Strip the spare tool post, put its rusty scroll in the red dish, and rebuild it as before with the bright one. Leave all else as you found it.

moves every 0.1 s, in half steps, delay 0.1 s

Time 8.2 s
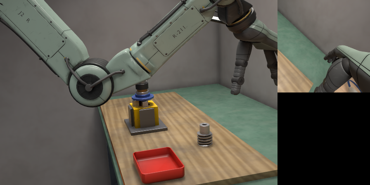C515 R572551436500600500593500536115t519487648i527625649m505626650r484626645e474539423

hold
R500494500
R500480500e500482500
R500464500e500464500
R500454500e500456500
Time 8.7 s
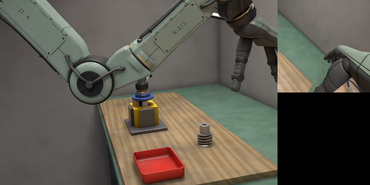C515 R573546436500600500593500536115t519487648i527625649m505626650r484626645e474535423

R498452501e503456501
R498454501e503458501
R500464500e500462500
R500478500e496468500
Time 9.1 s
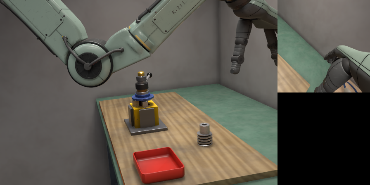C515 R572537436500600500593500536115t519487648i527625649m505626650r484626645e474528423

R500494500
hold
hold
hold
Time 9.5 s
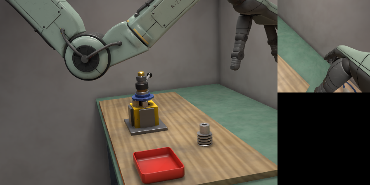C515 R572536436500600500593500536115t519487648i527625649m505626650r484626645e473524423

hold
hold
Ri501500500r500490501
Ri502500500m502500500r500456495
Ri503500500r502427464
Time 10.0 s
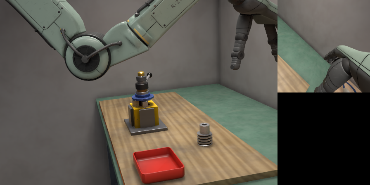C515 R572536436500600500593500536115t519487648i528625649m505626650r484619646e473524423

Rm503500500r503439441
Rr503471448
Rm501500500r501496471
hold
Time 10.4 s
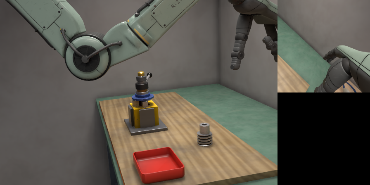C515 R572536436500600500593500536115t519487647i530625649m508626650r487548585e473524423

Rr500500495
R498492501t500503501i500494501m500497500
R498480504500504500500t500507501i500491501m500493500
R486476515500506500500t500510501i500489500m500490500
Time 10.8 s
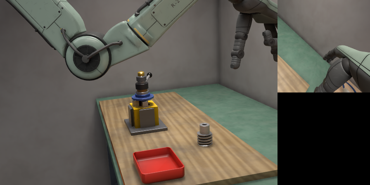C515 R572534436500600500594500535111t520490648i530619650m508622650r487548580e474524424

R471482534500508500500t500510500i500490500m500489500
R455492553500510500500t500510500i500490500m500489500
R439502569500512500500t500510500i500490500m500490500
R432506578500514500500t500511500i500489500m500490500
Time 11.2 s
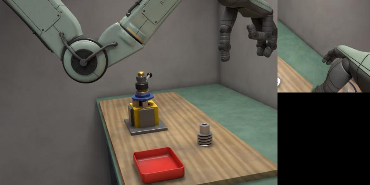C515 R563532447501600500596499528084t520504649i530605650m508608650r487548580e468528430

R431508579498514501500t500511500i500489500m500489500
R431508579499514503500t500511500i500496500m500489500
R431508579501512502500t500503500i500496500m500495500
R433508579501512502500t500503500m500496500
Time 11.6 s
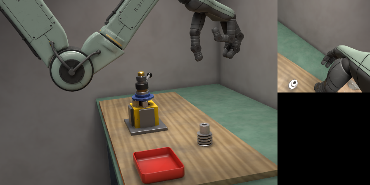C515 R547533464501600500599499517061t520516649i530596650m508596650r487548580e456534438

R432508580501514502500t500499500i500499500m500499500
R431508579500514500500t500511499i500495499m500494499r500500498
R431508579500512500500t500501500i500499500m500499500r500500499
R431508579501512502500t500504500i500498500m500498500
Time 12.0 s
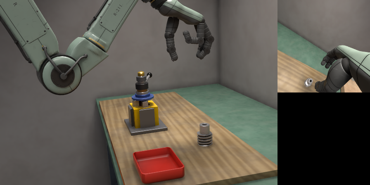C515 R531535482501600500600499506052t520521648i530592650m508592649r487548579e446537445

R432508578499514503500t500497500i501502500m500502500r500500501
R432510578499514503500
R432508580501512502500
R431508579501512502500
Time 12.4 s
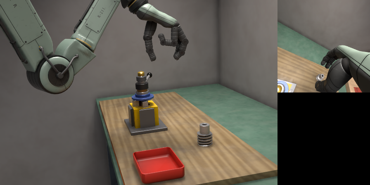C515 R516537500500600500600500495056t520518648i531594650m508594649r487548580e439537452

R432508578501512502500
R438510572500512500500
R447516560500512500500
R465522542501510502500
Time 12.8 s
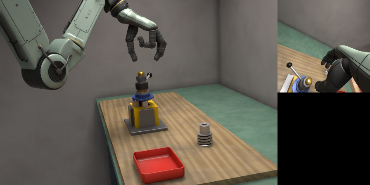C515 R502540515501600500599499485057t520518648i531594650m508594649r487548580e434536459

R482526520501506502500
R494522506
R500510500501500502500
hold
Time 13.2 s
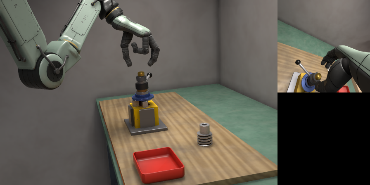C515 R499544518500600500598500483057t520518648i531594650m508594649r487548580e433536459

hold
hold
R501508497t500504500i500497500m500497500
R501518495t500505500i500495500m500496500
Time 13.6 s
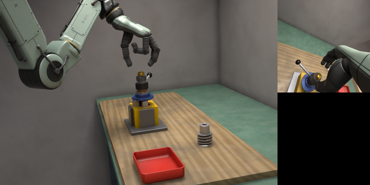C515 R499545518500600500598500483055t520519648i531593650m508593649r487548580e433537459

R501526495t500505500m500496500
R501530495t500504500i500495500m500496500
R502530496t500503500i500496500m500496500
R502526499t500503500i500496500m500496500
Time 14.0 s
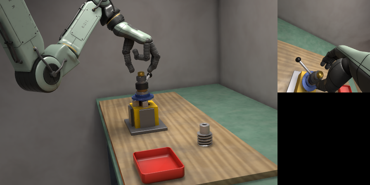C515 R500551517500600500598500483044t520524649i531587650m508588649r487548580e431538455

R500524500t500503500i500496500m500496500
R500520500t500504500i500496500m500496500
R500516500t500504500i500496500m500496500
R500514500t500504500i500496500m500496500
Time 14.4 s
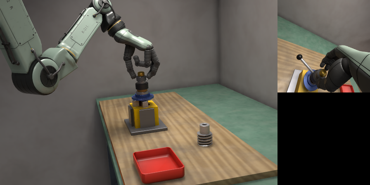C515 R500556517500600500598500483035t520528649i531582650m508583649r487548580e430539453

Rt500499500i500496500m500496500
Ri500496500m500496500
Ri500496500m500496500
Ri500496500m500496500
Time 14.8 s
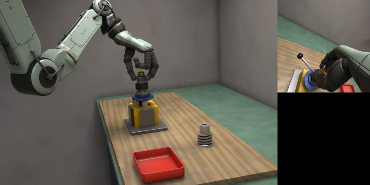C515 R500557517500600500598500483030t520527649i531576650m508577650r487548580e430539453

Ri500496500m500496500
Rt500502500i499500500m500501500
Rt501513498i499495499m500496498r500500498
Rt502525494i498490497m499490496r500500496
R499500498500498500500t502527493i498487496m499488495
R499500498500490500500t501520494i498490496m499490496r500500496
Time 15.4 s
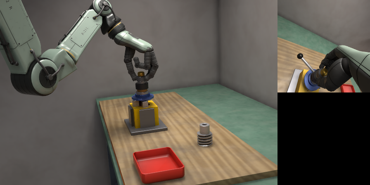C515 R500557517500600500599500483026t520531648i531575650m508576649r487548576e429539453

R500500500500476500500t501521494i498487496m500488496r500500497
R502500499500462500500t501524493i498486495m500487495r500500497
R501498497500452500500t501523494i498487496m500488496r500501497
R499500498500450500500t500525493i498487496r500501497
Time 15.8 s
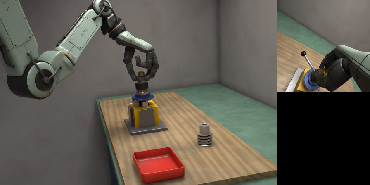C515 R500557517500600500599500510025t521531648i531575650m508575649r487548572e428540448

R499500498500450500500t500528491i498485495m499486494r500501497
R501500497500442500500t501531490i498484495m499485494r500501497
R501500497502432499500
R500500496503428501500r500501498
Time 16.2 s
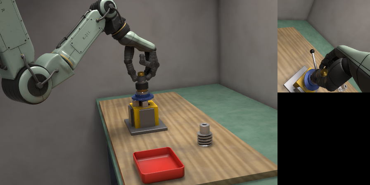C515 R500556518500600500585500552025t520531648i531575650m508575650r487550569e427542442

R500500496501428502500r500502499
R501500497500434500500
R502500496500444500500
R502500496500460500500
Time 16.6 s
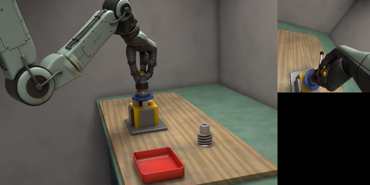C515 R500556518501600500549500587025t520531648i531575650m508576650r487552568e431541441

R502500496500482500500
hold
hold
R502498499t500515496i498491497m500492497
R505496501t500499500i500499500m500499500
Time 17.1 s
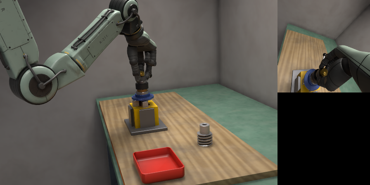C515 R500556518501600500542499591025t520531648i531575650m508576650r487552568e432541441

R524496505498508501500i500501500m500501500
R543496509500514500500
R545498517500516500500t498503499i500502500m500502500
R537498527500516500500t499505499m500502500
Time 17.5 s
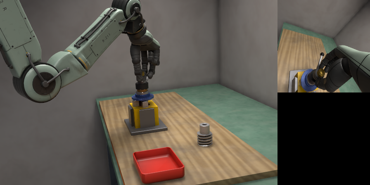C515 R505556519500600500548500588034t520523649i531576650m508576650r487552568e436540444

R520500537500518500500t501503499i500505500m500505500r500500501
R503498540502518499500t503500499i500509500m500509500r500498505
R486498534502516499500t504500500m500507500r500497508
R471500526500516500500t507499501i499505500r500497508
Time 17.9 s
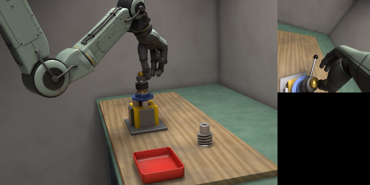C515 R509556525500600500558500582037t514525648i531581650m508582650r487551569e438538448

R461500512500518500500t509496502r500499506
R454504497500518500500t513493502r500500504
R457506479500518500500t513487503
R470506462500520500500t507484502
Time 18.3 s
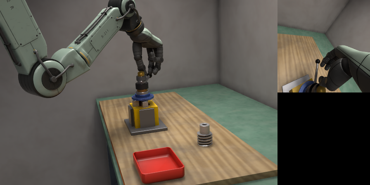C515 R503555528500600500568500574031t523535647i530586650m508586650r487549579e433540447

R492502456500518500500t500485502
R512500458500516500500t496496500
R525502468501516502500t494504500
R534502482500516500500t495507499
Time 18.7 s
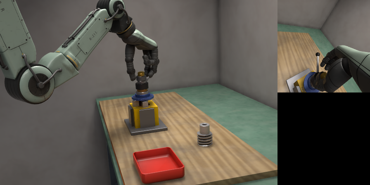C515 R502556518500600500577500564047t524520649i530586650m508586650r487549579e429541442

R537500496498516501500t497507499
R537498508500516500500t497509499
R534498522499518498500t499511499
R523500535499518498500t502511499
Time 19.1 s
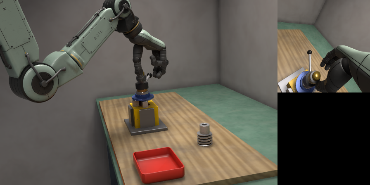C515 R509556517500600500584500554044t516522649i530586650m508586650r487549579e433540446

R503500540500516500500t505509499
R484500535500516500500t506504500
R470500525502516499500t507500501
R462502511502516499500t506496501
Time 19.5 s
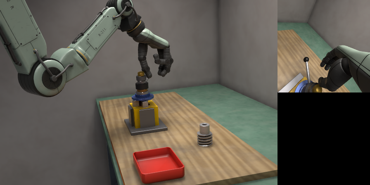C515 R511555524500600500590500544032t516534647i530586650m508586650r487549579e435539450

R461502493499516498500t504493501
R464502479498516501500t501490502
R477502465500516500500t497489502
R489502455500516500500t494488502
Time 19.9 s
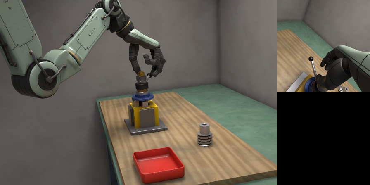C515 R503555523500600500595500531034t527533648i530586650m508586650r487549579e429540448

R507502456498516501500t491491501
R523502461498516501500t491497500
R536502474500516500500t493502499
R540500493500516500500t496504499
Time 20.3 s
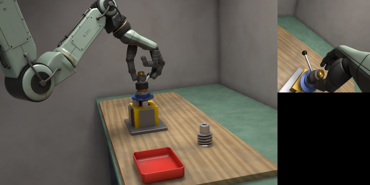C515 R505556514500600500598500519046t519520650i530586650m508586650r487549579e429541446

R536498509499516498500t499504499
R528498523499516498500t502506499
R514500531500516500500t504505499
R501500537500516500500t507504500
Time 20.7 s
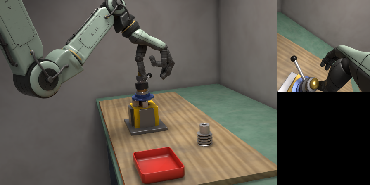C515 R512555515500600500600500508043t512523648i530586650m508586650r487549579e433539450

R484500535500516500500t509500501
R469502530500516500500t509496502
R459504513497516499500t506493502
R453504495499516498500t503491502
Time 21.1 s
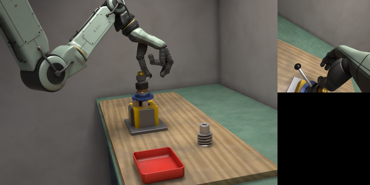C515 R509555522500600500600500494033t522534647i530586650m508586650r487549579e434537456

R454502478500516500500t499490501
R458500469500514500500t497491501
R475500478498508501500t494495500
Rt496501500
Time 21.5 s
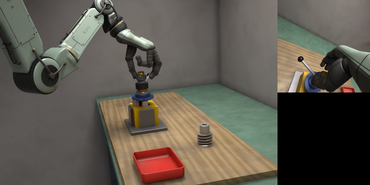C515 R500555517501600500599499483043t523523649i530586650m508586650r487549579e429539453

Rt497503500
R499502503501500502500t499503500
Rt500502500
R499498498500500500500
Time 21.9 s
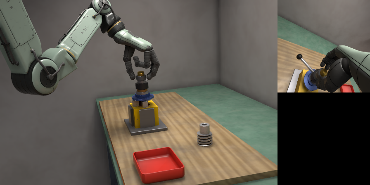C515 R500556517500600500598500483041t520526649i530586650m508586650r487549579e430539453

Rt500503500i500497500m500498500
R501500502t500506500i500494500m500495500
Ri500494500m500495500
Rt500506500i500494500m500495500
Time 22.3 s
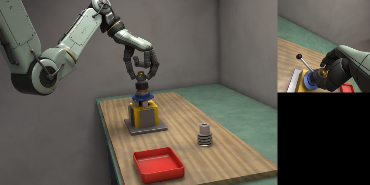C515 R500555517500600500598500483033t520530649i530582650m508582650r487549579e430539454

Rt500500499i500494500m500495500
Ri500494500m500495500
Ri500499500m500495500
Rt501512498i499495498m500497498r500500499
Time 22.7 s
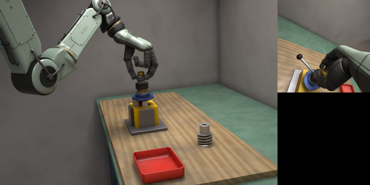C515 R500555517500600500598500483029t519529649i531577651m508577650r487549579e430539454

Rt502522495i499491497m500494497r500500496
Rt502522495i499490497m500494497
R500500500500496500500t502519495r500500496
R502498499500478500500m500493497r500500497
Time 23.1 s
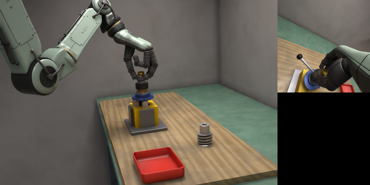C515 R500555517500600500599500483025t519532648i531577650m508577650r487549576e430539453

R502498499500458500500r500500497
R502498499500440500500t502519495i498490497m500492497r500501497
R502498499500426500500t502523493i498488496m500491496r500501497
R502498499502422499500t502525493i498487496m499490496r500501497
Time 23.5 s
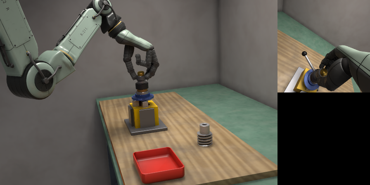C515 R500555517500600499598500520025t520532648i531577650m508576649r487549572e428541446

R502498499502424499500r500501497
R502498499502428499500
R502498499501428502500t501525492m500490496r500501498
R502498499501426502500
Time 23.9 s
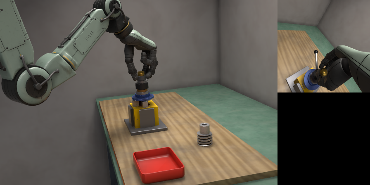C515 R499555517500600499571500570024t521533648i532577650m507576649r487551568e429541441

R502498499502424499500
R502498499500422500500
R502498499501418502500
R502498499501414502500
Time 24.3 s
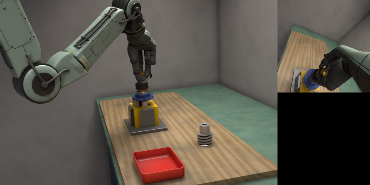C515 R499555517501600500520500598024t521533648i532577650m507576650r487551567e439539444

R502498499500418500500
R502498499498430501500t499524493i497486496r500501500
R502498499498450501500
R502498499499476503500
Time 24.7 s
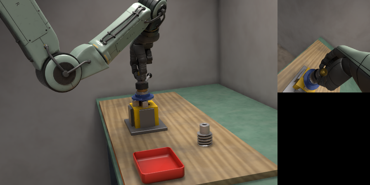C515 R500555517501600500464500593024t521533648i531577650m507576650r487552567e450534449

hold
hold
R502496499500500500500t499515496i499491497m500493497
R502494499t500502500i500498500m500499500
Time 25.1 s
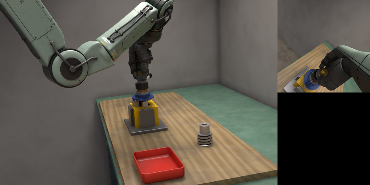C515 R499555517500600500458500591024t520534648i531578650m507577650r487552567e451533450

R500494500499508498500t500499500i500501500m500500499
R500492500500516500500m500500499
R500492500500524500500t500500499i499500499m500500499
R501494497500530500500t500500499i499500499m500501500
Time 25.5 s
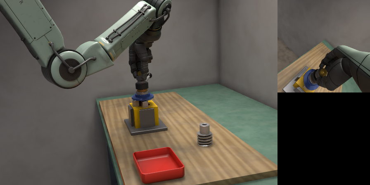C515 R500554517500600500463500593029t520531649i532580651m507578649r487552567e450534449

R500494500500532500500t500496500i499503500m500504501
R500494500500534500500t500495500i500506499m500506500r500498505
R499494498500534500500t500498500i500504500m500504500r500499506
R499494498500532500500t499500500r500499506
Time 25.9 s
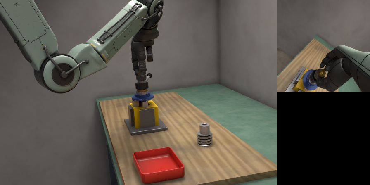C515 R500553517500600500491500600037t520527648i531584650m508583650r487551570e444537446

R500496500500526500500i500499500r500499506
R500496500500518500500m501500500r500498505
R500498500500510500500r500498505
hold
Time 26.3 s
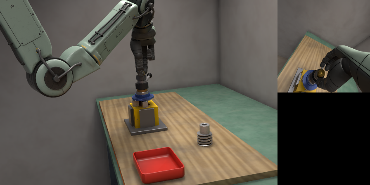C515 R500552517500600500509500600036t519528648i531584650m508584650r487549577e441538445

hold
Rt500501500i500499500m500499500
Rt500504500i500495500m500495500
hold
Rt500504500i500495500m500495500
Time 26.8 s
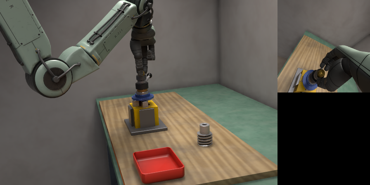C515 R500552517500600500509500600029t520531648i531580650m508580650r487548580e441538445

Rt500503500i500495500m500495500
Rt500503500i500495500m500495500
Rt500503500i500495500m500495500
Rt500504500i500495500m499500500
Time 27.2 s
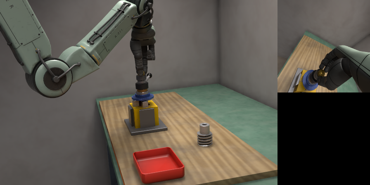C515 R500552517500600500509500600021t520535648i531574650m509575650r487548580e441538445

Rt500504500i500495500m500501500
Rt500501499i500499499m500498499
Rt501505499i499497499m500496499r500500498
Rt501504499r500500496
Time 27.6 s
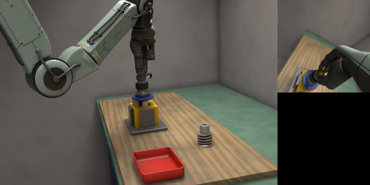C515 R500552517500600500509500600019t519536648i531573650m508575650r487548579e441538445

Rt501505499i499496499m500496499
Rt501506498m500496498r500500496
Rt501507498i499495498m500495498r500500497
Rt501508498r500500497
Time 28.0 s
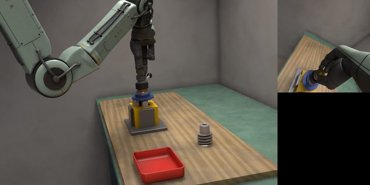C515 R500552517500600500509500600016t520537648i531573650m508572649r487548574e441538445

Rt501506499m500498500r500501497
Rr500501497
Rr500501497
R500498500r500501497
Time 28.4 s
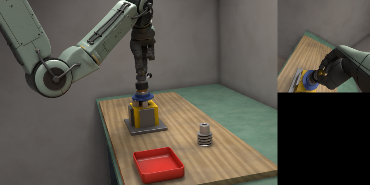C515 R500552517500600500509500600016t520537648i531573650m508572649r487549570e441538445

R500494500
R500486500
R500472500r500502499
R500460500500498500500t501508498i499494499m500497499
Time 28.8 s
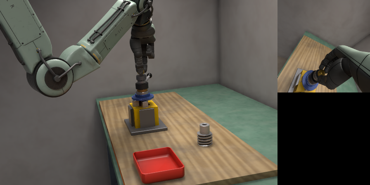C515 R500548517500600500509500600016t520537648i531573650m508572649r487551568e442538446

R507458500500496500500
R517466501500496500500
R526498501500496500500
R533534501500496500500
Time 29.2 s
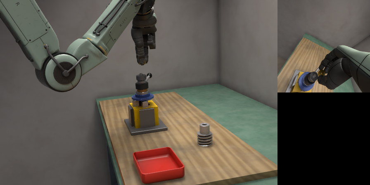C515 R503542517500600500506500600016t520537648i531572650m508572649r487552567e448535449

R542564500498496501500
R548582502500496500500t501510498i499494498m499496499
R550590502502496499500t502511497i499493497
R551592500501496497500t502512497m500495498
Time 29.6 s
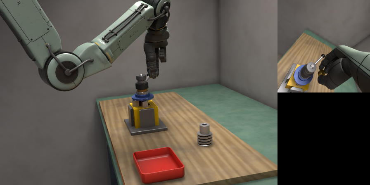C515 R512557518499600500503500600015t519537648i531572650m508572650r487552568e449535448

R552592501501496497500
R550592502501496497500
R549594501501496497500
R548592502501496497500
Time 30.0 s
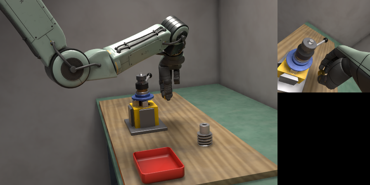C515 R524580518499600500499500600015t520537648i531572650m509571649r487552568e455532448

R535582500501496497500
R521568499
R507548500501498497500
R500526500
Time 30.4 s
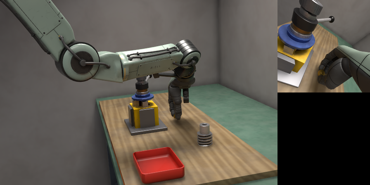C515 R530595518500600500497500600015t520537648i531572650m509571649r487552568e459530449

R500516500500500500500
R500514500t501508498i499495499m499498499
R500508500
hold
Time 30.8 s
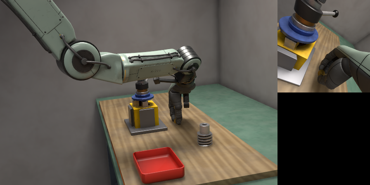C515 R530599518500600500496500600016t520537648i531572650m508572650r487552568e460529450

hold
R500500500t501506499i499496499
R500502500t500502500i500499500m500499500
Rt500499500i500501500m500501500
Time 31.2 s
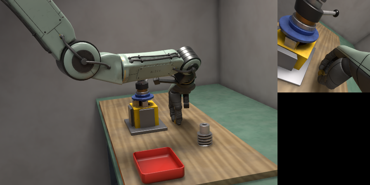C515 R530599518500600500496500600016t520537649i531573650m508572650r487552568e460529450

hold
Ri500501500m500501500
R500498500t500499500i500501500m500501500
R500496500t500497500i500503500m500503500
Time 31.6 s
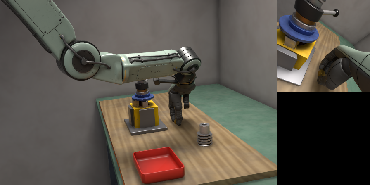C515 R530599518500600500497500600019t519535649i531574650m508573650r487552568e460529450

R500492500t500493500i500508500m500508500r500498503
R500484500t500491500i500511500m500511500r500499506
R498470501500502500500t500489500i499512500m500512500r500499506
R493448500500512500500t500489500i499511499m500512500r500499507
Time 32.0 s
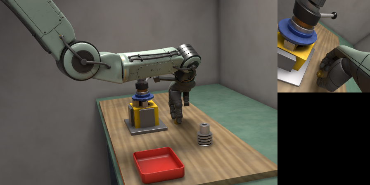C515 R530595518500600500497500600040t519526649i531585650m508584650r487551573e459530450

R487428498500524500500t500491500i500509499m500510500r500499506
R478422499500530500500t500495500i500505500r500498505
R469424500500534500500t500499500
R465424500500536500500
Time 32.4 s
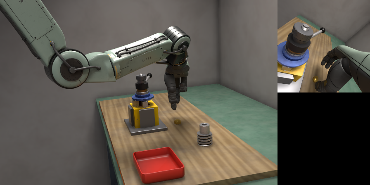C515 R526580518500600500516500599057t519518649i531594650m508594650r487549579e453533447

R462422499498536501500
R462420499499538503500
R462420499501538502500
R462420499500538500500
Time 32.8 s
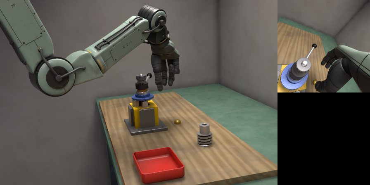C515 R517561518500600501546499589057t519518649i531594650m508594650r487548580e442538445

R461420498498538501500
R462418499498536501500
R463420501498536501500
R465430500498538501500
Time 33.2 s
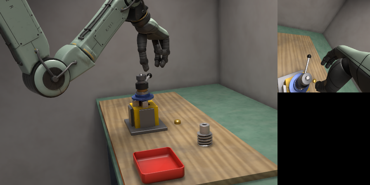C515 R508543517501600500570499572057t519518649i531594650m508594650r487548580e439538448

R467442499498538501500
R474462499500534500500
R481482500500530500500
R486496499499528503500
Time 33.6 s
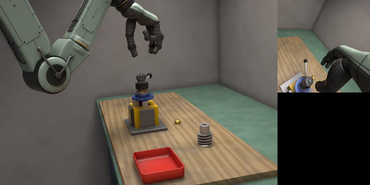C515 R502534517501600501586499551057t519518649i531594650m508594650r487548580e437537452

R489506502498526501500
R489526502498528501500
R491542501498532501500
R493544500500528500500
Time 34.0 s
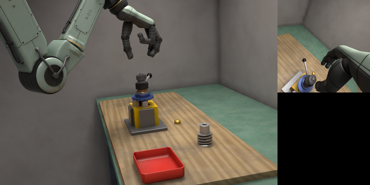C515 R500538517500600500594500533057t519518649i531594650m508594650r487548580e435538453

R497536499500520500500
R500520500500510500500
hold
hold
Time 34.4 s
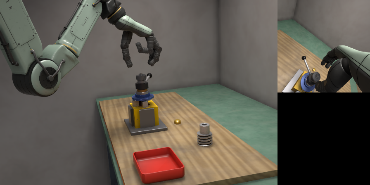C515 R500544517500600500598500520057t519518649i531594650m508594650r487548580e431539451

R500512500t500502500i500499500m500499500
R500526500t500505500i500495500m500496500
R502536499t500505500i500495500m500495500
R502542499t500505500i500495500m500495500
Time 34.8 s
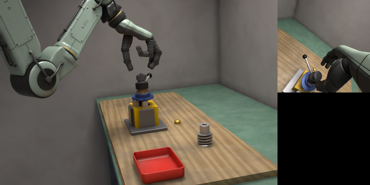C515 R500549517500600500598500521049t519522649i531590650m508591650r487548580e430540449

R500538500t500504500i500496500m500495500
R503528498t501500500i500499500m501500500
R520514486t500504499i500497499m500498499r500500499
R535504477t500502500i500499500m500498500r500501500
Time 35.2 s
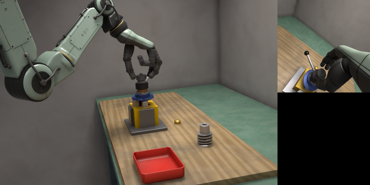C515 R502555516500600500598500521044t520524649i531586650m508588649r487548579e428541446

R544500483t500504500i500498500m500498500
R548498499t501511499i500496500m500497500r500501497
R540498520t502516498i499494499m500496499
R527498537t504516498m500495499r500500496
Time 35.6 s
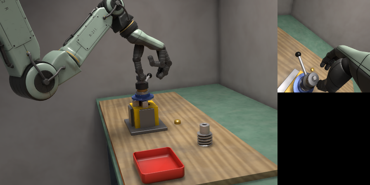C515 R511555515500600500598500521035t516529648i530582650m508584649r487549577e433540448

R506498545t504498501i500504501m500502501r500499503
R486498543t502491502i501505501
R470498527
R460500510t500490501m500501500
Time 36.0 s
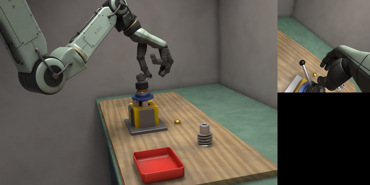C515 R509555524500600500598500521032t521534648i531585650m508585650r487548580e434538453

R457500491t499489501
R461502474t496487501
R478502459t494488501
R499500452t493492500
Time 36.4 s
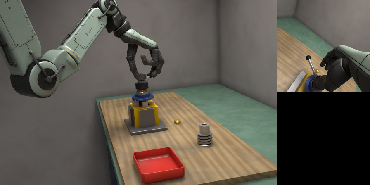C515 R502555520500600500598500521044t523522649i531585650m508586650r487548580e429540448

R522500459t493498500
R536500474t496502500
R540500497t499505500
R537498515t501506499
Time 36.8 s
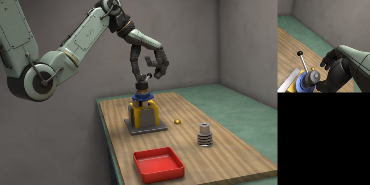C515 R509555514500600500598500521046t515520649i531585650m508586650r487548580e431540447

R526498531t503507499
R511498542t507508500
R491498543t509506500
R471502538t510501501
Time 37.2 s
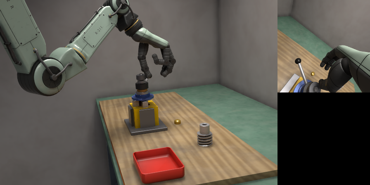C515 R512555521500600500598500521033t515533647i531585650m508586650r487548580e435538452

R457502521t509496501
R451502499t506492502
R460502475t502490502
R475502462t498490502
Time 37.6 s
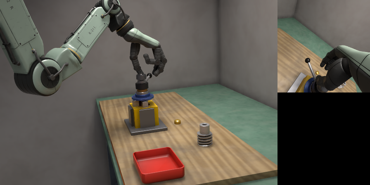C515 R503555522500600500598500521037t527529649i531585650m508586650r487548580e431539450

R498500457t496493501
R515502459
R532502472t494501499
R541500487t493506499
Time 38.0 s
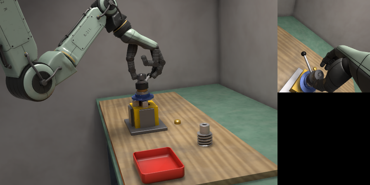C515 R505555515500600500598500521051t524515650i531585650m508586650r487548580e430540446

R543500509t493511499
R535500528t497514499
R517498541t503514499
R495498547t507510499
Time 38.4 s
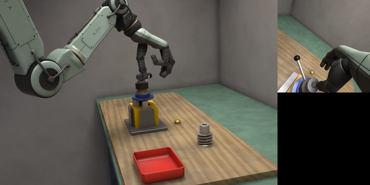C515 R512555517499600500598500521041t511525648i531585650m508586650r487548580e433539449

R474500539t508504500
R459500525t508499500
R454502502t506494501
R458502481t503491502
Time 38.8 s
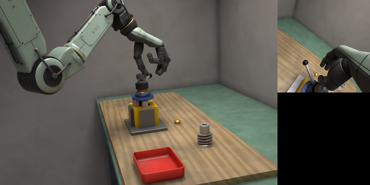C515 R506554524500600500598500521028t523538646i531585650m508586650r487548580e432539452

R471502464t499487503
R488504453t495487502
R510504454t493489501
R530502464t492498500
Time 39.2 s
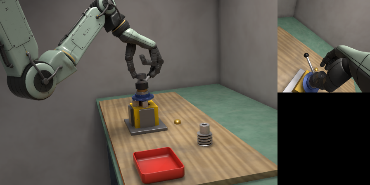C515 R503554516500600500598500521046t524520649i531585650m508586650r487548580e429541447

R542500484t494503500
R542500508t496505500
R531500528t499507500
R516500539t502506500
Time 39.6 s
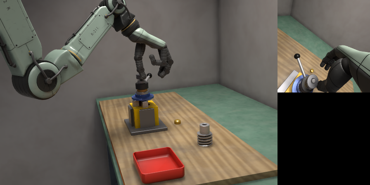C515 R512554516500600500598500521043t513523649i531585650m508586650r487548580e433539449

R495500543t506504500
R477502539t507500500
R462502525t507495501
R454502504t504493501
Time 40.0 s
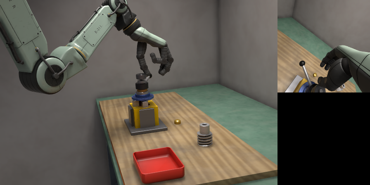C515 R509554524500600500598500521033t521534648i531585650m508586650r487548580e434538453

R457502483t501491501
R468502466t497491501
R488502456t496494501
R508502455t494498500
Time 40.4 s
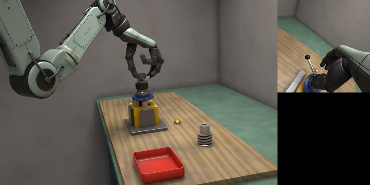C515 R502554518500600500598500521045t523521649i531585650m508586650r487548580e429540448

R525502468t495502500
R537502485t497505499
R540500504t499506499
R535500523t501506499
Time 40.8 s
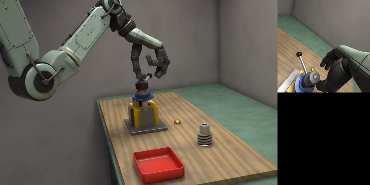C515 R508554514500600500598500521044t516522649i531585650m508586650r487548580e430540446

R520500537t504506500
R502500543t505503501
R480500537t506499501
R464500529t505496501
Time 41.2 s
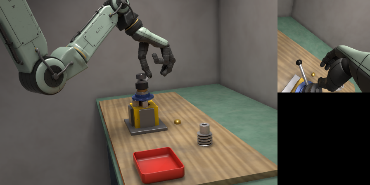C515 R511554522500600500598500521034t519532648i531585650m508586650r487548580e435538453

R456500508t502495501
R455500487t500493501
R460500468t496493501
R468502458t495495500
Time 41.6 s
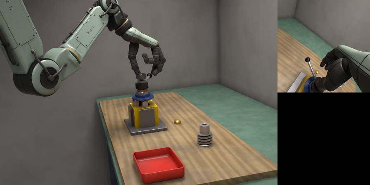C515 R502554521500600500598500521041t524525649i531585650m508586650r487548580e430540450

R482502469
R494500490t498501500
Rt499502500
Rt500503500
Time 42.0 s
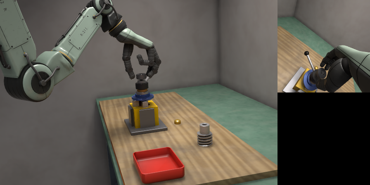C515 R500554517500600500598500521042t519524649i531585650m508586650r487548580e428541446

Rt500503500i500498500m500498500
Rt500506500i500494500m500495500
Rt500506500m500495500
Rt500506500i500494500m500495500
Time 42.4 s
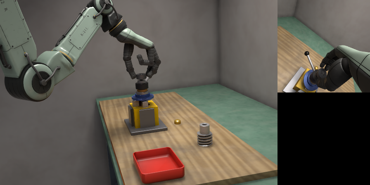C515 R500554517500600500598500521032t519530649i531580650m508581650r487548580e428541447

Rt500500499i500494500m500495500
Ri500499500m500495500
Rm500495500
Rt500502500i500497500m500499500
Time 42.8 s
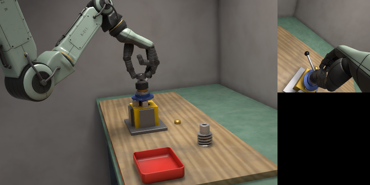C515 R500554517500600500598500521029t519529649i531578650m508577650r487548580e428541447

Rt501512498i499492498m500496498r500500498
Rt502520496i499489497m500493497r500500496
R500500500500496500500t502520495m500493497
R500498500500480500500i498489497m500492497r500500496
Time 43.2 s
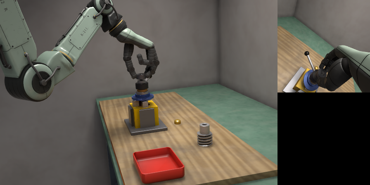C515 R500554517500600500598500522026t519531649i532576650m508576650r487548576e428541446

R500498500500460500500r500500497
R500496500500442500500t502520495m499491497r500500497
R502496499500430500500t502523494i498487496m499490496r500501497
R501496497500426500500t502526492i498485495m499489495r500501497
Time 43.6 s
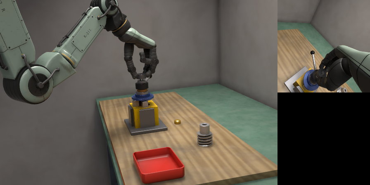C515 R500554517500600499580500560025t519531649i531577650m508576650r487549572e429541443

R499496498502424499500r500501497
R500496500503424501500m500489495r500501497
R502496499501422502500
R502496499500424500500
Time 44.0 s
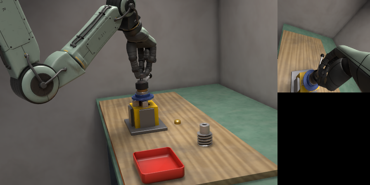C515 R500553517501600500533500594025t519532648i532576650m508576650r487550569e435540443

R502496499500434500500r500502499
R502496499499452503500
R502498499499476503500
hold
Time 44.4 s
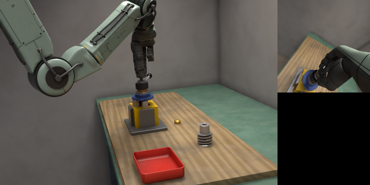C515 R500553518500600500497500600025t519532648i532576650m508576650r487552568e443537446

R501498497500500500500
hold
R500496500t502523494i497486496m499489496
R500492500t502520494i497487496m499491496
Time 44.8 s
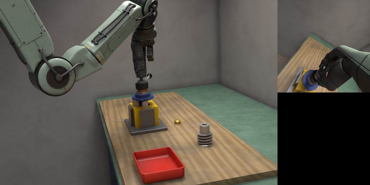C515 R500552517500600501497499600025t519532649i532576650m508576650r487552568e443537446

R501482497t502519495i498488497m499491497
R502468499498506501500t502518496m500492497
R499460503500512500500t501517496
R496468512500516500500i498489497
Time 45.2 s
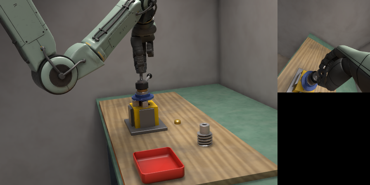C515 R500546518500600500501500600025t520531649i532576651m508576650r487552568e445536447

R492488526500520500500m500493497
R486518546500522500500t502517496
R481544562500524500500
R479560573500526500500
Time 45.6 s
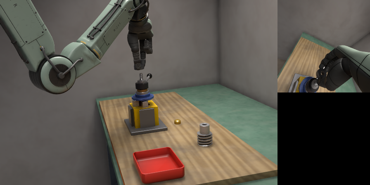C515 R497550527500600500518500598026t520531649i532576651m508576650r487552568e441537449

R477566579500528500500
R477570579502530499500
R477574574502532499500
R479580566501532497500
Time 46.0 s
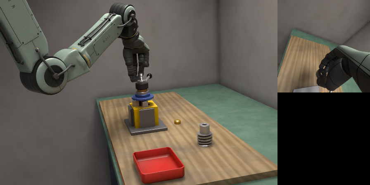C515 R492565544499600499540501592026t520531649i532576651m508576650r487552568e435538453

R483588557501532497500
R487596545502532499500
R491598531503530498500
R494588517503526498500
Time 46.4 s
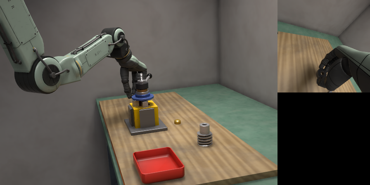C515 R489586555500600499561501579026t520531649i532576651m508576650r487552568e431538455

R497572507502520499500t501516496m499494498
R498548501502512499500
R499528498
R499516498
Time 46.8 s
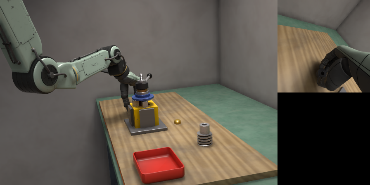C515 R489597555500600500568500573026t519531649i532576651m508576650r487552568e430538455

R500512500t502516496
hold
hold
hold
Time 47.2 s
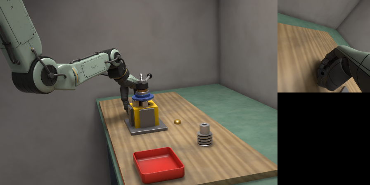C515 R489599556500600500568500573026t519531649i532576651m508576650r487552568e430538455

R500502500t501511498i498493498m500496499
R500504500t500502500i500498500m500499500
Rt500499500i500501500m500501500
hold
Rt500500499i500501500m500501500
R500498500t500499500i500501500m500501500
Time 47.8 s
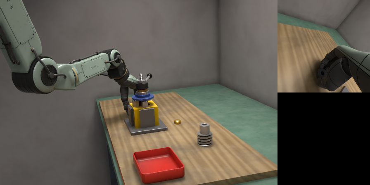C515 R489599556500600500568500573029t519529649i532577651m508577650r487552568e430538455

R500488500500504500500t500497500i500504500m500504500
R500470500500508500500t501494500i499510499m500508500r500498504
R499442498500514500500t500492500i499511499m500511500r500497507
R501418497500518500500t500491500i499511500m500512500r500497508
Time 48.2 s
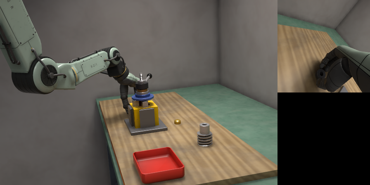C515 R489594555500600500571500570040t519524649i531584650m508583650r487551570e429538455

R503402493498522501500t500491500i500510500m500511500r500499506
R504396488498526501500t500490500i500510500m500511500r500500505
R506396478498530501500t500493500r500500503
R509400469498532501500t500497500
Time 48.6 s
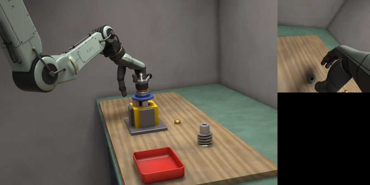C515 R489573553500600501583499556065t519513649i531598650m508598650r487549578e429537458

R514406457498534501500t500501500
R516418444497536499500
R519438430497538499500r500500501
R523454418498536501500
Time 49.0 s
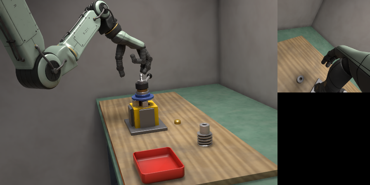C515 R492553543501600501595499532068t519513649i531600650m508600650r487549579e431536460

R527464409498532501500
R526474407498530501500
R523492421498528501500
R519512442496526500500
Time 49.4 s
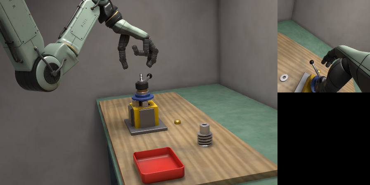C515 R498546524500600502600500507068t519513649i531600650m508600650r487549580e431538455

R511526468496518500500
R504528488497512499500
R501518497
R499506498500502500500
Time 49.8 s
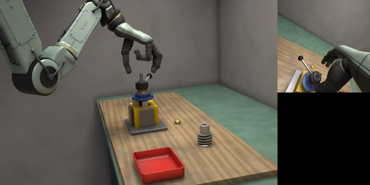C515 R500551517500600500600500495068t519513649i531600650m508600650r487549580e430539453

hold
hold
R500508500500496500500t500501500i500499500m501498500
R500518500500494500500t500505500i500495500m501495500
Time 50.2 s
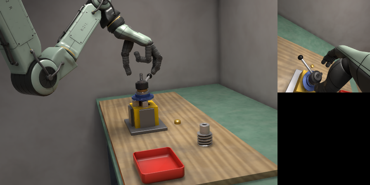C515 R500551517500600500600500495068t519513649i531600650m508600650r487549580e430539452

R499524498m500495500
R499524498t500504500i500495500m500495500
R500524500500500500500t500504500i500495500m500494500
R500524500t500504500i500495500m500495500
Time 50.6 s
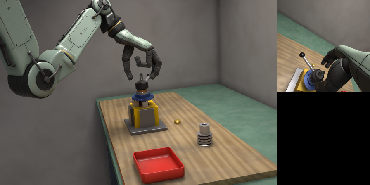C515 R500557517500600500600500497057t519518649i531594650m508594650r487549580e428540450

R500522500t500504500i500495500m500494500
R500520500t500504500i500494500m500494500
R500518500t500504500i500494500m500494500
R500514500t500505500i500494500m500494500
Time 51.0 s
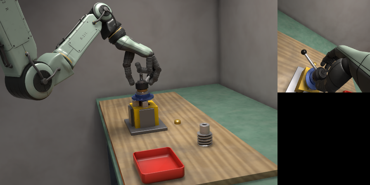C515 R500562517500600500600500497045t519522649i531587650m508586650r487549580e427541448

Rt500505500i500494500m500494500
Rt500500499i500494500m500499500
Rt501509498i500496499m500496498r500500499
Rt502526493i499489496m499488495r500500497
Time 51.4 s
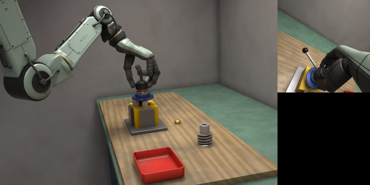C515 R500563517500600500600500497040t519523649i531582651m508582650r487549580e427541448

Rt504542487i498482494m499481492r500500496
Rt504544485i497479494m499480492
Rt505544485i497479494m499479492r500500497
R500494500i497478493r500500497
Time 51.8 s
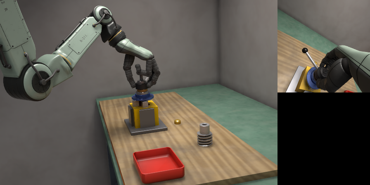C515 R500563517500600500600500497036t519526648i531581650m508582650r487549576e427541448

R500486500m499479491r500500497
R500474500r500500497
R500462500r500501497
R500450500
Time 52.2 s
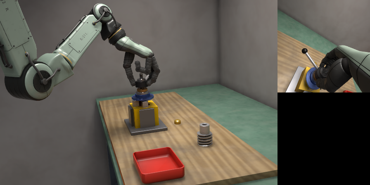C515 R500559517500600500600500497036t519526649i532581650m508581650r487549572e428540449

R500440500r500501497
R500436500
R501438502500502500500
R506448506500506500500r500501498
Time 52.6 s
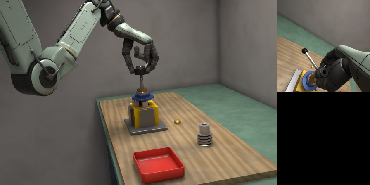C515 R500546517500600500600500497036t519526649i532581650m508581650r487550569e432538455

R512464512502508499500
R517494520502508499500
R522524529502510499500
R528548535502510499500
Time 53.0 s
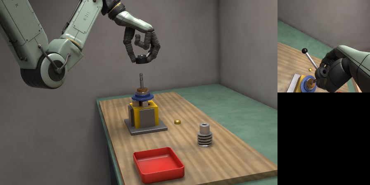C515 R502541520501600501600499492036t519526649i532581650m508581650r487551567e434536460

R533568539502508499500
R535578542502508499500
R536582544503510498500
R537584546503510498500
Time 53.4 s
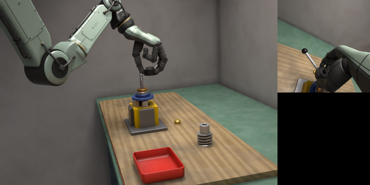C515 R510558530501600501599499484036t519526649i532581650m508581650r487551567e437534464

R537584546503510498500
R536578544505510497500
R532576542503510498500
R529570536503508498500
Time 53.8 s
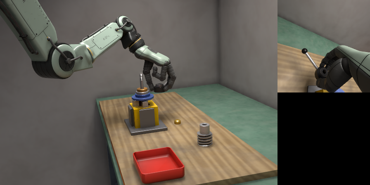C515 R518576540502600502597499476036t519526649i532581650m508581650r487551567e441529471

R527564533503508498500
R523562526503508498500
R515556517503506498500
R506546506
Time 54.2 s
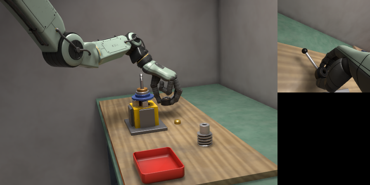C515 R523591547502600503595499470036t519526649i532581650m508581650r487551567e446523478

R501530502
R500518500
R500512500502500499500
R500508500
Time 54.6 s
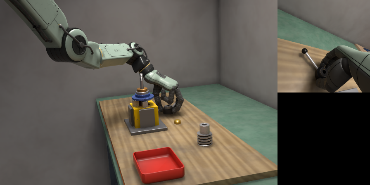C515 R524598547503600504595499469036t519526649i532581650m508581650r487551567e447522480

R500502500
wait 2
Rt502527493i497486496m500487496
R499500498t500505499i500498499m500498499
Rt500499500i500501500m500501500
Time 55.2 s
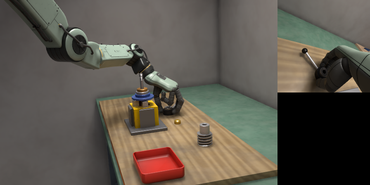C515 R524599548503600504595499469036t519526649i531582650m508582650r487551567e447522480

hold
hold
R500496500t500499500i500501500m500501500
R500486500t500497500i500504500m500504500
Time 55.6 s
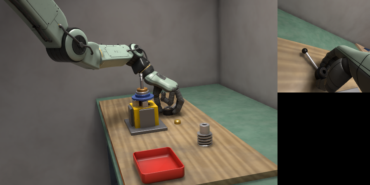C515 R524599547503600504595499469040t519524649i531583650m508583650r487551567e447522479

R500472500t500495500i500509500m500508500r500498505
R499448498500494500500t500493500i499510500m500510500r500497507
R494428494500488500500t500492500i499510500m500510500r500498509
R488426484500484500500t500492500i500509500m500510500r500499507
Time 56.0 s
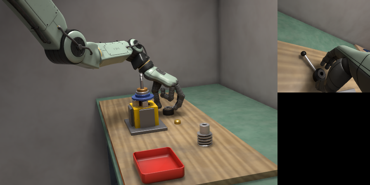C515 R524590547503600504596498472056t519518649i531593650m508593650r487548573e445525476

R480434475498478501500t500491500i500510500m500510500r500500505
R476438468497476499500t500490500i500510500m500511500
R472434465497474499500t500489500i500511500m500511500
R469430463498472501500t500489500i500511500m500511500
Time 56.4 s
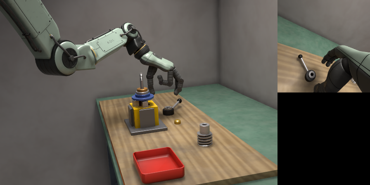C515 R520576542503600504599498486077t519508649i531604650m508604650r487548579e441531468

R465424458498470501500t500490500i500510500m500510500r500500501
R465420453497468502500
R465420453497466502500
R464424456497466502500
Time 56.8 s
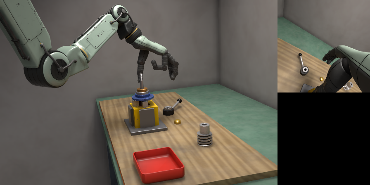C515 R511557532502600504599498512104t519495649i531618650m508618650r487548580e435537457

R465438458498466501500
R470454462498464501500
R475476466496464500500
R479496473497466502500
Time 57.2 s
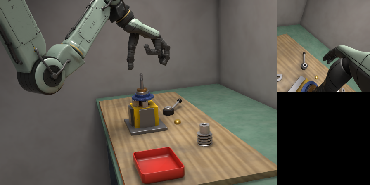C515 R504545523501600503592498538104t519494649i531618650m508618650r487548580e433539451

R482518478498466501500
R485534483498464501500
R490552487498466501500
R495564491498470501500
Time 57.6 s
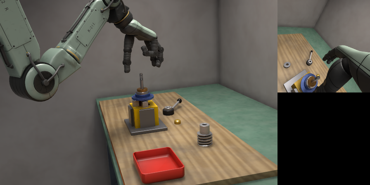C515 R500550518501600501578499562104t519494649i531618650m508618650r487548580e430541443

R497556495498478501500
R499536498500488500500
R500518500500494500500
hold
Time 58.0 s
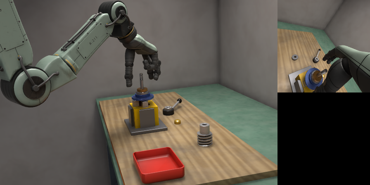C515 R500560517500600500568500573104t519494649i531618650m508618650r487548580e427542439

hold
R500510500m500499500
R500520500t500504500i500497500m500496500
R500528500
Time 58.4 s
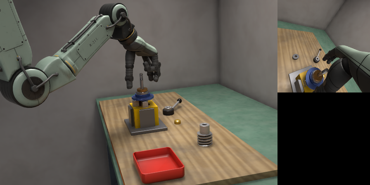C515 R500562517500600500568500573104t519495649i531618650m508617650r487548580e426542439

R500532500t500504500i500497500m500495500
R500534500t500503500i500497500m500495500
R499532498t500504500m500495500
R499526498i500497500m500495500
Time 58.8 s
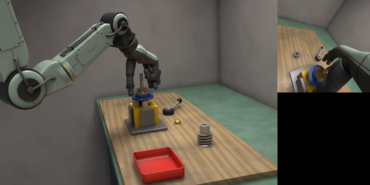C515 R500569517500600500568500573092t519500649i531613650m508611650r487548580e424543437

R500522500t500503500i500497500m500495500
R500518500t500503500m500495500
R500514500t500503500i500497500m500495500
Rt500503500m500495500
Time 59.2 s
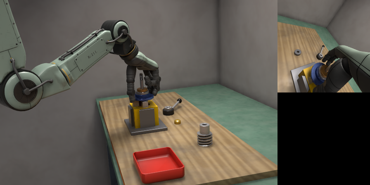C515 R500574517500600500568500573084t519504649i531610650m508605650r487548580e423543436

Rt500503500i500497500m500495500
Rt500503500i500497500m500499500
Rt500503500
Rt500503500i500497500
Rt500498500
Ri500497500
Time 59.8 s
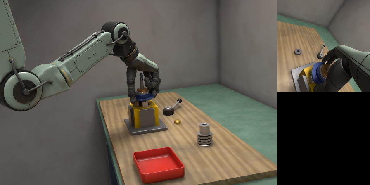C515 R500574517500600500568500573077t519506649i531603650m508602650r487548580e423543436

Ri500497500
Ri500497500
Rt501500500i500501500
Rt500507500i500499500m500496499r500501498
Rt501513500i500495500m500493499r500500496
Rt500515500i499493500m500492499
Rr500500496
Rt500514499i499492499m500491498r500500497
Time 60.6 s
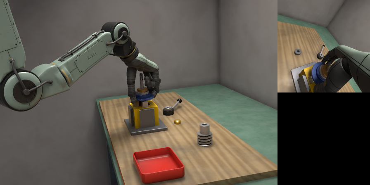C515 R500574517500600500568500573073t520509649i531602650m508601650r487548576e423543436

Rm500491499r500500497
R500500500r500501497
hold
R499498498t501515499r500501497
R499492498
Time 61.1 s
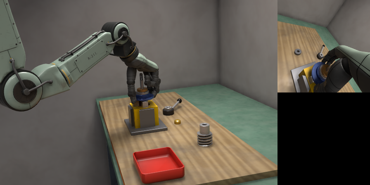C515 R500574517500600500568500573072t520509649i531601650m507600650r487549571e423543436

R500486500r500501497
R500476500
R500464500
R500448500r500501499
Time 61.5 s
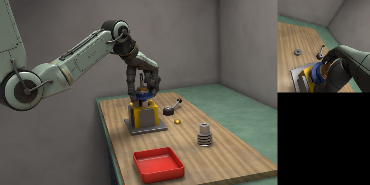C515 R500571517500600500568500573072t520509649i531601650m507601650r487550568e424543436

R500438500
R500436500
R500438500
R500436500
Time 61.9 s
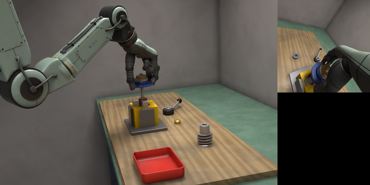C515 R500559517500600500568500573072t520509649i531601650m507600650r487551567e428542440

R498436501
R499438503
R497444507
R495460515
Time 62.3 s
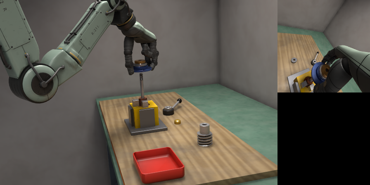C515 R500546518500600500568500573072t520509649i531601650m507600650r487551567e433540446

R494480525
R493504535
R491522543
R488538549
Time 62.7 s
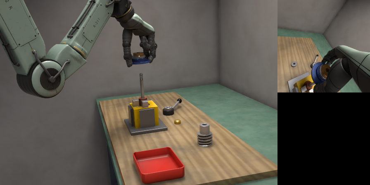C515 R498544524500600499568500573072t520509649i531601650m507600650r487551567e434539449

R487550552
R486556555t499515499
R485556558
R487554559
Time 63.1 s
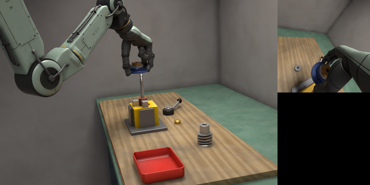C515 R495556536500600499568501573072t520509649i531601650m507600650r487551567e432539452

R487554559
R486554555
R488550547
R493544532
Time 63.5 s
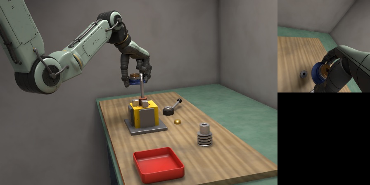C515 R492570549500600499568501573072t519509649i531601650m507600650r487551567e432538456

R496534516
R497522507
R498512501
hold
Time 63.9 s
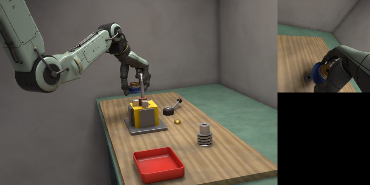C515 R492577553500600499568501573072t519509649i531601650m507600650r487551567e431538456

hold
R500496500
Rt501515500
hold
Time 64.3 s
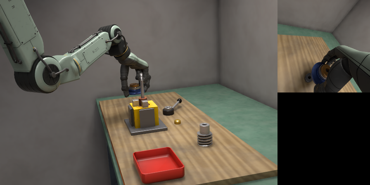C515 R492578553500600500568500573072t519509649i531601650m507600650r487551567e431538456

R497500502
R493506504
R491510505
R491512505
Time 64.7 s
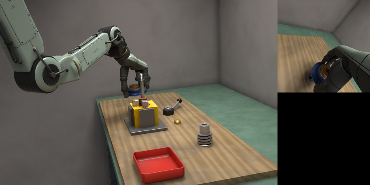C515 R491580554500600500568500573072t519509649i531601650m507600650r487551567e431538456

R491512505
R491514505
R493516504
R497522502
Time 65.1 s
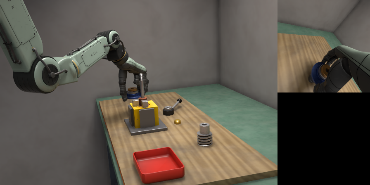C515 R489584555500600500568500573072t519509649i531601650m507600650r487551567e430538456

R498528501
R497534499
R499534498
R500530500
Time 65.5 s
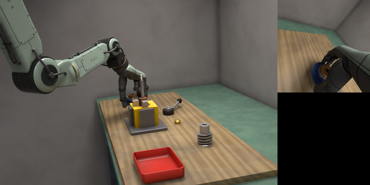C515 R489590555500600499568501573072t519509649i531601650m507600650r487551567e429538455

R500522500
R500514500
R500508500
R499504498
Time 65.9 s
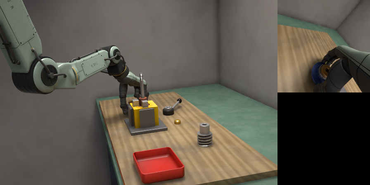C515 R489597555500600500568500573072t519509649i531601650m507600650r487551567e429538455

R499500498
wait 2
R499502498t501510500i499496500m500494499
R499500498t500502500i500499500m500499500
Rt500499500i500501500m500501500
hold
R500498500t500499500i500501500m500501500
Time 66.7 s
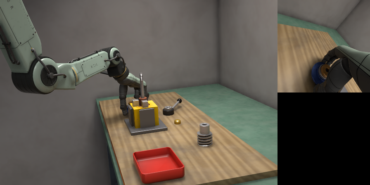C515 R489597555500600500568500573076t519507649i531603650m507602650r487551567e429538455

R500496500t500499500i500501500m500501500
R500488500t500496500i500504500m500504500
R500478500t500493500i500508500m500509500r500498504
R500462500t500491500i500510500m501511500r500497507
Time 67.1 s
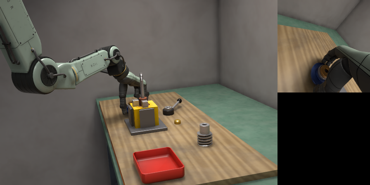C515 R489595555500600500568500573084t519504649i531607650m507607650r487551568e429538455

R500450500t500492500i500509500m501509500r500498509
R500456500t500496500i500505500r500499507
R500470500r500500505
R500486500
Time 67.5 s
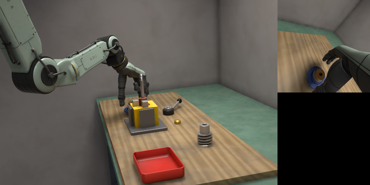C515 R488586555500600500568500573100t519496649i531616650m508615650r487548578e430538455

hold
hold
Ri499500500m500499500
Rt500498500i496503500m499484497
Rt500495500i493506500m498453478
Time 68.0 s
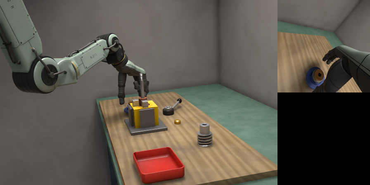C515 R489585555500600500568500573099t519496649i530617650m508611650r487548579e430538456

Rt500492499i492508499m499445456
Ri493505498m501460446
Rt500496499
hold
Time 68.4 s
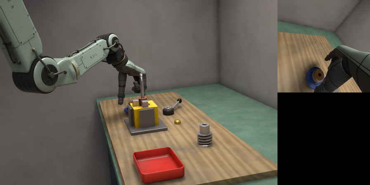C515 R489585555500600500568500573082t519488648i520624648m508553594r487548579e430538456

Ri499501500m500499496
hold
hold
hold
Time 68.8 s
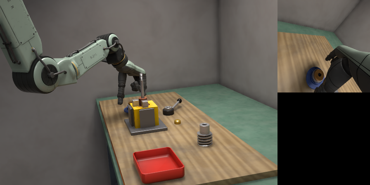C515 R489585555500600500568500573083t519487647i520626648m508552590r487548579e430538456

R501486497503502501500t500503501i500496501
R502472492503506501500t500507502i500493502
R508454474504510502500t500510501i500491501
R512440453505514504500t500511500i500490500
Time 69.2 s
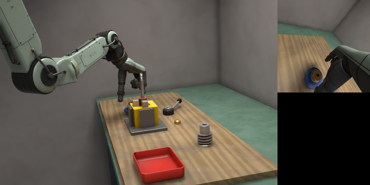C515 R489579553499600502571499570072t519494649i520618650m508552590r487548579e429539454

R516434437505516504500t500510500i500490500
R519434426505516504500t500509500i500491500
R518432421507518503500t500510500i500490500
R520432420507518503500t500511500i500490500
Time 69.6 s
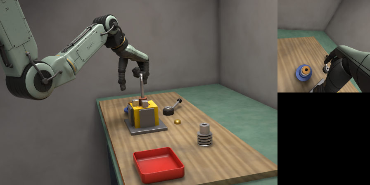C515 R492566540497600507579498562056t519505649i520606650m508552590r487548579e428540448

R520434420505518504500t500510500i500489500
R520436420506520506500t500510500i500489500
R521450415506522506500t500509500i500495500
R521468415507526508500t500502500i500495500
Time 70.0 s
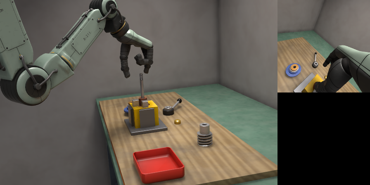C515 R497551520496599514588497547034t519519649i520592650m508552590r487548579e426542440

R519502426509528507500t500502500
R513536441509528507500
R509564460508526505500t500507499i500493499m500500498r500500499
R506576478507520503500t500502500i499500500m500501500r500500501
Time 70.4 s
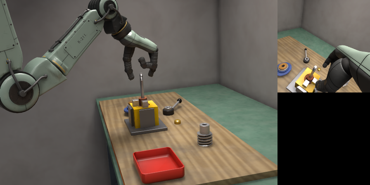C515 R500557507494597523596499528029t519522649i520588650m508552589r487548579e419543432

R502562492504514502500m500500501r500500501
R501538497503508501500i500503500m500500501
R500518500
hold
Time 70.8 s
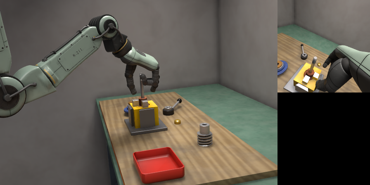C515 R501566506495597525598500521029t519522649i520590650m508552590r487548580e415544428

hold
hold
R501506506t500505500i499498501
R504514514t500506500i499496501
R505520516t500506500i500495500
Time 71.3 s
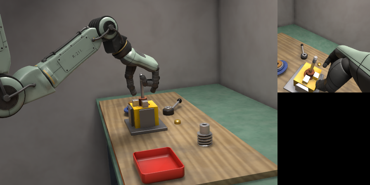C515 R501567507495597525598500521027t519525649i519589650m508552590r487548580e416544428

R504522514t500505500i501493500
R501526509t500505500i501493500
R499526503t500505500i501494500
R500524500t500505500i501493500
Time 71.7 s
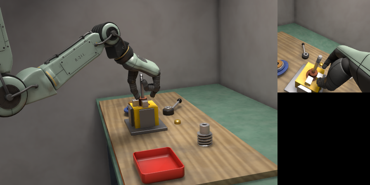C515 R501573510495597525598500521016t519531649i520582651m508552589r487548580e416544428

R500522500t500505500i500493500
R499518498t500505500i500493500
R500514500t500505500i501493500
Rt500503500i501493500
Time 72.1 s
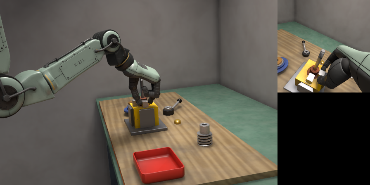C515 R501577510495597525598500521007t520537649i521574651m508552589r487548580e415544427

Rt500505498i501495498r500500499
Rt501511496i502490496m500500497r500500497
Rt501517494i502485494m500500496r500500496
Rr500500496
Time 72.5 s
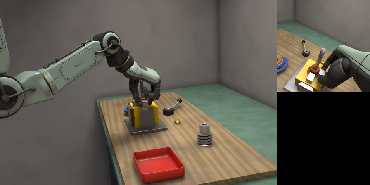C515 R501578510495597525598500521005t520538649i522572650m508552588r487549578e415544427

Rm500500496r500500497
Rt502515496m500500496r500500497
R500494500m500500496r500500497
R500486500m500500496r500501497
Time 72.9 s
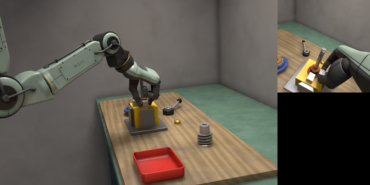C515 R501578510495597525598500521005t519538648i521571650m508553583r487549574e415544427

R500472500m500500496r500501497
R500462500
R502450499m500500497r500501497
R501444495
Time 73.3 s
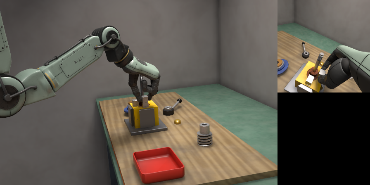C515 R501571510495597525598499521005t519538648i521571650m508553579r487550570e416544429

R504452479m500501498r500501498
R507468465
R509496457
R510524459
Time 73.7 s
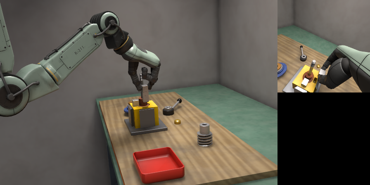C515 R503562504495597525598499521005t519538648i521571650m508554576r487551568e416544428

R505550474
R501564490
R500562500
R500556500
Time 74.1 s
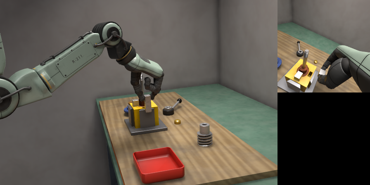C515 R504574500494597525598500522005t519538648i521571650m508554576r487551568e412544425

R499546503500500500500
R498534504
R498524504
R499520503
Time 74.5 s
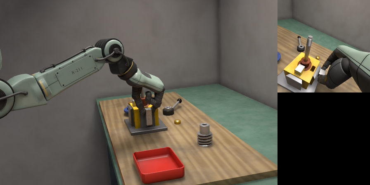C515 R503584500494597525598500522005t519538648i521571650m508554576r487551568e410544424

R499514503
R500510500
R500506500
hold
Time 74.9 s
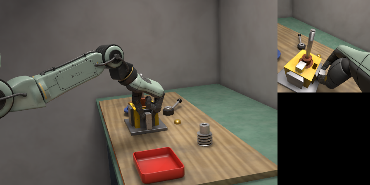C515 R504587501495597525598500522005t520538648i521571650m508554576r487551568e410544424

hold
hold
Rt501508498i501493498
R500500500t499500500i500499500
Rt500499500i500501500
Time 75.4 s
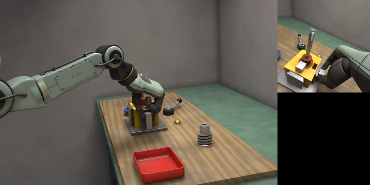C515 R503587501495597525598500522006t520538649i521572650m508554576r487551568e410544424

R500500500
Rt500499500i500501500
R500498500i500501500
R500496500t500495500i499505500m500500501r500500501
R500492500t500492500i498510500m500499506r500498506
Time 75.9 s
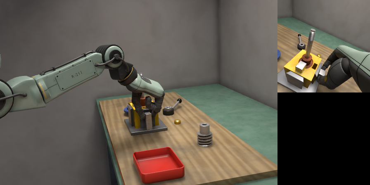C515 R503586501494597525598500522009t519535649i521574650m508554576r487551568e410544424

R500484500t500490500i498512500m500499505r500499506
R500472500500498500500t500490500i499511500m500499509r500499507
R500454500497490495500r500499506
R499438503494482490500t500497500m500500506r500499505
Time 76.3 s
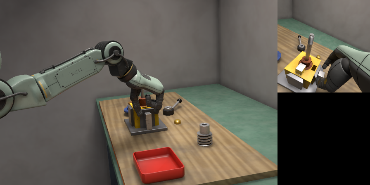C515 R503581501495597525597499523027t519524649i519588650m508552585r487549575e411544424

R496434505490474487500
R492438507489468486500m500500502
R490440511490468483500
R489442513490468483500
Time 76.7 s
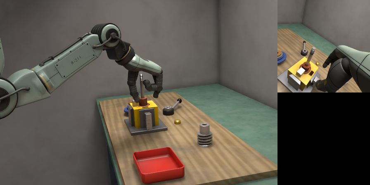C515 R502567502501598517590491543029t519522649i519589650m508552589r487548579e413544426

R488446514489468486500
R485450518489468486500
R485452521490468483500
R482454520491468485500
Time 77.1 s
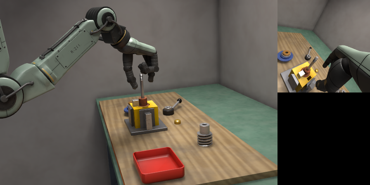C515 R500555505511599510575485565029t519522649i519589650m508552589r487548579e416544428

R478460522489468486500
R480466521489468486500
R482474520491468485500
R484484516491470485500
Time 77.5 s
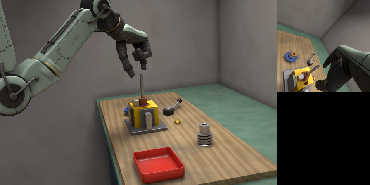C515 R496546510521597506554483582029t519522649i519589650m508552589r487548579e419544431

R488494514489472486500
R488500512490474487500
R488508512493474488500
R490514511492472486500
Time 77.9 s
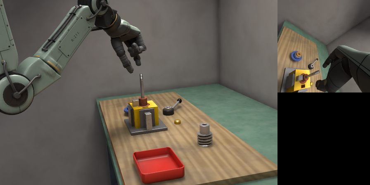C515 R493545512531595504533485593029t519522649i519589650m508552589r487548579e419544431

R491522508491470485500
R490530506491468485500
R491540505491468485500
R493548504490468483500
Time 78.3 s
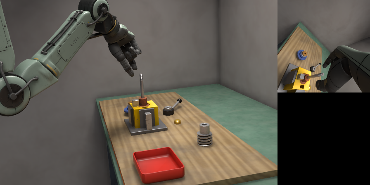C515 R492551515541591506508489599029t519522649i519589650m508552589r487548579e416544429

R493556504490468483500
R495560503489470486500
R498550501491476489500
R499536498496484493500
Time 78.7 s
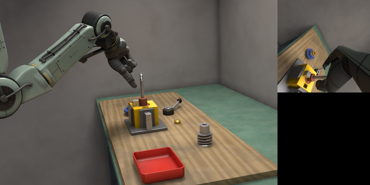C515 R491563515550586510484498599029t519522649i519589650m508552589r487548579e413544426

R499518498
R500504500499498498500
R500500500
hold
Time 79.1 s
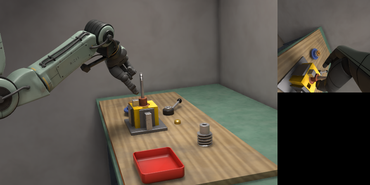C515 R491566515552585511479500598029t519522649i519589650m508552589r487548579e412544425

Rt500502500i500496500
R503508501t500506500i500493500
R505518501i500493500
R505532501t500505500i501493500
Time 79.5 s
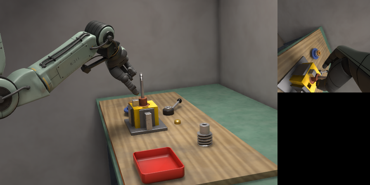C515 R491568515552585511479500598023t519526649i520585651m508552589r487548579e412544425

R503542501t500504500i501493500
R502538499t500504500i501493500
R500526500t500505500i501493500
R500516500t500505500i501493500
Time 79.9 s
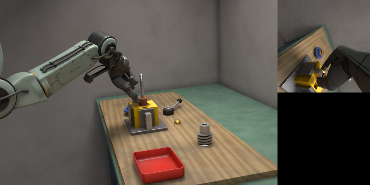C515 R492576516552585511479500598013t519531649i521575651m508552589r487548579e411544424

R500512500t500505500i501493500
R500508500t500505500i500498499
Rt500505500
Rt500502500
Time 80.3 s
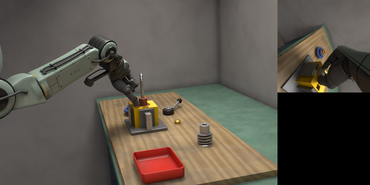C515 R492578516552585511479500598007t519536649i521573651m508552589r487548579e411544424

Rt501505498i502490498m500500499
Rt501510497i502484496m500500497r500500497
Rt501514496i503480494m500500496r500500496
R499498498m500500496
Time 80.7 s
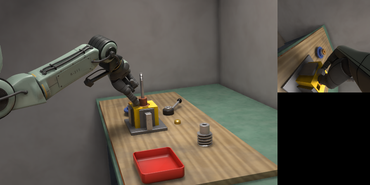C515 R492578516552585511479500598005t519538649i521571651m508552586r487548577e411544424

R501494497t502515496m500500496r500500497
R501486497m500500496r500500497
R501470497m500500496r500500497
R499456498t501515495m500500496r500501497
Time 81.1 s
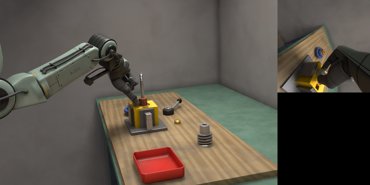C515 R492575516552585511479500598005t520537649i521571651m508552581r487548573e411544424

R499446498m500500496r500501497
R495442499
R475454494m500501497r500501497
R455474492
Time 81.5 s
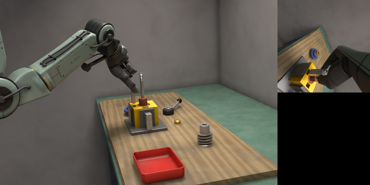C515 R489564515552585511479500598005t519537648i521570650m508553577r487550569e412544425

R453506491
R460536491i503484495m500501499r500502499
R478556494
R495566499
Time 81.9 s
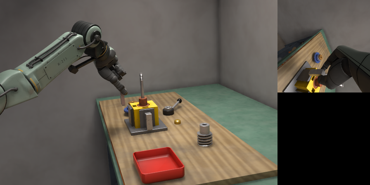C515 R481570513552585511479500598006t519537648i522570651m508554576r487552567e406543418

R500568500
R500562500
R503548501
R504536500
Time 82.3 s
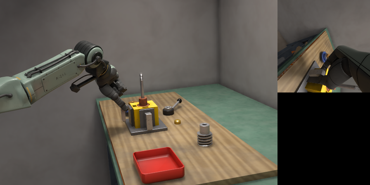C515 R481584513552585511479500598006t519537648i522570651m508554575r487552567e404543416

R504528500
R503522501
R501516502
R500512500
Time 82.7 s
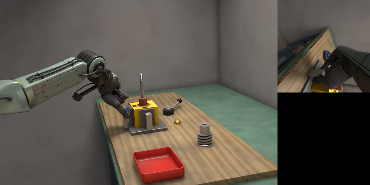C515 R482589514552585511479500598006t519537648i522570651m508554575r487552567e404543417

hold
hold
hold
R500502500t502512497i501488496
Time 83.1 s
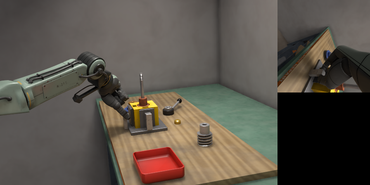C515 R482589514552585511479500598006t519537648i522570651m508554575r487552567e404543416

R500500500t501504499i500496499
Rt500499500i501500500
Ri501501500
R500500500i500501500
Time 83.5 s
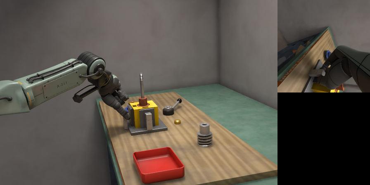C515 R482589514552585511479500598009t518535649i522572651m508554575r487552567e404543417

R500498500t500499500
R500496500t500497500i499503500
R500494500t501493500i499508499m500498503r500498503
R500484500t501491500i498511499m500499505r500497507
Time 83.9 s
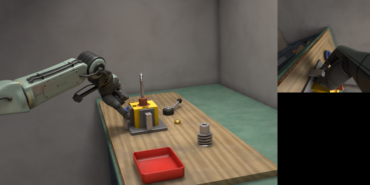C515 R482589514552585511479500598013t519532649i521575651m508554576r487551568e404543417

R500472500501502502500t501490500i498512499m500499509r500497508
R500460500504508507500t500490500i498511500m500499509r500499507
R503452501504514511500t500489500i499510500m500498505r500500505
R507450503505522516500t500493500i500507500m499499504
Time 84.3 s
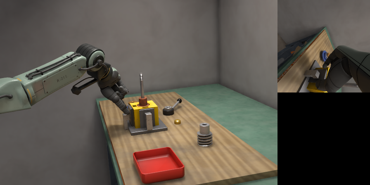C515 R482581514549587510484497599032t519519649i519590650m508552586r487549577e405543417

R511454503507526519500t500497500m499501503r500500502
R514456503508528521500
R515458502508528521500t500502500
R518460503508528521500
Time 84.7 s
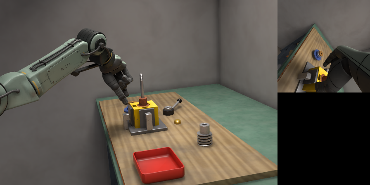C515 R484571514536593506506491599037t519517649i520594650m507552589r487549579e409544422

R523462503508528521500
R525466503508528521500
R528468504508528521500
R531468505508528521500
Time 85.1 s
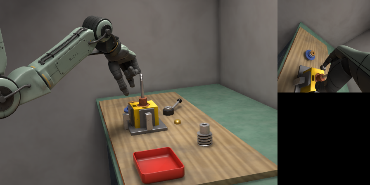C515 R489563515521598506530487595036t519518649i520594650m507552589r487549579e415544427

R532472507508526521500
R531480505507526519500
R530486503507528519500
R524494502507526519500
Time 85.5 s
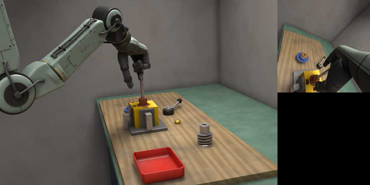C515 R496558516507599509551489585036t519518649i520594650m507552589r487549579e422543433

R520500502507524519500
R517506501506524518500
R514512501506524518500
R512520500507526519500
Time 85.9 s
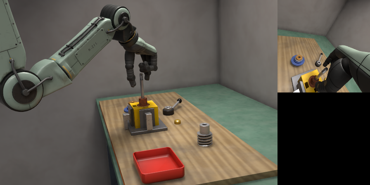C515 R499559516496599513566493575036t519518649i520594650m507552589r487549579e424543435

R509528499507526519500
R506526499506522515500
R503522498504516511500
R502512499503508505500
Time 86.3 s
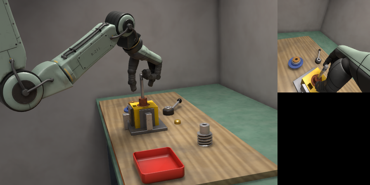C515 R500565517485597520579500561036t519518649i520594650m507552589r487549579e424543435

hold
hold
hold
R498510501t500503500i500496500
R498518501t500505500i500495500
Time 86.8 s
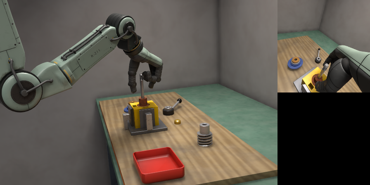C515 R500566517485597521580500560036t519518649i520594650m507552589r487549579e424543434

R500522500i500495500
R500524500t500504500i500495500
R500526500t500503500i500495500
R500524500t500503500i500495500
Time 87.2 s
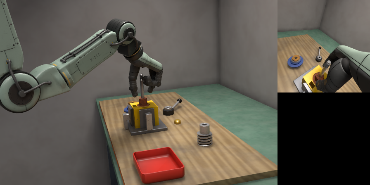C515 R500571517484597521580500560028t519523649i520588650m508552589r487549579e422543433

R500522500t500504500i500494500
R500520500t500504500i500494500
R500516500t500504500i500494500
R500512500t500504500i500494500
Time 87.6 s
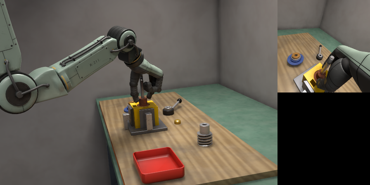C515 R500576517484597521580500560020t519528649i520582650m508552589r487549579e421543432

R500506500t500504500i501494500
R500502500t500504500i501494500
Rt500504500i500499500
Rt500501500i500497499
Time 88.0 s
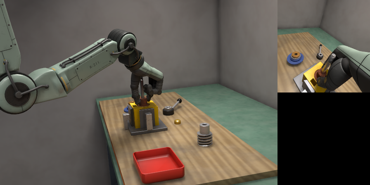C515 R500577517485597521580500560014t520531649i521577651m508552589r487549579e421543432

Rt501509498i502488497m500500499r500500499
Rt501518495i503478493m500500496r500500496
Rt502525492i504473490
R499494498m500500496r500500496
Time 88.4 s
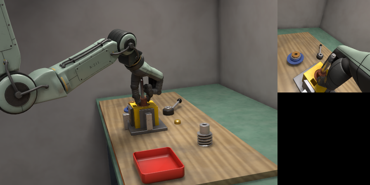C515 R500577517485597521580500560011t520533649i521575650m508553586r487549576e421543432

R499484498t502525492i505474490m500500496r500500497
R500470500i505473490r500500497
R499454498m500500496r500501497
R499442498
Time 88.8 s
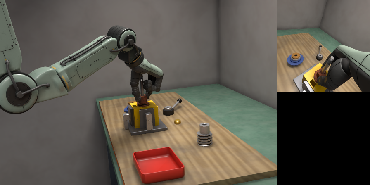C515 R500574517485597521580500560011t519534648i523575651m508553582r487549573e422543433

R500434500m501500496r500501497
R500432500
R500434500t504524493m500500497r500501497
R500434500
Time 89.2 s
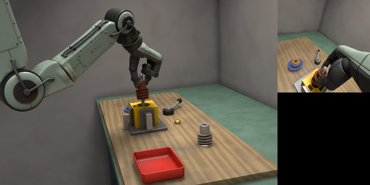C515 R500558517485597521580499560011t518534648i523575651m508553578r487550569e426542436

R499436498t505525492m500501498r500501498
R501436497
R499436498
R500436500
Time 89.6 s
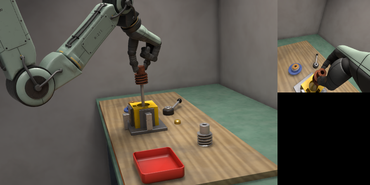C515 R500545517485597521580499560012t519533649i523575651m508554576r487551567e432541441

R501438497
R500448488498504501500
R502464476498508501500
R505494453501510502500
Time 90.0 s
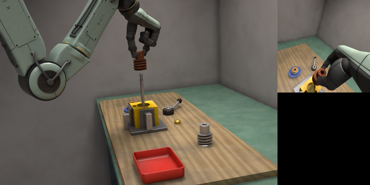C515 R500535515485597521581500558012t520533649i523575651m508554576r487551567e437539444

R506520431501510502500
R507536414500510500500
R507540407500512500500
R509540406500514500500
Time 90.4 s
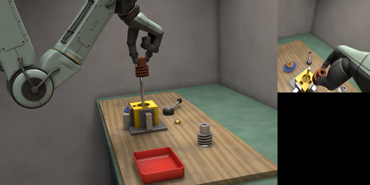C515 R502541496487596523586500550012t520533649i523575651m508554576r487551567e428542434

R509542406497514499500
R507542407497512499500
R507542407498512501500
R508542404500514500500
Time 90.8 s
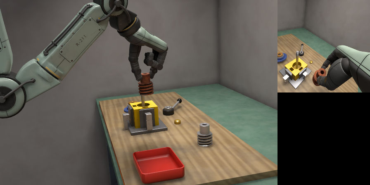C515 R504551476489596524591500542012t520533649i523575651m508554576r487551567e416544427

R508542404499514498500
R509542406497512499500t505525492i503474490
R509540406497512499500
R509542406498514501500
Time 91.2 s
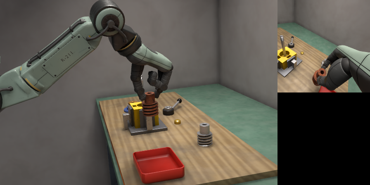C515 R506561454492596525595500532012t521533649i522575650m508554576r487551567e406544426

R508542409498514501500
R507544419497512499500
R505544434497510499500
R504538460497508499500
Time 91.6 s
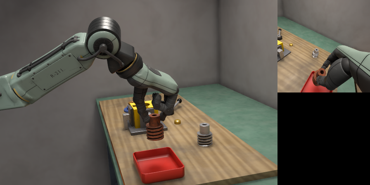C515 R508571437494596526597500523012t522533649i522575650m508554576r487551567e403543428

R502526485498506501500
R501512497
R500502500
R500498500499500498500
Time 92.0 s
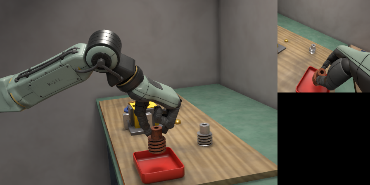C515 R508575435494597525598501521012t522533649i522575650m508554576r487551567e403543429

hold
hold
R498502501
R497510499t501525492
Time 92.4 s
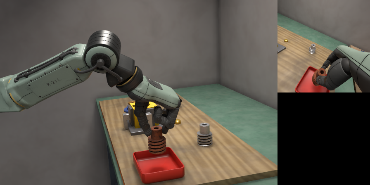C515 R508576435495597525598500521012t522533649i522575650m508554576r487551567e402543429

R498520497
R499524494
R498530497
R499534498
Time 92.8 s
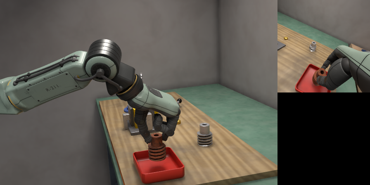C515 R508582434495597525598500521012t521533649i522575650m508554576r487551567e401543429

R498530501
R498518501
R500510500
R499508498
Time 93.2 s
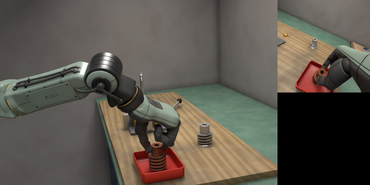C515 R508587434495597525598500521012t521533649i522575650m508554576r487551567e400543430

hold
hold
R500500500
hold
R500502500t501519494i502480493
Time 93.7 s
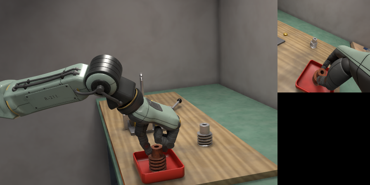C515 R508588434495597525598500521012t521533649i522575650m508554576r487551567e399543430

R500500500t501507498i501493498
Rt500499500i501500500
Ri501501500
R500498500i500501500
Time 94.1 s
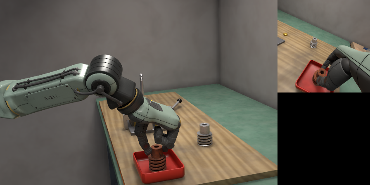C515 R508588434495597525598500521015t521531649i522576651m508554576r487551567e399543430

Rt500500499
R500496500t500498500i499502500
R500488500t500494500i499508499m500499504r500499504
R501476502t499491500i498511499m500499507r500497507
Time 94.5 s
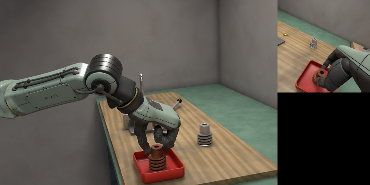C515 R508587434495597525598500521017t521530648i521578651m508554576r487551567e400543430

R504454502t499490500i499512499m500500507r500497508
R509438507t499490500i499510500m499500507r500499507
R522446522t499495500m499500506r500500505
R539464537m500499505r500500504
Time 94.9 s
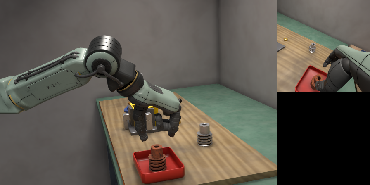C515 R510575436495597525598500520036t519517649i520593650m508553586r487548577e403543428

R557486552t500501500
R567502562
R572508569m500500501
R572510569
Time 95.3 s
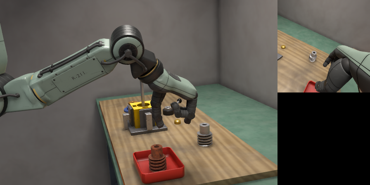C515 R524574449494597525598501521036t519518649i520594650m508552589r487548580e416544426

R571510567
R570508566
R565508562
R558508554
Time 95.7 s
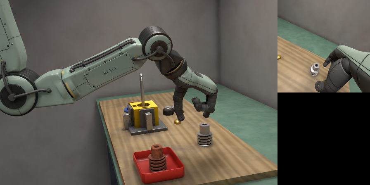C515 R539576464494597525598501521036t519518649i520594650m508552590r487548580e432542428

R540506536
R524502521
R510502508
hold
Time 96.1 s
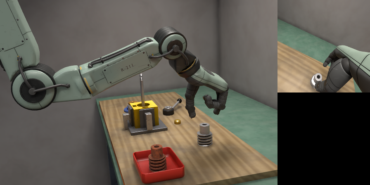C515 R546577470494597525598500521036t519518649i520594650m508552590r487548580e438541430

hold
R500500500
hold
R500506500t500503500i500497500
R498514501t500505500i500495500
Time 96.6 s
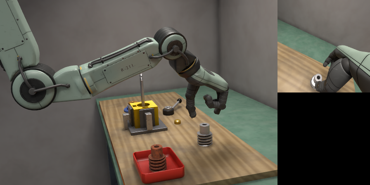C515 R546578470495597525598500521035t519519649i520593650m508552590r487548580e437541430

R498520501
R498522501t500504500i500495500
R500524500t500504500i500495500
R500526500i500495500
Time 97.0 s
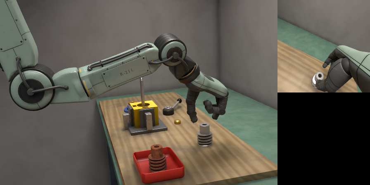C515 R546583470495597525598500521026t520524649i520587650m508552590r487548580e436541430

R500524500t500504500i500495500
R500522500t500504500i500495500
R500518500t500504500i500495500
R500514500t500504500i501495500
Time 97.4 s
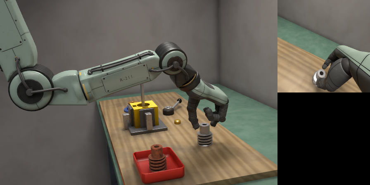C515 R546587470495597525598500521019t520529649i520581650m508552590r487548580e436541430

R500510500t500504500i501495500
Rt500504500i501495500
Rt500504500i500495500
Rt500504499i500496499
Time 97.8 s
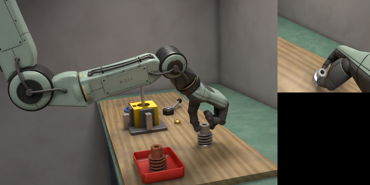C515 R546589470495597525598500521013t520532649i521577651m508552590r487548580e436541430

Rt501513497i502487496m500500497r500501497
Rt502522493i504479492m500499496r500500496
Rt502525492i504476491
R498494501t502525492i503476491m500500496r500500497
R498488501i503476491m500500496r500500497
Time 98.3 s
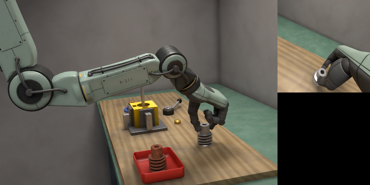C515 R546589470495597525598500521010t519534648i521575650m508551586r487548576e436541430

R501474502t503525492m500500496r500500497
R499454503502496499500m500500496r500501497
R487438513500492500500m500500496r500501497
R470430532500490500500
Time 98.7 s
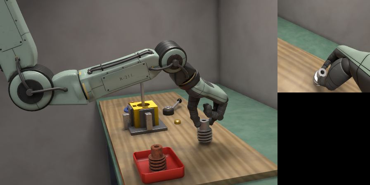C515 R545582471494597525597500522010t519534648i521575650m508552580r487549572e436541430

R456430547500488500500t504525492m500501497r500501497
R447434555501486502500
R444436559501486502500
R446434558501486502500m500501499r500502498
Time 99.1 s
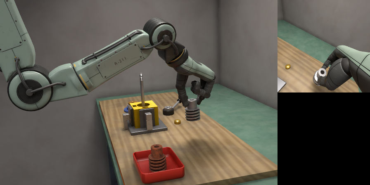C515 R535568481492597524595500531011t519534648i521575650m508553577r487550569e433542432

R445434556501486502500
R446434558501486502500
R446434558500486500500
R446434558500486500500
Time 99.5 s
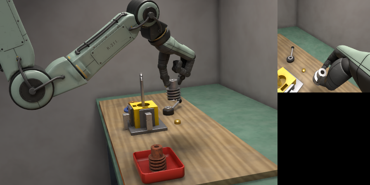C515 R523554494490597523591500541011t519534648i521575650m508554576r487552567e434541435

R444434559501486502500
R446434558501486502500
R448436557501486502500
R450440553501486502500
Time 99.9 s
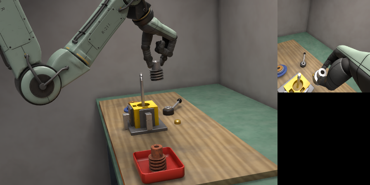C515 R510540507488597522587499550011t519534648i521575650m508554576r487552567e437540441

R458456546501488502500
R468482536501488502500
R478504522501490502500
R489518509501492502500
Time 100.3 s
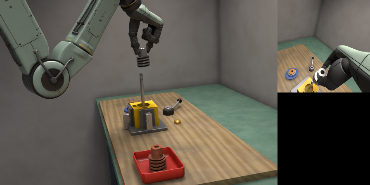C515 R501533516486597521582500558011t519534648i521575650m508554576r487552567e438539445

R497516502
R500506500
hold
hold
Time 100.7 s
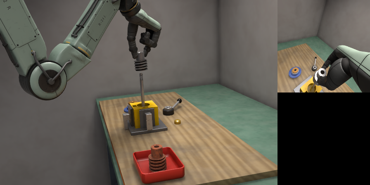C515 R501536517484597521580500560011t519534648i521575650m508554576r487552567e437539444

R497500499
R496502498
R496506498
R496510498
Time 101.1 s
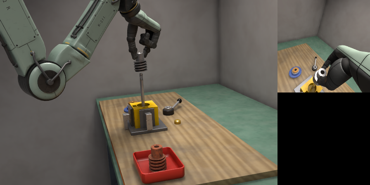C515 R500537517484597521580500560011t519534648i521575650m508554576r487552567e436540444

R499512498
R500510500
R500508500
R500506500
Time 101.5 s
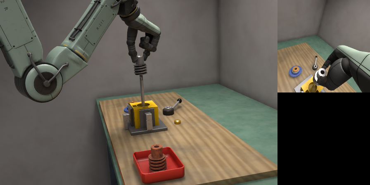C515 R500540517484597521580500560011t519534648i521575650m508554576r487552567e434540442

R499502498
hold
hold
hold
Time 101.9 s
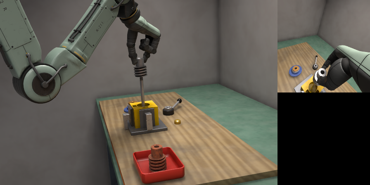C515 R500541517484597521580500560011t519534648i521575650m508554576r487552567e434540442

R500504500
R500514500
R499526498
R499536498
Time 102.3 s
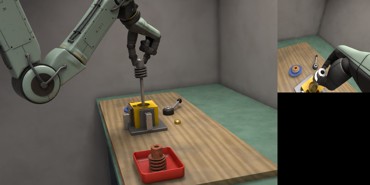C515 R500544517484597521580500560011t519534648i521575650m508554576r487552567e432541441

R499542498t505525492
R499546498
R499548498
R499546498
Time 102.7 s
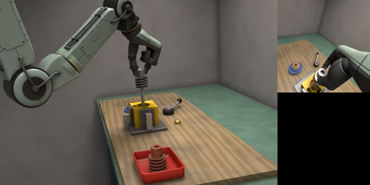C515 R500554517484597521580500560011t520534648i521575650m508554576r487552567e427542437

R497546499
R497546499
R497546499
R498546501
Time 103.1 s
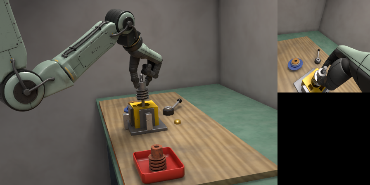C515 R500565517484597521580500560011t520534648i521575650m508554576r487552567e424543434

R498542501
R497538499
R497528499
R497518499
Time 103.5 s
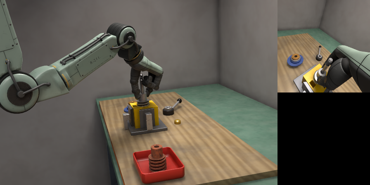C515 R500575517484597521580500560011t520534648i521575650m508554576r487552567e422543433

R498512501
R498508501
hold
R497500499
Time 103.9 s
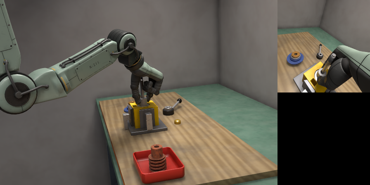C515 R500577517484597521580500560011t520534648i521575650m508554576r487552567e421543432

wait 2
R498502501t502513497i502488497
R498500501t500501500i500499500
Rt500499500i500501500
hold
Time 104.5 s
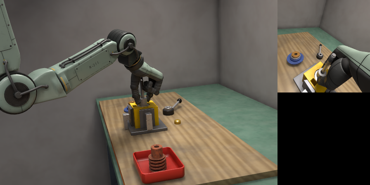C515 R500577517485597521580500560013t520533649i521577650m508554576r487552567e421543432

Rt500499500i500500499
R500496500
R499484498t500495500i499505500m500500501r500500501
R500468500499498498500t500493500i499510500m500499506r500498505
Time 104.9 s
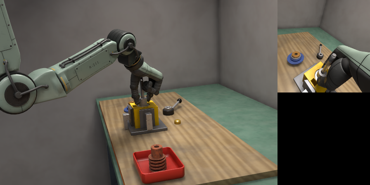C515 R500577517484597521580500560015t520532649i520578650m508554576r487552567e421543432

R500442500498494497500t500491500i499513500m500500507r500498506
R498418501498490492500i500508500m500500507r500499506
R496402500496484489500t500497500i500503500m500500507r500499506
R493394500494480485500m500499506r500499506
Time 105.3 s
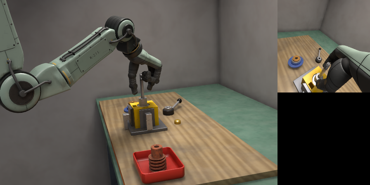C515 R500565517487597519578498563030t520523649i519590650m508553583r487550573e424543434

R491392501492476484500r500498505
R487394501491474482500
R481404500490472480500
R477420497490470480500
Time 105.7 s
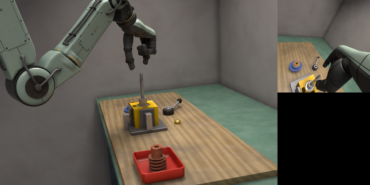C515 R497539516499599512563491577030t519522649i520591650m508552589r487548580e433541443

R472440496492468479500
R467458496492470479500
R465480495490470480500
R465498495490470480500
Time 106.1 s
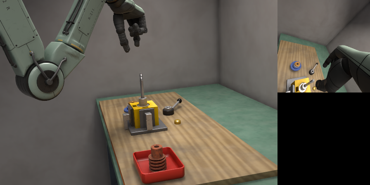C515 R492527515514599507542487590030t519522649i520591650m508552589r487548580e434540445

R466520494492472479500
R471538494492472479500
R474558495492470479500
R476574495492470479500
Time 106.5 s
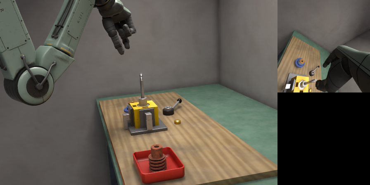C515 R485533514529596505518489598030t519522649i520591650m508552589r487548580e424543437

R482590497492472479500
R485604498492472479500
R487608498493474481500
R491608496495478484500
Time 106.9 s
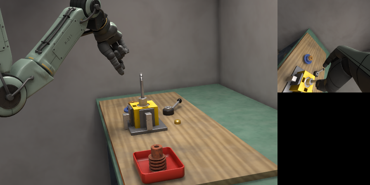C515 R482553514543590507495495600030t519522649i520591650m508552589r487548580e411544424

R493602497496482486500
R496592498497484488500
R499566498498488492500
R500540500500494496500
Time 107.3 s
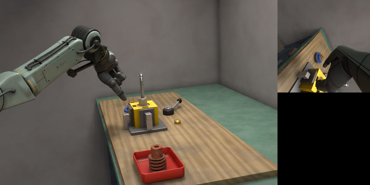C515 R481575513550586510481499598030t520522649i520591650m508552589r487548580e405543417

R500520500501498497500
R500506500
hold
hold
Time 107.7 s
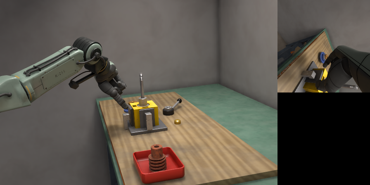C515 R481578513552585511479500598030t520522649i520591650m508552589r487548580e404543416

R503508498500498500500t500502500i500499500
R508516498500494500500t500505500i500496500
R510522497t500505500
R507524496500496500500t500505500i500496500
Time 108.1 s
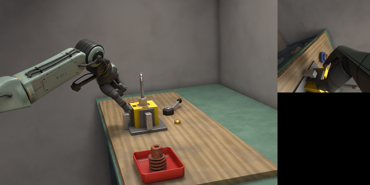C515 R482581513552585513476500597025t520526649i520588650m508552589r487548580e404543417

R503524498t500504500i500496500
R500524500t500504500i500496500
R500524500t500504500i500496500
R500520500t500504500i501496500
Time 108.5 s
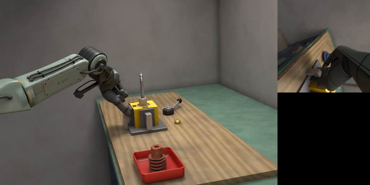C515 R483586513551585513475500597019t520530649i520584650m508552589r487548580e404543417

R500516500t500504500i501496500
R500512500t499504500i500496500
Rt500504500i500496500
R499502498t500504500i500496500
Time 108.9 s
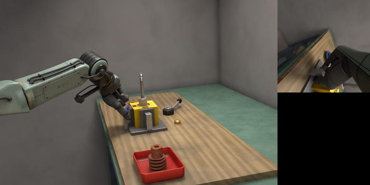C515 R483589513551585513475500597011t519535649i520579650m508552589r487548580e404543417

Rt500500499i500496500
Rt500499499i500496500
Rt500499500i500496500
Rt500499500i501495500
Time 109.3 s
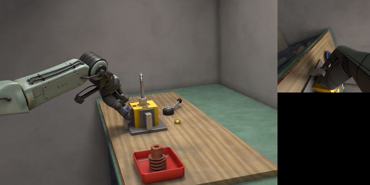C515 R483589512551585513475500597009t519535648i521574650m508552589r487548580e403543417

Rt500499500i500495500
R500500500t500501500i500499500
Rt501508499i501495498m500500499r500501498
Rt502514497i502490496m500500496r500500496
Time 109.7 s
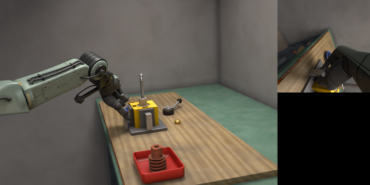C515 R483589512551585513475500597007t519535649i521571650m508552589r487548579e403543417

Rt501515496i502486495
Rm500500496r500500496
Rt501514496i502486495m500500496r500500497
Rm500500496r500500497
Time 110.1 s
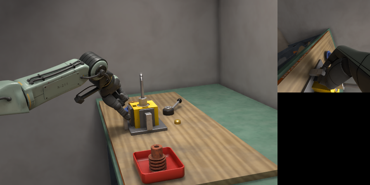C515 R483590513551585513475500597005t519537648i521571650m508552584r487548575e403543417

R500498500m500500496r500501497
R496492500
R495482499m500500496r500501497
R495470499
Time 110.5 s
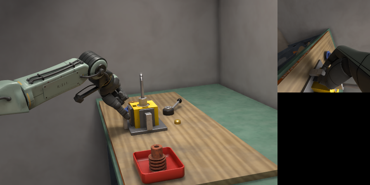C515 R482588512551585513475500597005t519537648i521571650m509553579r487549571e403543416

R497458499m500501497r500501497
R500446500
R500438500
R500438500m500501499r500502499
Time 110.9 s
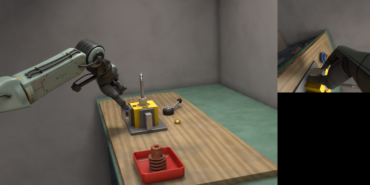C515 R482576512551585514475500597006t519537648i521571650m509554576r487550568e404543417

R503440501498502501500
R507440503498504501500
R516452507500506500500
R534482514500508500500
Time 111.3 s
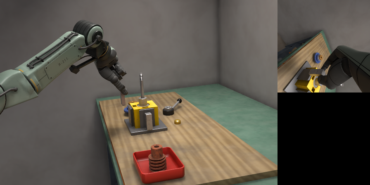C515 R483564513552585512478500597006t519537648i521571650m509554576r487552567e408544421

R545504520500508500500
R538512517500506500500
R525512511500504500500
hold
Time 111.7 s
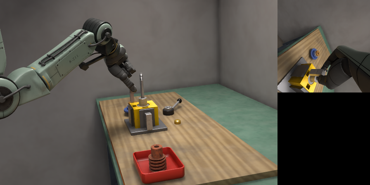C515 R491566516552585509482500598006t519537648i521571650m509554576r487552567e412544425

hold
R499498498
hold
R500502500500502500500
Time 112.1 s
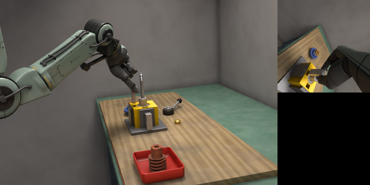C515 R492566516552585509483500598006t519537648i521571650m509554576r487552567e413544426

R502506499
R502508499500502500500
R499510498
R499512498
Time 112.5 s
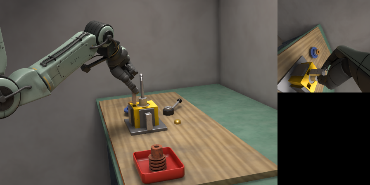C515 R492568516552585508484500599006t519537648i521571650m509554576r487552567e413544426

R500512500
R500510500
R500510500
R500508500
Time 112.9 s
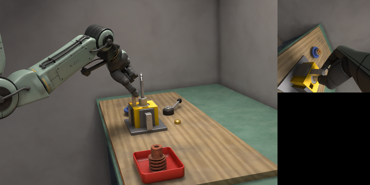C515 R492571516552585508484500599006t519537648i521571650m509554576r487552567e412544425

hold
hold
R500504500
R500512500
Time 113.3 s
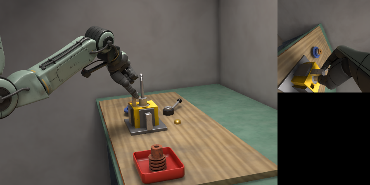C515 R492572516552585508484500599006t519537648i521571650m509554576r487552567e412544425

R500520500
R500524500
R499522498
R499514498
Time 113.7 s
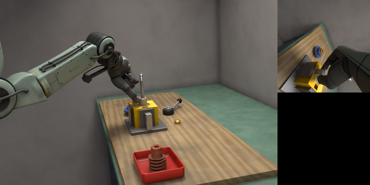C515 R492577516552585508484500599006t519537648i521571650m509554576r487552567e411544424

R500510500
R500510500
hold
hold
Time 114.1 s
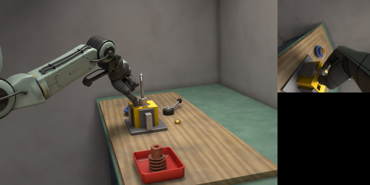C515 R492578516552585509484500599006t519537648i521571650m509554576r487552567e411544424

Rt502511497i502490497
R500500500t501504499i501496499
Rt500499500i500501500
R500500500
Rt500499500
R500498500t500499500i500501500
R500496500t500497500i499503500
R500492500t500493500i498509500m500498503r500498503
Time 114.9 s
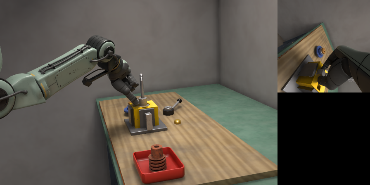C515 R492578516552585508484500599010t519535648i521573650m509554576r487552567e411544424

R500484500t500491500i498512500m500499504r500497507
R500470500500502500500t501489500i499513500m499499509r500497508
R500446500503508505500t501493500r500498507
R503422501505516509500t501497500m500500507r500499505
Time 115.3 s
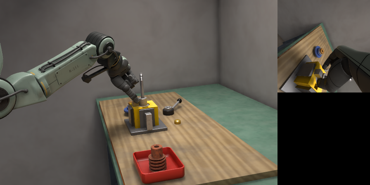C515 R492573516552585508485499599026t519524648i520587650m508553583r487549575e412544425

R505412497507524512500m500500503r500500504
R505412497511530514500m500500503
R508420493512532516500m500500502
R508428490510532517500m500500502
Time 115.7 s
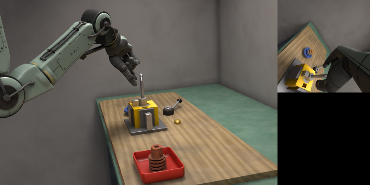C515 R492554515544589505505491599029t520523648i520589650m508552588r487548579e417544430

R511438487510530517500
R511448484510530517500
R514458480510532517500
R515468479509532515500
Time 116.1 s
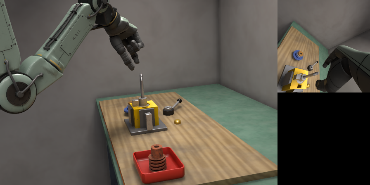C515 R494541512533594504530486594029t520523648i520590650m508552589r487548580e422543434

R516478476511530514500
R517488474511530514500
R516498472509532515500
R517506474510532517500
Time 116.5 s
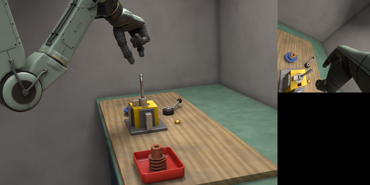C515 R497537507522597505554483583029t520523648i520590650m508552589r487548580e424543435

R516516476510530517500
R514526477509530515500
R513536478511532514500
R510544482511532514500
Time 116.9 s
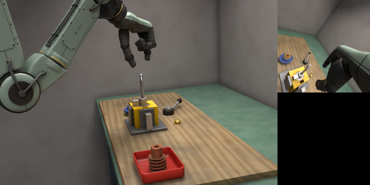C515 R500541501511599510574486566029t520523648i520590650m508552589r487548580e421543432

R509552483511530514500
R510562485509530515500
R507572489509530515500
R507578491511530514500
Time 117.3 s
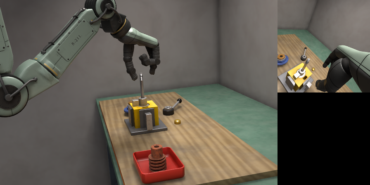C515 R502554498501599516589491545029t520523648i520590650m508552589r487548580e415544428

R505582492511530514500
R501580495510526513500
R500562496507518508500
R501538497503512505500
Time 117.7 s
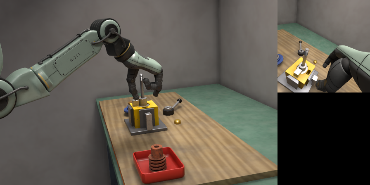C515 R503572497495597524597499525029t520523648i520590650m508552589r487548580e410544424

R500516500
hold
R500500500
hold
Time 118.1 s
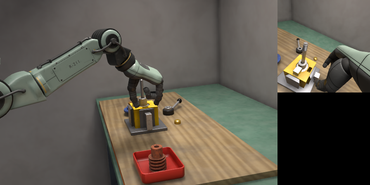C515 R503575497494597525598500521029t520523648i520590650m508552589r487548580e410544424

R500502500t500501500i500499500
R501508506t500505500i500495500
R504514511
R505518513i500495500
R503524510t499503500i500495500
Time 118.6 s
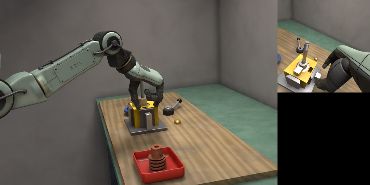C515 R503578499494597525598500522022t520527648i520585650m508552589r487548580e411544424

R501526506t499503500i500495500
R501524502t500503500i501495500
R499522498t500504500i500495500
R499522498t500504500i500495500
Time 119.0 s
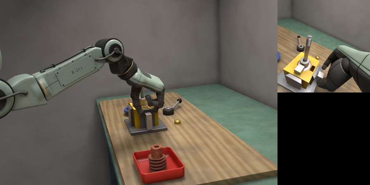C515 R504583500494597525598500522016t519530648i521579650m508552589r487548580e410544424

R500518500t500504500i500495500
R500512500t500504500i501495500
R500508500t500504500i501495500
Rt500504500i501495500
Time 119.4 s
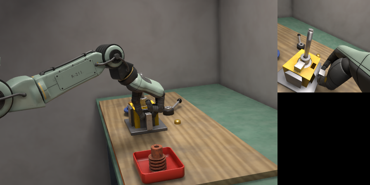C515 R504587500494597525598500522008t519535649i521573650m508552589r487548580e410544424

Rt500504500i500499500
Rt500503499i500496498
Rt501508498i501490497m500500497r500500497
Rt501513496i502485495m500500496r500500496
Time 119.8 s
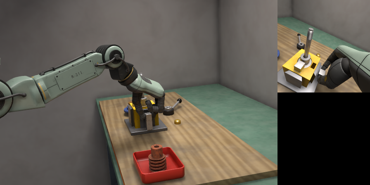C515 R504587500494597525598500522006t519537649i521572650m508553589r487549579e410544424

R500498500t501514496i502485495
R501494497t502516495m500500496r500500497
R501486495t502515496m500500496r500500497
R501476495m500500496r500500497
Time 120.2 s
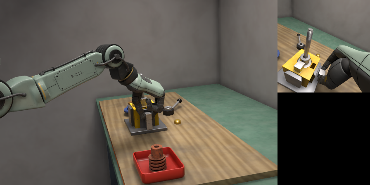C515 R504585499494597525598500521005t519537648i521571650m508553583r487549574e410544424

R501468497m500500496r500501497
R502454499m500500496r500501497
R500444500
R500440500m500500497r500501497
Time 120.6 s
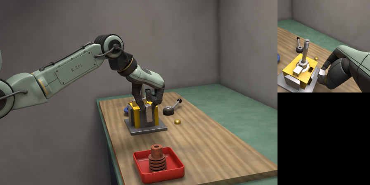C515 R504576499495597525598500521005t519537648i521571650m508553579r487550571e411544425

R498442501
R500446507500502500500m500501498r500501498
R499456517500504500500
R493480535500504500500
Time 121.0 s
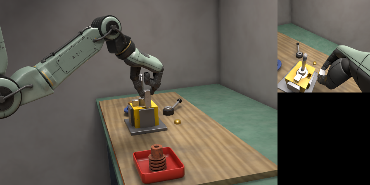C515 R504564500495597525598500520006t519537648i521571650m508554576r487551568e415544428

R490504550500504500500
R492514545501504502500
R494512529
R498506513500502500500
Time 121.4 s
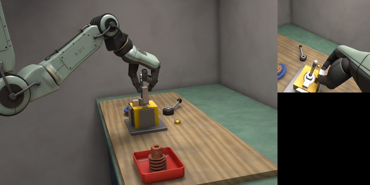C515 R502566509495597526599500517006t519537648i521571650m508554576r487551568e418544430

R499500503
hold
hold
R499504498
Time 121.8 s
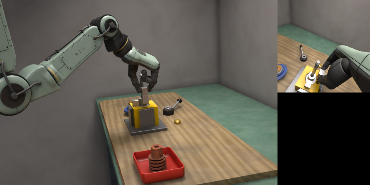C515 R502566510496597526599500516006t519537648i521571650m508554576r487551568e418544431

R496508498
R496510498
R499510498
R500512500
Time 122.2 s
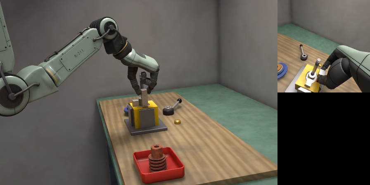C515 R501568509496597525599500516006t519537648i521571650m508554576r487551568e417544430

R500512500
R500510500
R500508500
R500506500
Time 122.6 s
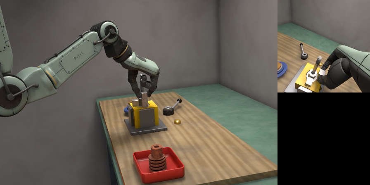C515 R501571510496597526599500517006t519537648i521571650m508554576r487551568e416544429

hold
hold
hold
R500504500
R500512500
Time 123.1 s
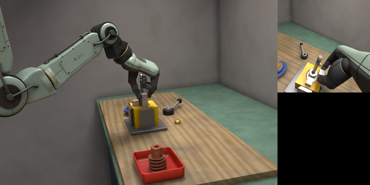C515 R501571510496597526599500516006t519537648i521571650m508554576r487551568e416544429

R500520500
R500524500
R499520498
R499514498
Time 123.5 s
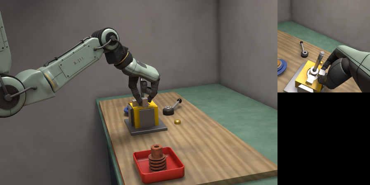C515 R501577510496597525599500517006t519537648i521571650m508554576r487551568e415544428

R500510500
R500508500
R500504500
hold
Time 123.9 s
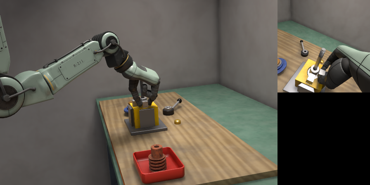C515 R501578510496597526599500516006t519537648i521571650m508554576r487551568e415544427

hold
Rt501508498i501493498
R500500500t499500500i500499500
Rt500499500i500501500
hold
R500500500t500499500i500501500
R500498500t500499500
R500496500t500495500i499505500m500500501r500500501
R500494500t500492500i498511499m500501504r500498506
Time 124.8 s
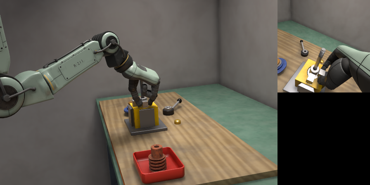C515 R501578510496597525599500516010t519535649i521573650m508554576r487551568e415544428

R500486500t500490500i498513499m500500506r500499506
R500476500i499510500m500498509r500499507
R500472500m500498507r500499506
R500476500m500500503r500499505
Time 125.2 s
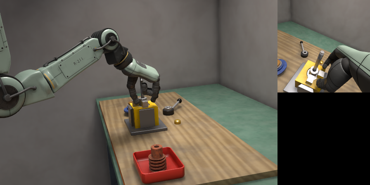C515 R501574510496597526599500516026t519525649i519587650m508553584r487549576e415544428

R500486500t501500500m500500503
hold
hold
Rm499500502
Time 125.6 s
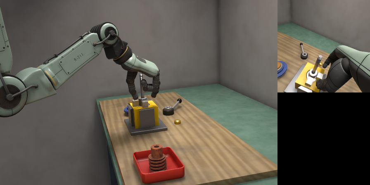C515 R501572510496597526599500516026t520524649i520588650m508552589r487548579e416544429

hold
Rt500496501i501505501m499500506
Rt500485502i502516502m499506526
Rt500472501i505527501m499534551
Rt500470498i508529498m498563551
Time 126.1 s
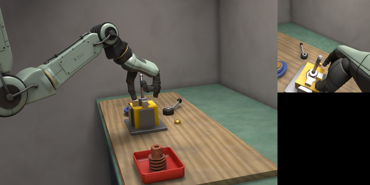C515 R501572510496597526599500516054t519509651i522605652m506560620r487548579e416544429

Rt500478497m501559530
Ri506509498m502540508
Ri503503499m502518500
hold
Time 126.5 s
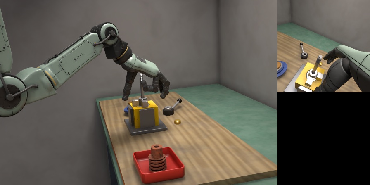C515 R501572510496597526599500516115t519488648i530625649m508623650r487548579e416544429

hold
R500486500499498498500t500505501i501500500m500498500
R499470503497492499500t500507501i501497499m500495500
R497448511495484499500m500495500
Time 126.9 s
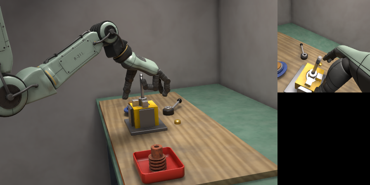C515 R501568510496597524598500519110t520492649i531620651m508623650r487548579e417544430

R496430521492478495500i500498499m500495500
R490440541490472494500t500504500i500501500m500498500
R483464561487468494500t500501500i499500500m500498500
R479500578488468496500t500499500i500499500
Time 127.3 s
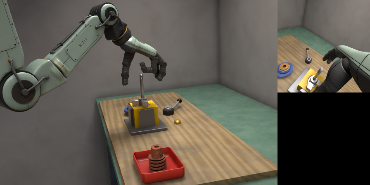C515 R499556518496599516592498539103t520497649i531618650m508619650r487548579e424543438

R476530589490470494500
R477548591492474495500
R475558587492476495500
R476560584493478497500
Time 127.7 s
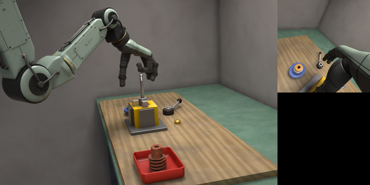C515 R494566537497600507582499558104t519494649i531617650m508618650r487548579e428541447

R478560583495478496500
R479560573495478496500
R482560560495480496500
R489548537498486497500
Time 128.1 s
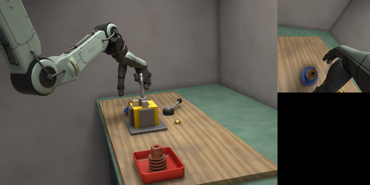C515 R489579553499600501571500571104t519494649i531617650m508618650r487548579e430538455

R497534514499492498500
R498518501
hold
hold
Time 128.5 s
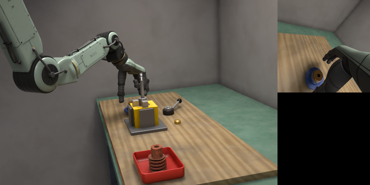C515 R488584555500600500568500573104t519494649i531617650m508618650r487548579e430538456

hold
R500510500t500504500i500496500m500496500
R500520500t500505500i500495500m500495500
R500528500t500505500i500495500m500495500
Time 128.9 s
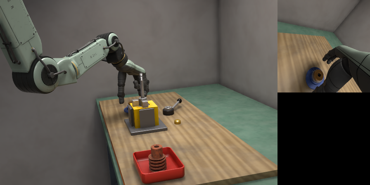C515 R488586555500600500568500573097t520498649i531614650m508615650r487548579e430538455

R500534500t500505500i500495500m500495500
R499534498t500505500i500495500m501495500
R499530498t500505500i500495500m501495500
R500526500t500505500i500495500m500495500
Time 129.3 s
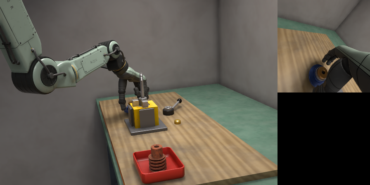C515 R488593555500600500568500573085t520504649i531607650m508609650r487548579e429538455

R500522500t500504500i500495500m500495500
R500516500t500504500i500495500m500495500
R500512500t500504500i500495500m500495500
R500508500t500504500i500499500m500495500
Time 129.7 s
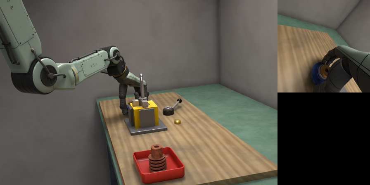C515 R488597555500600500568500573075t520508649i531602650m508603650r487548579e429538455

Rt500501500i500499500m500499500
Rt500506500i499497500m500498500r500500499
Rt500513500i499493500m500495500r500500496
Rt501516499i499492500m500493499
Rr500500496
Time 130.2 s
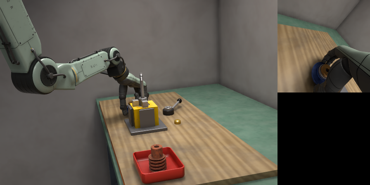C515 R488597555500600500568500573073t519509649i531602650m508602650r487548577e429538455

Rt501516499i499490500m500492499r500500497
Rr500500497
R500500500r500501497
R500496500
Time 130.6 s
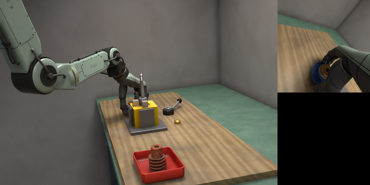C515 R488597555500600500568500573072t520510649i531601650m508602650r487548573e429538455

R500488500r500501497
R500476500
R502460499r500501497
R504446491
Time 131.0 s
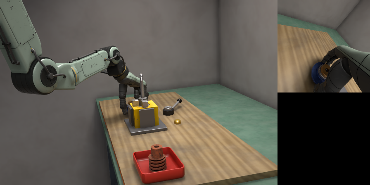C515 R488595555500600500568500573072t520510649i531601650m508601650r487550569e429539455

R505432481
R508424470r500501499
R513424460
R514426454
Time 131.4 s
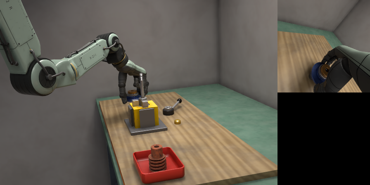C515 R490580550500600500568500573072t520510649i531601650m508601650r487551567e429539452

R513424455
R514424454
R513424452
R512426453
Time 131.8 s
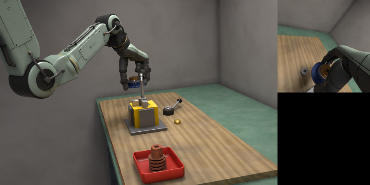C515 R493564540500600501568499573072t520510649i531601650m508601650r487551567e430540449

R514426454
R514424454
R514426454
R514432457
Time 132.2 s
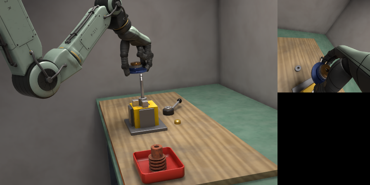C515 R496549530500600501568499573072t520510649i531601650m508601650r487551567e433539449

R511442461
R511460463
R510480466
R507502473
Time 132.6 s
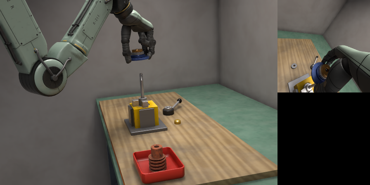C515 R498539521500600500568500573072t520510649i531601650m508601650r487551567e436538449

R505522481
R503536489
R500540493
R500530496
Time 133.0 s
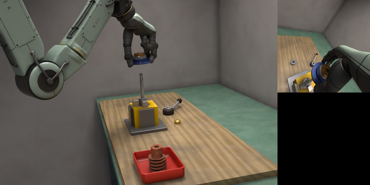C515 R499545517500600500568500573072t520510649i531601650m508601650r487551567e433540445

R502516499
R500504500
hold
hold
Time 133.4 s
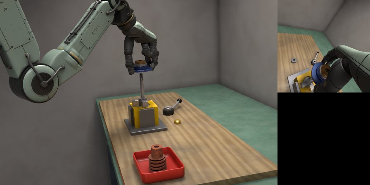C515 R500549517500600500568500573072t520510649i531601650m508601650r487551567e431541443

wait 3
R499494498
hold
Rt499516499i499491499
hold
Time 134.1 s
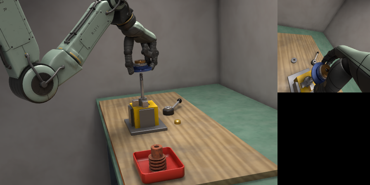C515 R499549517500600500568500573072t520510649i531601650m508601650r487551567e431541443

hold
R499500498
R499504498
R498508501
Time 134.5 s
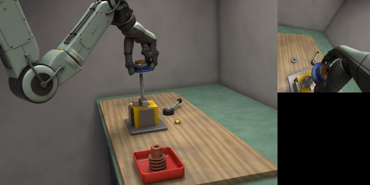C515 R499550517500600500568500573072t518510649i531601650m508601650r487551567e431541443

R498508501t502516500
R500508500
R499508498
R499508498
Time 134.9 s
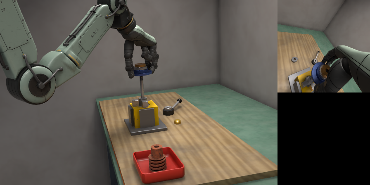C515 R499553517500600500568500573072t519510649i531601650m508601650r487551567e430541442

R497506499
hold
hold
hold
R499504498
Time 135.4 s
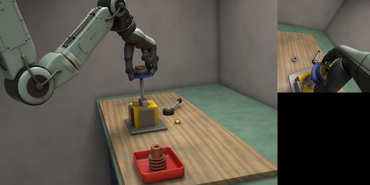C515 R499554517500600500568500573072t519510649i531601650m508601650r487551567e429541441

R499514498
R499526498
R500536500
R500540500
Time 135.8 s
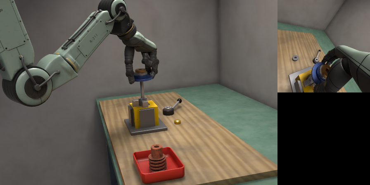C515 R499559517500600500568500573072t519510649i531601650m508601650r487551567e427542439

R499540498
R499540498
R499538498
R499530498
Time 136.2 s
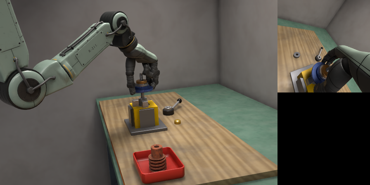C515 R499569517500600500568500573072t519510649i531601650m508601650r487551567e424543436

R499520498
R497512499
R497508499
hold
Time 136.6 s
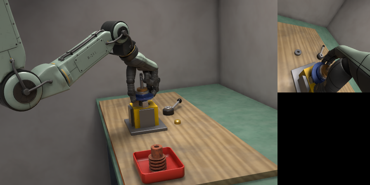C515 R499574517500600500568500573072t519510649i531601650m508601650r487551567e423543435

hold
R500502500t500508500i500495500m500496500
R500500500t501500500i500499500m500499500
R499498498t500499500i500501500m500501500
hold
Rt500499500i500501500m500501500
R500496500i500501500m500501500
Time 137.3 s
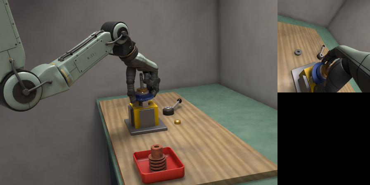C515 R499574517500600500568500573076t519508649i531603650m508603650r487551567e423543435

R500486500t500495500i499505500m500505500r500500501
R500472500t500493500i499508500m500508500r500498506
R500452500t500495500i500506500m500506500
R500434500500502500500r500499506
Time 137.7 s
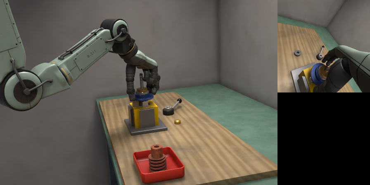C515 R499570517500600500568500573088t519502649i530610650m508610650r487550571e424543437

R502434503500514500500r500499507
R504444507500528500500
R510462513500532500500
R516480519498532501500r500500502
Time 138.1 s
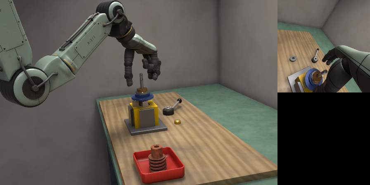C515 R500556518501600501578499562090t519501649i531611650m508611650r487548579e428541442

R521500527498534501500r500500501
R525516534500534500500
R530534538500534500500
R535542542500534500500
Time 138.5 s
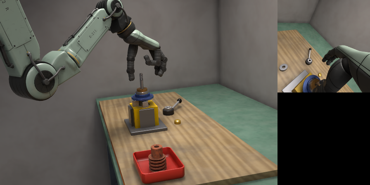C515 R505557525500600500592500540090t519501649i531611650m508611650r487548580e432539450

R536546544499534498500
R536548544501536497500
R535548547502536499500
R536548544500534500500
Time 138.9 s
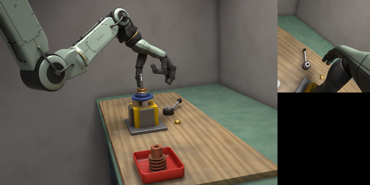C515 R513568534500600500599500513090t519501649i531611650m508611650r487548580e437535460

R535546542499532498500
R532544542501532497500
R528544535502530499500
R525544530502528499500
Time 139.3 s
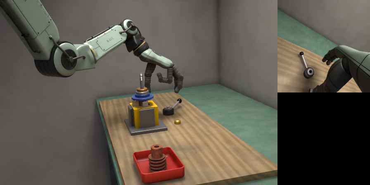C515 R520577543500600499600500491090t519501649i531611650m508611650r487548580e442529470

R518540522502526499500
R507534512500520500500
R502522503500512500500
R500508500
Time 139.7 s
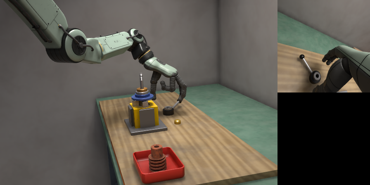C515 R523587548500600499596500470090t519501649i531611650m508611650r487548580e447521481

hold
hold
hold
hold
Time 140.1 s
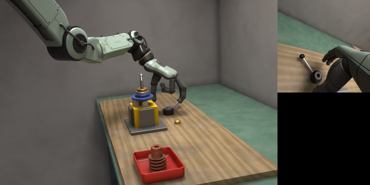C515 R523587548500600500595500470090t519501649i531611650m508611650r487548580e447521481

hold
R502502499
hold
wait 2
R500506500500502500500t500501500i500496500m500497500
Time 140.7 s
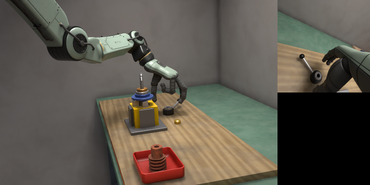C515 R524587548500600500595500470090t519501649i531611650m508611650r487548580e448521481

R499512498t500503500i500494500m500495500
R501514497
R502514499i500494500m500495500
R500512500t500503500i500494500m500495500
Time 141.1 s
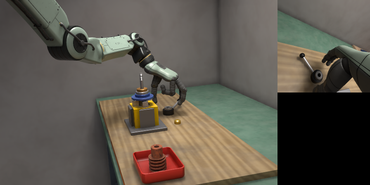C515 R524590547500600500595500469082t519504649i531605650m508606650r487548580e448521481

R500512500i500495500m500495500
R500512500i500495500m500495500
R500512500t500503500i500495500m500495500
R500512500i500495500m500495500
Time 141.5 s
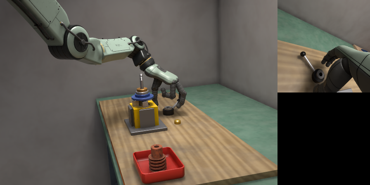C515 R524593548500600500595500469073t519506649i531598650m508600650r487548580e448520482

R499512498t500503500i500495500m500495500
R500512500t500503500i500495500m500495500
R500512500t500504500i500495500m500495500
R500512500i500495500m500494500
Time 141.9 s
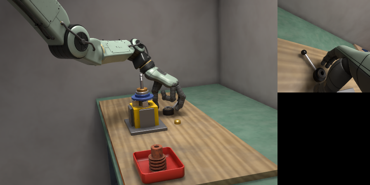C515 R524596548500600500595500469063t519510649i531592650m508593650r487548580e449520482

R502512499t500504500i500495500m500495500
R502510499t500504500i500495500m500494500
R500510500t500504500i500495500m500494500
Rt500505500i500495500m500494500
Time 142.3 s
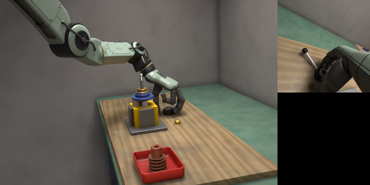C515 R524598547500600500595500469052t520515649i531585650m508586650r487548580e449519483

Rt500506500i500495500m500494500
Rt500506500i500501500m500499500
Rt500506500i500502500
Rt500502500
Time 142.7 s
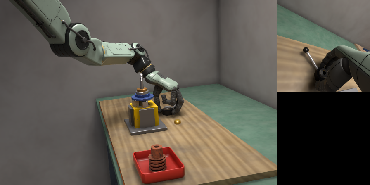C515 R524599547500600500595500469042t520521649i531582650m508581650r487548580e449519483

Rt501517497i499491498m500491497r500500498
Rt502526494i498485497m500486495r500500496
Rt502522495i499488497m500488496
Rt502526493i498487496m499487495r500500496
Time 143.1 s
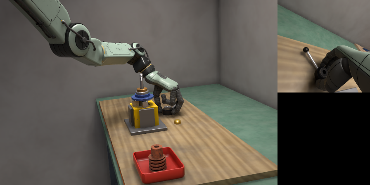C515 R524599548500600500595500469037t520525649i531581650m508580650r487549577e449519483

R500494500t502530492i498485496m499485495r500500497
R500484500t502531491m499485494r500500497
R499466498t502533490i498483495m500484494r500501497
R497450495502498499500t503537488i498481494m500482492r500501497
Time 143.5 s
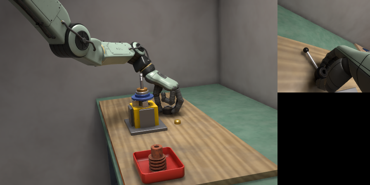C515 R524597547500600500595500469036t520525648i531581650m507580650r487549573e448520482

R489440486502494499500t503540486i497478493m499480491r500501497
R481438476500494500500t503541485r500501497
R478436471502492499500
R475432466502492499500r500501498
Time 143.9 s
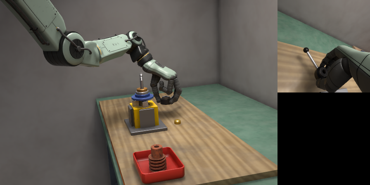C515 R521584544500600501596500473035t520526648i530581650m507579649r487550569e443527474

R472430461500492500500
R468424458500490500500
R466418455500490500500
R463414454502490499500
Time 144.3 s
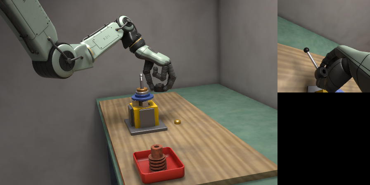C515 R514567535501600502598499480035t520526648i530581650m507579649r487551567e438533465

R462412453502490499500
R463412454500488500500
R466416455501490502500
R468432458501490502500
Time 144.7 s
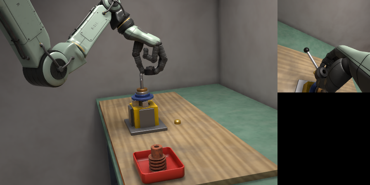C515 R506548525502600504599499488035t520526648i530581650m507579649r487551567e435536460

R474452464500490500500t502540486i498477492r499501500
R480482475500490500500
R487514482500490500500
R491530489500494500500
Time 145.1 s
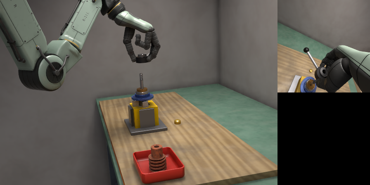C515 R501541518502600505600499496035t520526648i531581650m507579649r486552567e432538455

R497528495500496500500
R500516500
R500506500
hold
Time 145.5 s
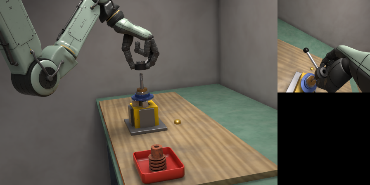C515 R500546517501600505600499498035t519526648i531581650m507579649r486552567e430539452

hold
R500498500502496499500
R498498501504490500500
R497500499504486500500
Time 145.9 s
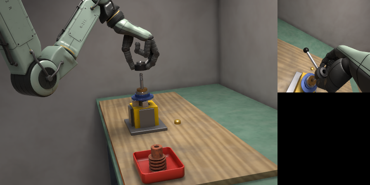C515 R500546517502600505600498501035t519526648i531581650m507579649r486552567e430540450

R497500499503486498500
R497506499
R497510499
R500512500
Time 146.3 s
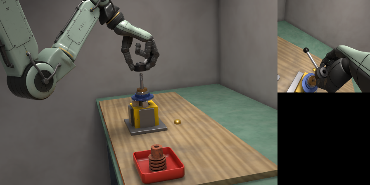C515 R500548517502600507600498508035t519526648i531581650m507579649r486552567e428540448

R500514500
R500512500
R500508500
R499504498
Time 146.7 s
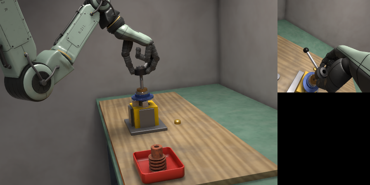C515 R500551517502600507600498508035t519526648i531581650m507579649r486552567e427541446

Rt501540486
R500498500
hold
R500498500
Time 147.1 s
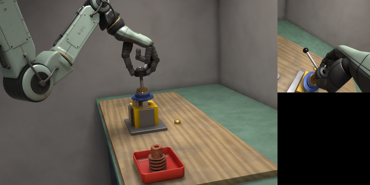C515 R500551517502600507600498508035t518526648i531581650m507580650r486552567e427541446

R500504500
R500510500
R499522498
R499532498
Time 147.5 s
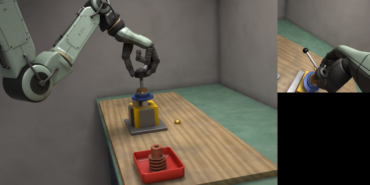C515 R500553517502600507600498508035t518526648i531581650m507580650r486552567e426541445

R499534498
R500530500
R500522500
R500514500
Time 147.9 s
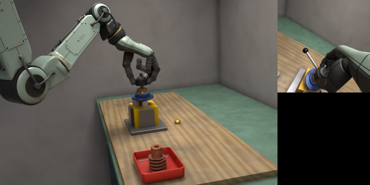C515 R500561517502600507600498508035t518526648i531581650m507580650r486552567e424542442

R500510500
R499506498t504540486i497477492
R499502498
hold
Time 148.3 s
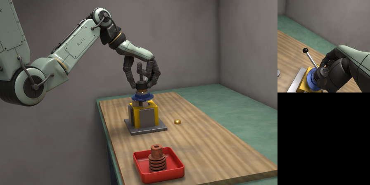C515 R500563517502600507600498508035t518526648i531581650m507580650r486552567e424542442

hold
Rt501521495i498488496m501490496
Rt499500500i500499500m500499500
Rt500499500i500501500m499500500
Rm499501500
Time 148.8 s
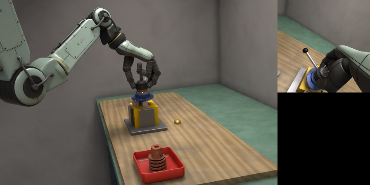C515 R500563517502600507600498508038t518524648i531581650m507580650r486552567e424542442

R498498501t500501500i500501500
R498496501t501500500i500501500m500501500
R500486500t500497500i500505500m500505500r500500501
R500472500500498500500t501494500i500509500m501511500r500498505
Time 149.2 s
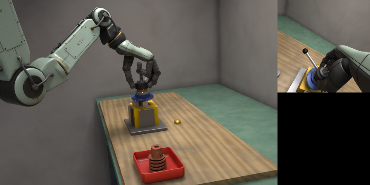C515 R500563517502600507600498508041t518523648i531584650m506582650r486552567e424542442

R499452503500494500500t501493500i500511500m502512500r500499506
R497442511498490501500t501497500i500507500m501507500r501499506
R492454533498486501500i500502500r501499506
R484476556497480499500r500498505
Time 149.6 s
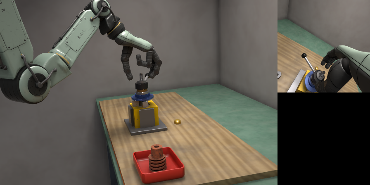C515 R499552519501600507599498514058t519517648i531594650m508594650r486550574e428541447

R479492578497476499500m501500500r500499504
R476500589497472499500
R476514584497468499500t500501500
R479530573497464499500
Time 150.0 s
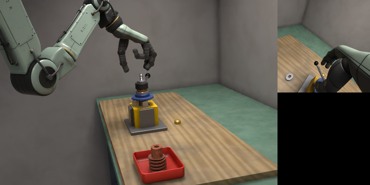C515 R494551536501600505594498533057t519517648i531594650m508594650r487549579e430538456

R484552559498464501500
R488574547498464501500
R493592535499466498500
R493600523500470500500
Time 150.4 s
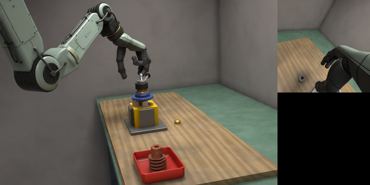C515 R491564549500600501582499558057t519518648i531594650m509594650r487549579e430538456

R496598512500476500500
R499588505500480500500
R498566501500486500500
R501540497502492499500
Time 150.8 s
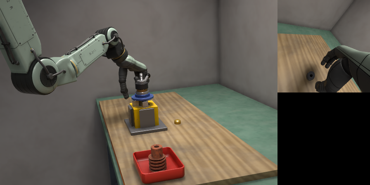C515 R490584552500600499570501571057t519518648i531594650m509594650r487549579e429539454

R501518497
hold
hold
R498508504t500502500i500498500m500498500
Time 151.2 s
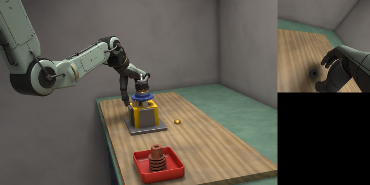C515 R490587552500600500568500573057t519518648i531594650m509594650r487549579e429539453

R496516509t500505500i500495500m500495500
R494522513i500495500m500495500
R494526513t500504500i500495500m500495500
R496526509t500504500i500495500m500495500
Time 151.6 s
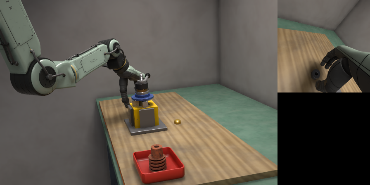C515 R489591554500600500568500573048t519522648i531589650m508589650r487549579e429539454

R497524507i500495500m500495500
R498522501t500503500i500495500m500495500
R500520500t500504500i500494500m500495500
R500518500i500494500m500495500
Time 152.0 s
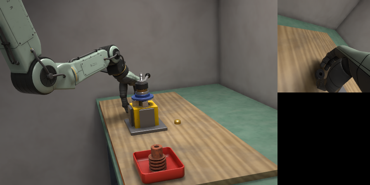C515 R488597555500600500568500573038t519526648i531583650m508583650r487549579e429539454

R500512500t500504500i500494500m500495500
Rt500504500i500500499m500495500
Rt500504500i500502500m500495500
R500500500t501500500i500499500m500499500
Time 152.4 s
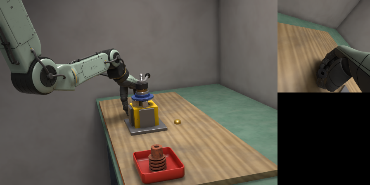C515 R488599555500600500568500573029t519529649i531578650m508578650r487549579e429539454

Rt500505499i499495500m500497499
Rt500510498i499493499m499495498r500500496
Rt500509498m499496498
Rt501511498m500496498
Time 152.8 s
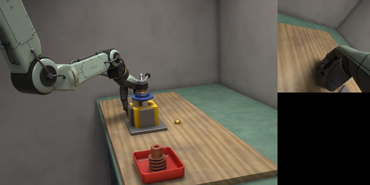C515 R488599555500600500568500573027t519530649i531577650m508576650r487549577e429539454

R500494500t501510498r500500497
R500484500500498500500r500500497
R500466500500490500500r500500497
R501450497500482500500r500501497
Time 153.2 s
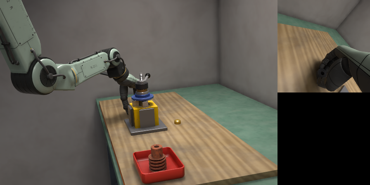C515 R488597555500600500567500574027t519531648i531577650m508576650r487549573e429539454

R502428492500474500500t501510498i499495498m499495498r500501497
R505414485500470500500t501512497i499494498r500501497
R508412479500466500500t501514497i499493498m500494498r500501497
R510414471498464501500
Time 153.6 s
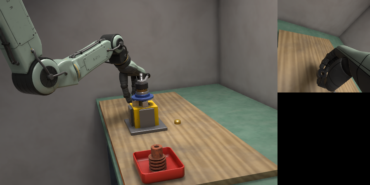C515 R489582553501600501553499585027t520531648i531577650m508576650r487550570e431539453

R511416461498464501500r500501499
R514420454498464501500
R517426443499464503500
R519430435499466503500
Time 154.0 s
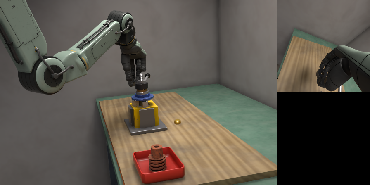C515 R492562544501600501525499597026t520531648i531577650m508576650r487551568e437537452

R523432430498466501500
R524436427498464501500
R521442429498466501500
R520448437498468501500
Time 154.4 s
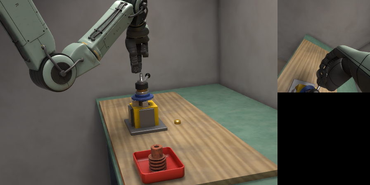C515 R496548528501600501498499600026t520531648i531577650m509576650r487551568e446535451

R517474450497472502500
R512498465497474502500
R505516481498480501500
R503522493498488501500
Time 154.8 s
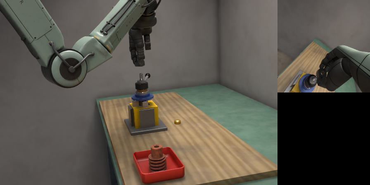C515 R499544518500600501477500597026t520531648i531577650m509576650r487551568e451534450

R501516497498494501500
hold
hold
R499504498
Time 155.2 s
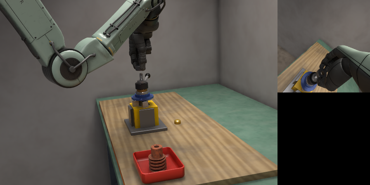C515 R499546518500600500473500596026t520531648i531577650m509576650r487551568e451534450

R501510497
R501516497
R500518500
R500518500
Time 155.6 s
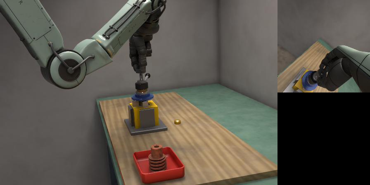C515 R499550517500600500473500596026t520531648i531577650m509576650r487551568e450534449

R499514498
R499514498
R500514500
R499514498
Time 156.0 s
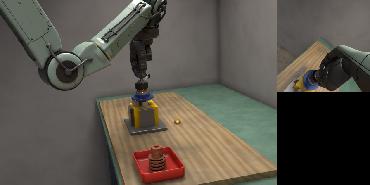C515 R499553517500600500473500596026t520531648i531577650m509576650r487551568e448535448

R499510498
R499506498
hold
hold
R501502497500520500500
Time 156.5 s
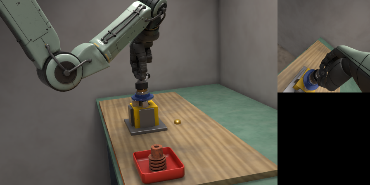C515 R499554517500600500473500596026t519532648i531578650m508577650r487551568e448535448

R501502497500542500500
R498500497500564500500
R498500497500578500500
R499502498500582500500t501513497i499492498m499492497
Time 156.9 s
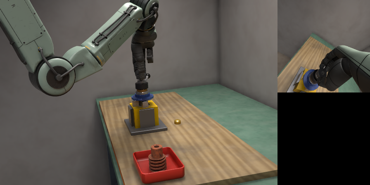C515 R499554517500600500510500600026t519532648i531578650m509577650r487551568e438539444

R499502498500580500500
R498502497500570500500
R499502498499558498500
R501502497499536498500
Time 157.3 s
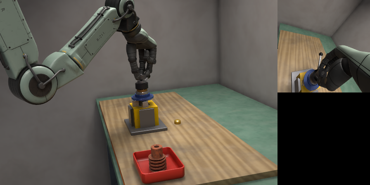C515 R499554517500600500561500579026t518532648i531578650m508577650r487551568e430541441

R498500497500514500500
hold
hold
R502502499t501507498i499495498m500495498
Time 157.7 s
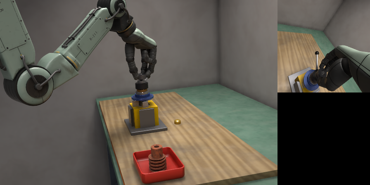C515 R499554517500600501570500572026t518532648i531577650m508577650r487551568e429542441

R503502505t500501500i500499500m500499500
R502502522t499500500i500501500m500501500
R499502540t500501500
R508504549t502503499i500503500m500502500
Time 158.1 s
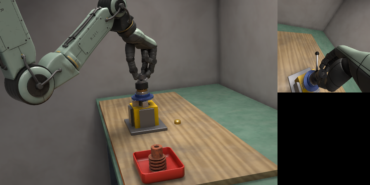C515 R499554520500600500570500572032t516525649i531577650m508577650r487551568e430541444

R522502545t502506499m500502500
R536502530t500506499i500505500m500505500
R546500510t497505499i500507500m500508500r500498505
R544500488t495503499i500505500m500506500r500499506
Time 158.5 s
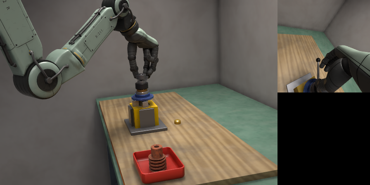C515 R503555528499600500570501572038t525524649i531582650m508581650r487551568e435539449

R537500469t490502499r500499506
R519500458t489497500r500499506
R500502453t490491501r500499506
R479504461t494489501r500499504
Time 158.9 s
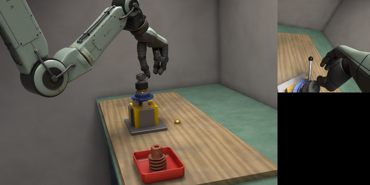C515 R510554522500600500570500572032t518534647i531586650m508586650r487549576e436539446

R466502474t498488502
R461500493t501493501r500500501
R464500510t503498501
R473502525t504503500
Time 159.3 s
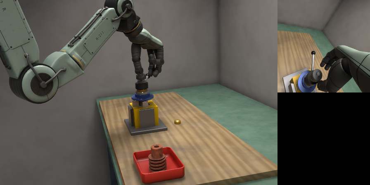C515 R503555518500600500570500572045t515521649i531586650m508586650r487549579e430541442

R484500535t504505500
R502498538t504507500
R520498537t503508499
R534500526t501511499
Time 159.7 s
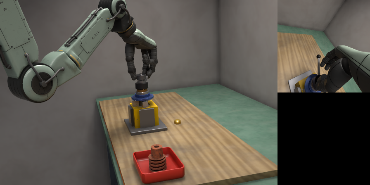C515 R500555525500600500570500572047t521519650i531586650m508586650r487549580e432540447

R544500511t498512499
R545500489t495509499
R536500471t493504499
R519502458t492499499
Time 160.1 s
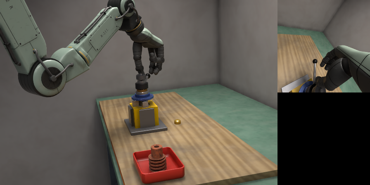C515 R508555527500600500570500572032t524534648i531586650m508586650r487549580e437539448

R501502455t493495500
R482502462t495492501
R467502473t498490502
R459504490t501489502
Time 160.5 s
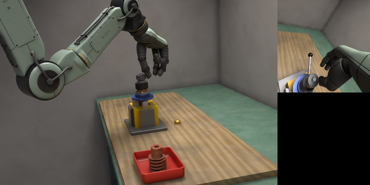C515 R508555518500600501570500572032t515534647i531586650m508586650r487549580e433540443

R460502507t504490502
R469502526t507494501
R480500537t507499501
R500500539t506503500
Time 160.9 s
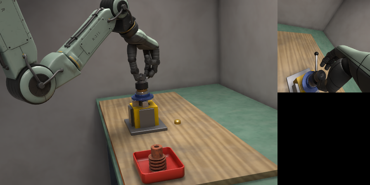C515 R500555521500600500569500572047t517520649i531586650m508586650r487549580e430541444

R519502535t504505500
R533502524t502508499
R542500508t499509499
R542500489t495509499
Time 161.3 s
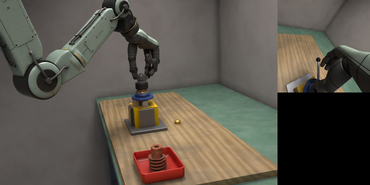C515 R504555528499600500570500572045t527522649i531586650m508586650r487549580e435539449

R536500471t491506499
R521502457t489501499
R504504451t489495500
R482504457t492492501
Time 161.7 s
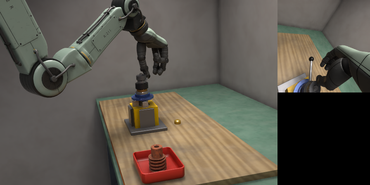C515 R510555523500600500570500572030t520536647i531586650m508586650r487549580e436539446

R466502471t496490502
R460502491t500492501
R461502509t503494501
R470502525t504497501
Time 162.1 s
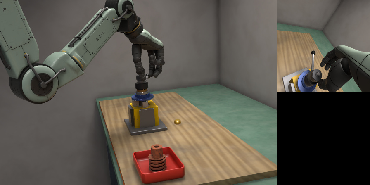C515 R503555518500600500570500572041t513525648i531586650m508586650r487549580e430541442

R483500538t505500501
R503500540t506503500
R520500537t506506500
R534500526t503510499
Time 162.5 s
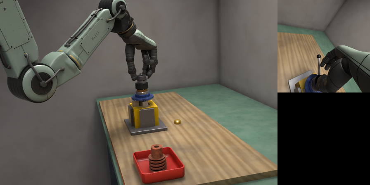C515 R500556525500600500570500572049t520517650i531586650m508586650r487549580e432540446

R544500511t500512499
R544500488t496511498
R538500470t492507499
R521502457t490501499
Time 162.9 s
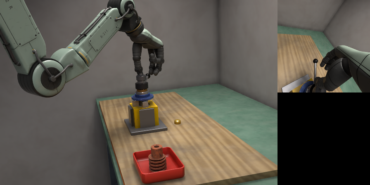C515 R507555528500600500570500572036t528530648i531586650m508586650r487549580e436539449

R503502454t491496500
R482504462t494492501
R467502473t497489502
R459502490t500489502
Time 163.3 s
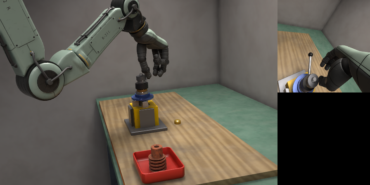C515 R508555519500600501570500572031t516536646i531586650m508586650r487549580e434540445

R460502507t503490502
R469502526t506494501
R482502536t507498501
R502500538t506502501
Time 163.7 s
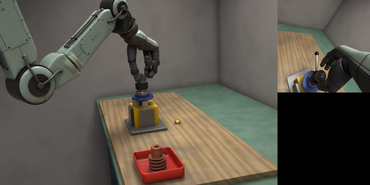C515 R500556521500600500569500572047t516520649i531586650m508586650r487549580e430541443

R520500537t504505500
R533500524t502508500
R542500508t500511499
R542500489t496511499
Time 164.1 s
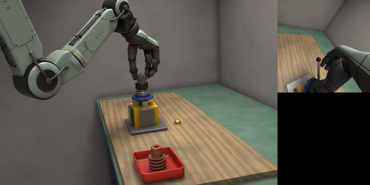C515 R504556528499600500570500572046t527520650i531586650m508586650r487549580e435539448

R536500471t491508498
R521502457t489502499
R504504451t490496500
R483504459t493492501
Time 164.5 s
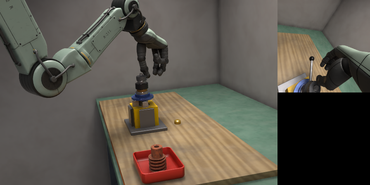C515 R510556523500600500570500572030t520536647i531586650m508586650r487549580e435539446

R466502471t496490501
R453502484t500490502
R450502495t503491502
R467502499t505494501
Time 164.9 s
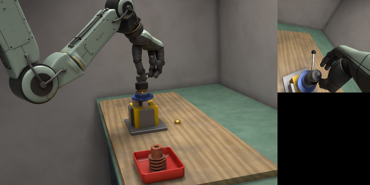C515 R502556517500600501570500572040t514526648i531586650m508586650r487549580e429542441

Rt504500500
Rt503502500
Rt502503500
hold
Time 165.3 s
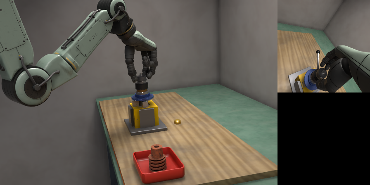C515 R499556517500600500570500572041t519525649i531586650m508586650r487549580e428542441

hold
R497500523
R501500544
R510500548
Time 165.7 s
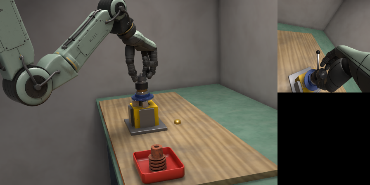C515 R499556520500600500569500572042t519525649i531586650m508586650r487549580e430541443

R522500541
R534500526t500509499
R543500509t498511499
R545500489t494514498
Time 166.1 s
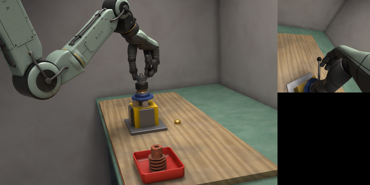C515 R503556528499600500570501572048t526518650i531586650m508586650r487549580e435539448

R539500472t490511498
R525502457t487505499
R504504451t490498500
R481502460t495495501
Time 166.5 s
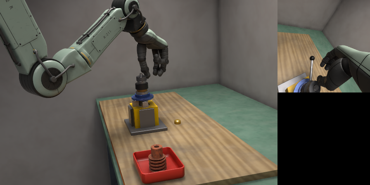C515 R510556522499600500570500572031t518535647i531586650m508586650r487549580e435540446

R467500476t498493501
R462500495t503494501
R462502511t505494501
R470500527t508496501
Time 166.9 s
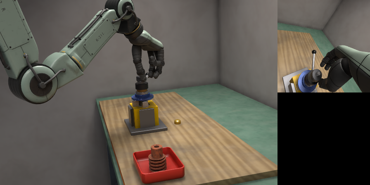C515 R503556518500600500570500572039t512527648i531586650m508586650r487549580e430541442

R481500539t508500501
R500500542t508504500
R519500540t506507500
R534498526t502508499
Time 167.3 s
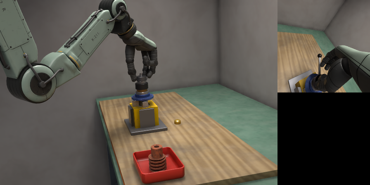C515 R500556525500600500570500572046t523520649i531586650m508586650r487549580e432540446

R543498509t499508499
R540500490t495507499
R534500471t492504499
R518502459t491499500
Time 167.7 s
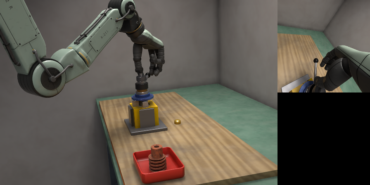C515 R508556527500600500570500572033t528533648i531586650m508586650r487549580e436539448

R503504454t489494501
R483504459t492490501
R465502469t495487502
R452502487t499490501
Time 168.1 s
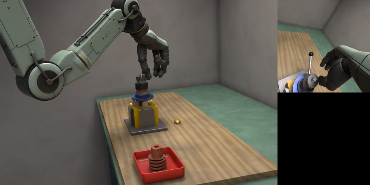C515 R508556518500600500570500572034t515532647i531586650m508586650r487549580e432541443

R450502498t502492501
R470500501t503497501
R493500500t504502500
Rt503504500
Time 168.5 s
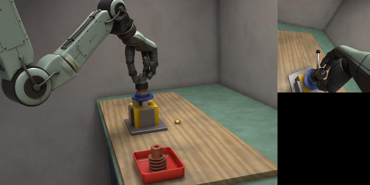C515 R499556517500600500570500572044t517523649i531586650m508586650r487549580e428542440

R502500499
Rt501502500i500498500m500498500
Rt501505500i500495500m500495500
Rt500505500m500495500
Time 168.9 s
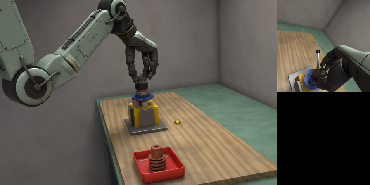C515 R499556517500600500570500572039t519527649i531584650m508585650r487549580e428542440

Rt500505500i500495500m500495500
Rt500505500i500495500m500495500
Rt500500499i500495500m500495500
Rt500501500i499499500m500499500
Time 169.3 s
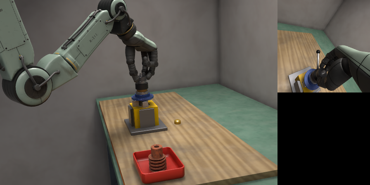C515 R500556517500600500570500572028t520531649i531578650m508578650r487549580e428542440

Rt501510498i499496499m500496498r500500499
Rt502521495i498491497m500492496r500500496
Rt502527492i498488496m500489495
R500500500500504500500i498488496r500500496
R500500500500522500500i498487496m499488496r500500497
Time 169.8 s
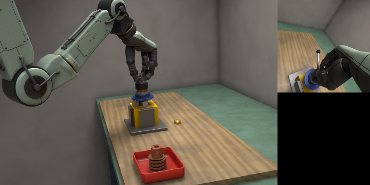C515 R499556517500600500570500571025t519533648i531578650m508577649r487549576e428542440

R500502500500542500500r500500497
R500502500499558498500r500500497
R502502499499568498500t506525492r500501497
R503502498500576500500
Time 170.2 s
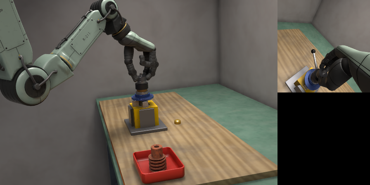C515 R499556517500600500593499537024t515534648i531577650m508578650r487549572e426542443

R503502498500580500500t509525493m500487495r500501497
R502502496498576501500
R502502496498566501500t512525493r500501498
R501502495498548501500t514525493r500501498
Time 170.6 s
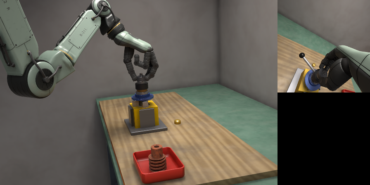C515 R500557517501600500598500482023t512534648i531576649m509577650r487550569e429539453

R499500498498524501500t515526493r500502499
R501502502
Rt516525492i497487496m499490496
hold
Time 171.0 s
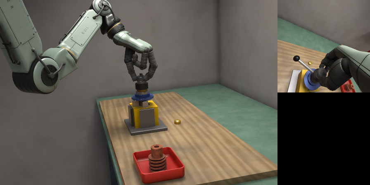C515 R499557517500600500596500472022t512535648i531577650m508575649r487552568e430538455

R501502502500500500500t510514497i498493498m500494498
Rt501501500i500499500m500499500
R502502503501498502500t500499500i500501500m500501500
R502502503501496502500m500501500
R501502502500492500500t501500500i500501500m501501500
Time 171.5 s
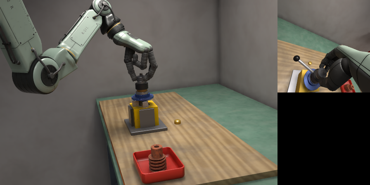C515 R500557517500600500597500474025t511532648i532578650m508576649r487552568e430538455

R499502503500488500500t501500500i500501500m501502500
R499500503500480500500t501496500i500505500m500505500
R501500502500470500500t505494501i500506500m500508500r500498505
R500502500500458500500t508494501i499505500m500507500r500497508
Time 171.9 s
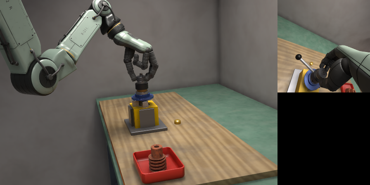C515 R500557517500600500599500486032t512530648i531581650m508580650r487552568e429539451

R499500498500444500500t506498500m500503500r500497508
R499500498500442500500r500499506
R501498497502450499500t501501500r500499504
R502500499503464501500
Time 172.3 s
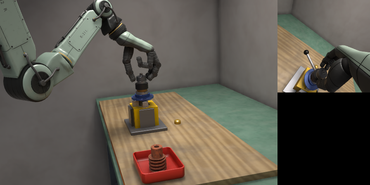C515 R499557517500600499596500526039t519527648i531585650m508585650r487549577e427541444

hold
R500500500500496500500r500500501
hold
hold
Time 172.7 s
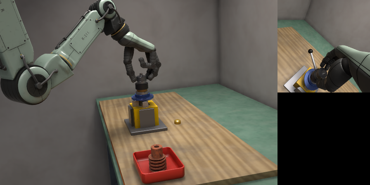C515 R500557517500600500593500538039t519527649i531585650m508585650r487548579e427542443

Rt500503500i500497500m500497500
Rt500505500i500495500m500495500
hold
Rt500501500i500495500m500495500
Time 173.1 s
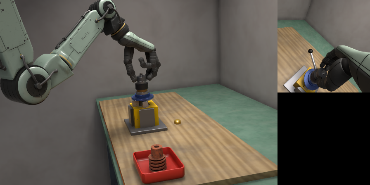C515 R500557517500600500593500538031t519530649i531581650m508581650r487548580e427542443

Rt500499500i500495500m500495500
R500500500i500495500m500495500
Rt501505499i500498499m500499499
Rt502516497i499495498m500496498r500501497
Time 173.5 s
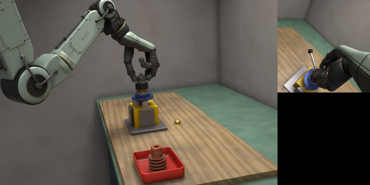C515 R500557517500600500593500537029t519529649i531577650m508577650r487548580e427542443

Rt502525493i499491497m499492496r500500496
Rt502526493i498489497m499490496
Rt502525492i498487496m499488495r500500497
Rt502524493m500489496r500500497
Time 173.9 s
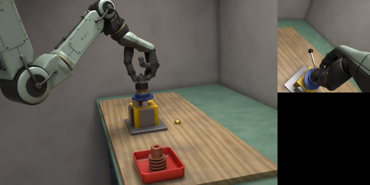C515 R499557517500600500593500537025t519533648i531578650m507577649r487548575e426542443

R501500502500504500500r500500497
R500500500500514500500r500501497
R500500500500526500500r500501497
R500500500500540500500
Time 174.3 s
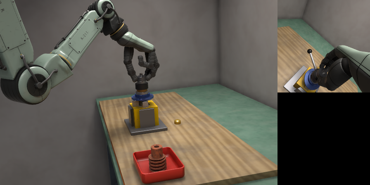C515 R499557517500600500596500527025t517533648i531577650m508577649r487549571e427541444

R500500500500550500500t505524493r500501497
R502500499500552500500
R501498497500542500500t511524493m499488496r500501498
R500498496498522501500
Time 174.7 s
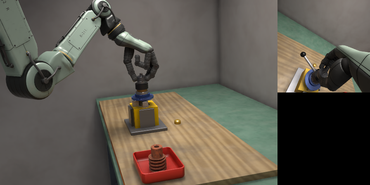C515 R499557518501600501600499493023t510534647i532575649m508578650r487550568e428540450

Rt516524493m499487495r500501499
hold
Rt518524493
R501500495t510513497i498494498m500492497
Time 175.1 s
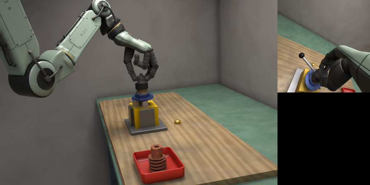C515 R499557518500600500600500491023t511534647i532575649m508578650r487551567e429540451

Rt500501500i500499500m500499500
R501502495t499500500i500501500m500501500
Rt499500500
Rt500500499i499500500m500501500
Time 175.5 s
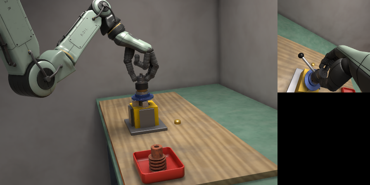C515 R500557517500600500599500490027t510532648i532577650m508579650r487551567e429540451

R500500500i499500500m500502500
R500498500500498500500t500496500i500504500m500505500
R500494500500492500500t505492501i500510500m500508500r500498505
R500492500500482500500t507489501i499513500m500510500r500499506
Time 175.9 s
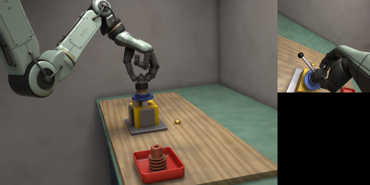C515 R500557517500600500600500492035t511528648i532582650m508584650r487551569e429540451

R499488498500474500500t507491501i499510500m500508500r500499508
R499488498500470500500t504496500m500505500r500499507
R500486500500468500500t502499500
R500486500500468500500t501500500r500499503
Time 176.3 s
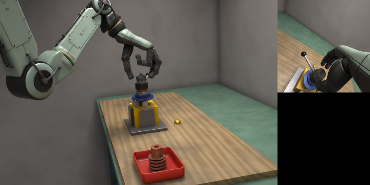C515 R500554517500600500599500514052t518520648i531592650m508592650r487549578e428540448

R500488500502468499500
R500490500502472499500
R500490500500478500500t501500500
R500494500500488500500
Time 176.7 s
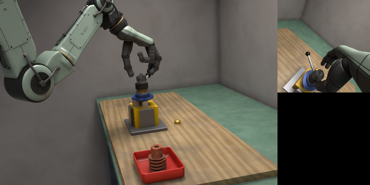C515 R499551517501600500594500535053t519520648i531592650m508592650r487548579e428541445

R500498500500496500500
R500500500
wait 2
Rt500499501i499502501
Rt500493502i498509502m499489494
Rt500482502i494520502m498474479
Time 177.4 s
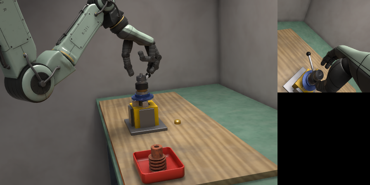C515 R500551517501600500593500537054t519519649i530594650m508592650r487548579e428541445

Rt500474499i493526499m499464457
Rt500475497i493522496m501473454
Ri494512496m501488465
Rm501499485
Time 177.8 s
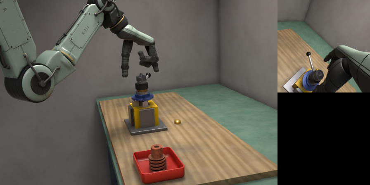C515 R500551517501600500593500537078t519490648i522622649m507553601r487548579e428541445

Ri498502500m500500494
Rm500500497
Ri500498501
R500494500500494500500t500504501i500489502
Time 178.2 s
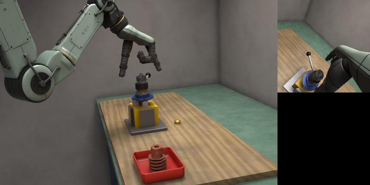C515 R500551517501600500593500537083t519487647i520625648m508553591r487548579e428541445

R503484501500486500500t500507501i500486501
R506484499500484500500t500510501i500486501
R511494498501482502500t500510500i500489500
R521512499501476502500t500510500i500490498
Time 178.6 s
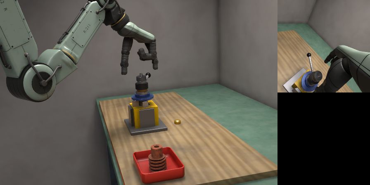C515 R500549517500600500589500546066t519496649i520609650m508552590r487548579e430541445

R532532499500470500500t500510500i500490492
R539546500500466500500t500510500i500496496
R544550499500464500500t500510496i500497494
R544552499502462499500t501509493i500499500
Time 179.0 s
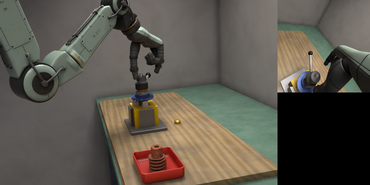C515 R508556517500600500575501566048t519509649i520598645m508552590r487548579e433540444

R544552499502462499500t501505501i501492497m500500499r500500499
R544552499502464499500t500496503i500499498m501500500r500500501
R544554499502464499500t500500498i500501498
R544554499502462499500t500506495i500502503r500500501
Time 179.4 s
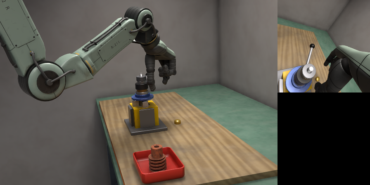C515 R517568517500600500553500585041t520512648i520594641m508552589r487548579e440539444

R544552499502462499500t500515495i501490499m500500497r500500497
R544552499500464500500t499501497i500499500m499500500r500500499
R544552499499464498500t500504499i500495497m499500499r500500499
R541552499501464497500t501509498i501491497m500500496r500500497
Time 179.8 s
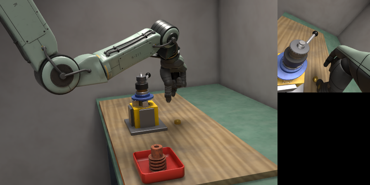C515 R527580517499600500526500597031t520521642i520591642m508552588r487548578e452534447

R535552500502464499500t501514498i502487496m500500496
R525548499500470500500t500492498i499509501m500500503r500500502
R512538500500478500500t498486499
R503524498502486499500t499487500i498513502
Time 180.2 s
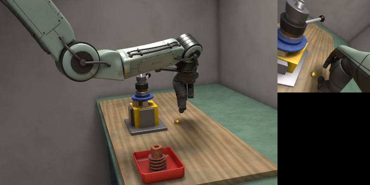C515 R534591517499600500501500600026t520525640i521588640m508552588r487548578e463528450

R500508500501494497500t499495500
hold
hold
Rt501500500
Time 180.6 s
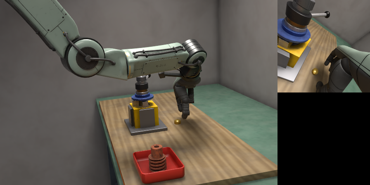C515 R534593517500600500497500600039t519516640i520596641m508552590r487548579e463528450

R496504500t502504493i501497494
R490510503t502505491i502496492
R485516506t502504492i502496492
R484522505t501504495i501496495
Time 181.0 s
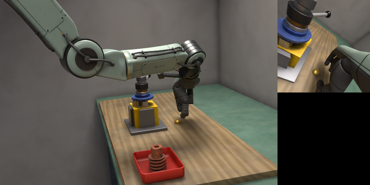C515 R533595518500600500497500600032t521521633i521592634m508552590r487548579e462528450

R489524504t501504497i501495497
R495524503
R498524501t500502499i500496500
R500524500t500502500i500495500
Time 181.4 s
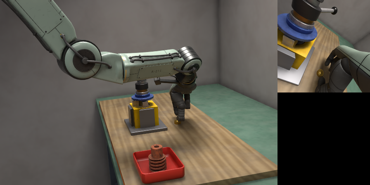C515 R531600518500600500497500600025t522525629i522587630m508552590r487548579e461529450

R500520500500500500500t500503500
R500516500t500505500i500495500
R500510500i500495500
Rt500503500i500495500
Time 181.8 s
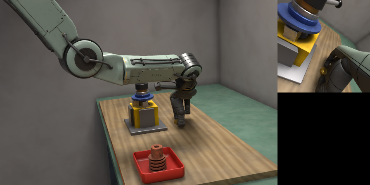C515 R531604519500600500497500600018t522529629i523581630m508552590r487548579e462528451

Rt500503500i500496500
Rt500503500i500496500
Rt500503500i500496501
Rt500504500i500496501
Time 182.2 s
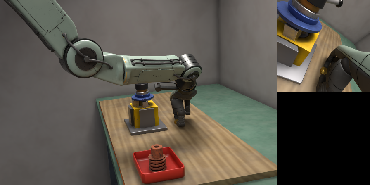C515 R531604519500600500497500600012t522533629i524576630m508552590r487548579e462528451

Rt500504500i500496501
R499504498t500500499i500499499
Rt500502498i500497498m500500497r500500498
Rt501504497i501495497m500499496r500500496
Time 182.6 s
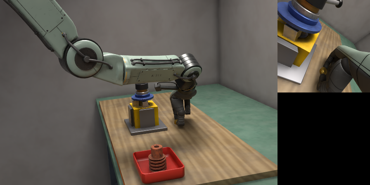C515 R531604519500600500497500600010t522535629i524574631m508552590r487548579e462528451

Rt501505498
R500498500t501505499i501495499m500500496r500500496
R500492500t500504499m500500496r500500497
R498476501500502500500i501494498m500500496r500500497
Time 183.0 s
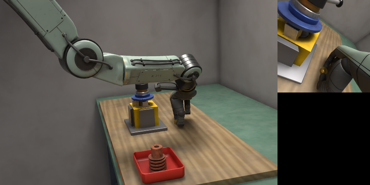C515 R531605518500600500497500600008t523536628i524574630m508552585r487548575e462528450

R498458501500506500500m500500496r500501497
R490444499500512500500
R478436499500518500500m500500496r500501497
R471432499500520500500
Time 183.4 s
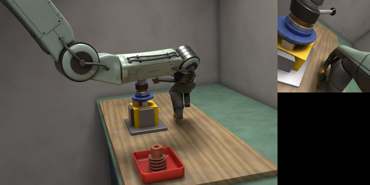C515 R529594518500600500504500600008t523536629i524574630m508552580r487549571e455532448

R466426497500522500500m500501497r500501497
R461422498499524503500
R457418498499526503500
R455414499498526501500m500501499r500501499
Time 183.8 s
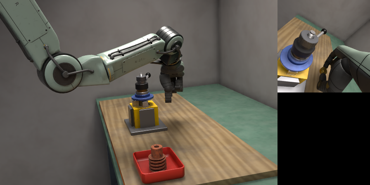C515 R521577518500600500522500598008t523536629i524574630m508553576r487551568e445537445

R452412498498526501500
R452412498501528502500
R452414498501528502500
R455418499498526501500
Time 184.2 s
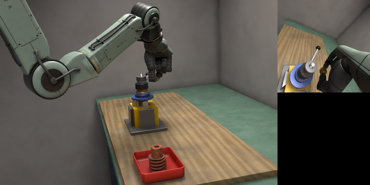C515 R510558517501600501542499591009t523536629i524574630m508554576r487551567e438539444

R462434499498526501500
R469458500499524503500
R477488500499522503500
R484516500498522501500
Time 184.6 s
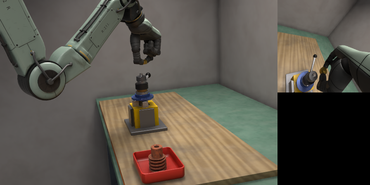C515 R503546517500600501559499581009t523536629i524574630m508554575r487551567e435540445

R490528499500518500500
R496528500500512500500
R499520498
R500508500500502500500
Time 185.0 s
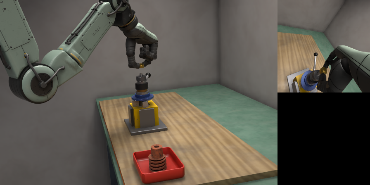C515 R500551517500600500568500573009t523536629i524574630m508554575r487551567e431541442

hold
hold
R500504500
R500508500
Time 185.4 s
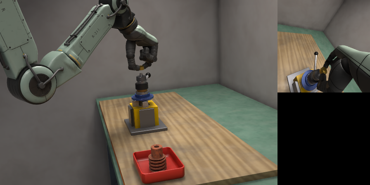C515 R501552517500600500568500573009t523536629i524574630m508554575r487551567e430541442

R500510500
R500512500
R499514498
R499512498
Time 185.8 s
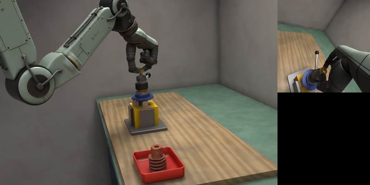C515 R501555517500600500568500573009t523536629i524574630m508554575r487551567e429541441

R500510500
R500510500
hold
hold
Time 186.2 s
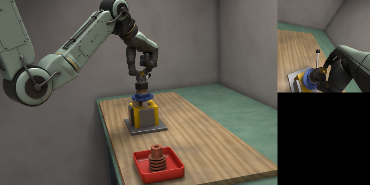C515 R501557517500600500568500573009t523536629i524574630m508554575r487551567e429542440

hold
R498502501t500503498i501496498
R498504501t500501500i500498500
Rt500499500i500501500
R500502500
Rt500499500
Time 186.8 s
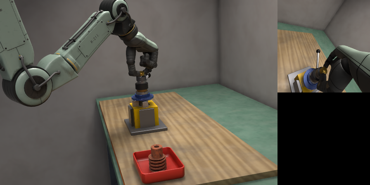C515 R500557517500600500568500573010t523535628i524575630m508554575r487551567e428542440

R500500500t500498500i500501500
R500496500t500496501i499503500
R500492500t500492502i499509500m500499504r500499504
R500484500t500491502i499511500m500499507r500498506
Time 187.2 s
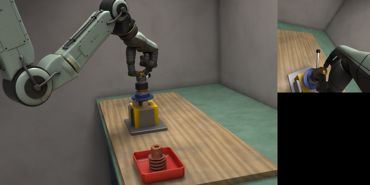C515 R500556517500600500568500573017t522530630i523579630m508554576r487551568e429542440

R500476500502500499500t500493499i499509500m500500507r500499506
R499466498507500496500m500500507r500499507
R497460495515500491500m500500507r500499506
R495464491522502487500r500499505
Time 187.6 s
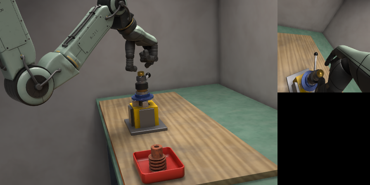C515 R500550517502600504568495573028t522524629i522588630m508553585r487549576e429541441

R495470491527502486500t500501500m500500503
R496478493525500487500
R497484495519500489500
hold
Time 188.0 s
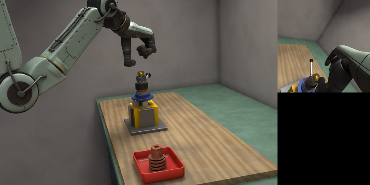C515 R500544516513596524567474569027t522524629i522588630m508553589r487549579e420543432

hold
hold
R500500500
Ri500501500
Rt515508504i500509503m500500506r500500502
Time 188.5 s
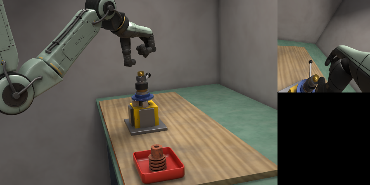C515 R500544516514596524567473569027t522524629i522588630m508553589r487549579e420543431

Rt544530501i501534510m498513538r500499519
Rt557554487i506564499m497564560r496530556
Rt543570468i509564486m498616533r492591555
Rt506571459i510544478m500614491r492616519
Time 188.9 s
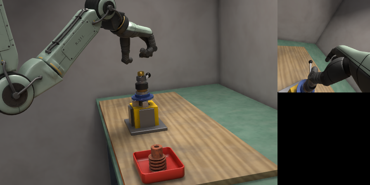C515 R500544516514596524567473569033t576563626i525641637m505590646r484560624e420543431

Rt486548469i507519485m501566471r495592478
Rt488521484i504505495m501512490r499530484
Rt494501501i498489511m500489508r500506495
Rt496484512i489454531m499451523r501477514
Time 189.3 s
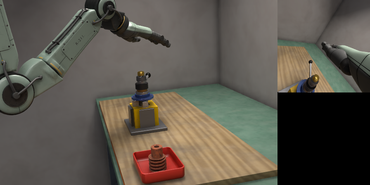C515 R500544516514596524567473569032t574622588i534669619m506677629r478666624e420543431

Rt487467517i488416533m500398503r505418514
Rt474453511i494407517m502393460r508389474
R500500500502500499500t462448496i500439502m503432441r507415444
Rt471466494m502479458r504467446
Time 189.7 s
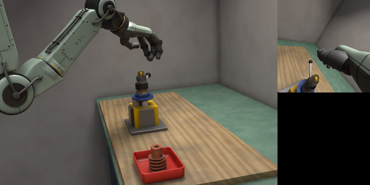C515 R500544516514596524567473569000t552582605i522575653m506561617r484562621e419544431

Rt483480495i500494498
Rt492494496i500496499m500499496r500500491
Rt497497497i500494498
R500510500t498498498
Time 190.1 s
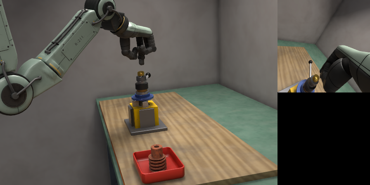C515 R500544516514596525567472569000t529554598i522562650m508552590r486548581e419544431

R500520500
R499524498i500499500
R497524499
R500520500
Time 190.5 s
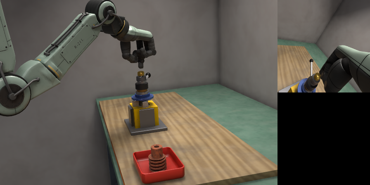C515 R500547516514596525567472569000t527553597i523558649m507552590r486548580e418544430

R500516500
R500520500
R500526500
R500532500i500499500
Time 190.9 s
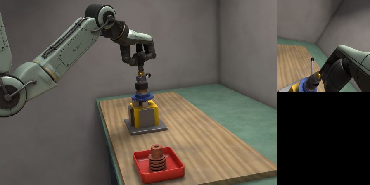C515 R500549516515595526567471569000t527553597i523558649m507552590r486548580e416544428

R500534500
R500534500
R500534500
hold
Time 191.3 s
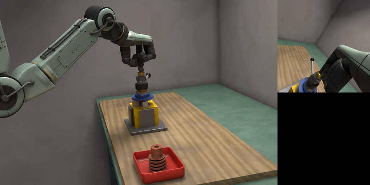C515 R500550516516595527566469568000t527552597i523558649m507552590r486548580e415544428

hold
R500522500
R500508500
R501488502
R501464502
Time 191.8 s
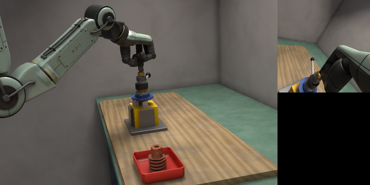C515 R500549516515596526567471569000t527552597i523558649m507552590r486548580e417544429

R500434500
R499422498
R499438498
R501462502
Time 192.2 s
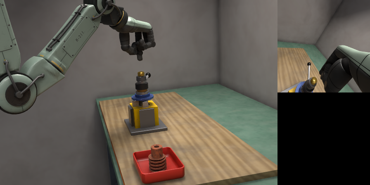C515 R500535516515596525567472569000t527552597i523557649m507552590r486548580e424543435

R501482502
hold
hold
hold
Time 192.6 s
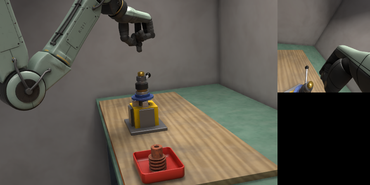C515 R500532516514596525567472569000t527552597i523557649m507552590r486548580e425543436

Rt500501502i499504501m500500501
Rt499499520i498521505m500502514r500499506
Rt496479545i498537506m499514538r499503531
Rt493446548i501555501m498549554r498527557
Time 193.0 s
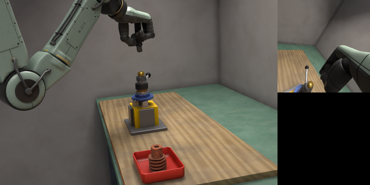C515 R500532516514596525567472569000t527553610i522569652m507552599r486547584e425543436

Rt494441529i504547496m498563543r497569556
Rt497457506i505529496m499550519r499567532
Rt499481497i504512497m500526502r500548506
Rm500514499r500520498
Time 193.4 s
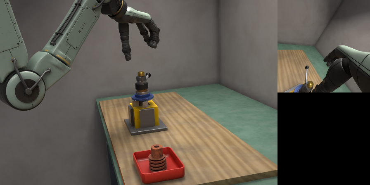C515 R500532516514596525567472569103t520494649i525620651m505612651r484606647e425543436

hold
Rm500504500
hold
hold
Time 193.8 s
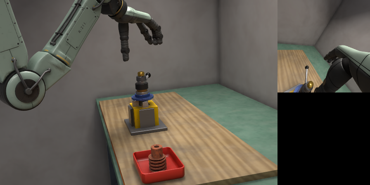C515 R500532516514596525567472569115t520487648i527625649m505626650r484626645e425543436

hold
hold
hold
hold
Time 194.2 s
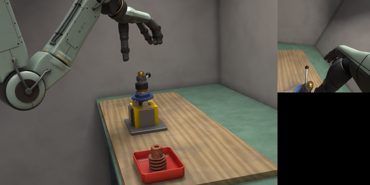C515 R500532516514596525567472569115t520487647i527625649m505626650r484626645e425543436

hold
hold
hold
hold
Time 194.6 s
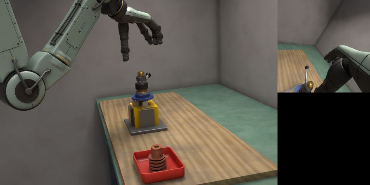C515 R500532516514596525567472569115t520487647i527625649m505626650r484626645e425543436

done
